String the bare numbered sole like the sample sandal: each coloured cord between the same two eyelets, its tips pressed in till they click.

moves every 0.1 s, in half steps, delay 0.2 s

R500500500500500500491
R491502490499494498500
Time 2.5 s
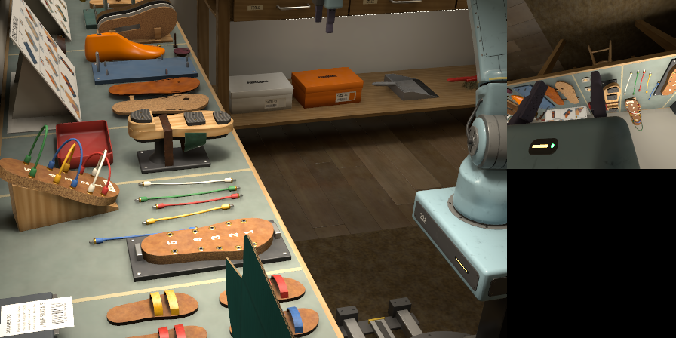C530 R551645673500600500524500403072e630594653

R476502476501484498474
R454506457503468495500
R438510439505454490479
R425518428507444488500
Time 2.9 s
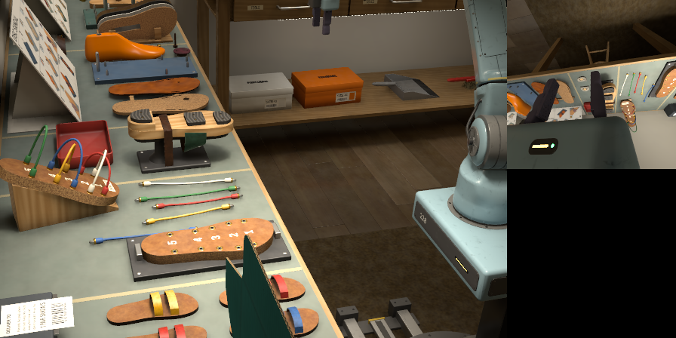C530 R548645671501600500530500405052e628594653

R422522425509438487485
R422528425513432488500
R422532425517428487500
R427538428519424488500
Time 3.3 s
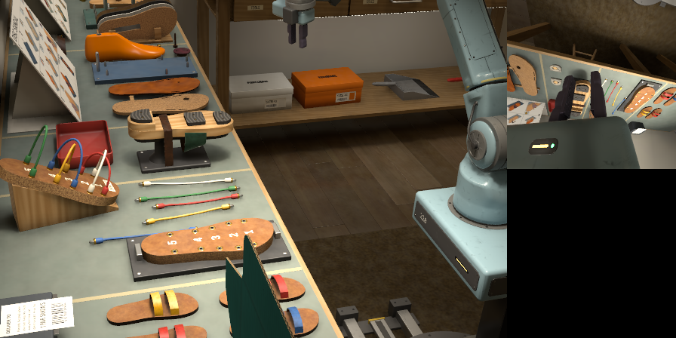C530 R531649655509599508570500429024e611597651

R427546430524422491500
R428550432527420494500
R428552432528418496500
R425554435530416502500
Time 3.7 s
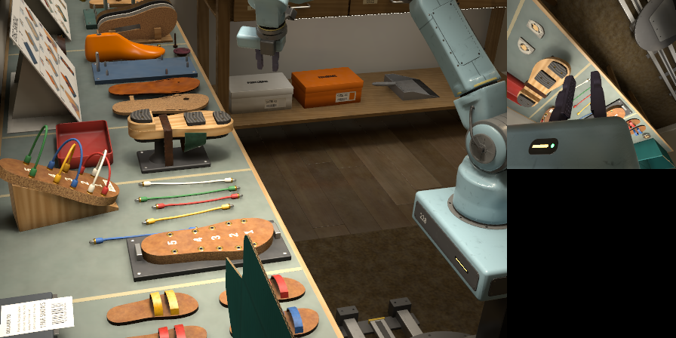C530 R514658639507595530598500479024e592601644

R425554435531418506500
R425554437530420510500
R423556435527420515500
R423558437522424519500
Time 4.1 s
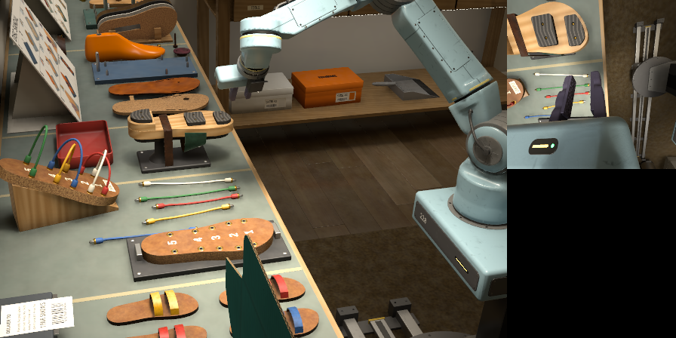C530 R498670624481586547592498540024e580606638

R425560437518424520500
R428562438512430519500
R429566435507432517500
R431568437502438514500
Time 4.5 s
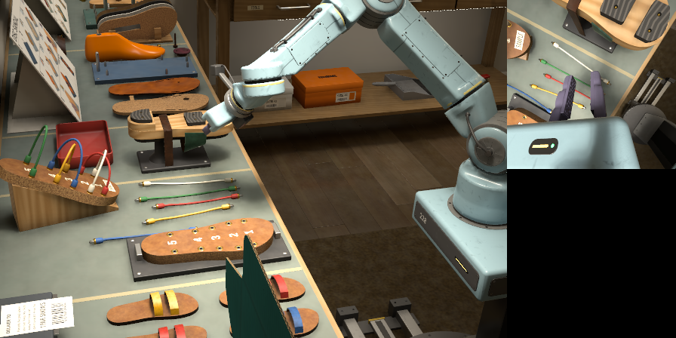C530 R483681612449575542561497579024e571613636

R434568438500442513500
R439566443496448509500e461588524
R447562453496458507500
R459552468495470506500
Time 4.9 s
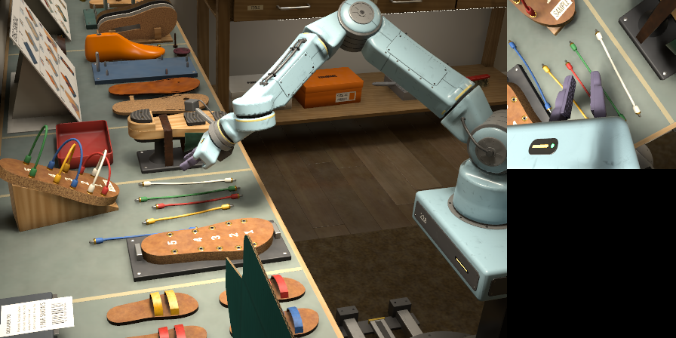C530 R466697596426567511513498599024e562628640

R469542480497480503500
R481526491
R493510496498498501500
R498502501
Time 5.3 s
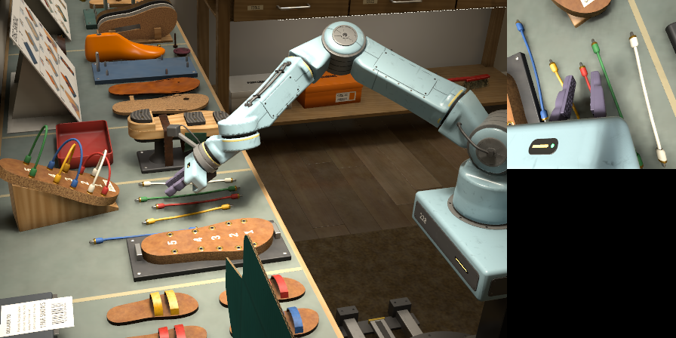C530 R459707589424565496494499600024e555643641

hold
hold
hold
R494516493501500502500
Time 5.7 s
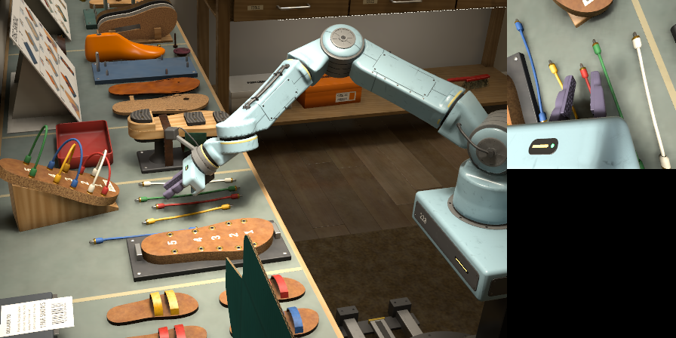C530 R458709589424565495493500600024e554645641

R486532489
R483538491
R482532497
R489520499
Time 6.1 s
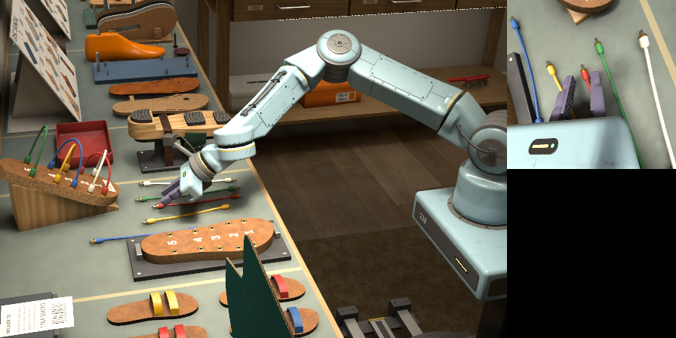C530 R456712588423564495493500600024e553648640

R498508501500500500475
R502500499
R499500498
R499500498
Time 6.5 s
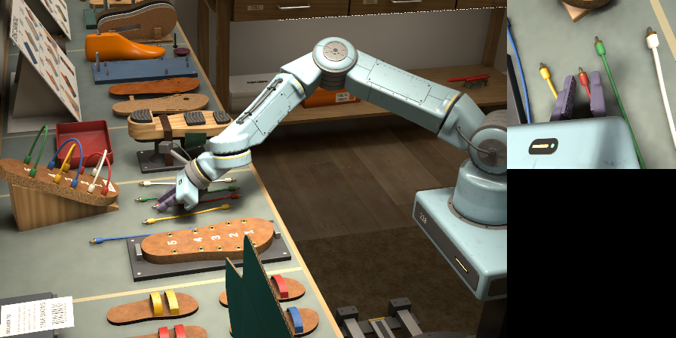C530 R454717587423564495493500600020e551652639

hold
hold
hold
hold
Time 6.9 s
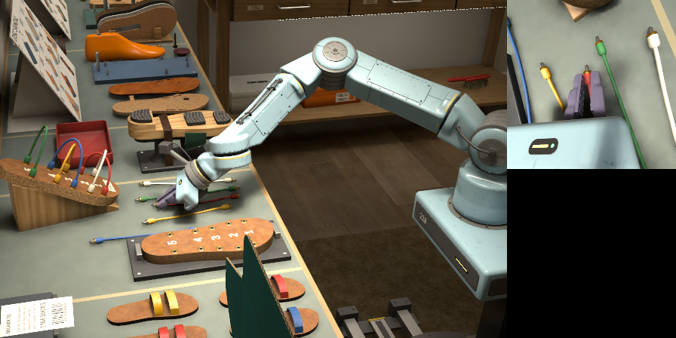C530 R454717587423564495493500600010e551652639

R501476498499512496500
R503450497498524492500
R508418493498540494500
R511400495495554497500
R517388487492566500500
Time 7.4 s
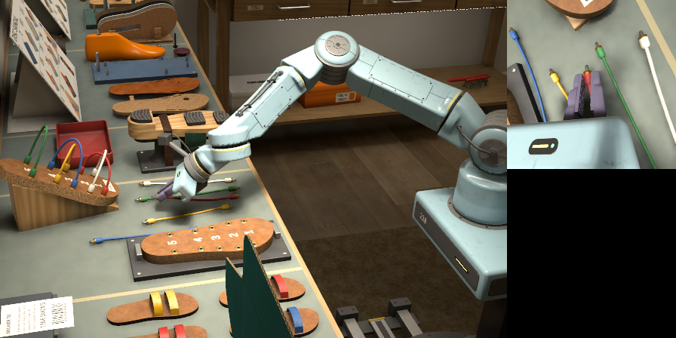C530 R454711587425566501501501600010e551647635

R523390487487572500500
R535410485476572497500
R548438486463570496500
R560470484450566500500e512482507
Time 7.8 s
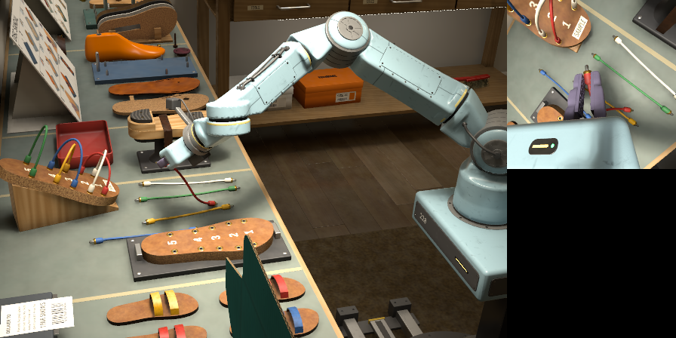C530 R459687584435569532551509585010e552631621

R566492483440562507500
R560506484435564513500
R551510481436568515500
R540510480440570516500
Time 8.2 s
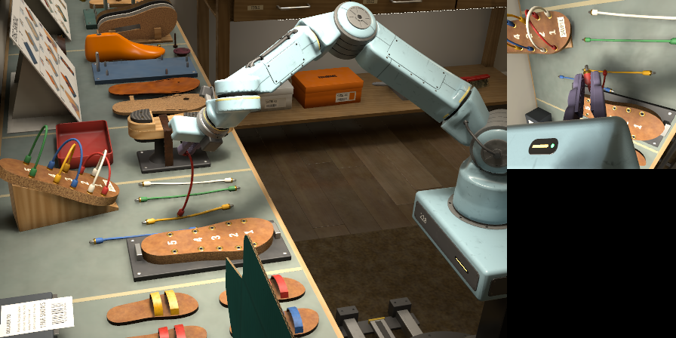C530 R472681581449580530583537542010e555625620

R532506482444572514500
R525506480444572516500e496528528
R519504480445572518500e494534529
R515502479445570520500e493536527
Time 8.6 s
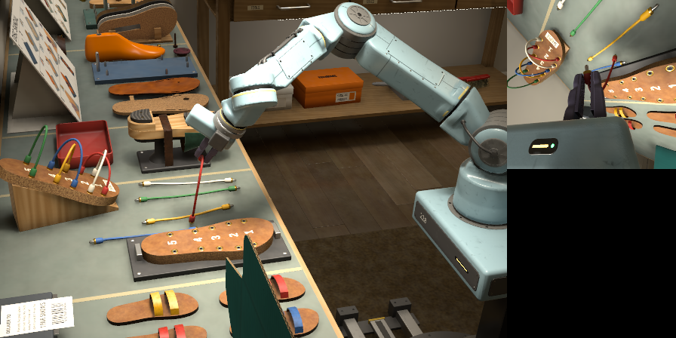C530 R480682576452586519582552475010e556628629

R510502478447568524500e490540524
R510504476452568527500e488542516
R512504476456568528500e486534502
R514504471459570531500e483522484
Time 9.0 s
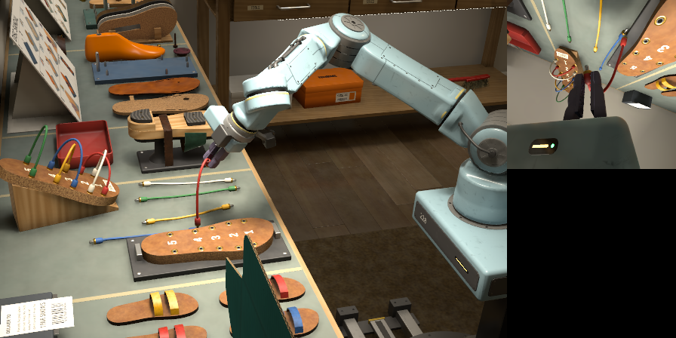C530 R483683572445583512546541421010e555636635

R518506468463574530500e479512464
R522510460464576527500
R524514455464580525500
R529520456470576519500e480486416
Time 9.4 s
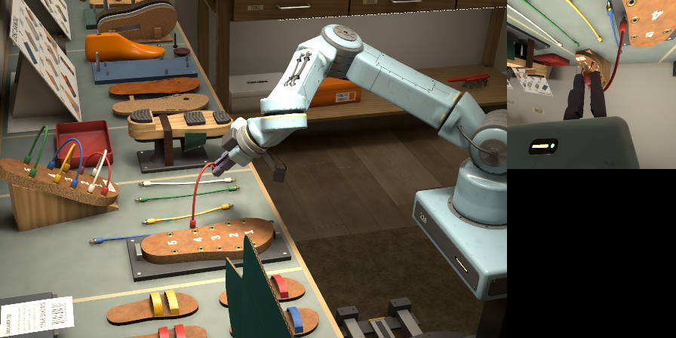C530 R487684565436574521489518402010e551642632

R532528459479570514500e488472410
R534536461487556504500e492472410
R538544460493540490500e495482420
R542542452498524486500e494496429
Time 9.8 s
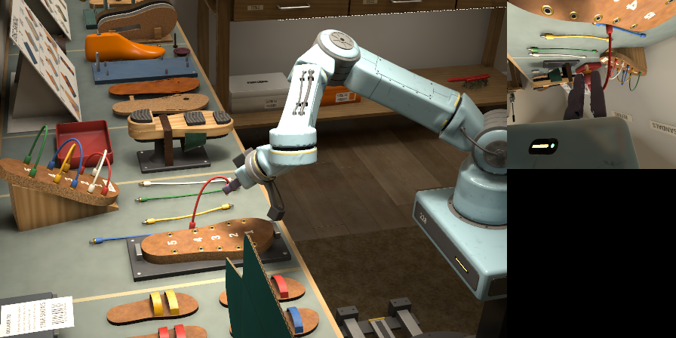C530 R492688557441571538443496418010e547639615

R546532436499508490500
R541530440498498494500
R527530459
R513524480499498498500
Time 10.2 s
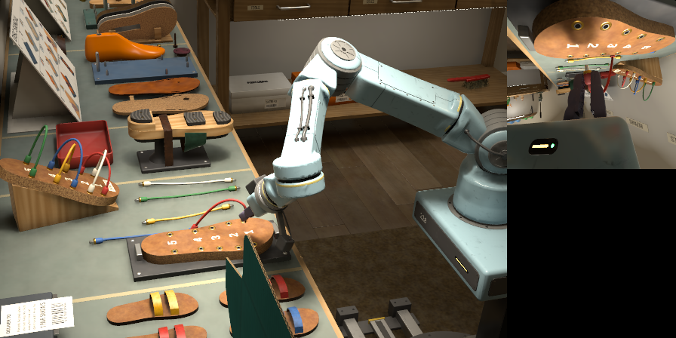C530 R502697544455576546428499431010e545638599

R504512493
hold
R500500500
hold
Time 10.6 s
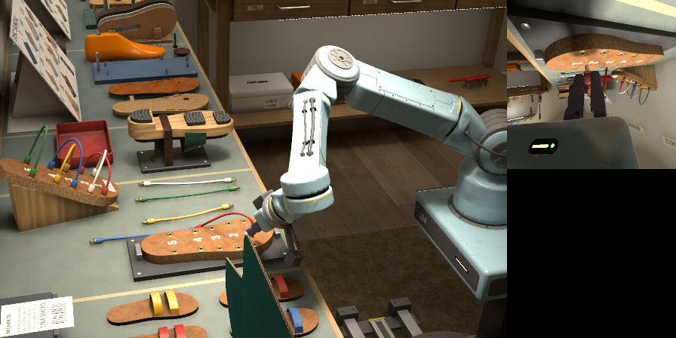C530 R505702540455577546428499430010e544640594

hold
R502506499502500499500
R502514501502500501500
R502518501
R502516501e500500494
R502514499e502496491
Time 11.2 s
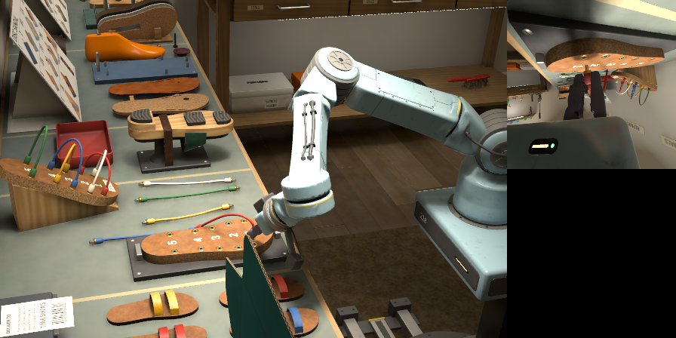C530 R505704540454576546428500430010e543641594

R502514499502500499500e500500494
R500516500e498504494
R500518500
R500522500
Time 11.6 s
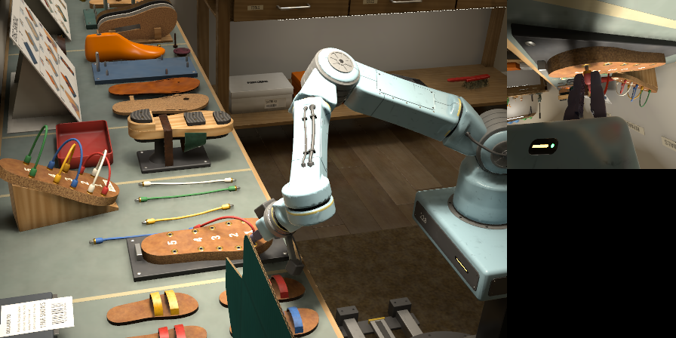C530 R506706540454575547428500430010e543641592

R500526500
R500522500
hold
hold
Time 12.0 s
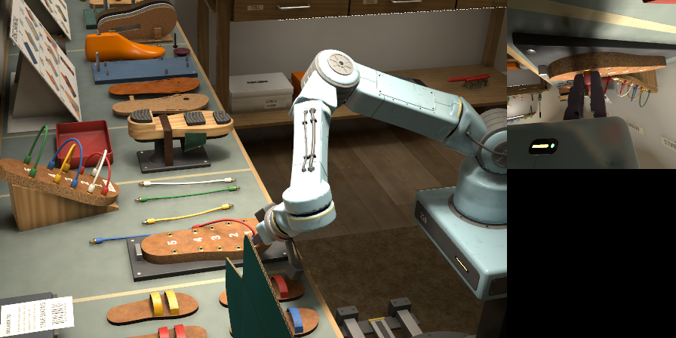C530 R506708540454575548428500430010e543642591

R500510500
R500504500
R500500500
R500498500
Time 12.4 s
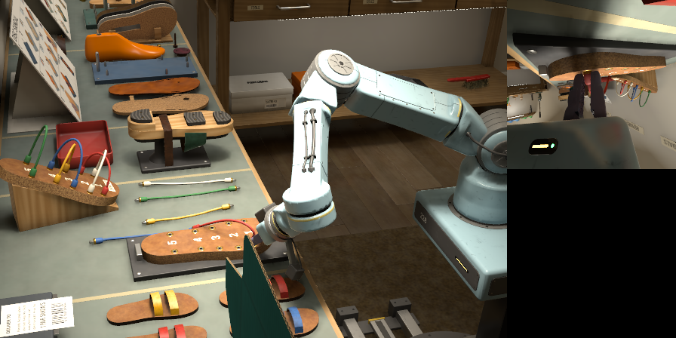C530 R506708540454575548428500430010e543642591

hold
hold
R500498500500500500510
R499498498500500500509
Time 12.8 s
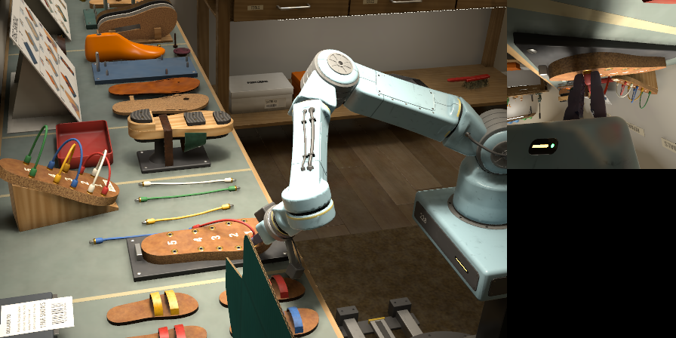C530 R506708540454576547428500430010e543642592

hold
hold
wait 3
R507482490
R519464478
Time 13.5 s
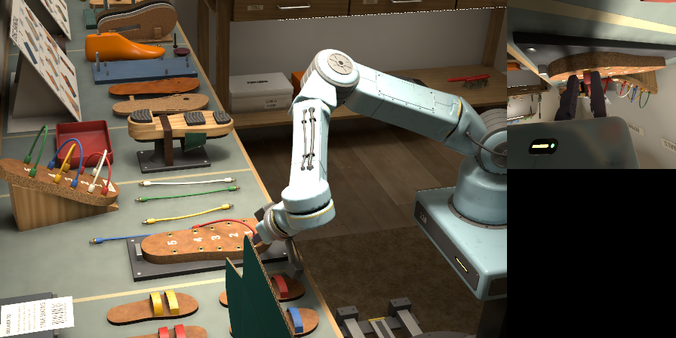C530 R506708540455576547428500430019e543642592

R534444473500498500500
R542432481501492498500
R551418497504472493500
R556412515509452487500
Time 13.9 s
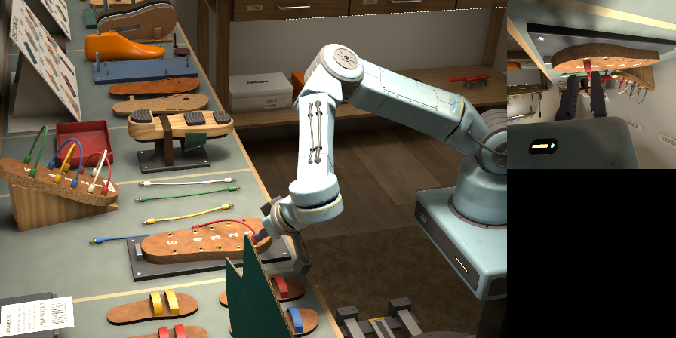C530 R510701536454576547429500430019e545636589

R557406529516434483500e545424576
R558406535520424484500e555428588
R559406539525420486500e565428593
R560406541526418490503
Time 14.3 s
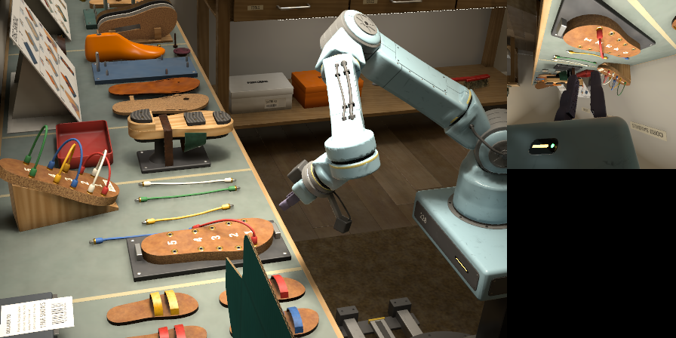C530 R522682538447577535456511411019e554621599

R554414536526424497500
R549422533525430501500e568460584
R541434527520442505500e555478574
R530446525516454504500e546490564
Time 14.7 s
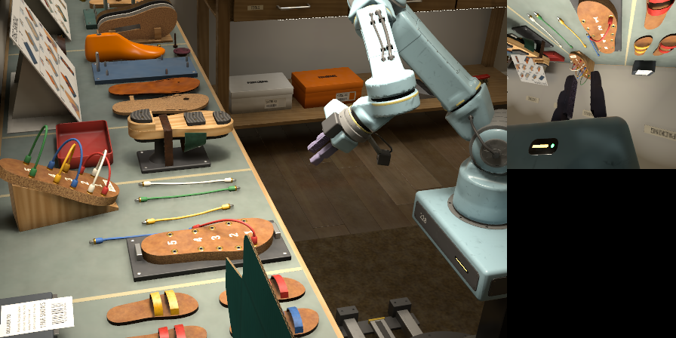C530 R534661546437577514515530406022e570606619

R524460518512466505500e533498549
R518472511507476504500
R508486506504486501500
hold
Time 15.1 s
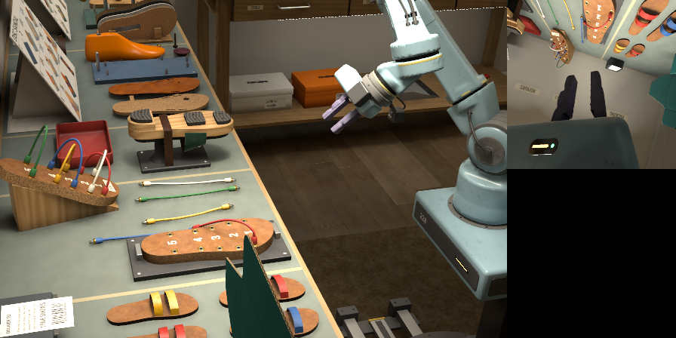C530 R542649552432573500546542422022e580603633

hold
R498500501
hold
hold
hold
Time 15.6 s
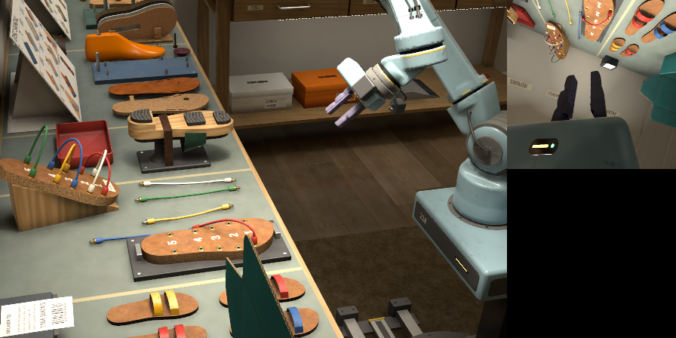C530 R543647553432573497550544426022e581603635

hold
R500498500501500502500
R501496502
R501494504501498502500
R500490506
R500486506502498501500e518488505
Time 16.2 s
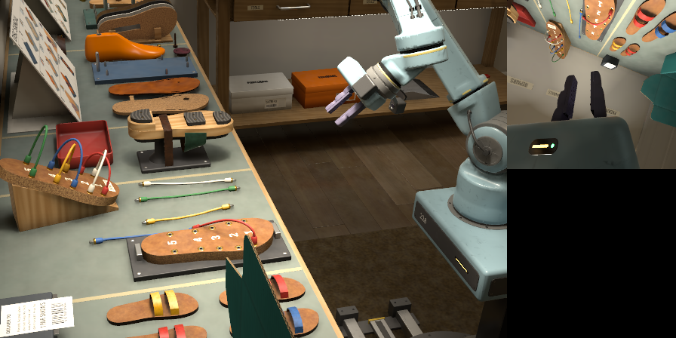C530 R543647553431573497550545426022e582603635

R500484506503498503500e524484503
R500482508503498503500e524486505
R500478508503498503500e527486507
R501476510504496505500e531482506
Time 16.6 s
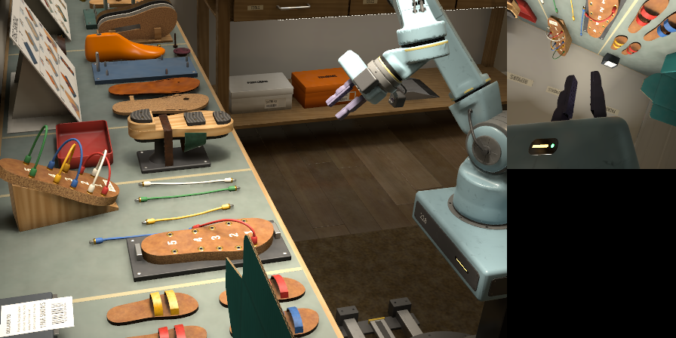C530 R543644554430571497551547428022e585601637

R503474510506496507500e533482507
R501472512506496505500e537480504
R503470510506496505500e540480503
R505470509508494506500e542478502
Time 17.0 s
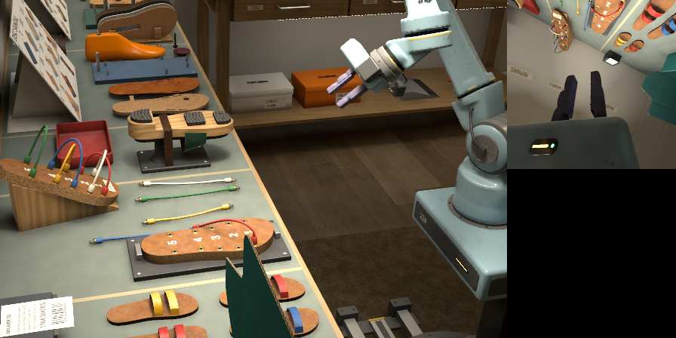C530 R543638556428569498551551431022e592597638

R505470509509494508500e546478499
R505468509509494508500e549476496
R506468507510494507500e550476494
R507468504512494507500e550476487
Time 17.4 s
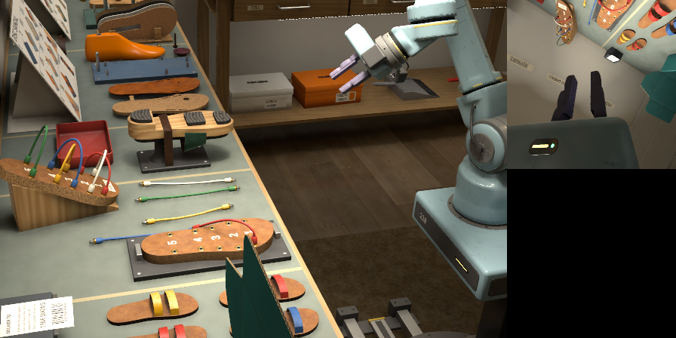C530 R544632558424565499551557436022e601593638

R507468502512494507500e552476485
R506470500512492507500e551476483
R505472496514492506500e551476477
R507474494516492506500e552476470
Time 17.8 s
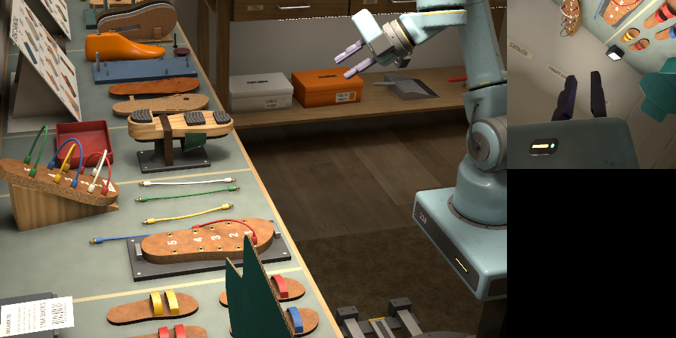C530 R546625559421562501551565444022e612588636

R505478490518492503500e549478469
R503480489518490503500e546478464
R500484485518490503500e544480460
R499488484518490503500e541480455
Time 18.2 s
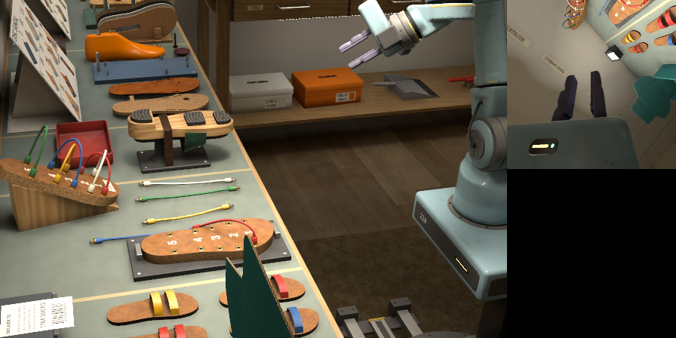C530 R547619558419559503552574456022e623582630

R496492480520490503500e536484452
R493496477521490502500e530484447
R491502476521490500500e525486445
R486506475520488498500e521488444
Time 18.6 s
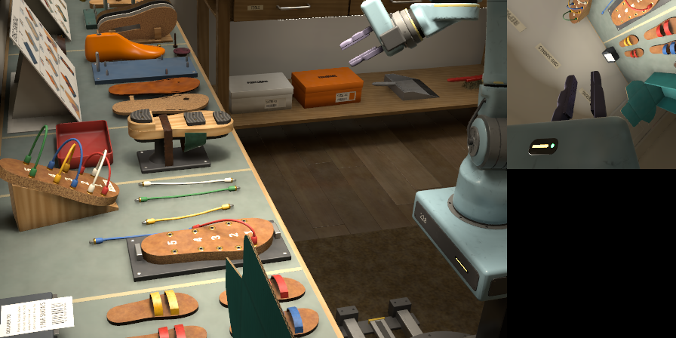C530 R546617554418556505553580471022e632578620

R482512474520488496500e512490442
R478518475520490496500e506492442
R476524474520490496500e501494439
R472528475519488494500e495498441
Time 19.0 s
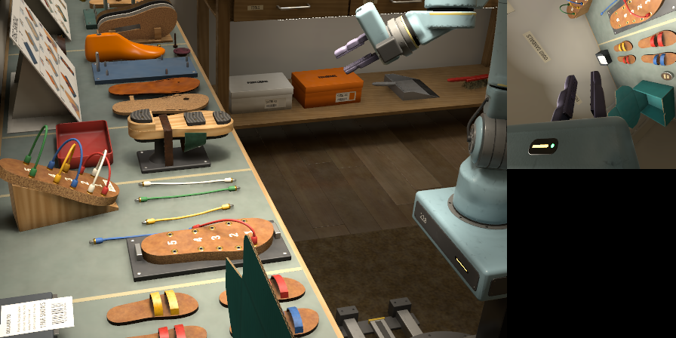C530 R543619548418557507556582489022e636575608

R469532478519488492500e488500443
R463536482516488491500
R461540482516488491500
R460546485516488489500
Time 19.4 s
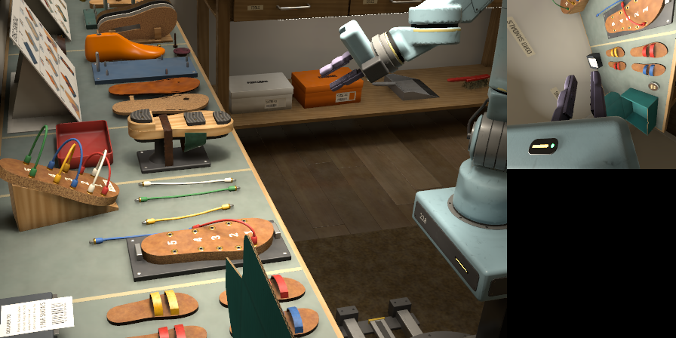C530 R536625543420560509560580506022e635575594

R457550488514488490500e464506454
R456550492512488490500e458508462
R451558496511488488500e449512463
R449562496509488487500e449514467
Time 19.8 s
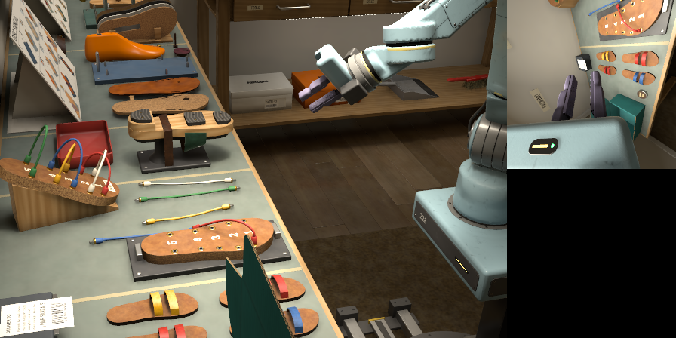C530 R528635540424565509565574519022e629576584

R454556501505490488500e450514473
R456556507505490488500e450514479
R455556509504490491500e448516486
R456556513502492491500e447518490
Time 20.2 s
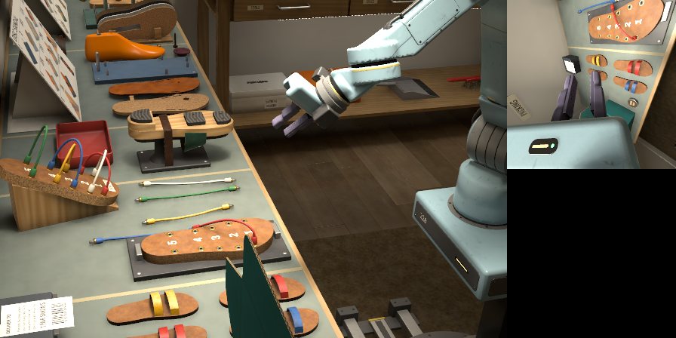C530 R517648540430571507570566529022e617579576

R458556514501492489500e446518495
R461554516501492489500e448518499
R462552520500492492500e449518504
R464550519498492494500
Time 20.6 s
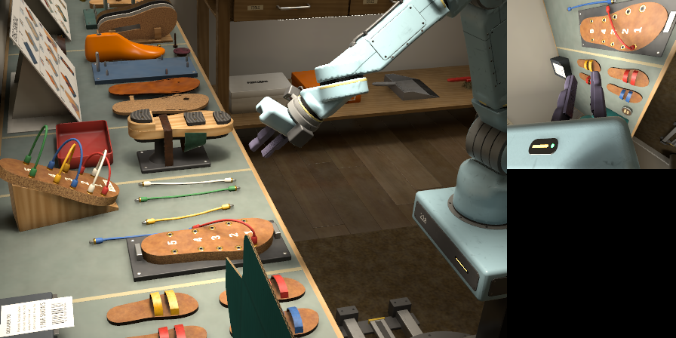C530 R509659542435576504572560535022e606582574

R464548521496494493500
R467546522496496493500
R469542524496496495500
R471540523495494497500
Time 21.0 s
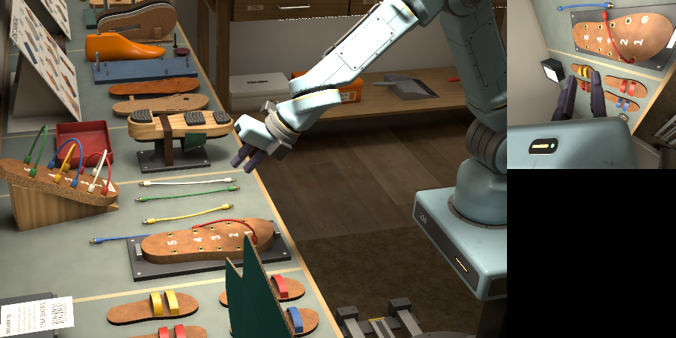C530 R500671547440580500574556538022e595587575

R473536522495496497500
R475534522495498497500
R477530521495498497500
R479528521495498497500
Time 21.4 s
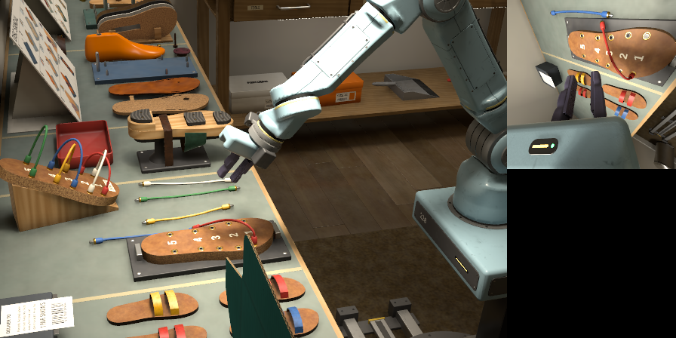C530 R493680552442582495574555538022e586591579

R483526520496498499500
R486524517496498499500
R486518517496498499500
R487516514
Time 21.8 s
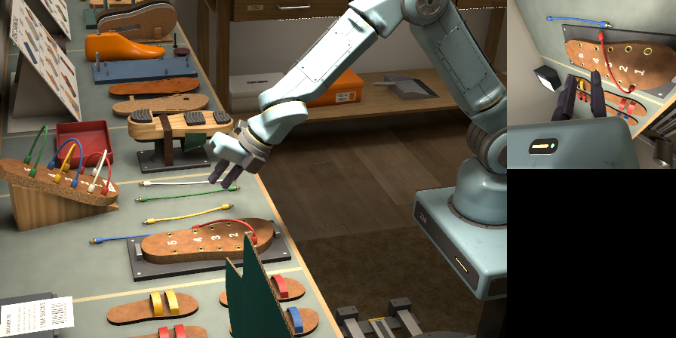C530 R489686556443582492574555538022e579594583

R491514511498500499500
R492510509
R492508509498500501500
R495504506
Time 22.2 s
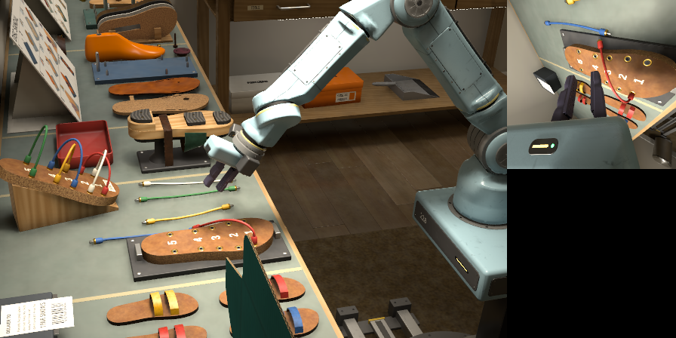C530 R487689559444582489575555537022e576597587

R499502504
hold
hold
R498518501498498499500
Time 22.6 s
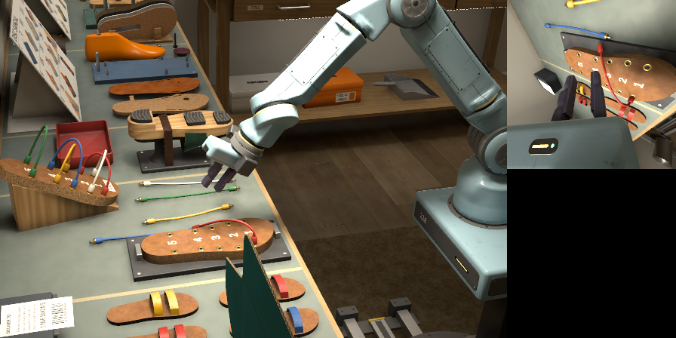C530 R486690560444582489575556536022e575598588

R496540499495498497500
R492558500493496496500
R491564498491496496500
R490556503491498498500
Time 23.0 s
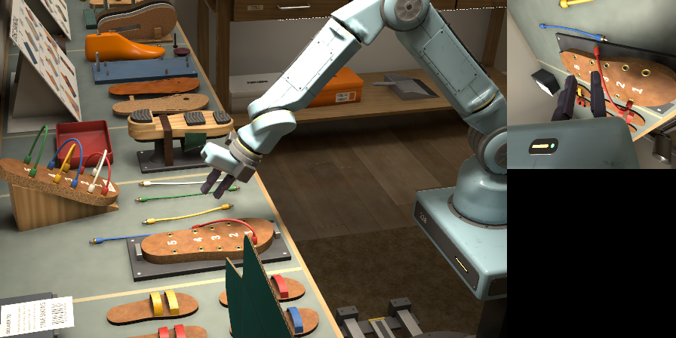C530 R485696560445583486575556536022e572600589

R491542498496498499500
R496522499
hold
hold
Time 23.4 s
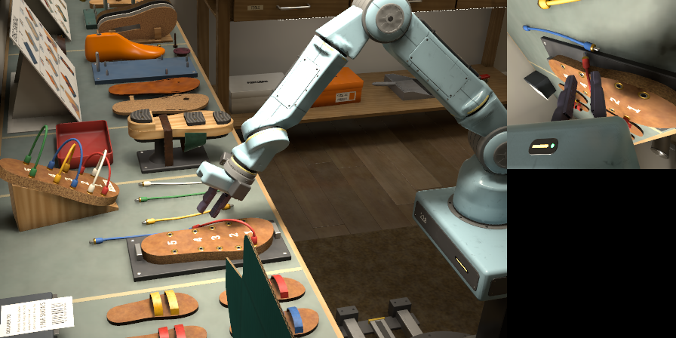C530 R483706560447583481575556535022e565606591

R499500498
hold
hold
hold
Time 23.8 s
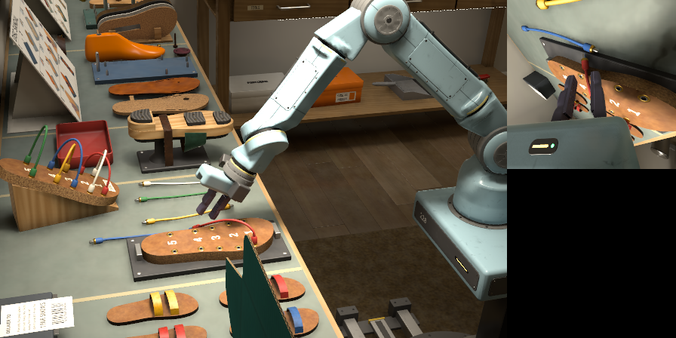C530 R483707560447583481575556535022e564607590

R490514495
R481526491
R476534490
R479528494
R486516496
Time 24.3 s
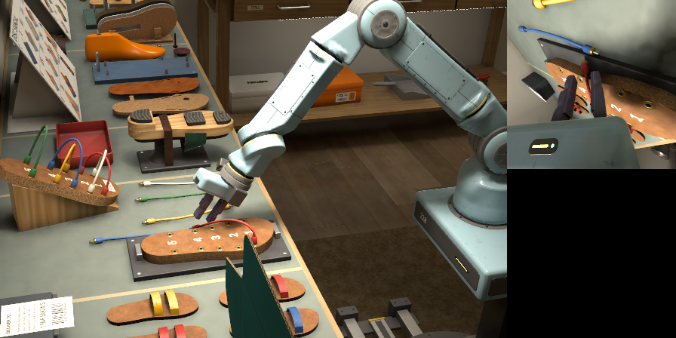C530 R481710559447583481575556535022e562610589

R495506497500500500478
R498500499
hold
hold
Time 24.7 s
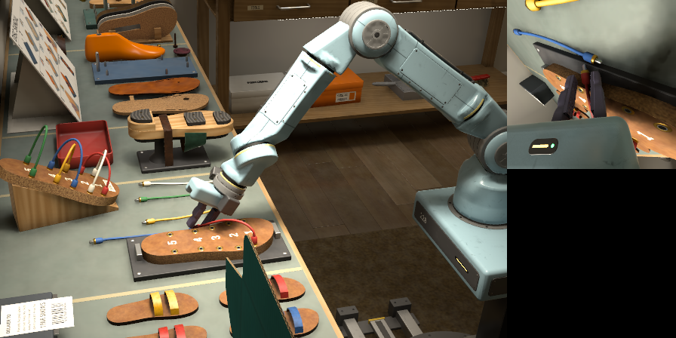C530 R478713558447583481575556535019e559614588

hold
R502482501496502495500
R508464500490504488500
R520454503481506478500e507494588
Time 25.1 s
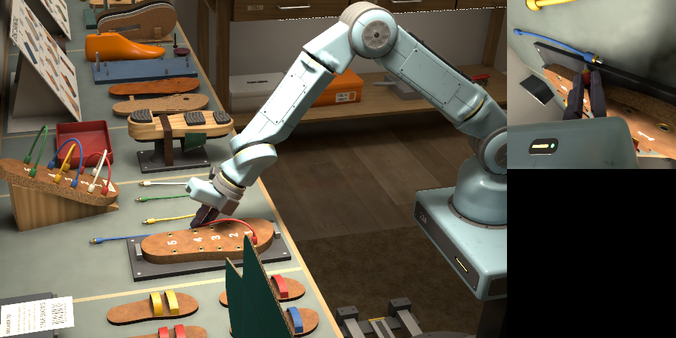C530 R478713558447583481575556535011e559614588

R532458501471506467500e503504603
R540462501462506455500e498522613
R544468502457506446500
R540478501461502445500
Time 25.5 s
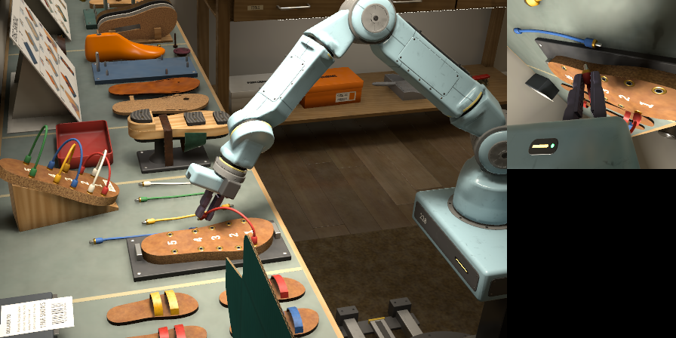C530 R482705558459587472584548525011e560613604

R534484501464500448500
R529492500468500455500
R523500501475500466500
R516512499483500478500
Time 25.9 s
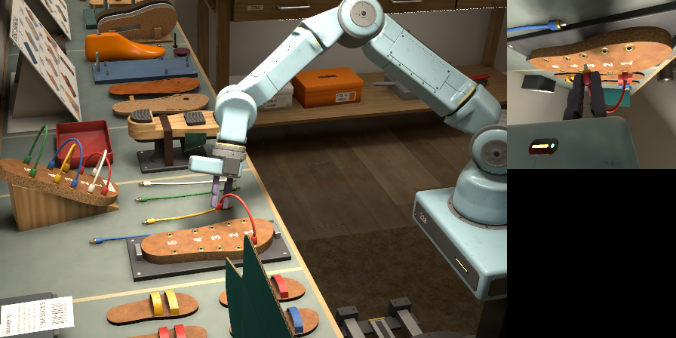C530 R490700558488586451597521514011e558622623

R510524499490500488500
R504520501
R500508500498500499500
hold
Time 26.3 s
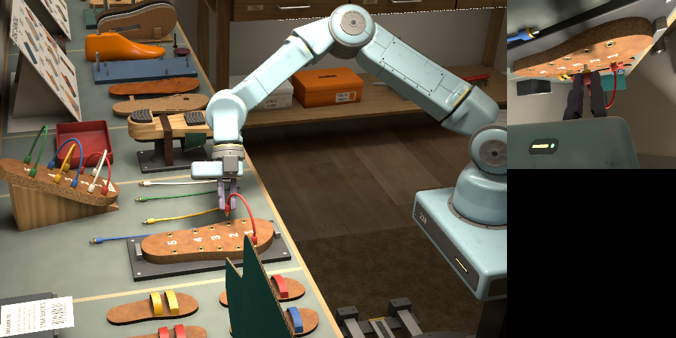C530 R494702558507577437599501512011e556630629

R500502500
hold
hold
hold
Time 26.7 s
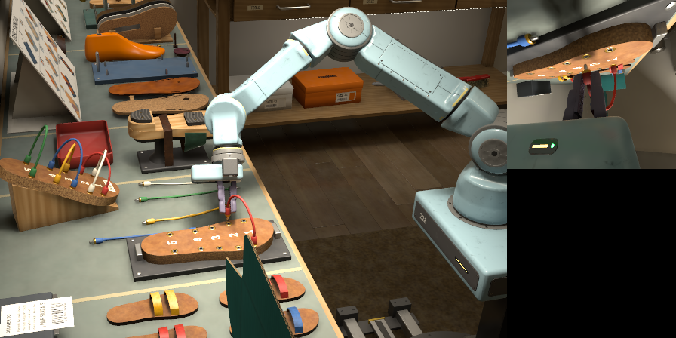C530 R494703558507576436599500512011e555631630

R501508498503500497500
R503516497505500496500
R503518497503500497500
R502514501
R498514501
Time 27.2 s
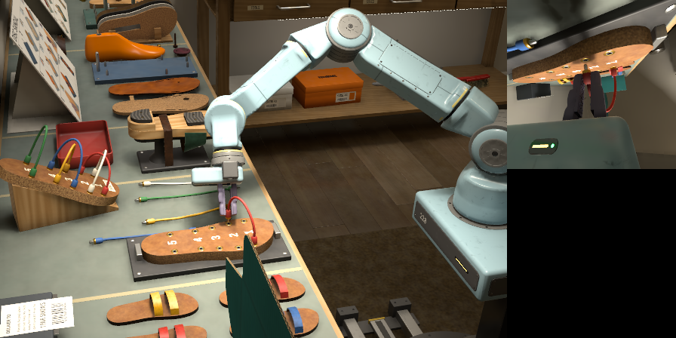C530 R495704558508577437599499512011e554631628

R501520502
R501524502
R500526500
R500522500
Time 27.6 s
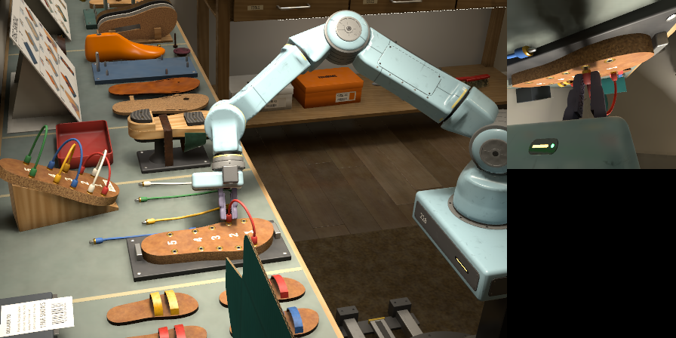C530 R495706558508577437599499512011e554632629

hold
hold
R500512500
R500502500
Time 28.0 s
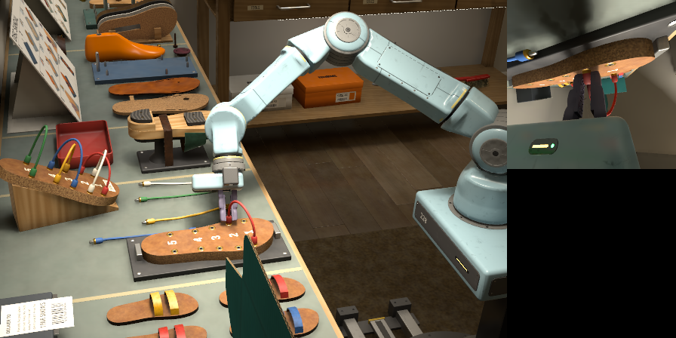C530 R495707558508577436599499511011e553633629

R500498500
R500496500
hold
hold
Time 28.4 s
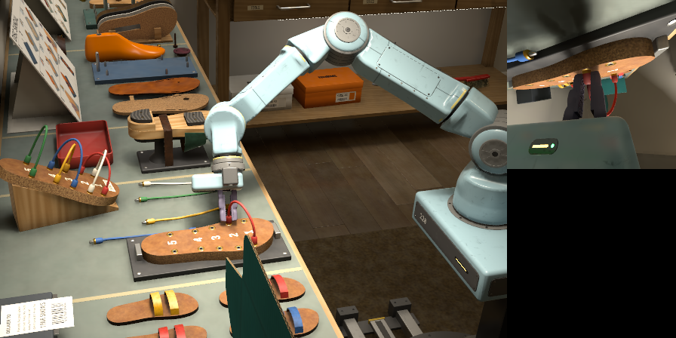C530 R495707558509577437599498512011e554633628

R500496500500500500510
R502496501500500500508
hold
hold
hold
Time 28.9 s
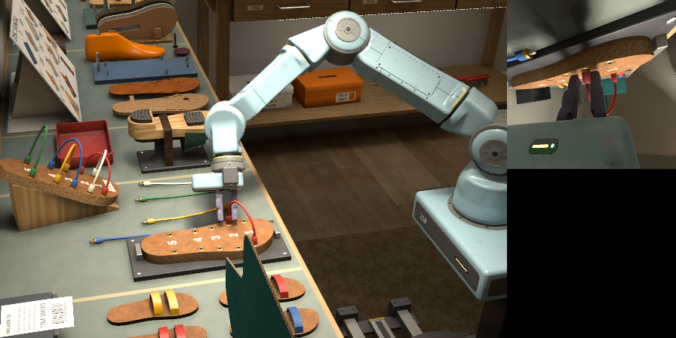C530 R495707558509578438599498512019e554632628

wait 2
R500484515
R498466530502496501500
R488454545516482506500
R476454553530468510503
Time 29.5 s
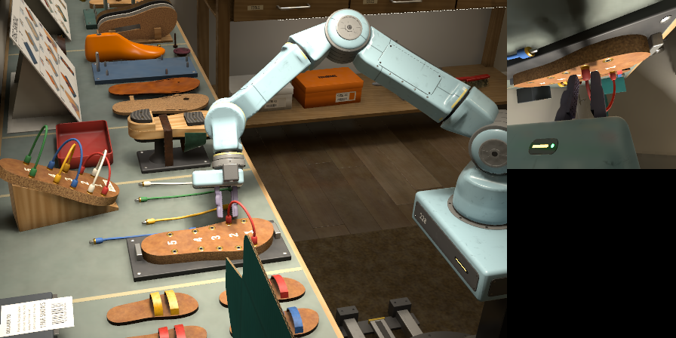C530 R495705560509578438599498512019e554632629

R464454563543452519503
R452456572552440527500
R440470572556434534500
R431486570556432540500
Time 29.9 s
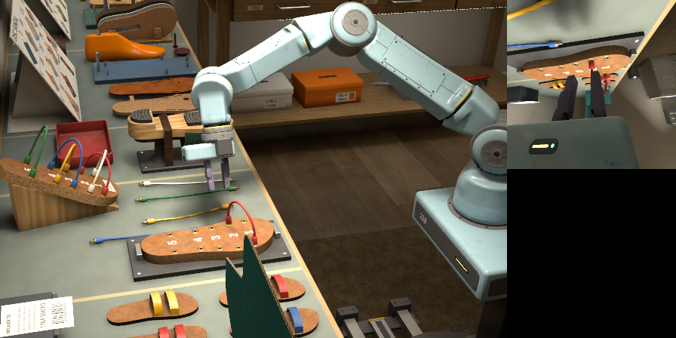C530 R489695573514591462592502539022e556626623

R427502569553432547500
R424510566551434552500
R427516563541438555500e510496533
R429522563533440557500e512504561
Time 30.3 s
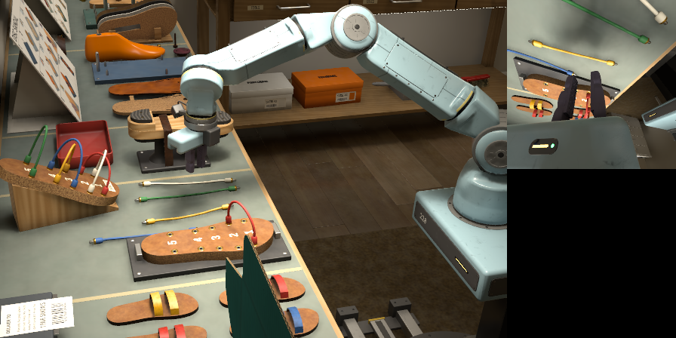C530 R474692588491600503561503579022e554623612

R435528563523442556500e512516582
R439532555514444554500e512530592
R447538553506448550500e509542587
R453542547502454543500
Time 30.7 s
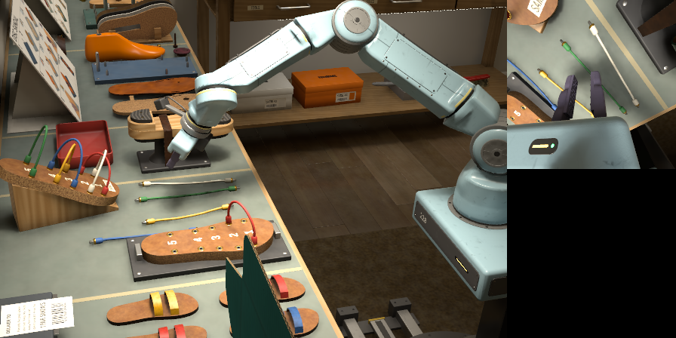C530 R460697601449585512522500598022e556624622

R461542532499462534500
R468542520498474521500
R479532508497486511500
R490516503
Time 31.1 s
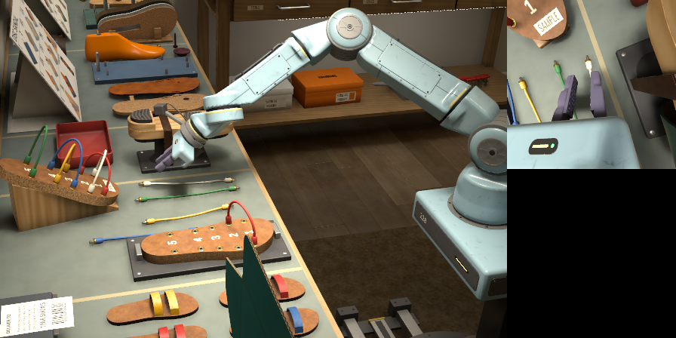C530 R450706611426567494492500600022e557634637

R496504501501498502500
hold
hold
hold
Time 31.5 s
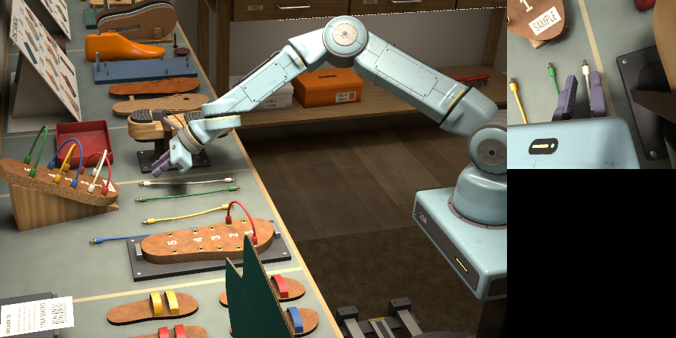C530 R448709612424564490487500599022e556639640

R490514493
R478530490
R476538490
R482532497
R489518497
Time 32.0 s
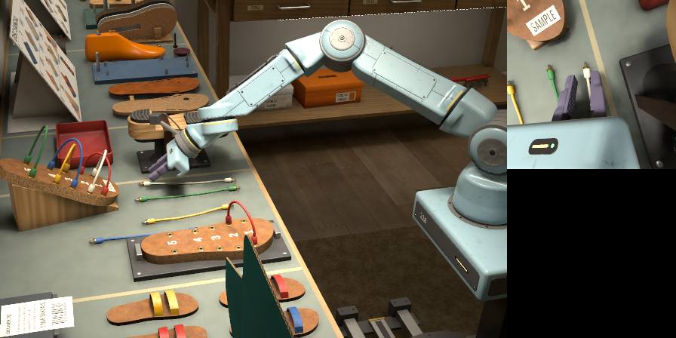C530 R446711611424564490487500599022e554642638

R496508499500500500478
R500500500
R501500498
hold
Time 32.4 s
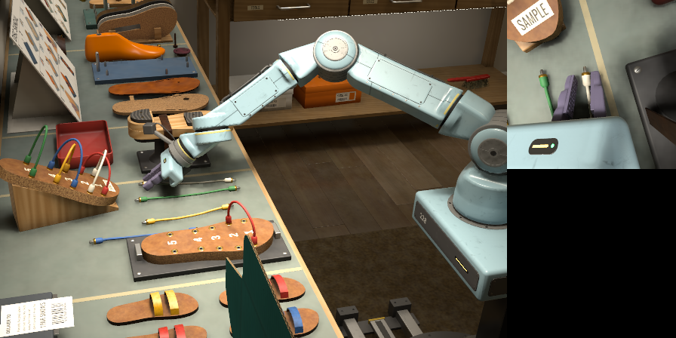C530 R443716610424564490487500599021e551646637

hold
hold
hold
hold
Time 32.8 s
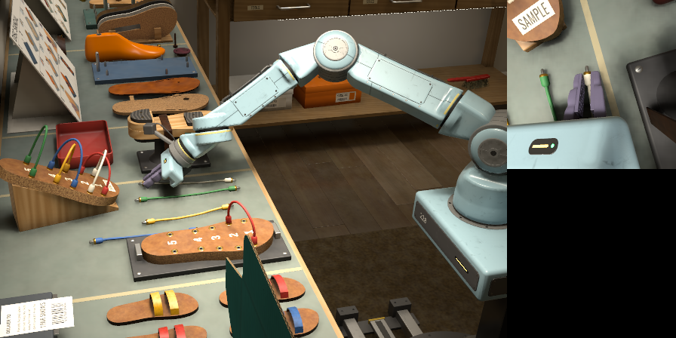C530 R443716609424564490487500599010e551646636

R502476499500512494500e502484491
R503448497500524487500e502460472
R506414492501538481500e503436447
R509394489500552477500e503432430
R516384485497560474500e500438415
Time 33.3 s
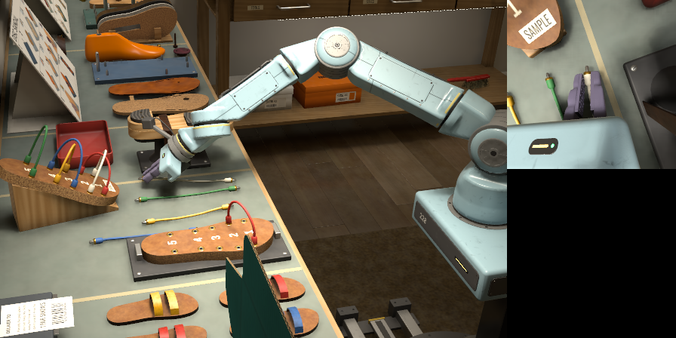C530 R443711609426568497496500600010e552642634

R520384484492564473500e499446396
R530396475482570474500
R540416467472574477500
R554452463461578482500
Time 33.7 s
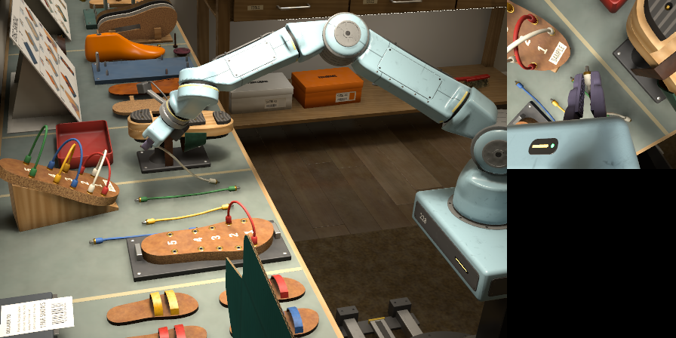C530 R446690607441579519532500595010e552629616

R561480459455582490500
R563496459456584498500e527452478
R557506458460584506500e537440464
R551504460464588511500e538442458
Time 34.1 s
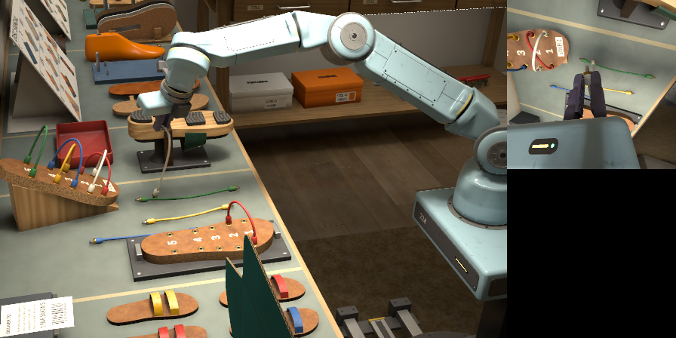C530 R456676599467592524578512561010e553624606

R544504466467588510500e532456466
R537502468474586510500e526466474
R532502468476588511500
R527500465479588513500
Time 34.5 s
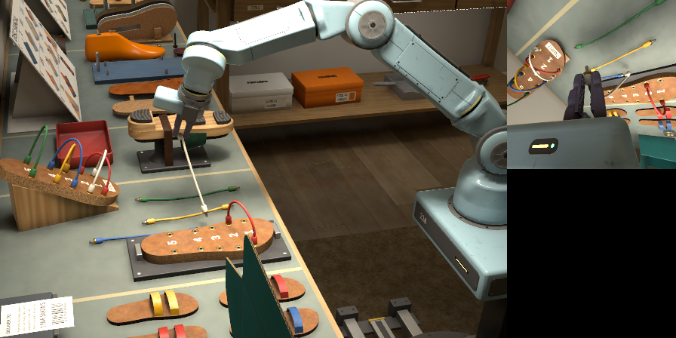C530 R469676590475596513596526489010e560612598

R524500468481588514500
R522502469484586515500
R524502468484586515500
R521504465484584517500
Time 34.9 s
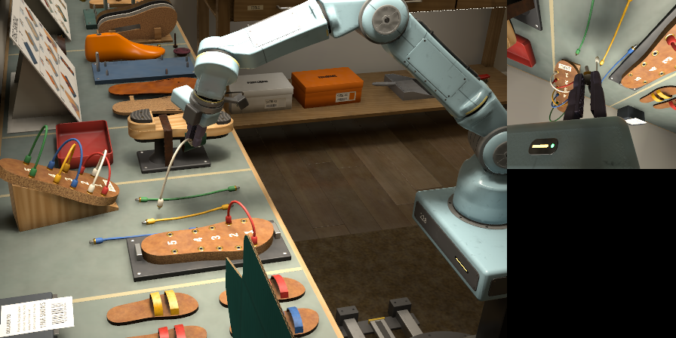C530 R475677583475596514565527429010e565607591

R519506465485582521500
R518508463488582522500
R518510461488580522500
R515514460490578524500
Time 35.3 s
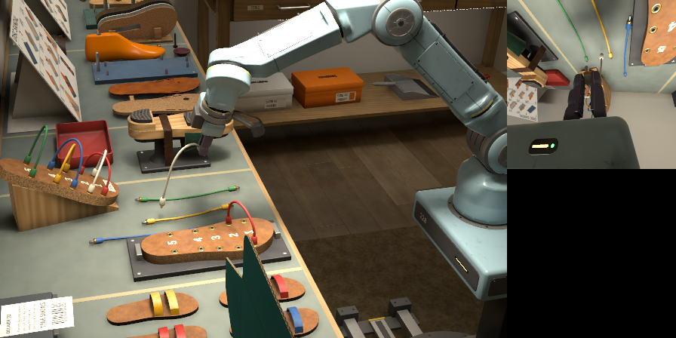C530 R479677576473595519514523404010e569604581

R517518458493576527500
R518520453496572530500
R520524448500568529500
R524530441506564527500
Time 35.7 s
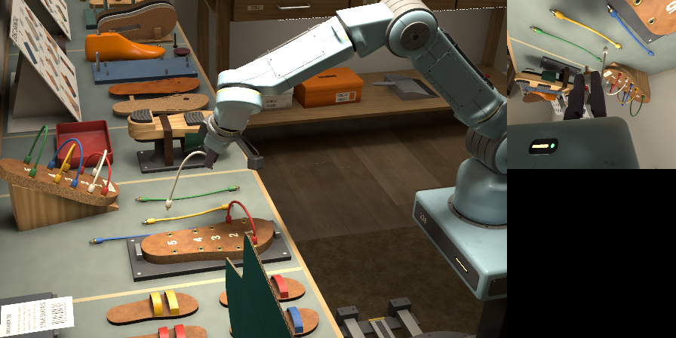C530 R483680567470590530447510416010e573604567

R529540429513548521500
R538550416519532515500
R541554419517516508500e517550422
R541554427509504504500e519536444
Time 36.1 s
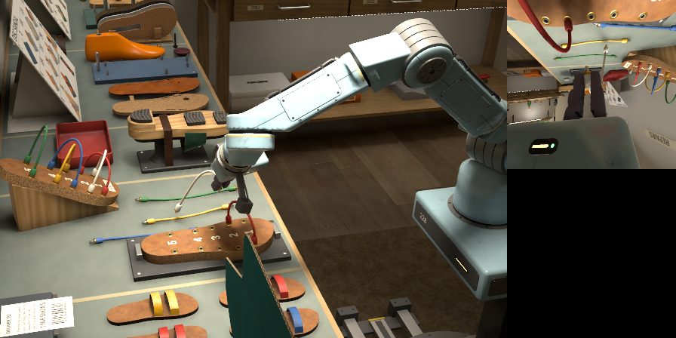C530 R488687554470583548415499447010e576612547

R532550453504498501500e515524464
R521546473501494502500
R507530490498496501500
R503512497
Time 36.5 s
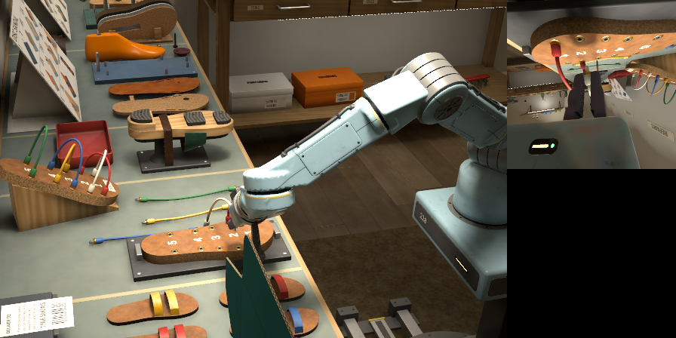C530 R497699538470577557412500453010e580621533

hold
hold
hold
R499512502502500499500
R501522502504500499500
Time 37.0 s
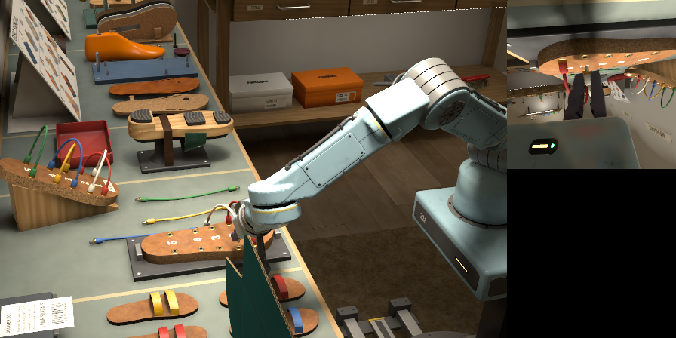C530 R498703537469577556413500451010e580622532

R500522500
R500514500
R501514502
R501520502
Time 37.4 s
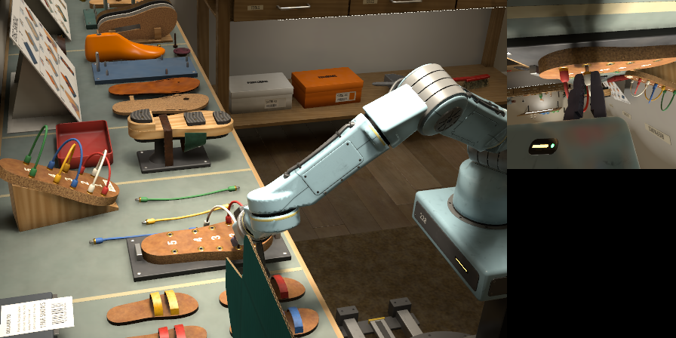C530 R498706537469576557413501451010e579624531

R501524502
R499526502
R499522502
hold
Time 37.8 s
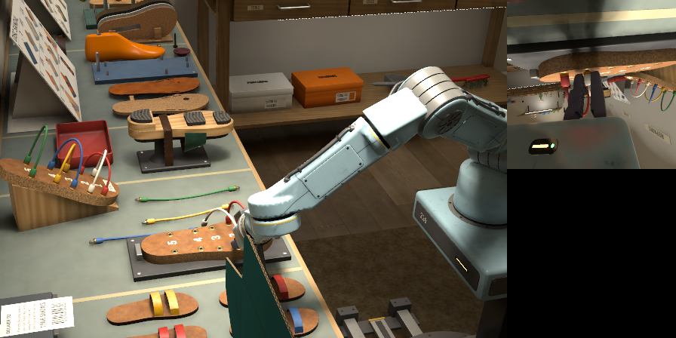C530 R498708537469576557413500451010e579626530

hold
R501512502
R501504502
R501500502
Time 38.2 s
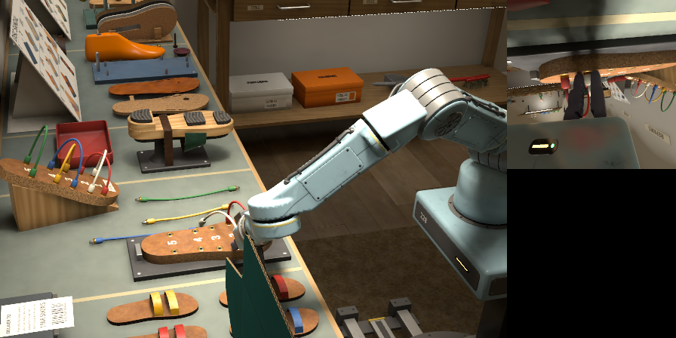C530 R498708537468576557413501451010e579626530

hold
R500498500
hold
hold
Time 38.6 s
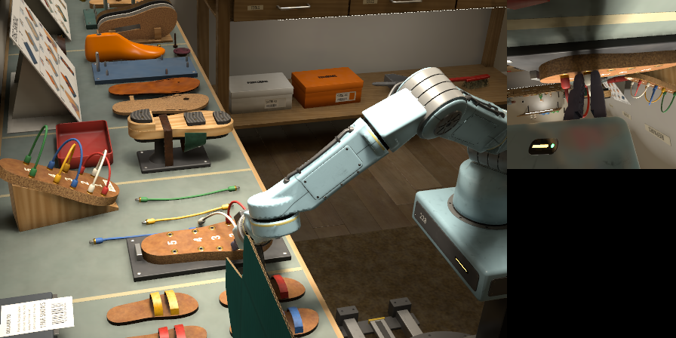C530 R498708537469576557413501451010e579625530

R498498501500500500510
R498498501500500500509
hold
hold
hold
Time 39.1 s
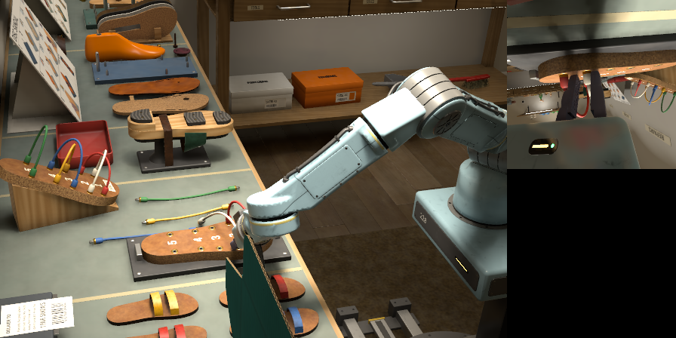C530 R498708537469576557413501451019e579625530

hold
R504486486
R507470475499498498500
R506462479499484496500
R502464491498470492500
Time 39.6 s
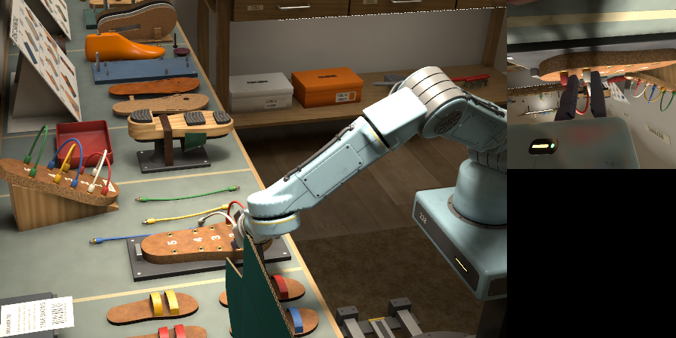C530 R498706535469576557413501451019e579625530

R496460501497452484500
R491456505498434478503
R487460519501422475500
R485468527505414474500
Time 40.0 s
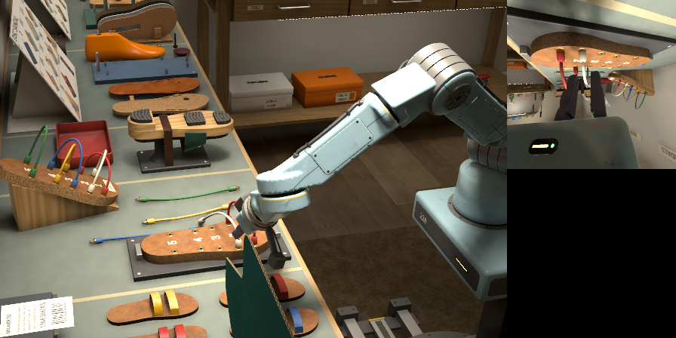C530 R498697534462580545430507429019e582616535

R482480537508412477500
R483488541510414478500
R483494542513418481500
R482498545516422485500
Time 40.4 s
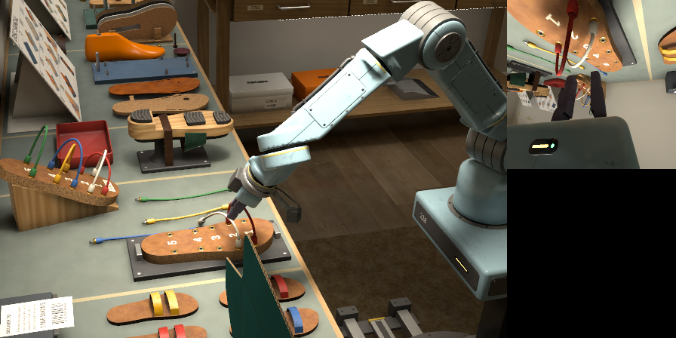C530 R495691540455587522489519402022e581604554

R484500544517424487500
R484504544518424489500
R484506544518422491500
R486510544519422492500
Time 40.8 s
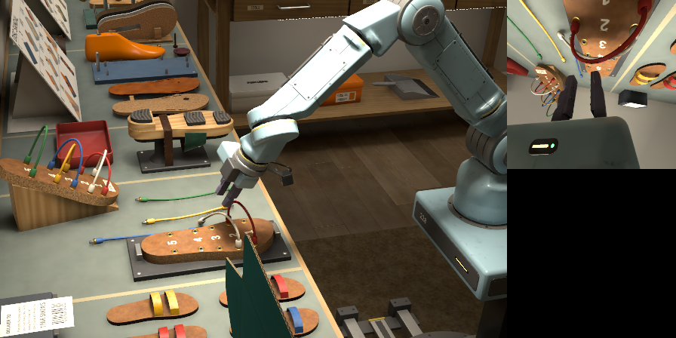C530 R491691548457590508541527413022e575600572

R488512543519420494500
R487516541519420494500
R487518539517422495500
R487522535516430497500
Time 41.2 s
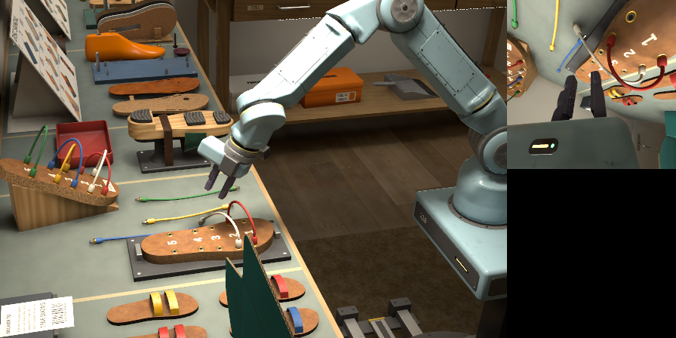C530 R488693559462592495586533462022e570602590

R489524528515442500500
R491528519511456501500
R489532514507470502500
R492522507504484501500
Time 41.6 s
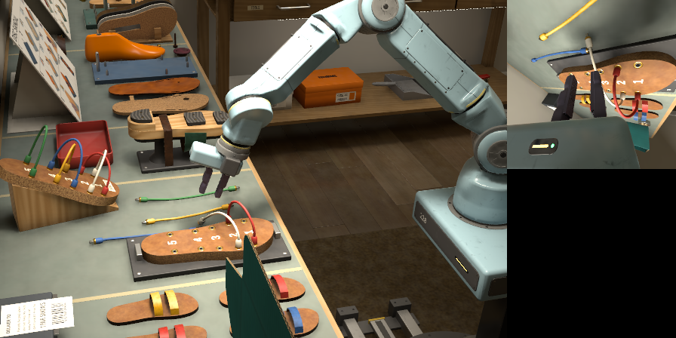C530 R485698566468594489594533511022e565608604

R496510501502494499500
R500502500
R500502500
hold
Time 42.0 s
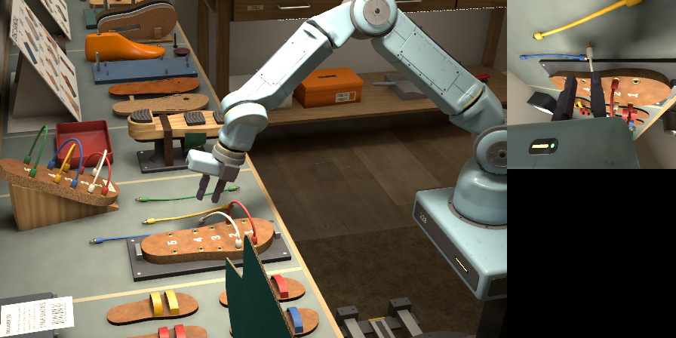C530 R484701567469594488592533522022e562611607

hold
R503518503503508503500e499500490
R502536508506516505500
R493546504505514503500
R483548499502506501500
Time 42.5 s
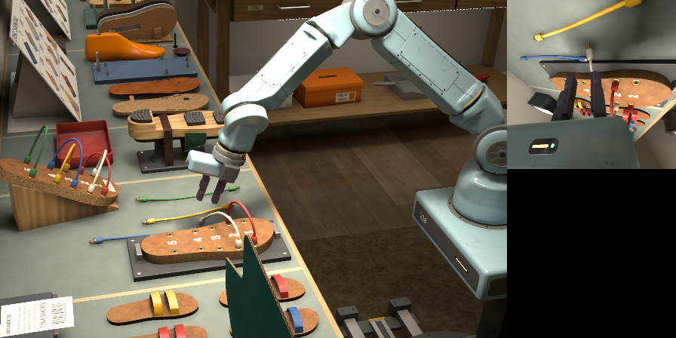C530 R484702567468594489592534521022e561611606

R482546497502502501500
R487536498
R493518498
R496506501500500500478
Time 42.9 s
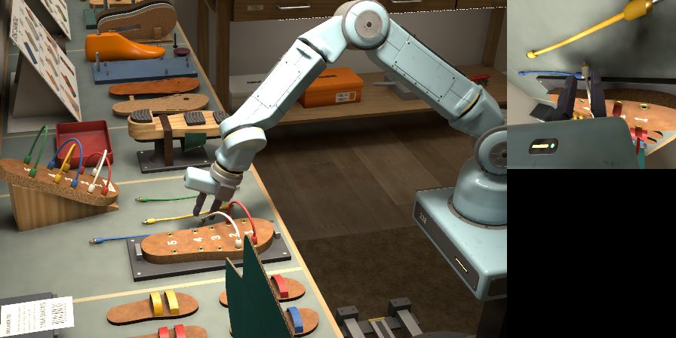C530 R482713568466594495593535515022e557616601

hold
R498498501
hold
hold
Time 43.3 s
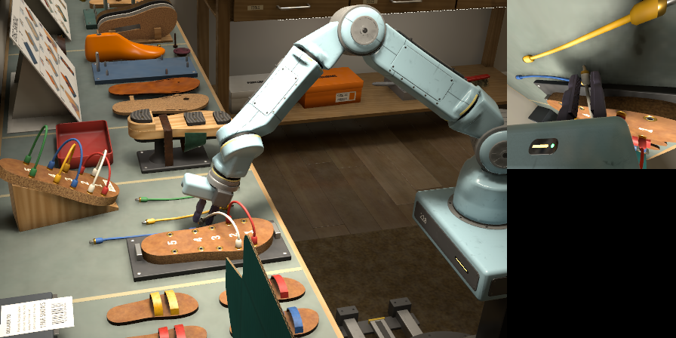C530 R481716568466594495593535515012e556618600

hold
hold
hold
R501482498493504498500
R507466496488506493500
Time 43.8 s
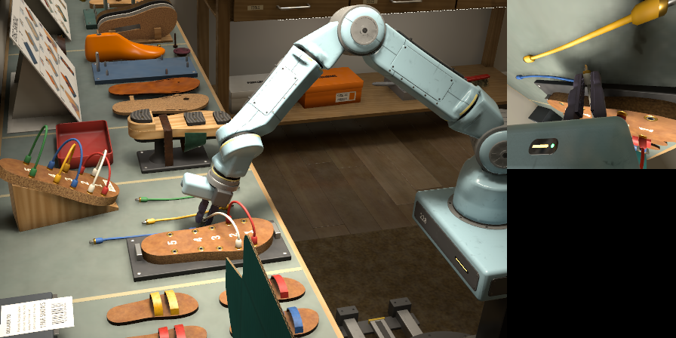C530 R480716568466594495593535515010e556618600

R520460496476512490500
R531462491465518487500
R546464486455524482500
R557466481446528478500
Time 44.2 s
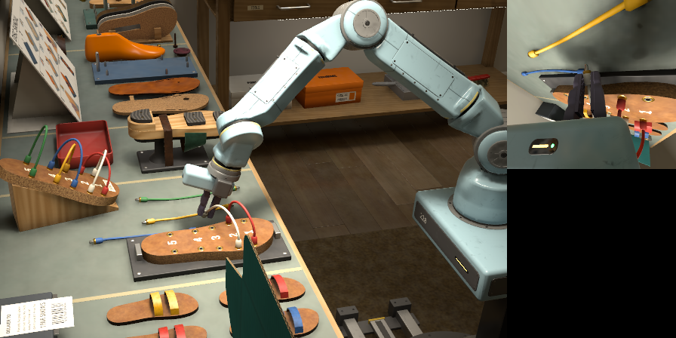C530 R482711567468594490594533509010e558616606

R563466479445530476500
R561470480450528479500
R549480482458524485500
R536492489468520491500
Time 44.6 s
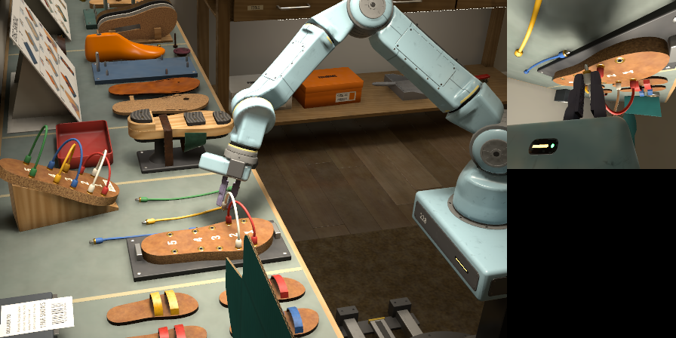C530 R494702563477588459596516478010e564615623

R523510493478514496500
R513522494487508500500
R504520499496504499500
R500508500
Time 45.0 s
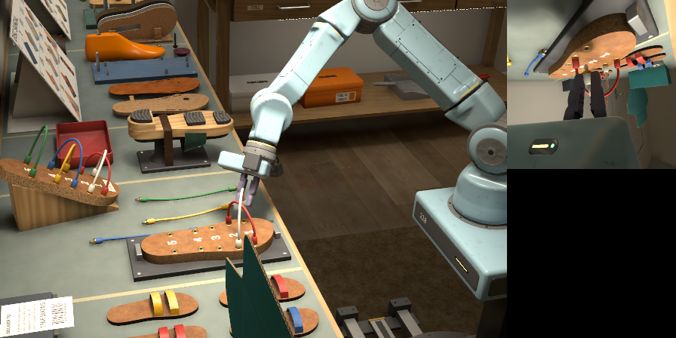C530 R502700561475578442592501462010e567617635

R500502500500500500500
hold
hold
hold
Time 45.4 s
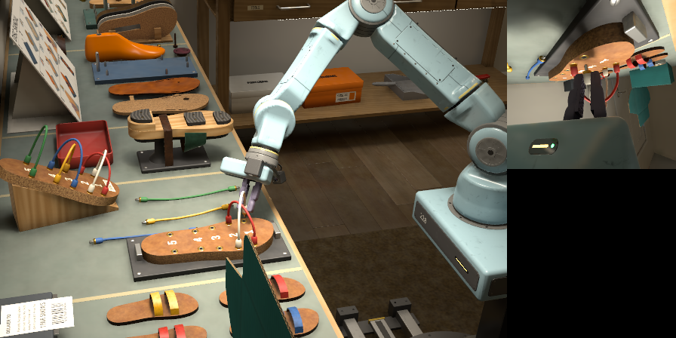C530 R503703560474577441592500460010e566619636

R498508501495500504500
R498516501489500505500
R498518501
R499514498496500501500
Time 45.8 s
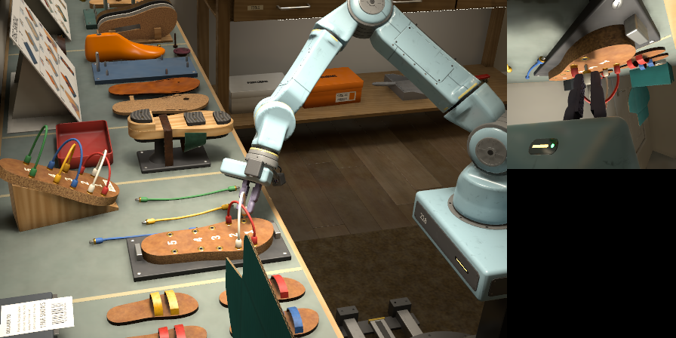C530 R502704560473575439592501460010e566620637

R500516500
R500520500
R500524500
R500528500
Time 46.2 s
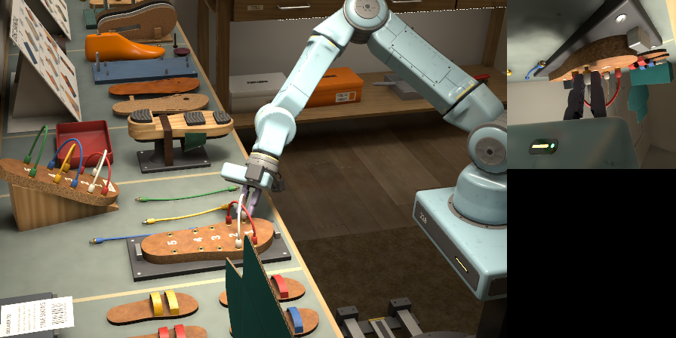C530 R502706560472572437592501460010e565624641

R499528498
hold
hold
R500512500
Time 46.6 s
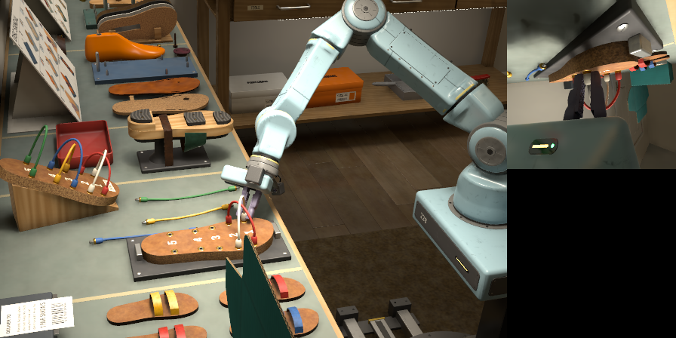C530 R502708560471571436592501460010e564626641

R500504500
R500500500
R500498500
hold
hold
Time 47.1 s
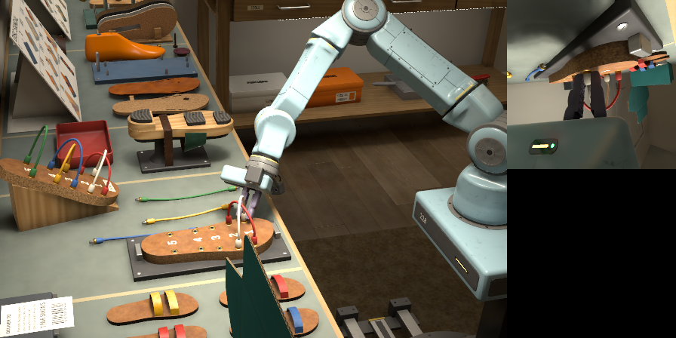C530 R502708560472572437592501460010e564625641

R502496499500500500510
R502496499500500500509
hold
hold
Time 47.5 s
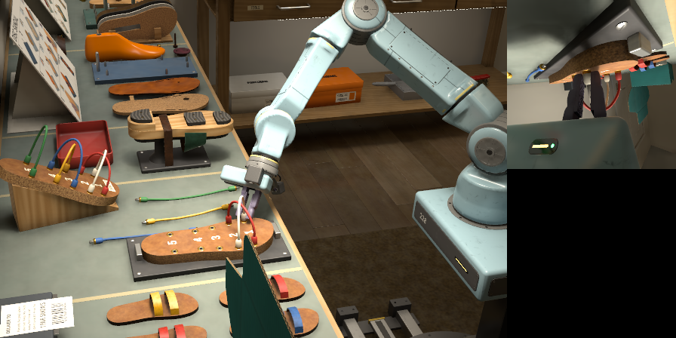C530 R502707560472572437592500460015e564625641

hold
R502502499
hold
R500500500
hold
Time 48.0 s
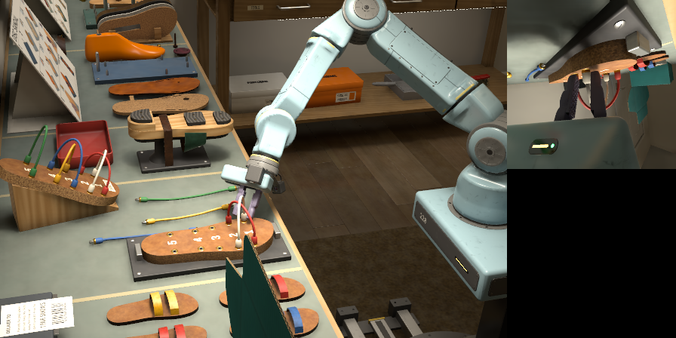C530 R503707560472573437592500460019e565625641

R501498502
R508486512
R514470525504500499503
R508460535516502491500
R497460534530502481504
R491462532544504472500
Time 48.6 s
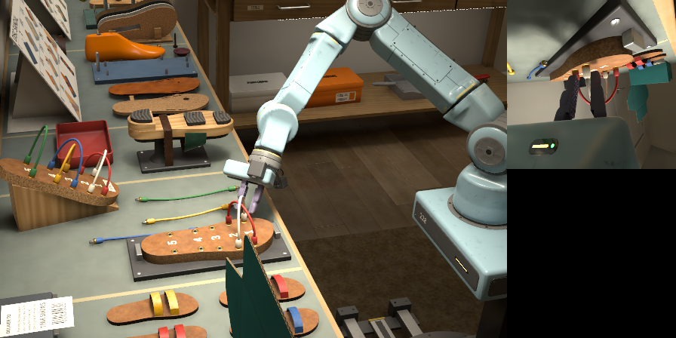C530 R504704563473573438592501460022e568622642

R486464531553506468500
R484470523559508468500e487466385
R484484517564510469500e471494388
R486496515566508468500
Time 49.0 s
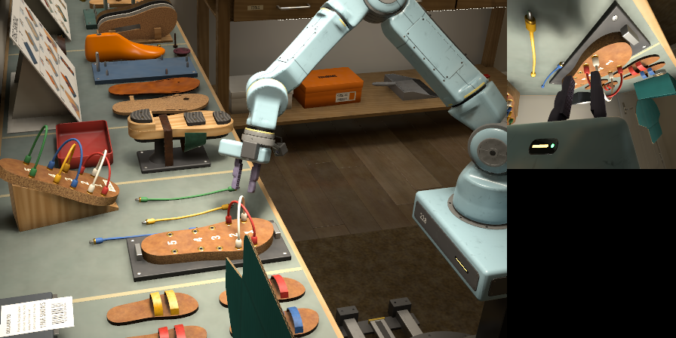C530 R503697570484589458590496457026e571607624

R484504509564508469500
R483512507564508471500
R481518508560508470500
R479524508556512469500
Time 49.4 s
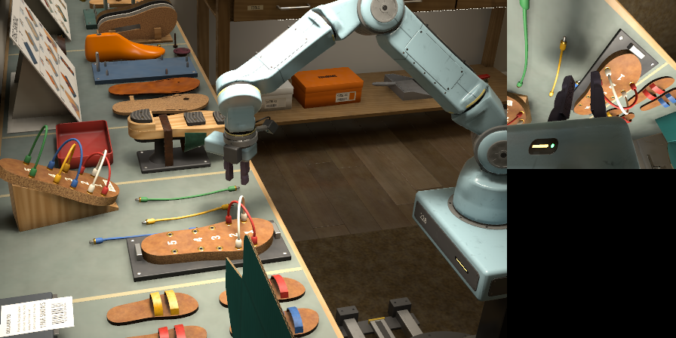C530 R500694574509599508586497449026e563609601

R476528511549514469500
R478530511540514472500
R481534512533514476500
R483536513529512477500
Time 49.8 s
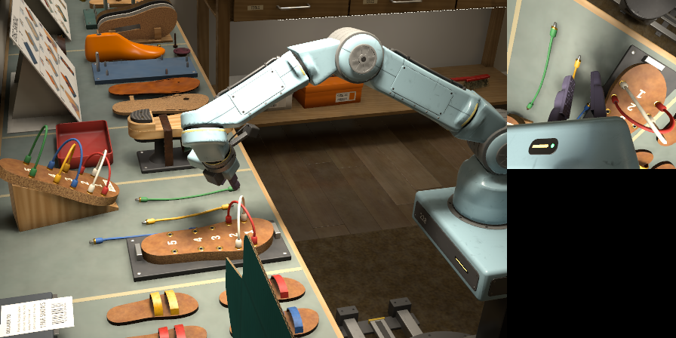C530 R495698576532584544580500441026e551628580

R491538511522510483500
R497538511513506488500
R501522510507502494500
R499510504
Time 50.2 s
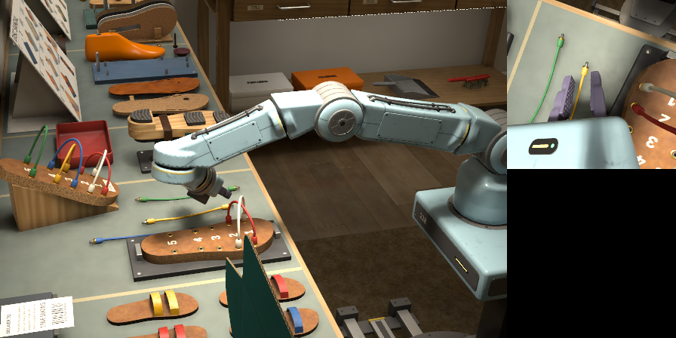C530 R492706579550567555574500433026e543652570

hold
hold
hold
R501504502
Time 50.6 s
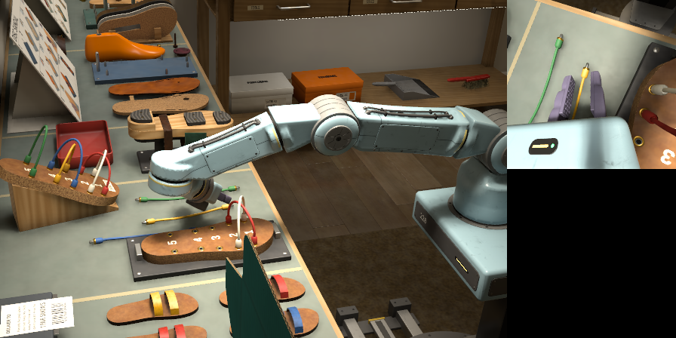C530 R492709580552564556574500432026e542657569

R502518508500502500500
R505532515
R507536517
R510532512
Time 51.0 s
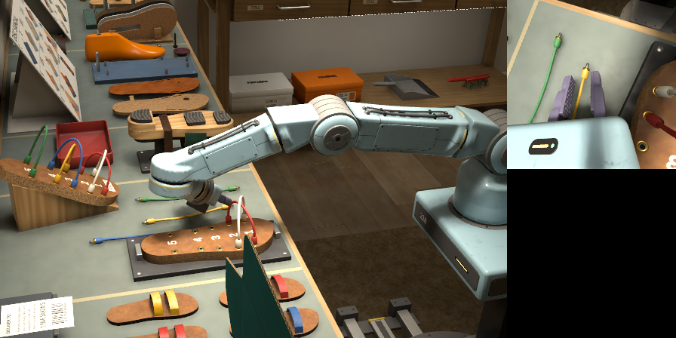C530 R492711581552564556573500432026e542657570

R507520508
R501506504500500500474
R499500502
R499500502
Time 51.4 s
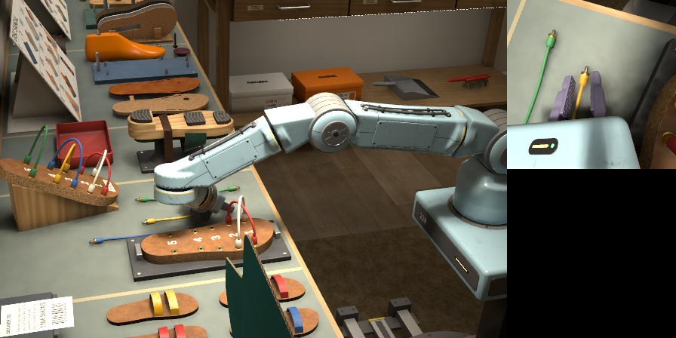C530 R494717583552564556573500432026e542657572

hold
R498500501
hold
hold
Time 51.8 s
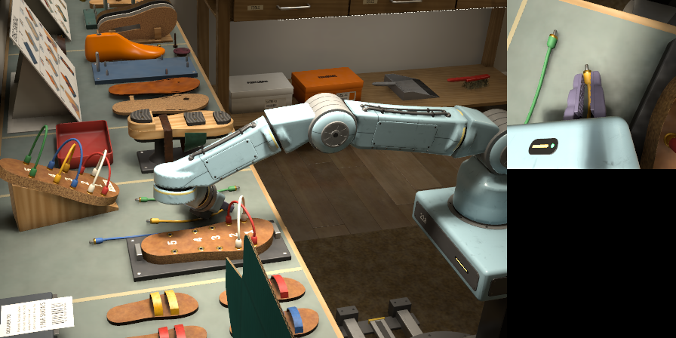C530 R493717584552564556573500432010e541657572

R499478498493506506500
R499450498486512515500
R497416497477520530500
R493396492471530542500e535372569
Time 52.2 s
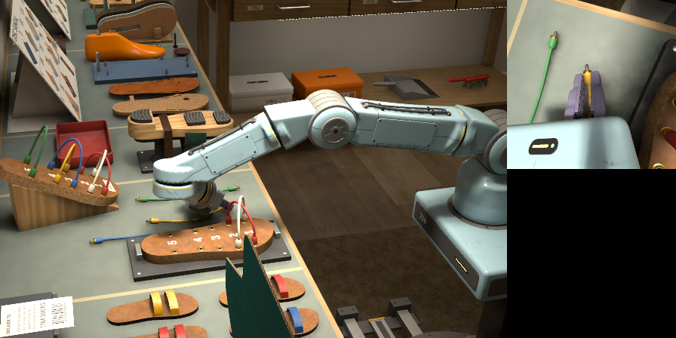C530 R493713584552567552571500430010e542655573

R490384488470538553500e549364575
R487390485475544557500e559376566
R481412477483554557500e556404542
R472438475491562555500e549430517
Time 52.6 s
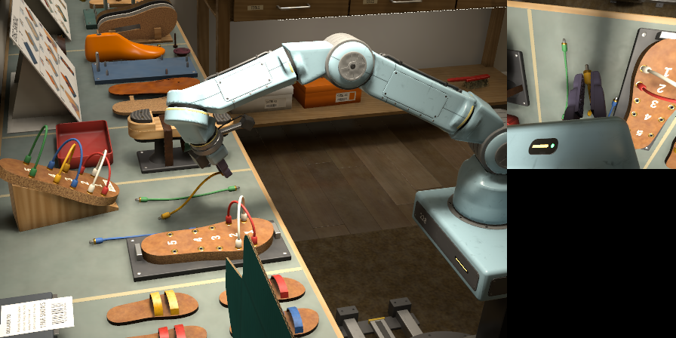C530 R491691582534590526551505414010e549629586

R464472471500566548500e532458482
R461494468506570542500e517482459
R460508462509570539500e510496443
R461514459510568541500e510502422
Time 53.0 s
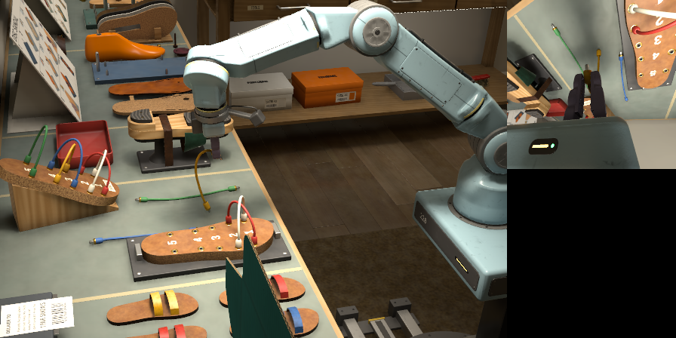C530 R485680576505599513503513401010e559613590

R461518453510568543500e512510407
R462520449512564547500e513518402
R466522447514558548500e512526407
R473526443515552545500e511538403
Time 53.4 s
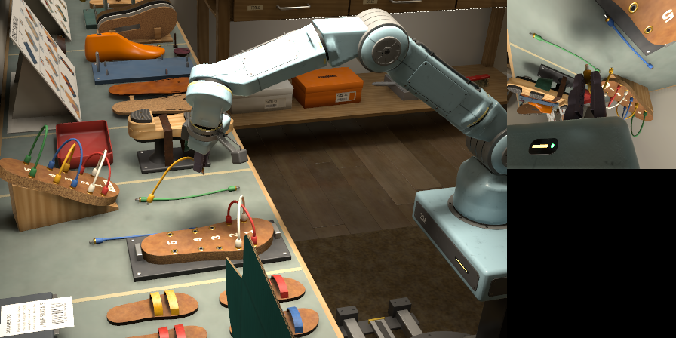C530 R477683567484596524450513414010e561614574

R484534438518544541500e511550401
R503546430517530530500
R520550427514516519500
R534544423512506511500
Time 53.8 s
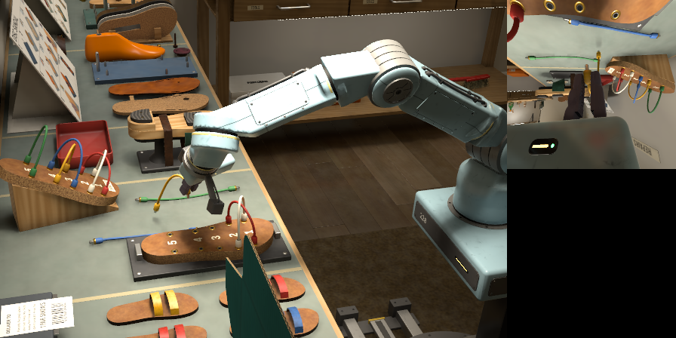C530 R472689556469585541423502436010e564622553

R535538427510498507500
R527536448507496504500
R515532473502496501500
R505518490
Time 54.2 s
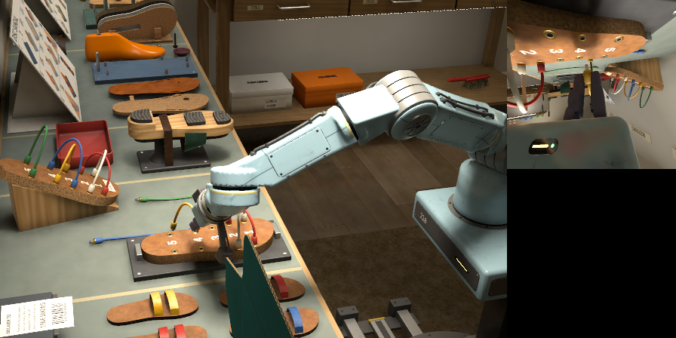C530 R478699538462577552419500441010e569630537

R501506496
hold
hold
hold
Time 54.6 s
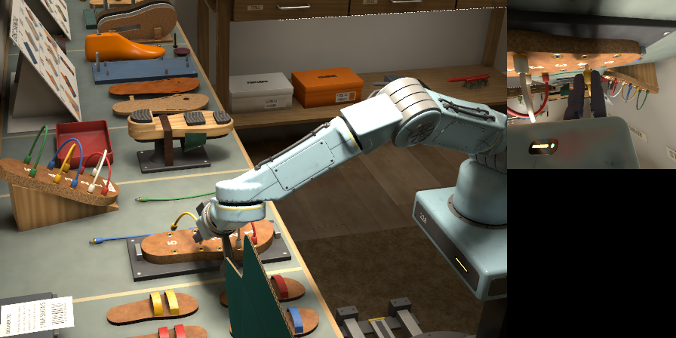C530 R479703535461576551420500440010e570632534

R500508500501500498500
R500516500
R500518500
R502516499
R500516500
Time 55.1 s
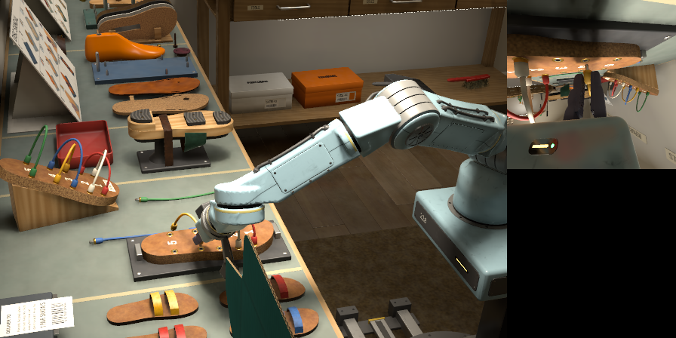C530 R479704535462577552420501440010e569633534

R500520500
R500524500499500498500
R500530500
hold
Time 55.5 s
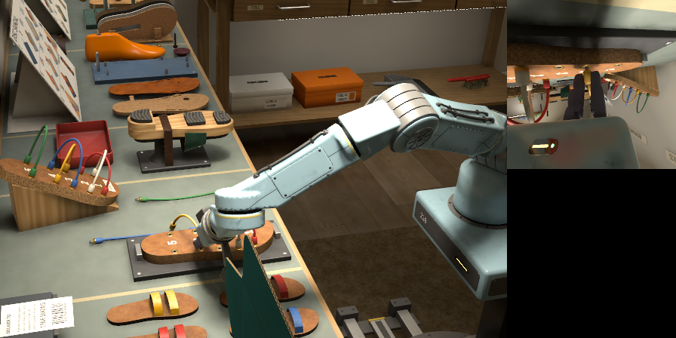C530 R479706535461576552420501440010e569635533

R500522500
hold
hold
R500512500
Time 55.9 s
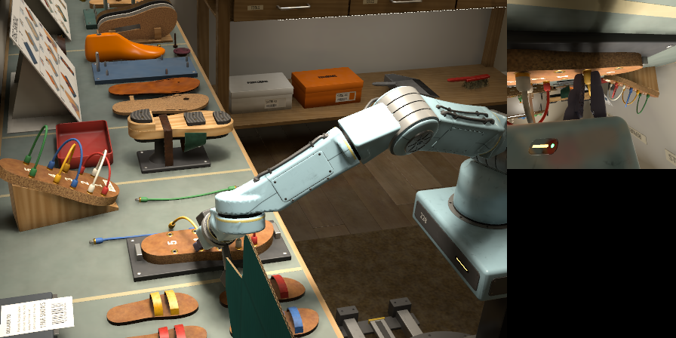C530 R479708535461576553420501440010e569636533

R500502500
R501500502
R501496502
hold
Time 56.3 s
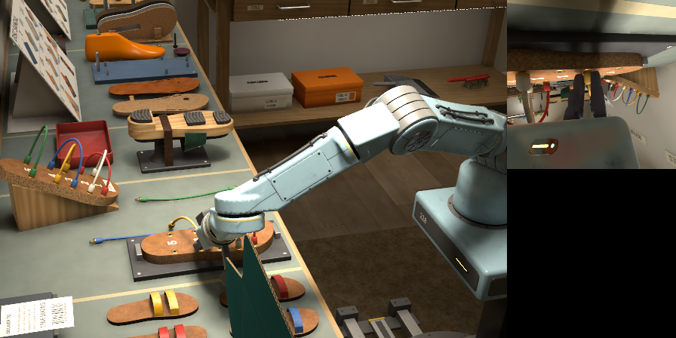C530 R479708535462576552420501440010e569635533

hold
R500496500500500500510
R499496498500500500509
hold
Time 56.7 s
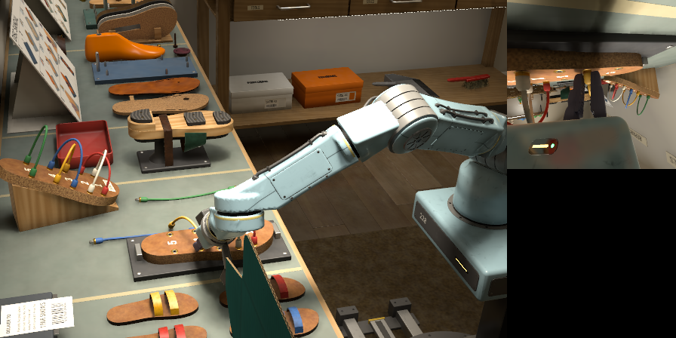C530 R479708535462577552420501440010e569635533

hold
R500502500
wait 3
R505486490
R511472480502498499500
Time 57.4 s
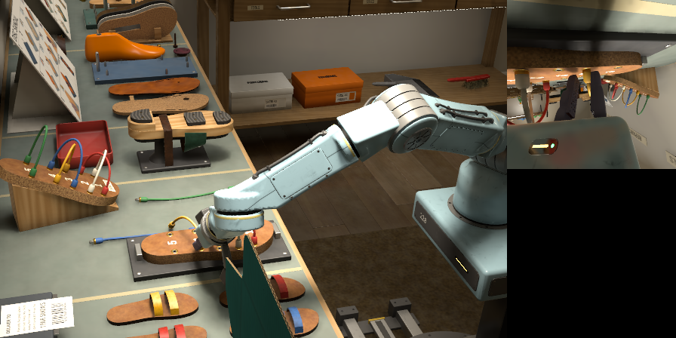C530 R479707535462577552420501440019e569635533

R510466485501488496500
R503468497502476491500
R496464514502460487500
R494464521505444482503
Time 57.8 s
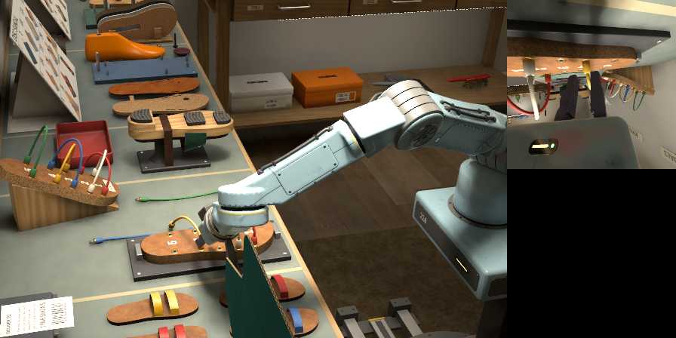C530 R481702532461577551423503437019e571632533

R490464530508428477500
R488468531511420472500
R486476531513420473500
R488486531515422475500
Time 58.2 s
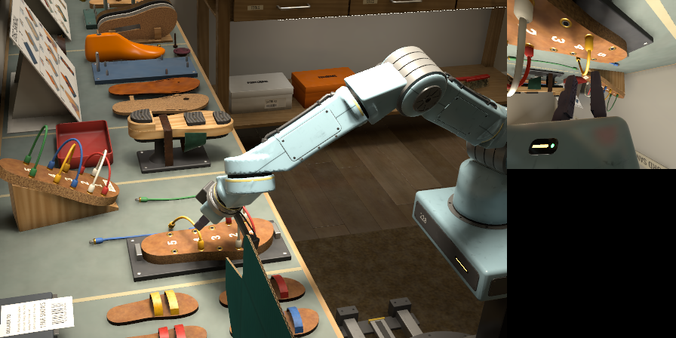C530 R479695537454581536455514412022e572619544

R490494530520422475500
R490500530522422477500
R488504531525422478500
R489506532526420482500
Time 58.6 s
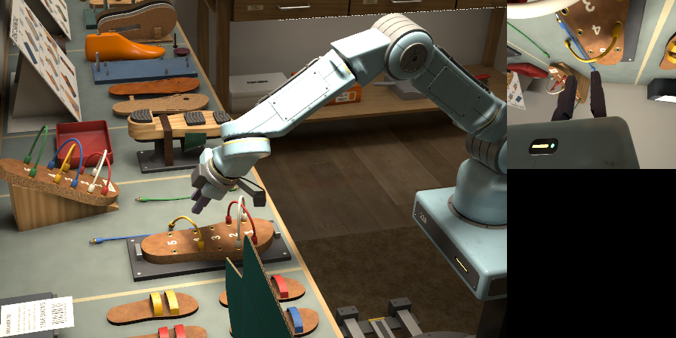C530 R477691543455587518516528406022e568611561

R489510534528418483500
R488512539529416485500
R487516539530420487500
R486520537528426490500
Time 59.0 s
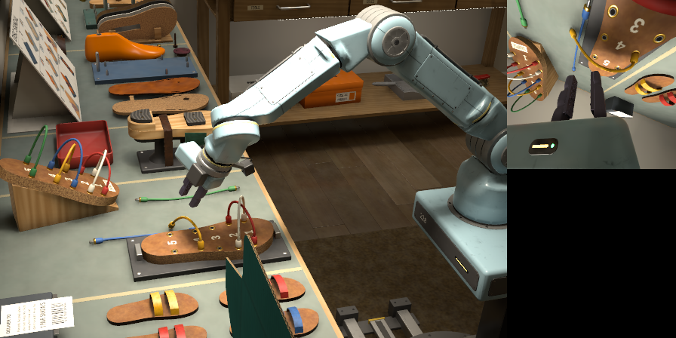C530 R475692551459591510570538439022e563611575

R487524533525434493500
R486524529520446496500
R488526522516460497500
R488530516512472499500
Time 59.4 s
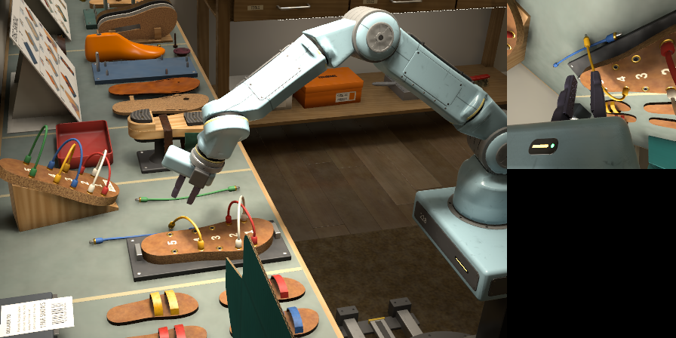C530 R472696559462592507592538494022e559615585

R490524509506484500500
R495514506502494501500
hold
hold
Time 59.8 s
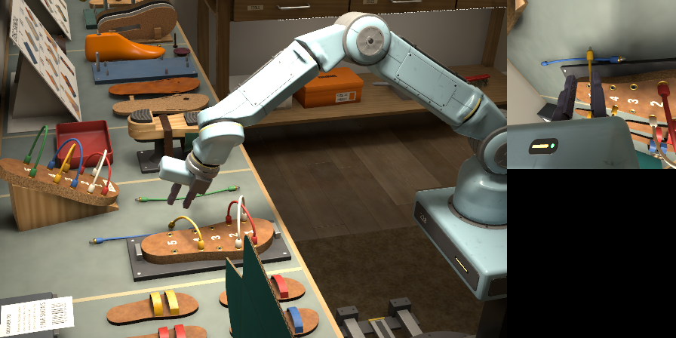C530 R469701562462592507591536518022e556618588

hold
hold
R498506499499496490500
R494512500501494481500
R491518505501494475500
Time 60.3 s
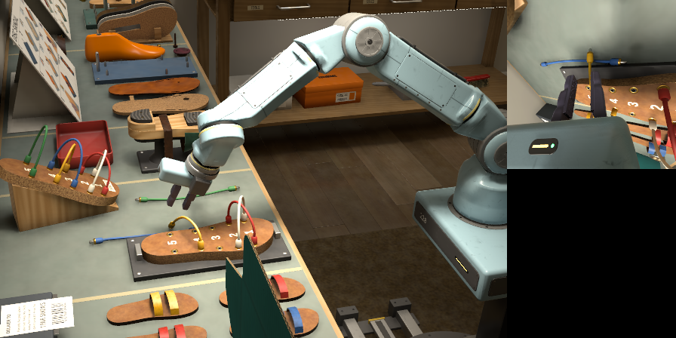C530 R469702562461592507591537519022e556618588

R493522504500492473500
R488534503501494481500
R486544502500498492500
R490544501
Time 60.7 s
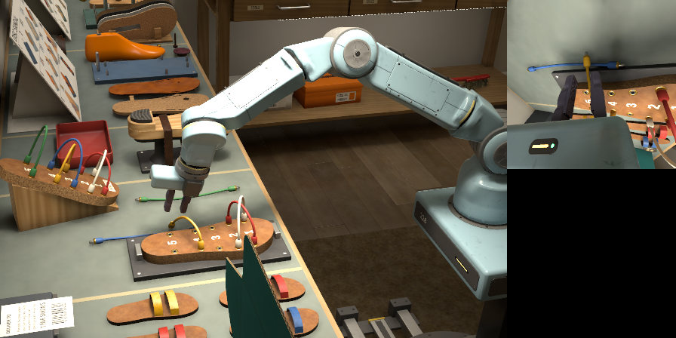C530 R468705563475597506594523523022e550628589

R494534502
R496518501500500500500
R498504501500500500478
R498500501
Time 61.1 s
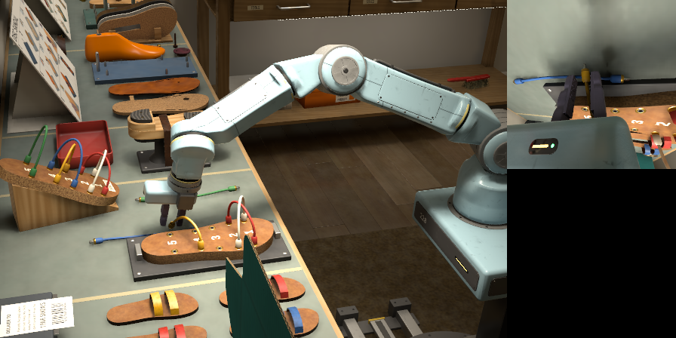C530 R465715564481598505595517525022e546635589

R498500499
hold
hold
hold
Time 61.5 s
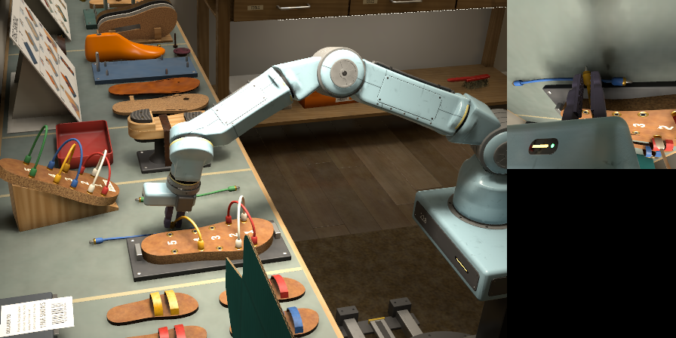C530 R465715564481598505595517525012e546636588

hold
hold
R505480496493504496500
R513458494483510492500
R529450492468520491500e513466550
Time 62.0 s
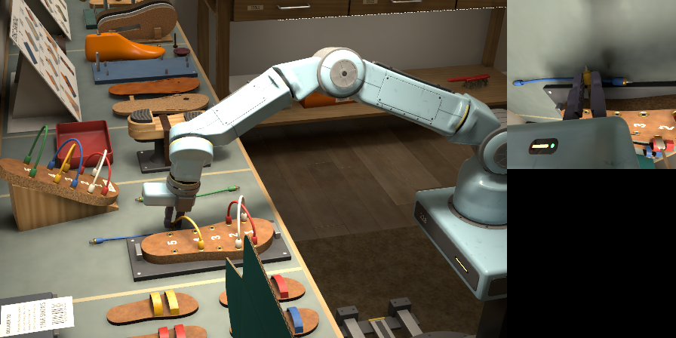C530 R465715563481598505595517525011e546636588

R547458482454528486500e519460573
R564460475444534485500
R571460467440536486500
R562466471446536487500
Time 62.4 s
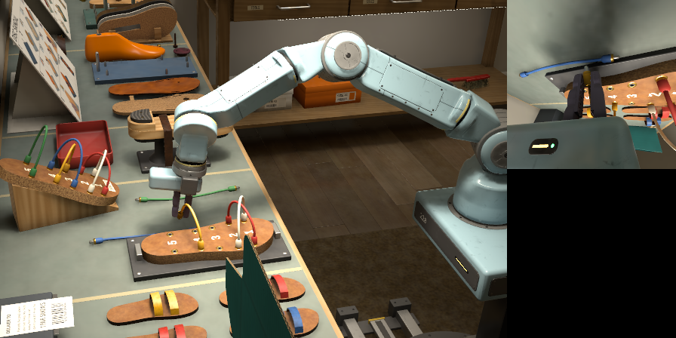C530 R471706561487598485599514508011e549630598

R548480478457532490500
R531504485469522494500
R519520492482512497500
R507522496491506498500
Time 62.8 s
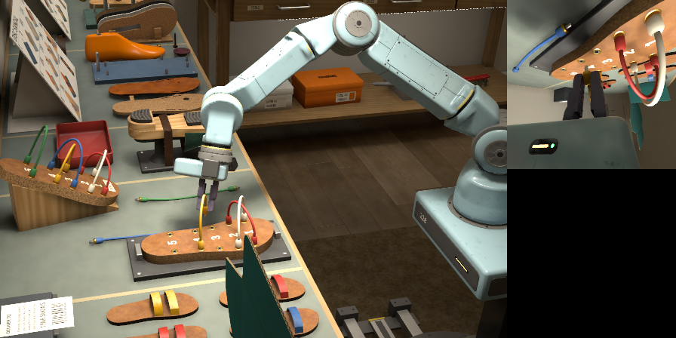C530 R484700555487587452598503479011e556622615

hold
R500502500
hold
hold
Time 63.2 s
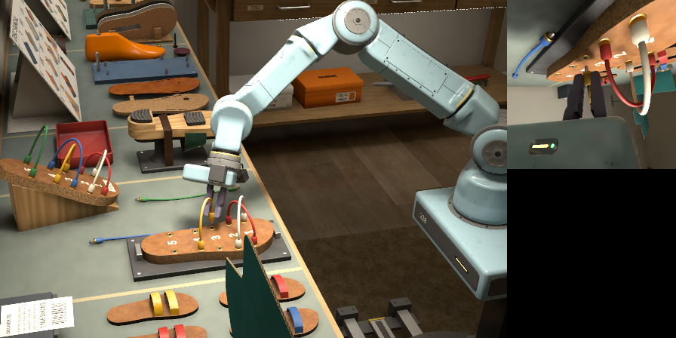C530 R486703554485583446596500473011e556623620

hold
R501508502499500498500
R501518502497500497500
R501520502
R500516500
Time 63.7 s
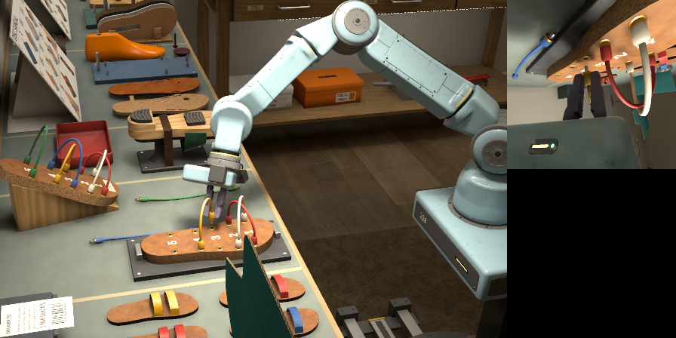C530 R486703554485583446596499473011e556624620

R500514500
R500518500
R500522500
R500526500
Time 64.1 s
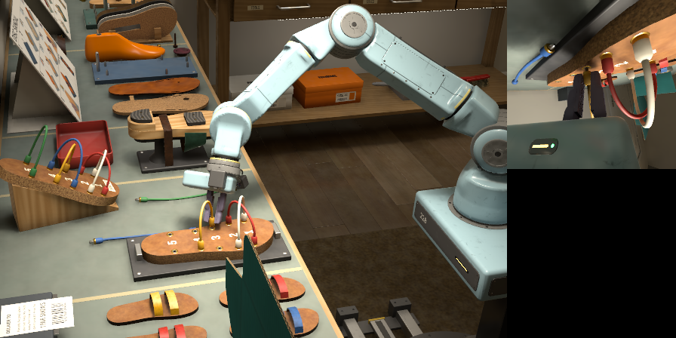C530 R486706554486582445596498473011e554626621

R500522500
hold
hold
R500510500
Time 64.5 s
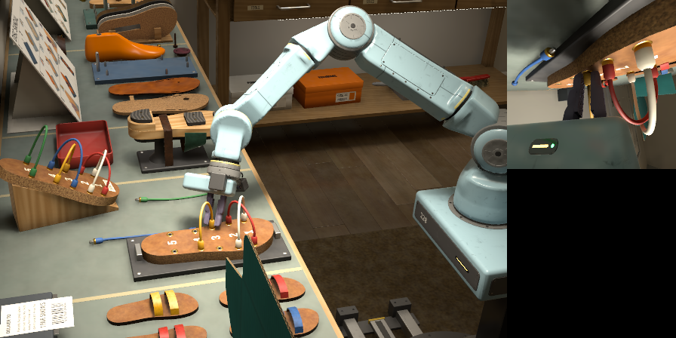C530 R486708554485582444596499473011e554627621

R500502500
R500500500
R501498502
R501496502
hold
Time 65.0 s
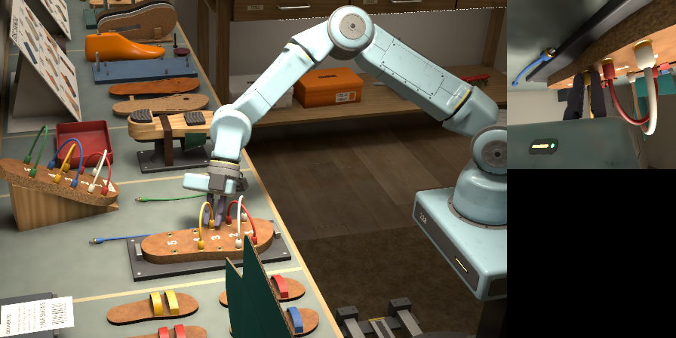C530 R486708554486582445596498473011e554627621

hold
R502496501500500500510
R504496501500500500508
R502498499
hold
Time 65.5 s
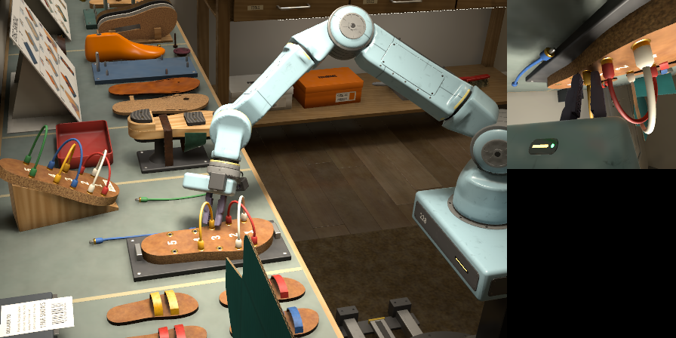C530 R486708554486582445596498473018e554627621

hold
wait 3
R505484511
R508468521
R502466520508490500500
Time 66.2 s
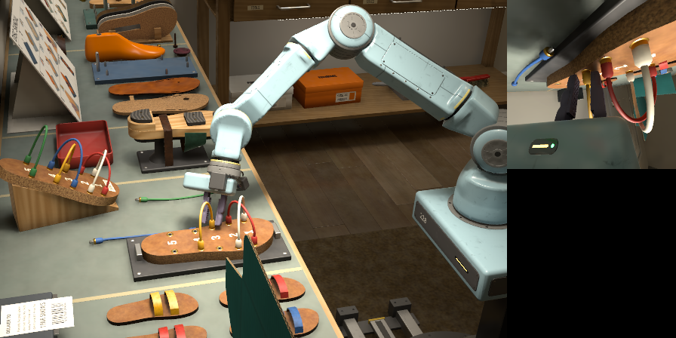C530 R487707554486582445596498473019e554626621

R492476515519478501503
R481480508531462506500
R473478508538450510503
R464480506546438516500
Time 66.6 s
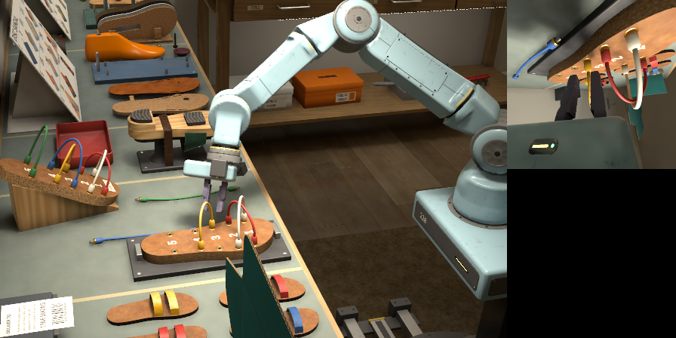C530 R487701558490586449598500481020e556623620

R456482507551430525500
R444482502551426531500
R430488497548426536500
R410496493547428538500
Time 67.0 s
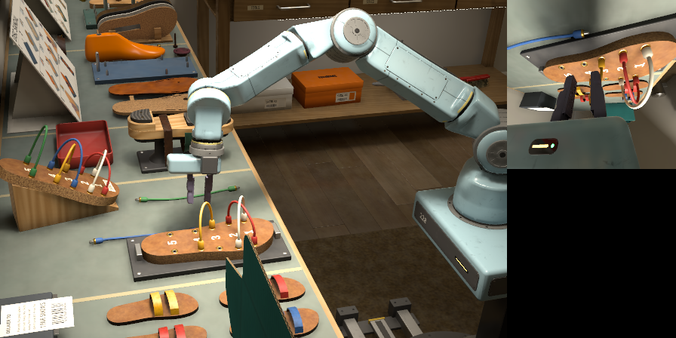C530 R479697559495597477596511527023e553624605

R395502489546428543500
R390512487543428546500
R394520487539428549500
R407526490533434549500
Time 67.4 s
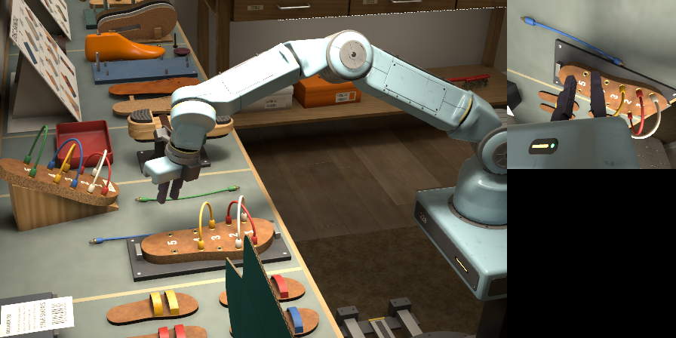C530 R461695558473596504563515577023e548631589

R421530494524440547500
R434534496517448543500
R445536497510458535500
R458538493505470526500
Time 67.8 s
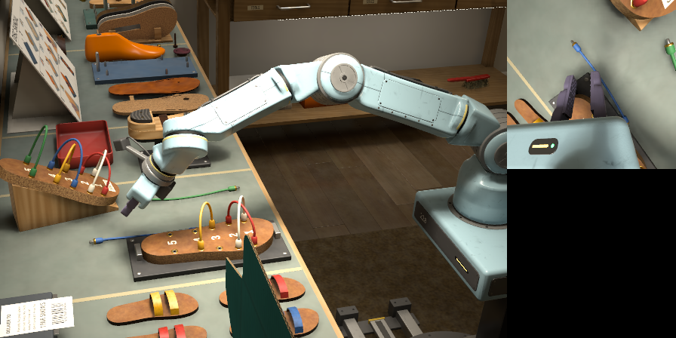C530 R441700556439579505514505599023e544640586

R469536494501482516500
R484522494498490509500
R493508498
hold
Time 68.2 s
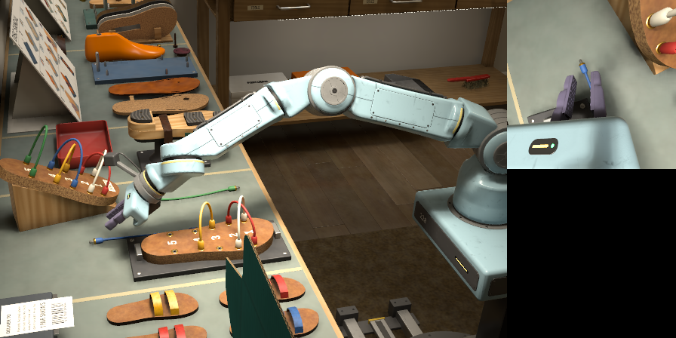C530 R431707555425566493491500600023e541648588

R500502500
hold
hold
hold
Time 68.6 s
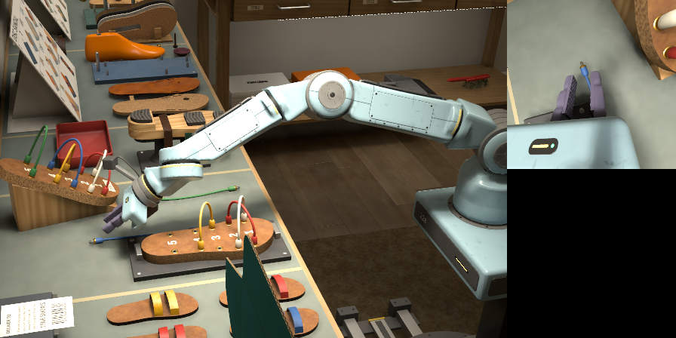C530 R430708555424564492489500599023e541649588

R494510495
R487520491
R485528490
R485526492
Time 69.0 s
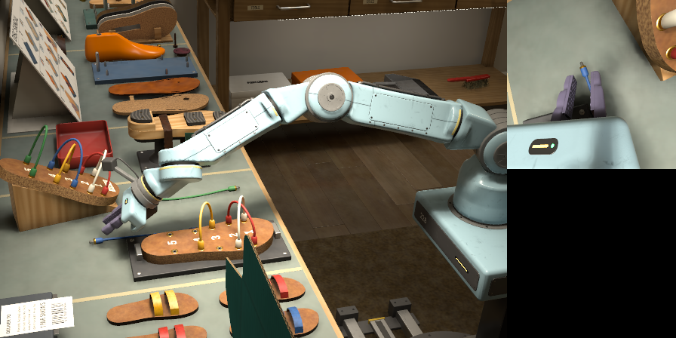C530 R430710555424564492489500599023e541650588

R486524494
R489522497
R494512500502500501500
R498502501502500501477
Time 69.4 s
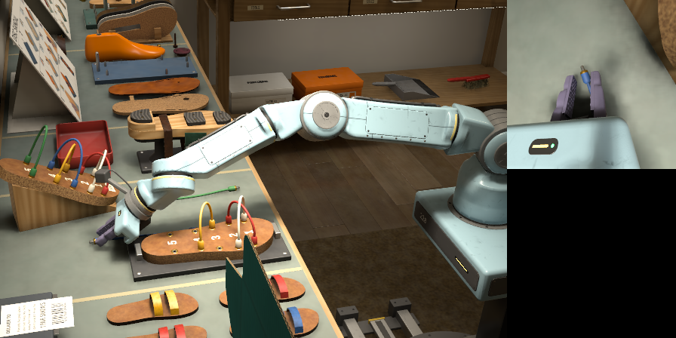C530 R426716553424565492489500599023e539660585

R499500498500500500500
R499500498
hold
hold
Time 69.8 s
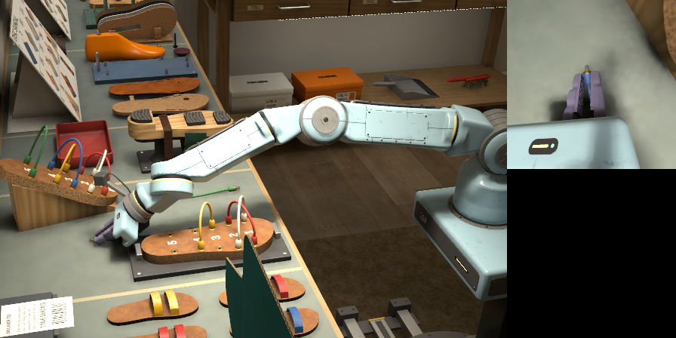C530 R426716553424564492489500599011e539662584

R508478500498512499500
R517456501497524497500
R528442502494530502500
R533444505493534504500
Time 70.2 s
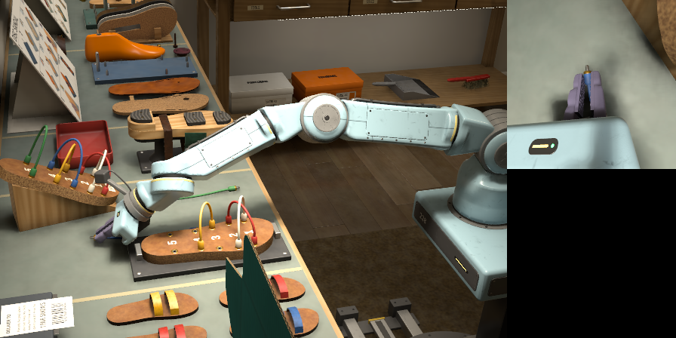C530 R427713553424565496495501600010e539660584

R540440507492538509500
R546436507494540514500
R548436509496542516500e542428452
R557426508495552518500e546436449
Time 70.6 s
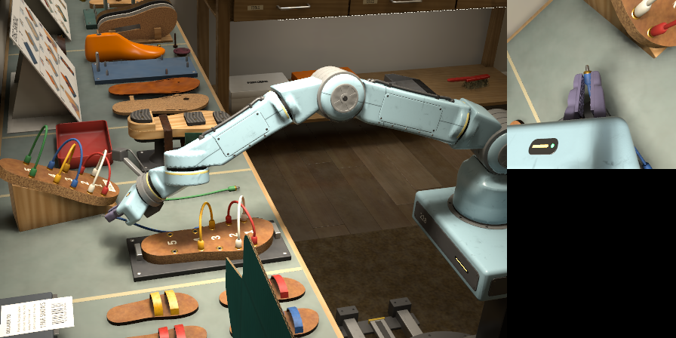C530 R435701554422561512521507598010e544643577

R570416511495564518500
R574412510489576514500
R567428509478582502500e525494451
R559448508463582496500e509514460
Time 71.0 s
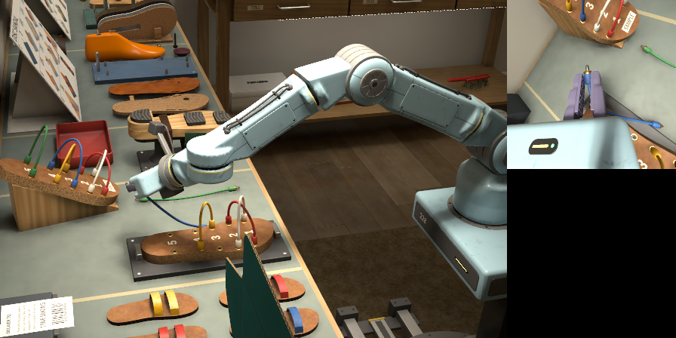C530 R448684556426552542557516581010e554628565

R552462501454578499500
R546472499445578504500
R535482500440574509500
R530488502439570518500
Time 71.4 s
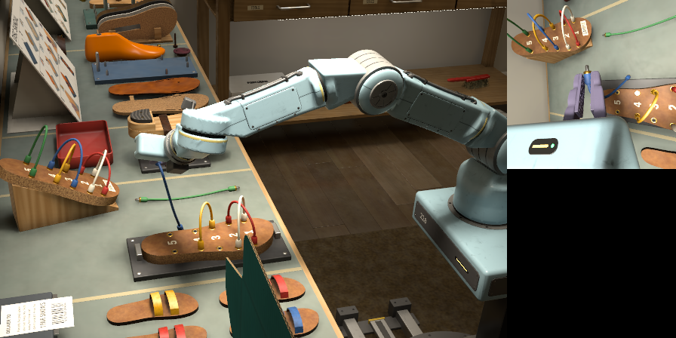C530 R460672558457567560590533527010e557628557

R526492503441566526500
R523494501445564533500
R518498499451564537500e538436516
R519500501456564540500e549440490
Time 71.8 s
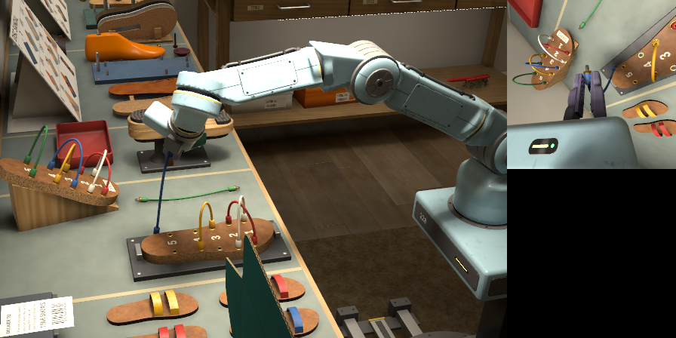C530 R466670558472586543581545463010e557626563

R517498501462562540500e554450472
R516498504469562543500e549460469
R516502504474564541500e543472469
R518506503476566540500
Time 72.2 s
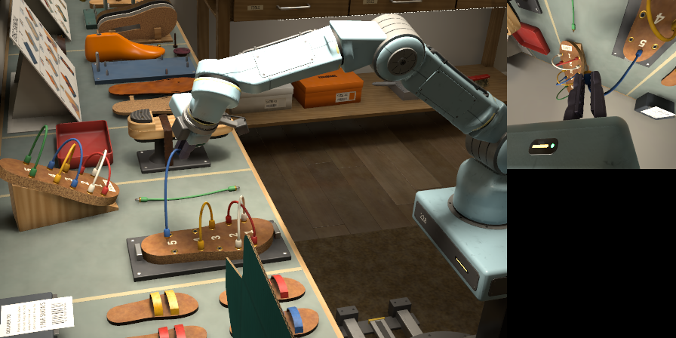C530 R470669559463587531538545419010e566613562

R518510503480570539500
R518514503481574535500
R518524505475578528500
R519534507468582520500
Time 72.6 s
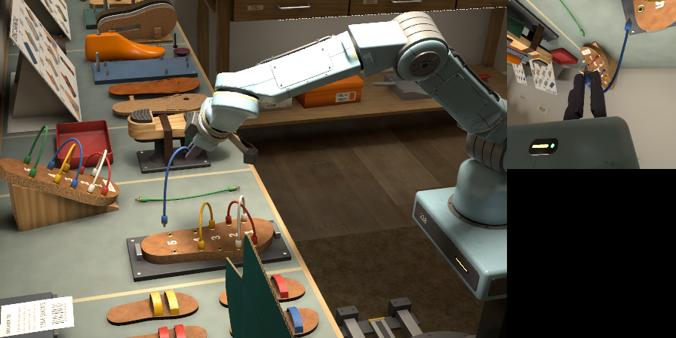C530 R474671560455580539480533408010e574609554

R521540500465578516500
R524544491465568516500
R531544476473554514500
R535540463484540511500e512510471
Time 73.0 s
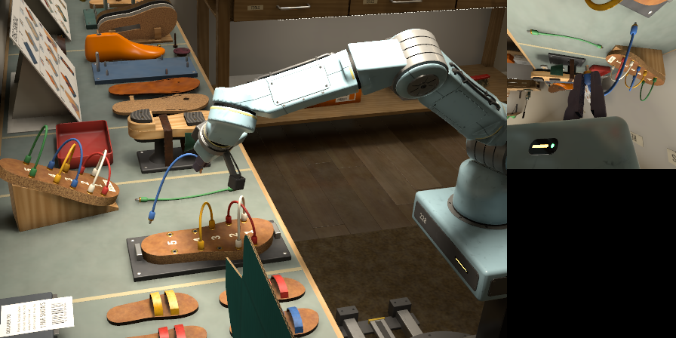C530 R479679560466584543427506432010e574614547

R540544436500524506500
R545550418511510501500
R530556418519502501500
R510558435522498504500
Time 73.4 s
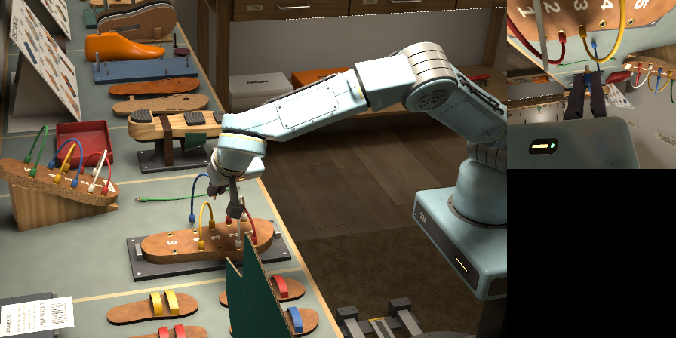C530 R487688549472585545412496452010e576618539

R496554459516496506500
R495546476509498504500
R497528490504498501500
hold
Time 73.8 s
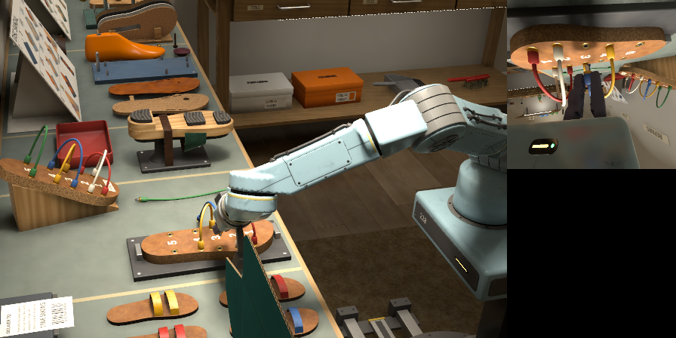C530 R489699537470578555413500452010e579631526

R501500502
hold
hold
R500500500
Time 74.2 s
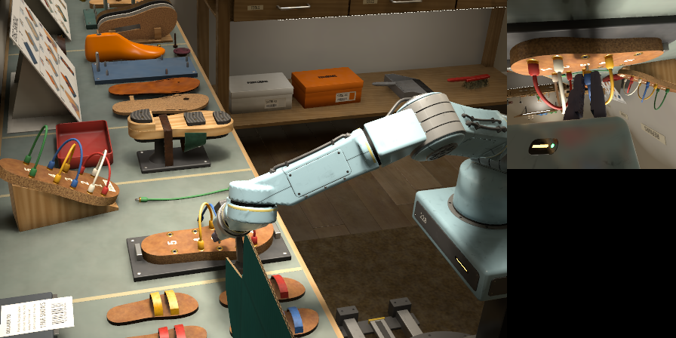C530 R488703536469577556413500451010e578634524

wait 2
R500508500502500499500
R500516500
R500518500502500499500
R500516500
R500516500
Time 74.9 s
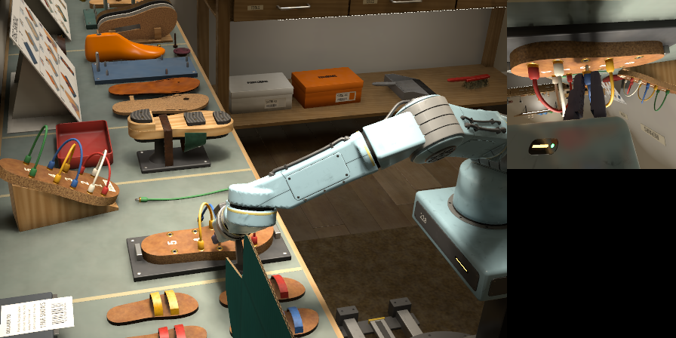C530 R488705536469576556413501451010e578635524

R500518500
R500524500
R500528500
hold
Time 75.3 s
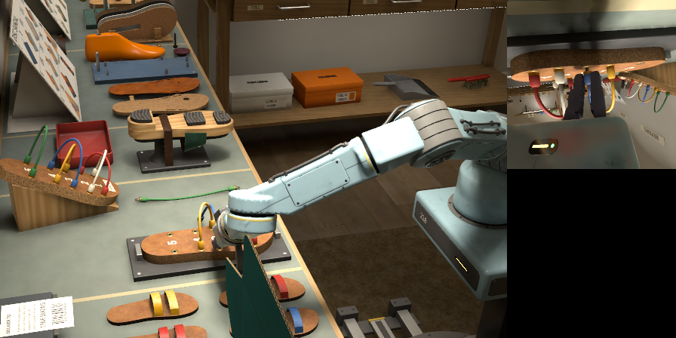C530 R488707536469576557413501451010e578637523

R500520500
hold
hold
R500510500
R500504500
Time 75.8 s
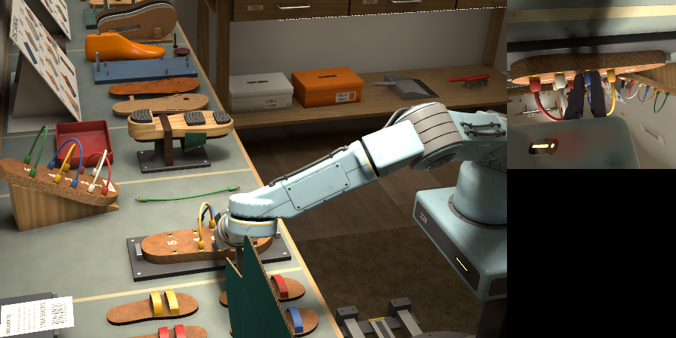C530 R489708536468575558413501451010e578638523

R500500500
R500498500
hold
hold
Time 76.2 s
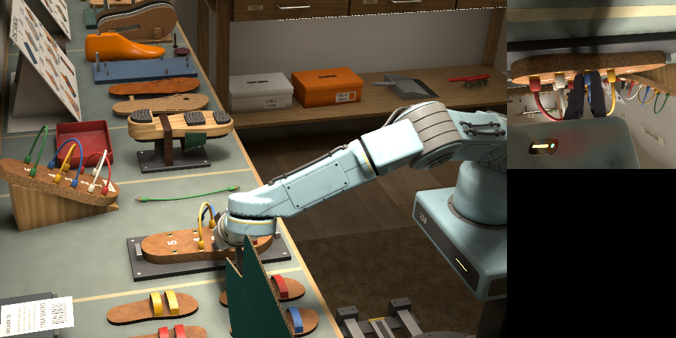C530 R489708536469576557413501451010e578638523

R499498498500500500510
R499498498500500500509
hold
hold
hold
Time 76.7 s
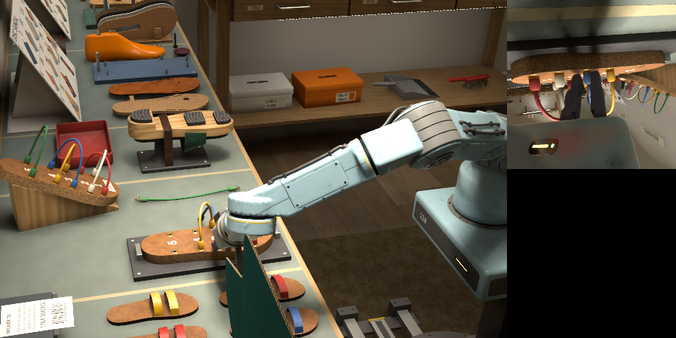C530 R488708536469576557413501451019e577637523

hold
R503484489
R508470477500498500500
R510464476501488498500
R508466485503472495500
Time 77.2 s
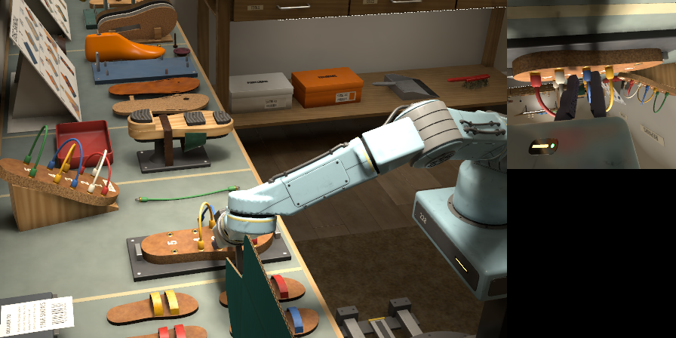C530 R489706535469576557413501451019e578637523

R508462491506454492500
R508458498507442490503
R503460512511428486500
R499468532513418486500
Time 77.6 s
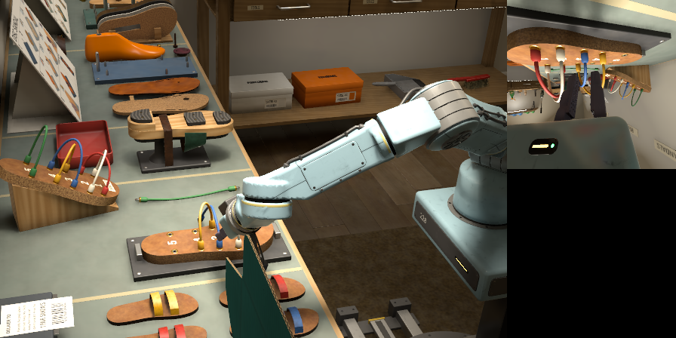C530 R491697531459576550429507430019e583628524

R494480552513414486500
R492490565513416486500
R489498570515422487500
R490504565516428489500
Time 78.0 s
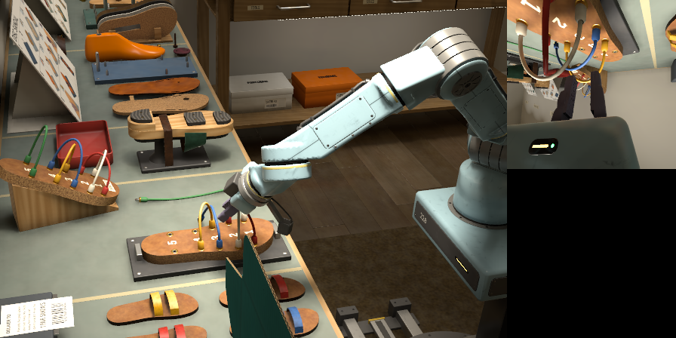C530 R490691540443578526483520403022e587610537

R492510559516434491500
R494516558516438491500e466482597
R495522554519440492500e467492593
R496528551521440494500e466500596
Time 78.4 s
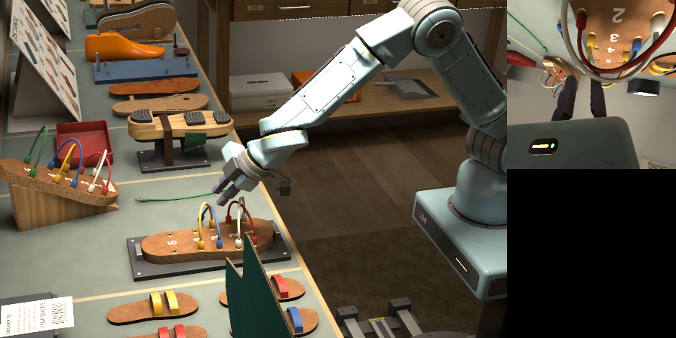C530 R488693553442581504536531412022e581600561

R499536552526436495500
R497540547524442497500
R494540537520450498500
R493538525515462500500
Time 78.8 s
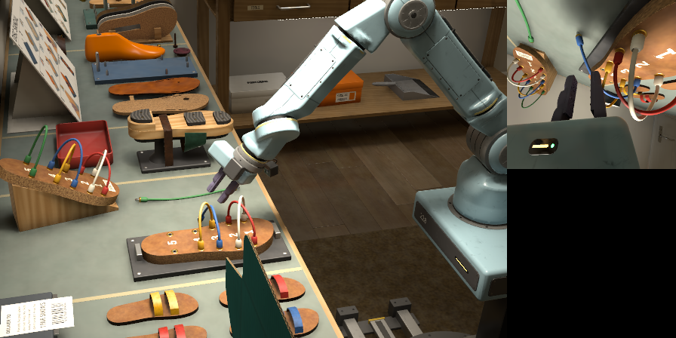C530 R488699565446584493572541444022e573600581

R489536518511476501500
R490526507506488500500
R492512502
R496504501500498500500
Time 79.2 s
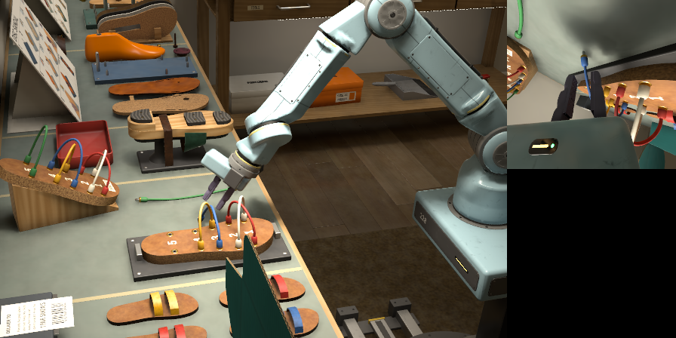C530 R486707570449585488583545468022e567605592

hold
hold
R500502500500502500500
R489514499501504498500
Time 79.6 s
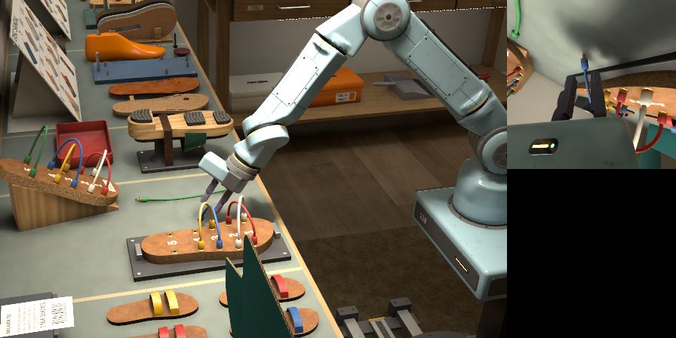C530 R485708570449585488584545469022e565606593

R478526496505504494500
R474534495
R480530495
R489518499500502500500
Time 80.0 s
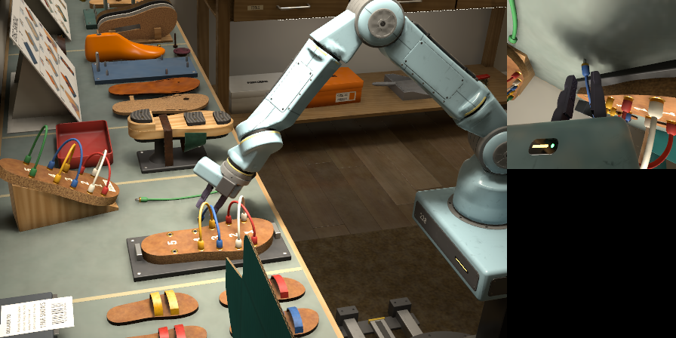C530 R482712569451587491584544468022e563609592

R496506499500502500478
R498500501
hold
hold
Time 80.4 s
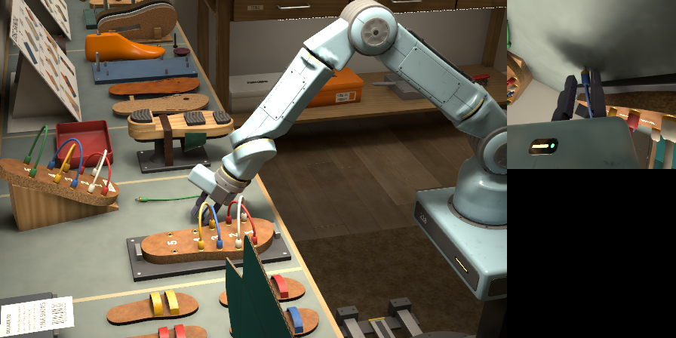C530 R480715569451587491584544467019e559613591

R500500500
hold
hold
hold
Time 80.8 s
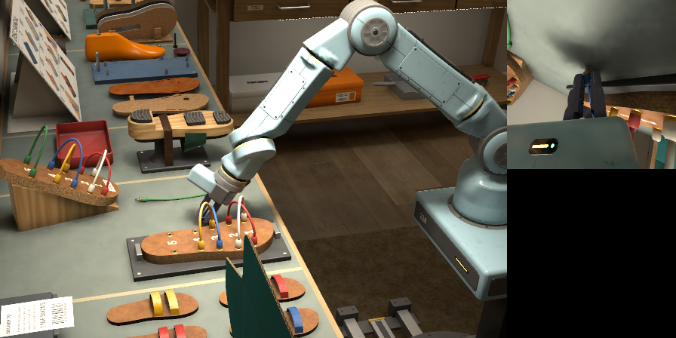C530 R480715569451587491584544467010e559613591

hold
R499480496495496497500
R499458490490492493500
R496452480483488486500e499506582
R494460466478480481500e489524582
R491464457474472476500e477548584
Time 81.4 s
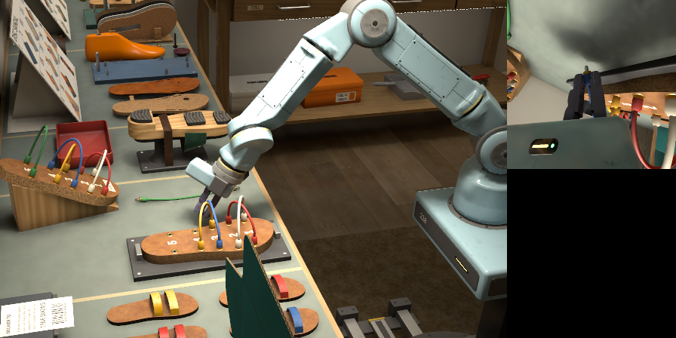C530 R479709568455588485587539469010e560612598

R489462449469466472500e462574578
R491468446466464470500
R499480454469468472500
R504496465476474476500
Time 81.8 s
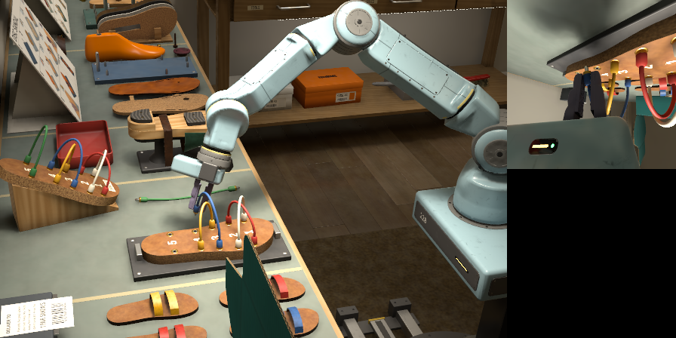C530 R478701558477589460597517483010e555622614

R502516479485484484500
R500524487493492492500
R501514496
hold
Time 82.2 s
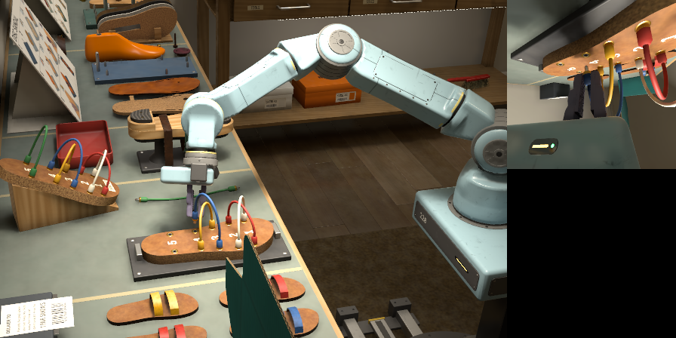C530 R478702551499583444600500498010e548636617

R500500500
R500502500
hold
hold
R499508498499500498500
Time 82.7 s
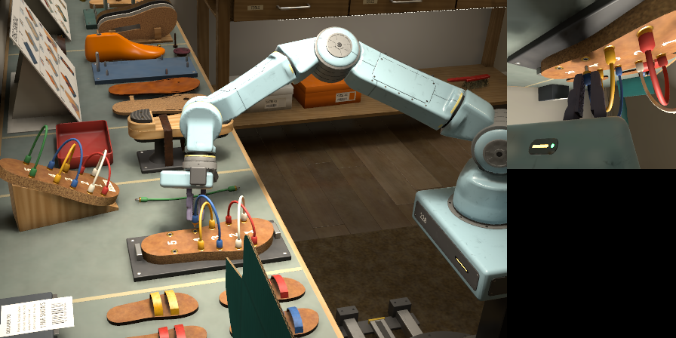C530 R478703551499583444600500499010e547638617

R499516498499500496500
R499518498499500496500
R500514500
R499516498
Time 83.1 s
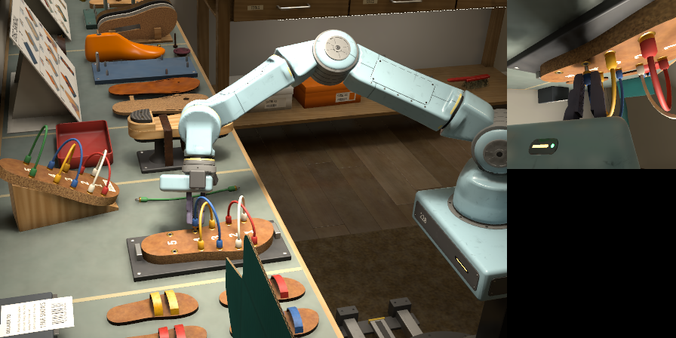C530 R478705551500583444600498499010e547640617

R499522498
R499526498
R499530498
hold
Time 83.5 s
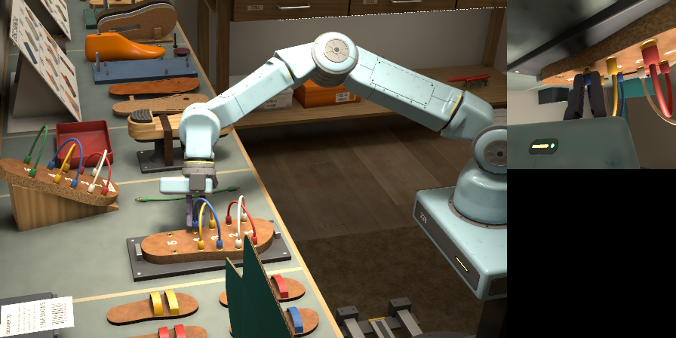C530 R478707551501582443600498499010e546641617

R501522498
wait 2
R500512500
R500504500
R500500500
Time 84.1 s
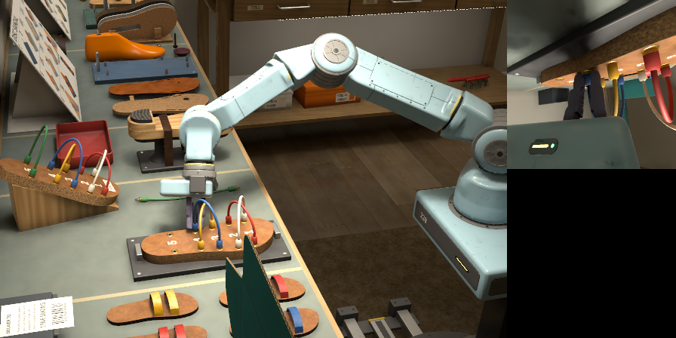C530 R478708551500582443600499499010e546642617

R500498500
hold
hold
R502498501500500500510
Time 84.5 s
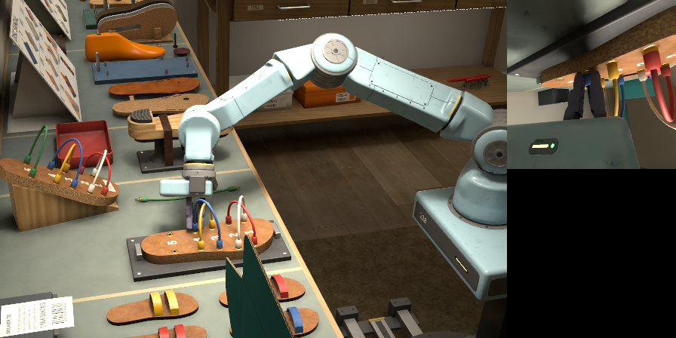C530 R478708551501583444600498499010e546642617

R502498501500500500509
hold
hold
hold
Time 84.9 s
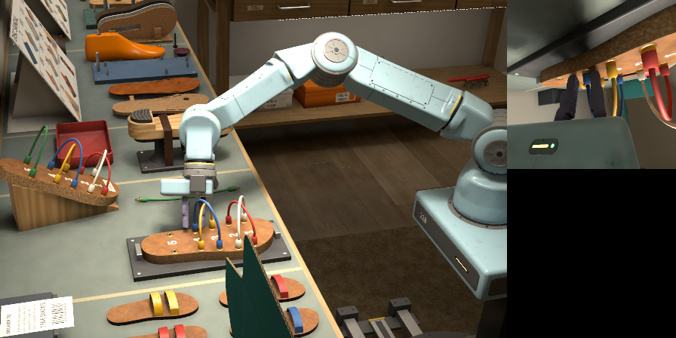C530 R478707551501583444600498499019e546641617

hold
R503484510
R505466524502502499500
R508458535509512504500
R510464541521524506503
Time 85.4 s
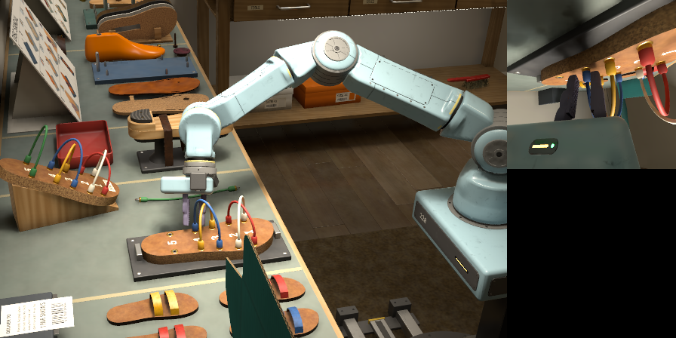C530 R478706552501583444600498499019e547640618

R515462550536538508500
R521460556548548507500
R534466559560548499500
R543474562567546487500
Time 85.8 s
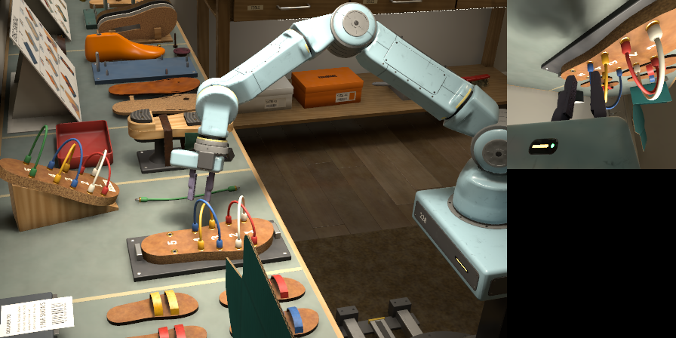C530 R481697562487592463597505477022e555624617

R550484558567542474500
R554494555566538462500
R540508553558534456500
R528518552549534454500
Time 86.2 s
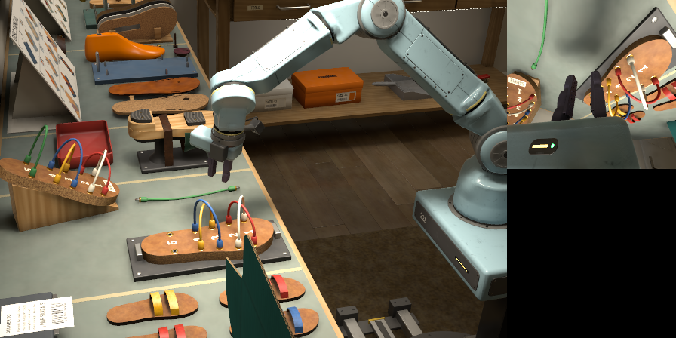C530 R491692575495599513586511450022e563608597

R513526552541536457500
R498532551534534459500e438608452
R487536550526532461500e439624455
R487538541520528467500e446624472
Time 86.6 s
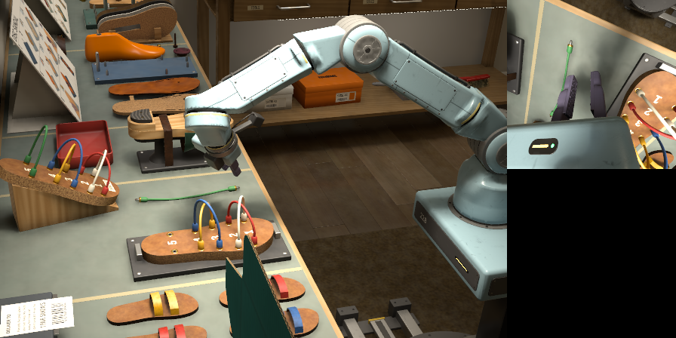C530 R496695587533585541573505431022e555620585

R490536536515524475500e455618490
R493536533511520480500e463610501
R497538526506514486500
R501532518504508491500
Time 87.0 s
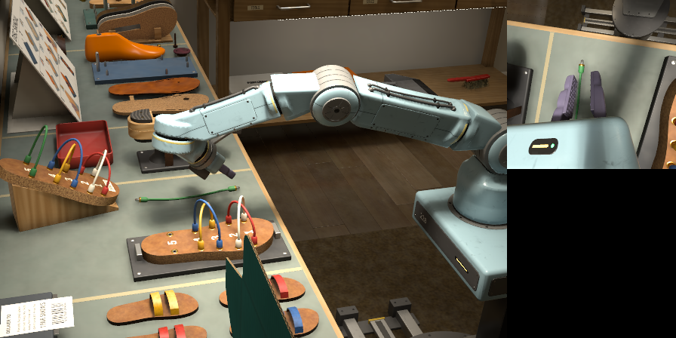C530 R494703596559569542557501418022e543645579

R503518510503504495500
hold
R500500500
hold
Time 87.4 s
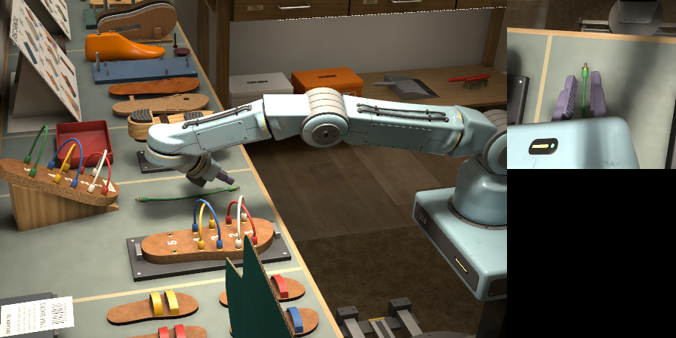C530 R494708599565564540553500415022e540658581

hold
hold
R503518510
R507534517
R511538516
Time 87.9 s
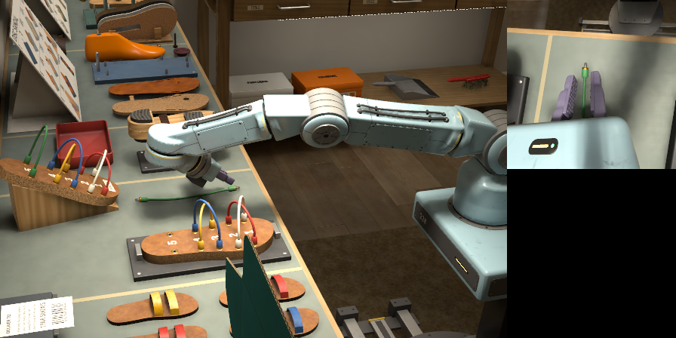C530 R493708599565564540553500415022e540658581

R512534511
R508520506
R501506504500500500478
hold
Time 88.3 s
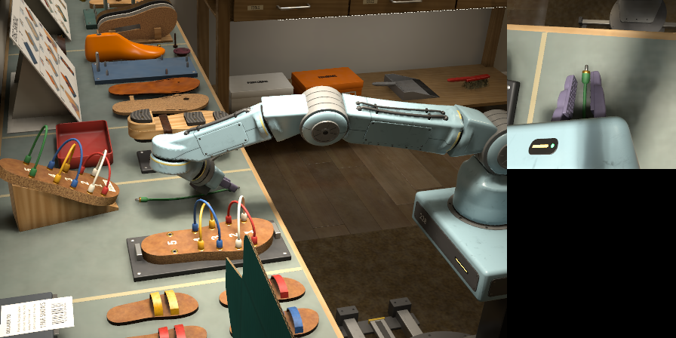C530 R496716603565564540553500415022e540658582

R499500502
hold
hold
hold
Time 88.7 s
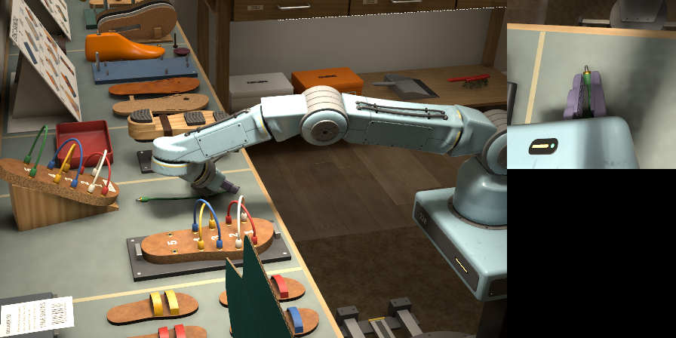C530 R496717603565564540553500415011e540658583

hold
hold
R497480497496506507500
R493456492492516517500
R488434481490528530500
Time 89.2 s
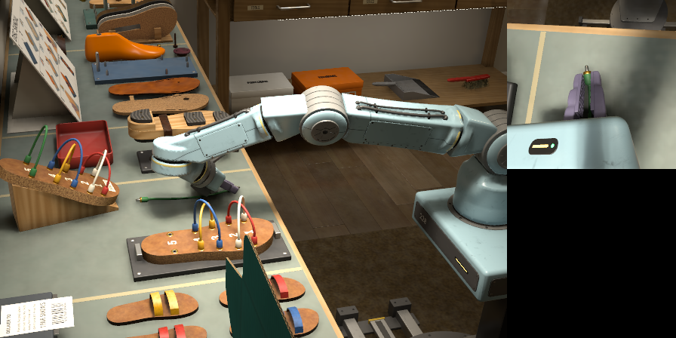C530 R496717603565564540553500415010e540658583

R481424472488538539500
R474412462491548548500
R471410458495554556500
R469420451502558556500
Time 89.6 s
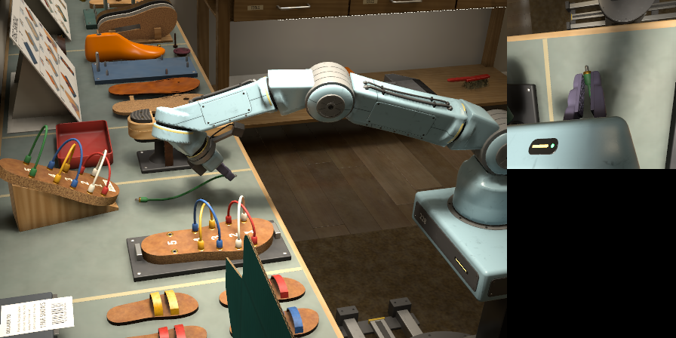C530 R493704599557579524535503407010e543643586

R466428447506562557500e552412472
R461444447509564554500e548430457
R458456443511564551500
R458472442514562548500
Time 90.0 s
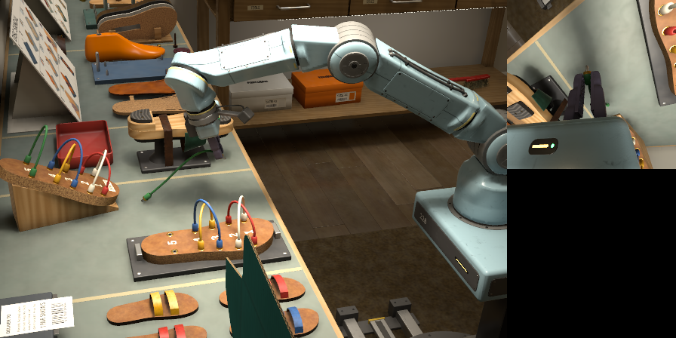C530 R487688591530595508497509400010e553623585

R454484436516560547500
R451494431520560548500
R447506426524560547500
R447516418528556544500
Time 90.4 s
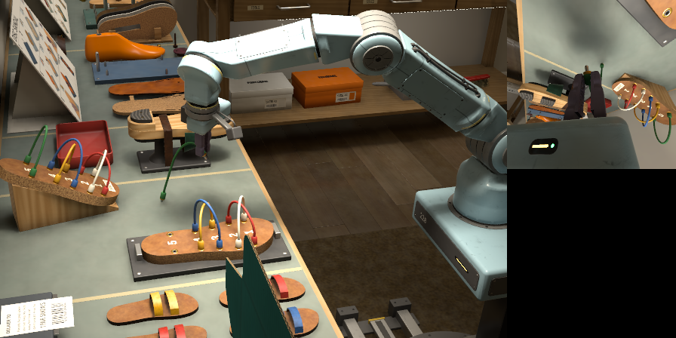C530 R477679576493599513443506418010e561615572

R456524413532544537500
R465532410534530530500
R483542405529506521500
R501554404522486510500
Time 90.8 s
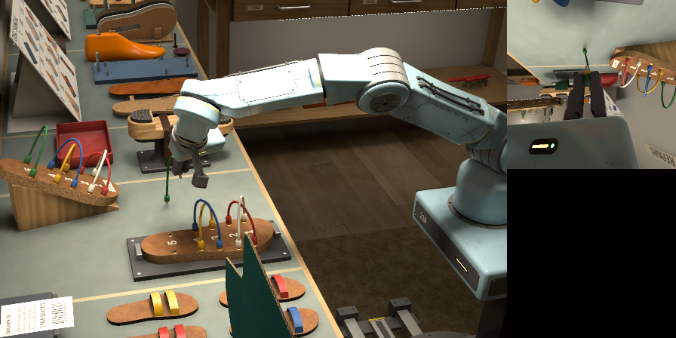C530 R466682559473588539415498447010e560629551

R511558418513482502500
R513562431508486500500
R510556455504490499500
R507544475
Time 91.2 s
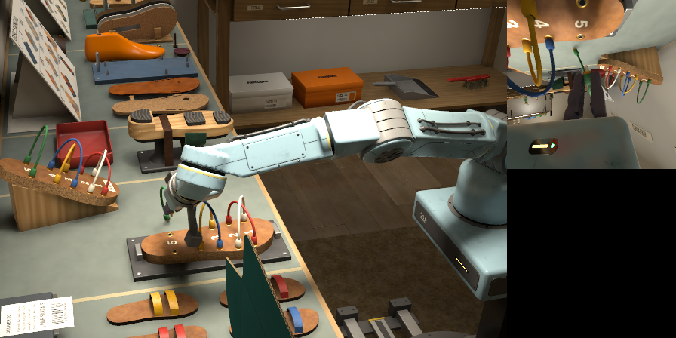C530 R465693539463577552417498444010e561645537

R502526493
R500512500498500499500
hold
hold
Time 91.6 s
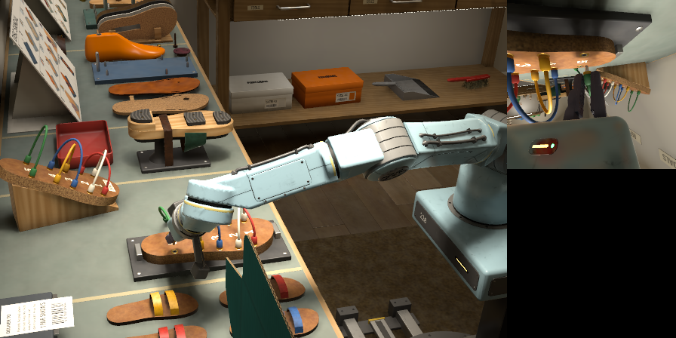C530 R466702533461576552420500440010e562650533

R500500500
hold
hold
R500510500502500501500
R502520499504500501500
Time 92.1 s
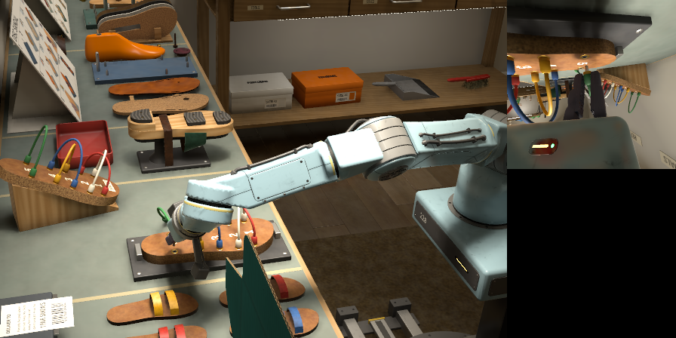C530 R466703533462577551420500440010e562650533

R502520499
R500514500
R500516500
R500520500
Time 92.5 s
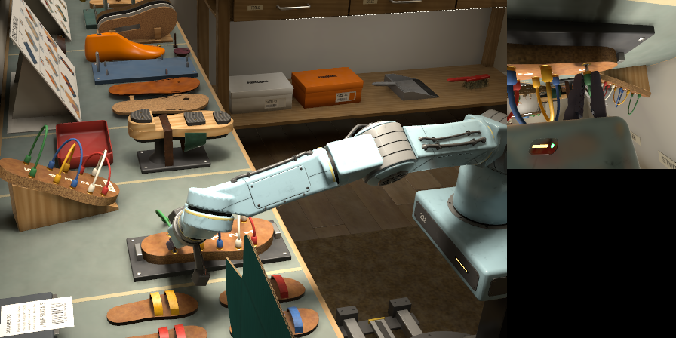C530 R467706533461576553420501440010e562652532

R500524500500500500500
R501530502
hold
hold
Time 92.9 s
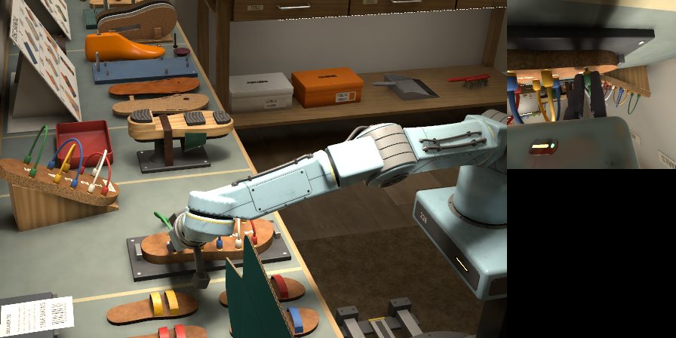C530 R467707533460575553420500440010e562653532

hold
R500510500
R500504500
R500500500
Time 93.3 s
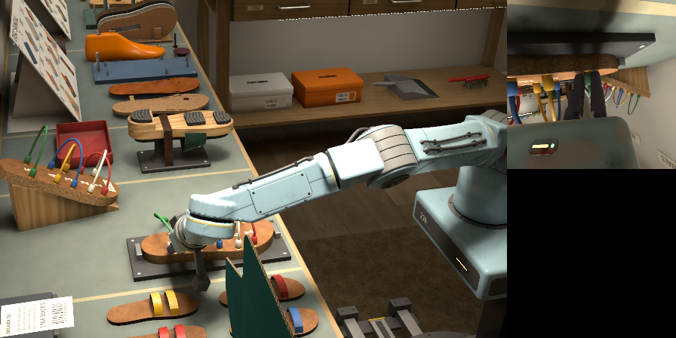C530 R467708533460575553420500440010e562653531

R500498500
hold
hold
R499498498500500500510
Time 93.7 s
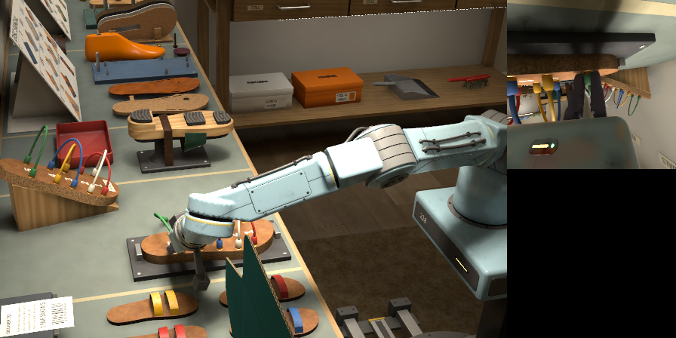C530 R467708533461575553420500440010e562653532

R499498498500500500509
hold
R500500500
hold
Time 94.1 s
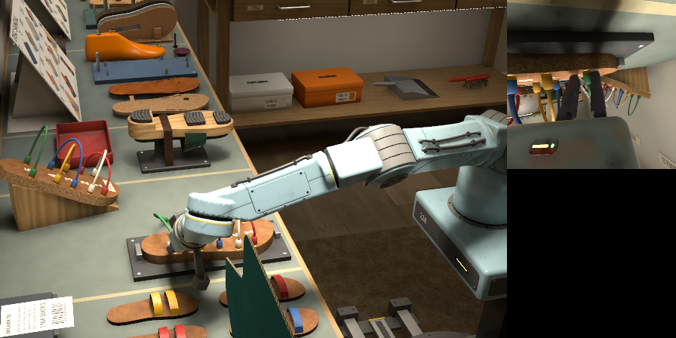C530 R467708533461576553420500440019e562653532

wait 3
R507486488
R510470478499498498500
R511460486498488494500
R506460507499474488503
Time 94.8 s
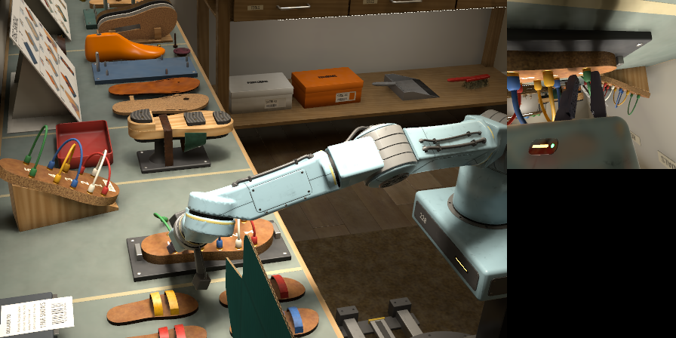C530 R467707532461576553420500440019e562652532

R503458526500456477503
R499456540501442468500
R495466554504434465500
R492478559506428463500
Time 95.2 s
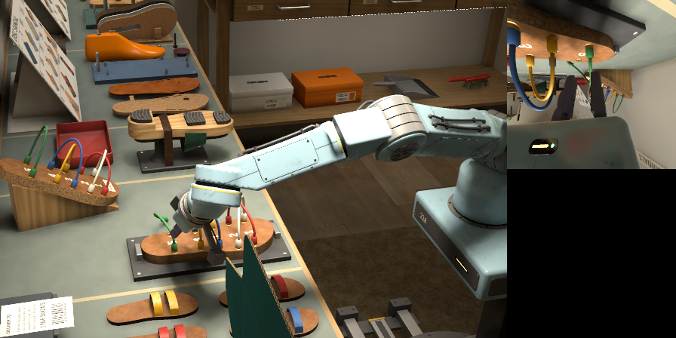C530 R469698532459580544434507425022e565640534

R489494564512426461500
R488506566516426462500
R489520562518428463500
R490530559521430467500
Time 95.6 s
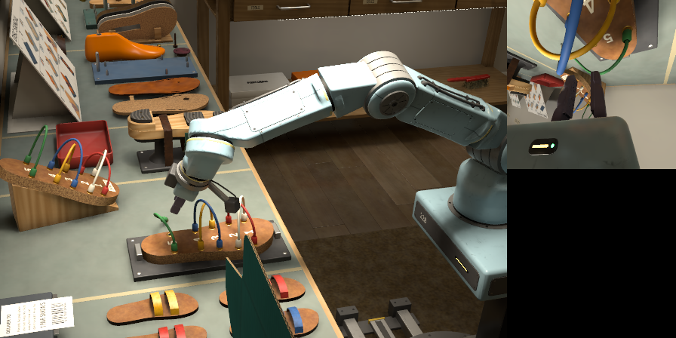C530 R467693546465590527492525404022e562627550

R492540552525436470500
R492544544522444477500
R492544536518458484500
R490542530514472492500
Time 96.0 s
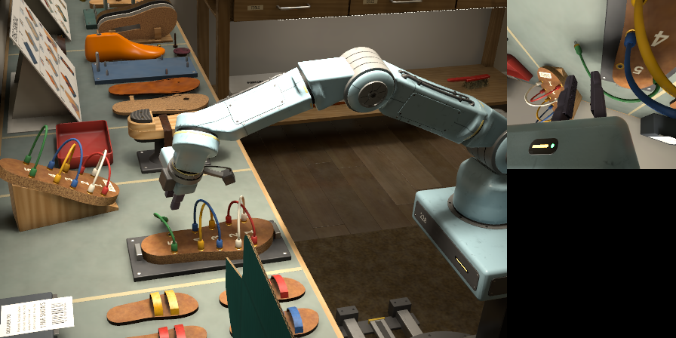C530 R465700558474593526545536418022e555629562

R491532519507484496500
R496516509
R499504502
hold
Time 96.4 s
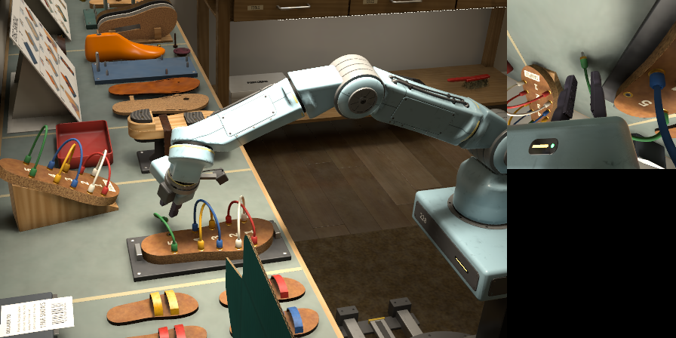C530 R463708564475592529562538431022e551634565

hold
hold
R495510504502500499500
R490522509
R488530510502500499500
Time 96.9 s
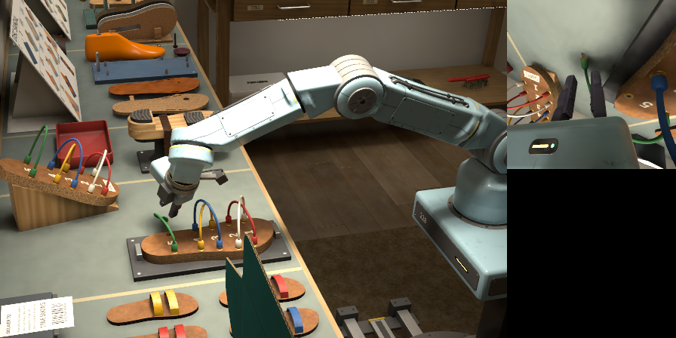C530 R463708564475592529562538431022e551634565

R488526510
R492526509
R494522508
R495512506
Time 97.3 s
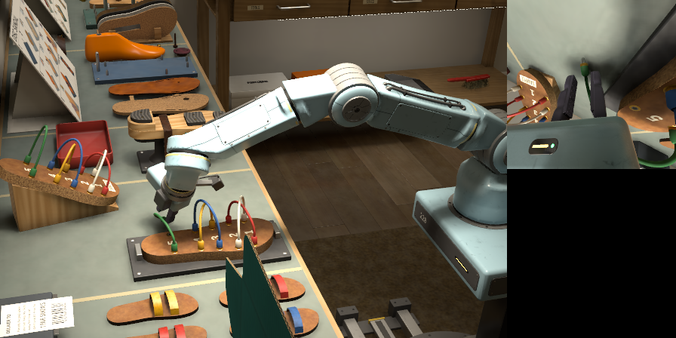C530 R461713566475592530562539432022e549639566

R497504503500500500478
hold
hold
R498500501
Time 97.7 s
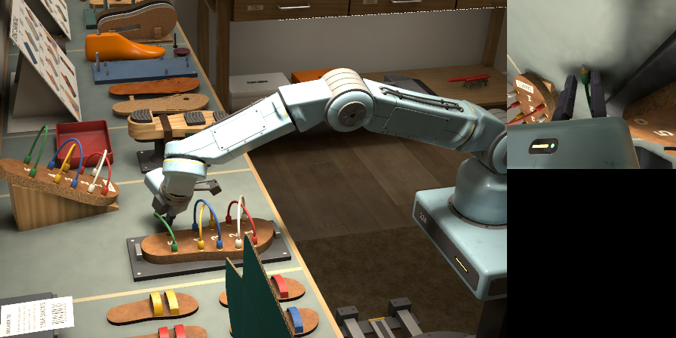C530 R460716567475592530562539432020e547641566

hold
hold
hold
R501480498494498502500
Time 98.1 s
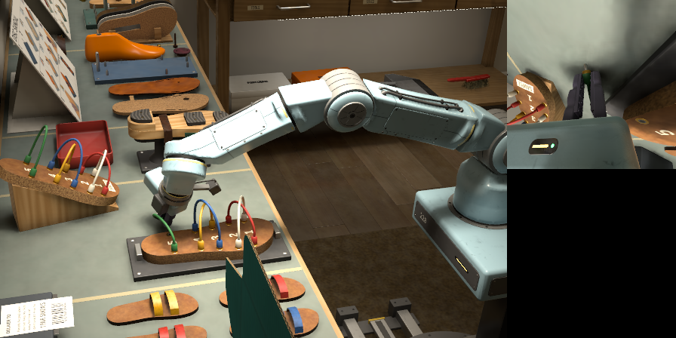C530 R459716567475592530562539432011e547642566

R504462491485492505500
R506452479471484507500
R511458466459476508500
R514460454446466509500
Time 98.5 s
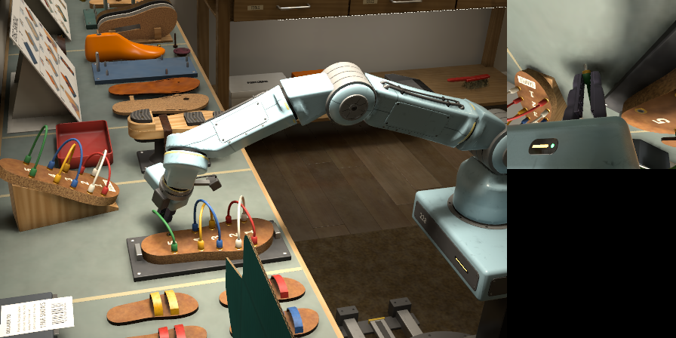C530 R460712566473593525563537432011e549637568

R517460445439460512500e512450599
R514462448436460510500e505474596
R513466452440460509500e497498595
R510476464448466509500e487520591
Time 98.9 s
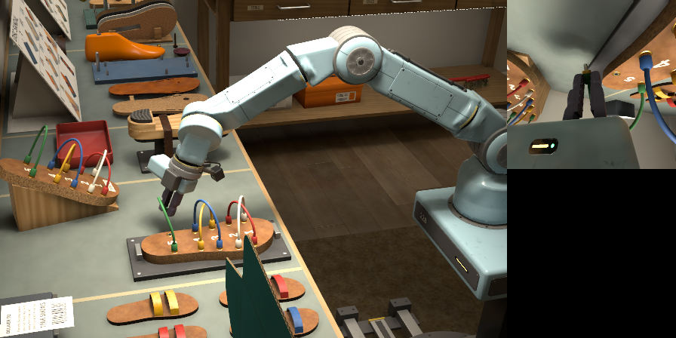C530 R463703557466592483577517438011e552624585

R508488471456472507500
R505504480468482505500
R503518489480488504500
R503518495490494501500
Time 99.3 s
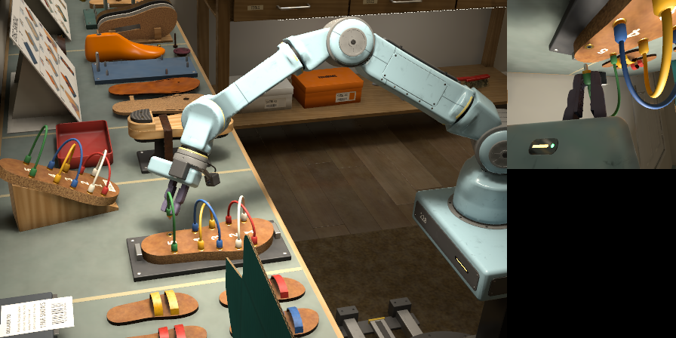C530 R465698548470576442590503456011e551626603

R499510498
R500504500
hold
hold
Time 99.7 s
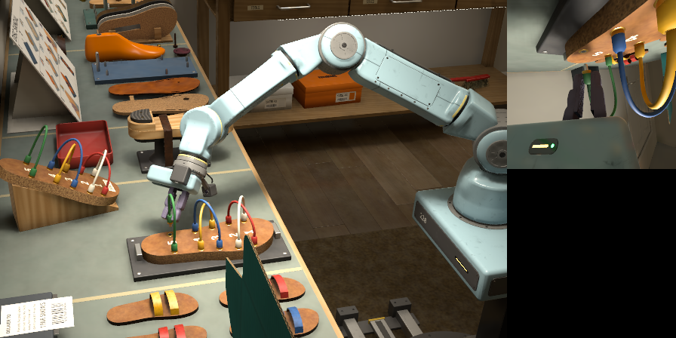C530 R465701547472569434592500461011e549632609

hold
R499506498498500501500
R499514496495500504500
R498520499493500504500
R498518499492500502500
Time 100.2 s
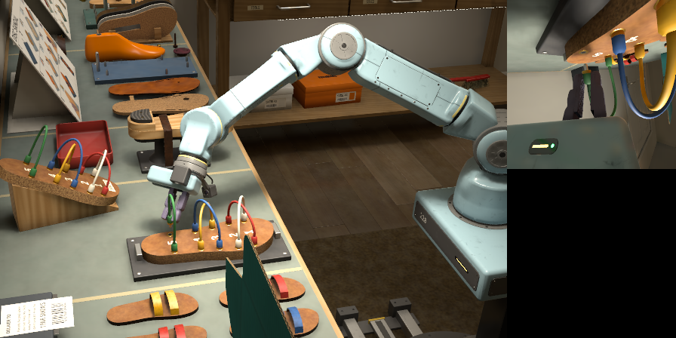C530 R465701547472569434592500461011e548632609

R499514498496500501500
R502512499
R500512500
R499514498
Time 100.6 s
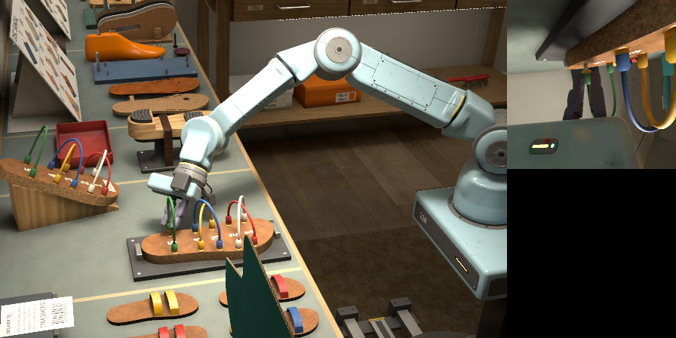C530 R465705546470566431592500461011e547636613

hold
hold
R499514498
R499520498
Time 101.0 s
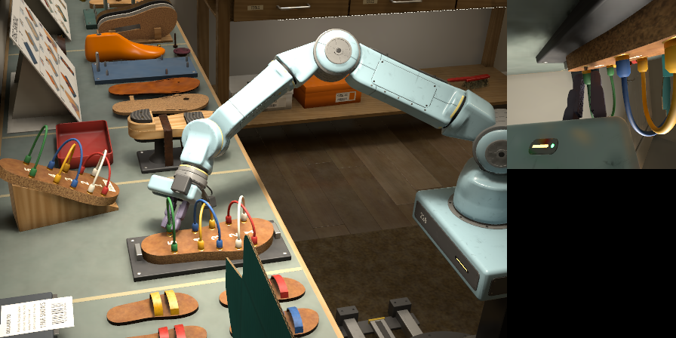C530 R465706546470565430592501461011e547637613

R499524498
R499528498
hold
hold
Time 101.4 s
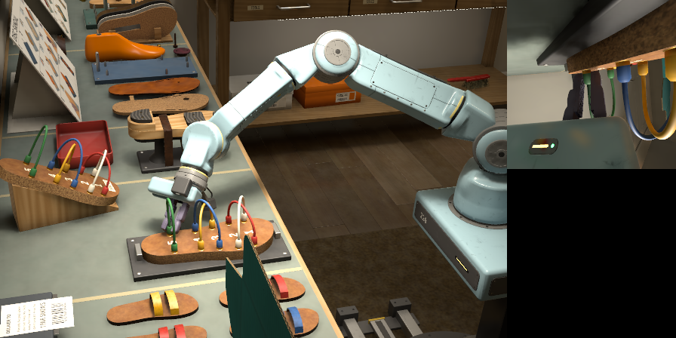C530 R465707546470565430592501461011e547638613

R500512500
R500504500
R500500500
R500498500
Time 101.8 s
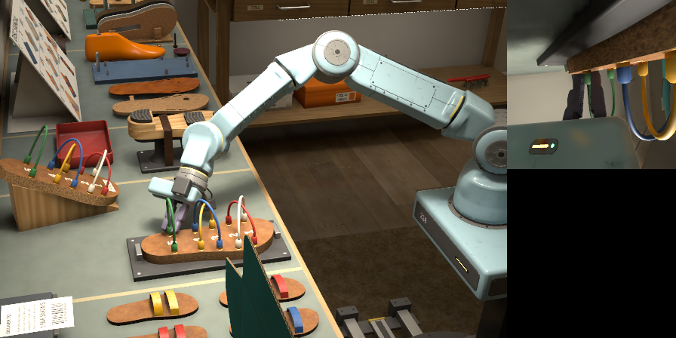C530 R465707546470565430592501461011e547638614

hold
hold
R502498499500500500510
R502498499500500500508
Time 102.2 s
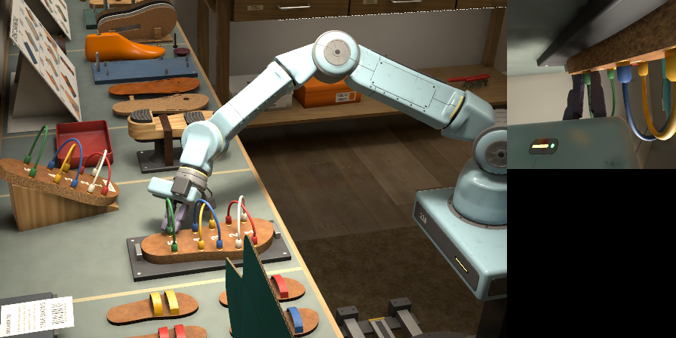C530 R465707546470566431592500461011e547638613

hold
hold
hold
hold
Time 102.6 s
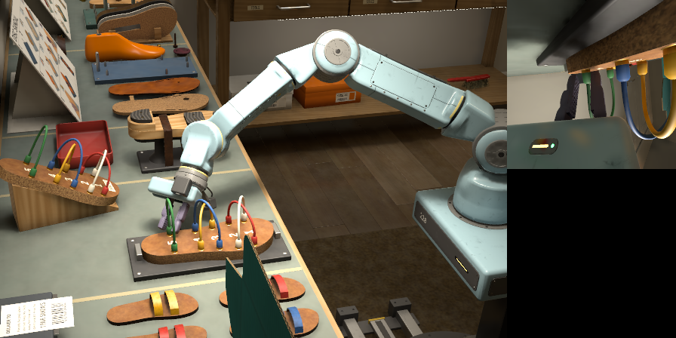C530 R465707546470566431592500461019e547637613

hold
R508486512
R516472525502500499507
R520452525513502494500
R523440516525506484517
R528422502537516477500
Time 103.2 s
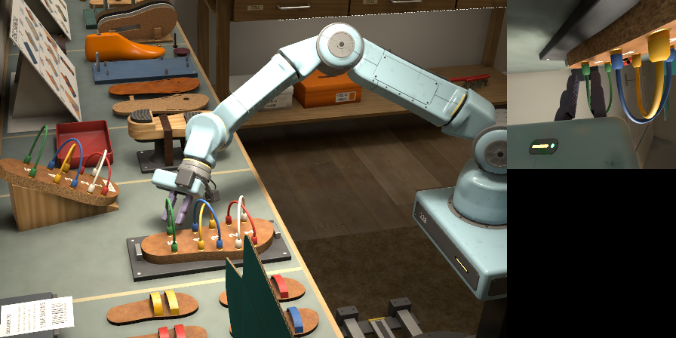C530 R467703550471567432592500460022e549634615

R532412501547526469507
R536416496547536469500
R536430496544542472500
R532448497537540477500
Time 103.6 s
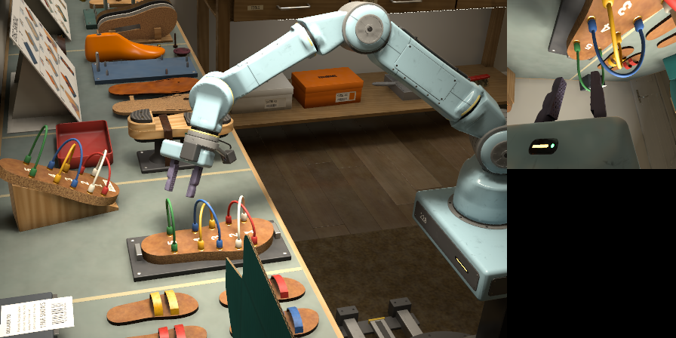C530 R474686551477588458585496447040e557615597

R526462495530534481500
R518474497520526484500
R513484496513516488500
R506492498507508494500
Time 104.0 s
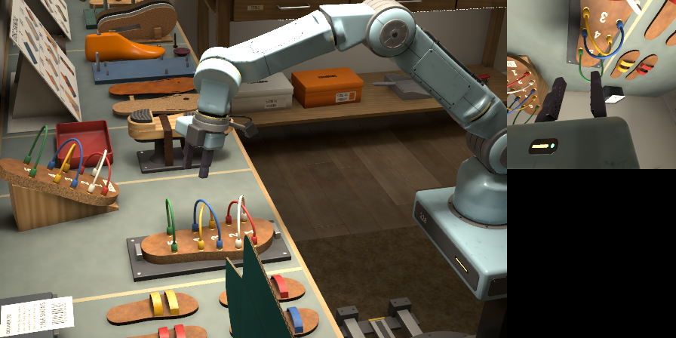C530 R480676550485598486566499425040e565608578

hold
R500500500
hold
hold
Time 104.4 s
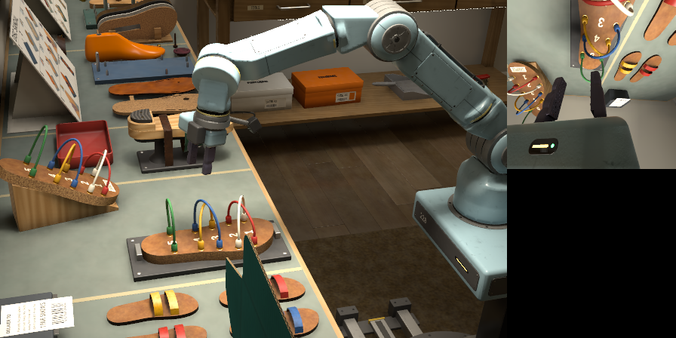C530 R482674550488599490562500422040e565609575

hold
hold
hold
hold
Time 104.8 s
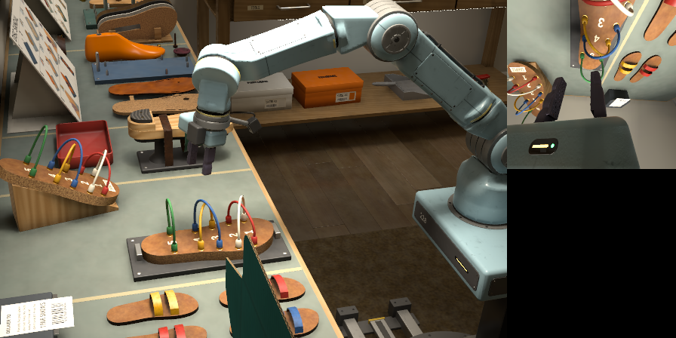C530 R482674550488599490562500422040e565609575

hold
hold
hold
hold
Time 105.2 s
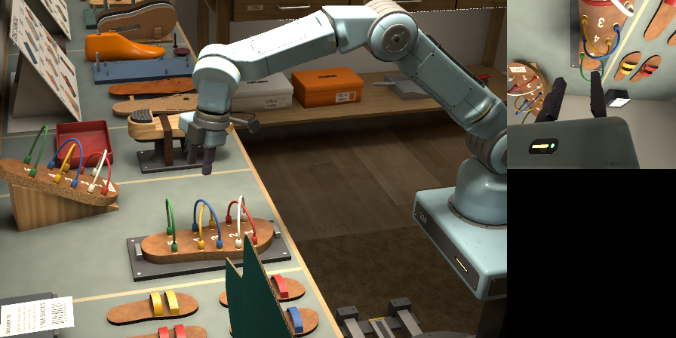C530 R482674550488599490562500422040e565609575

done
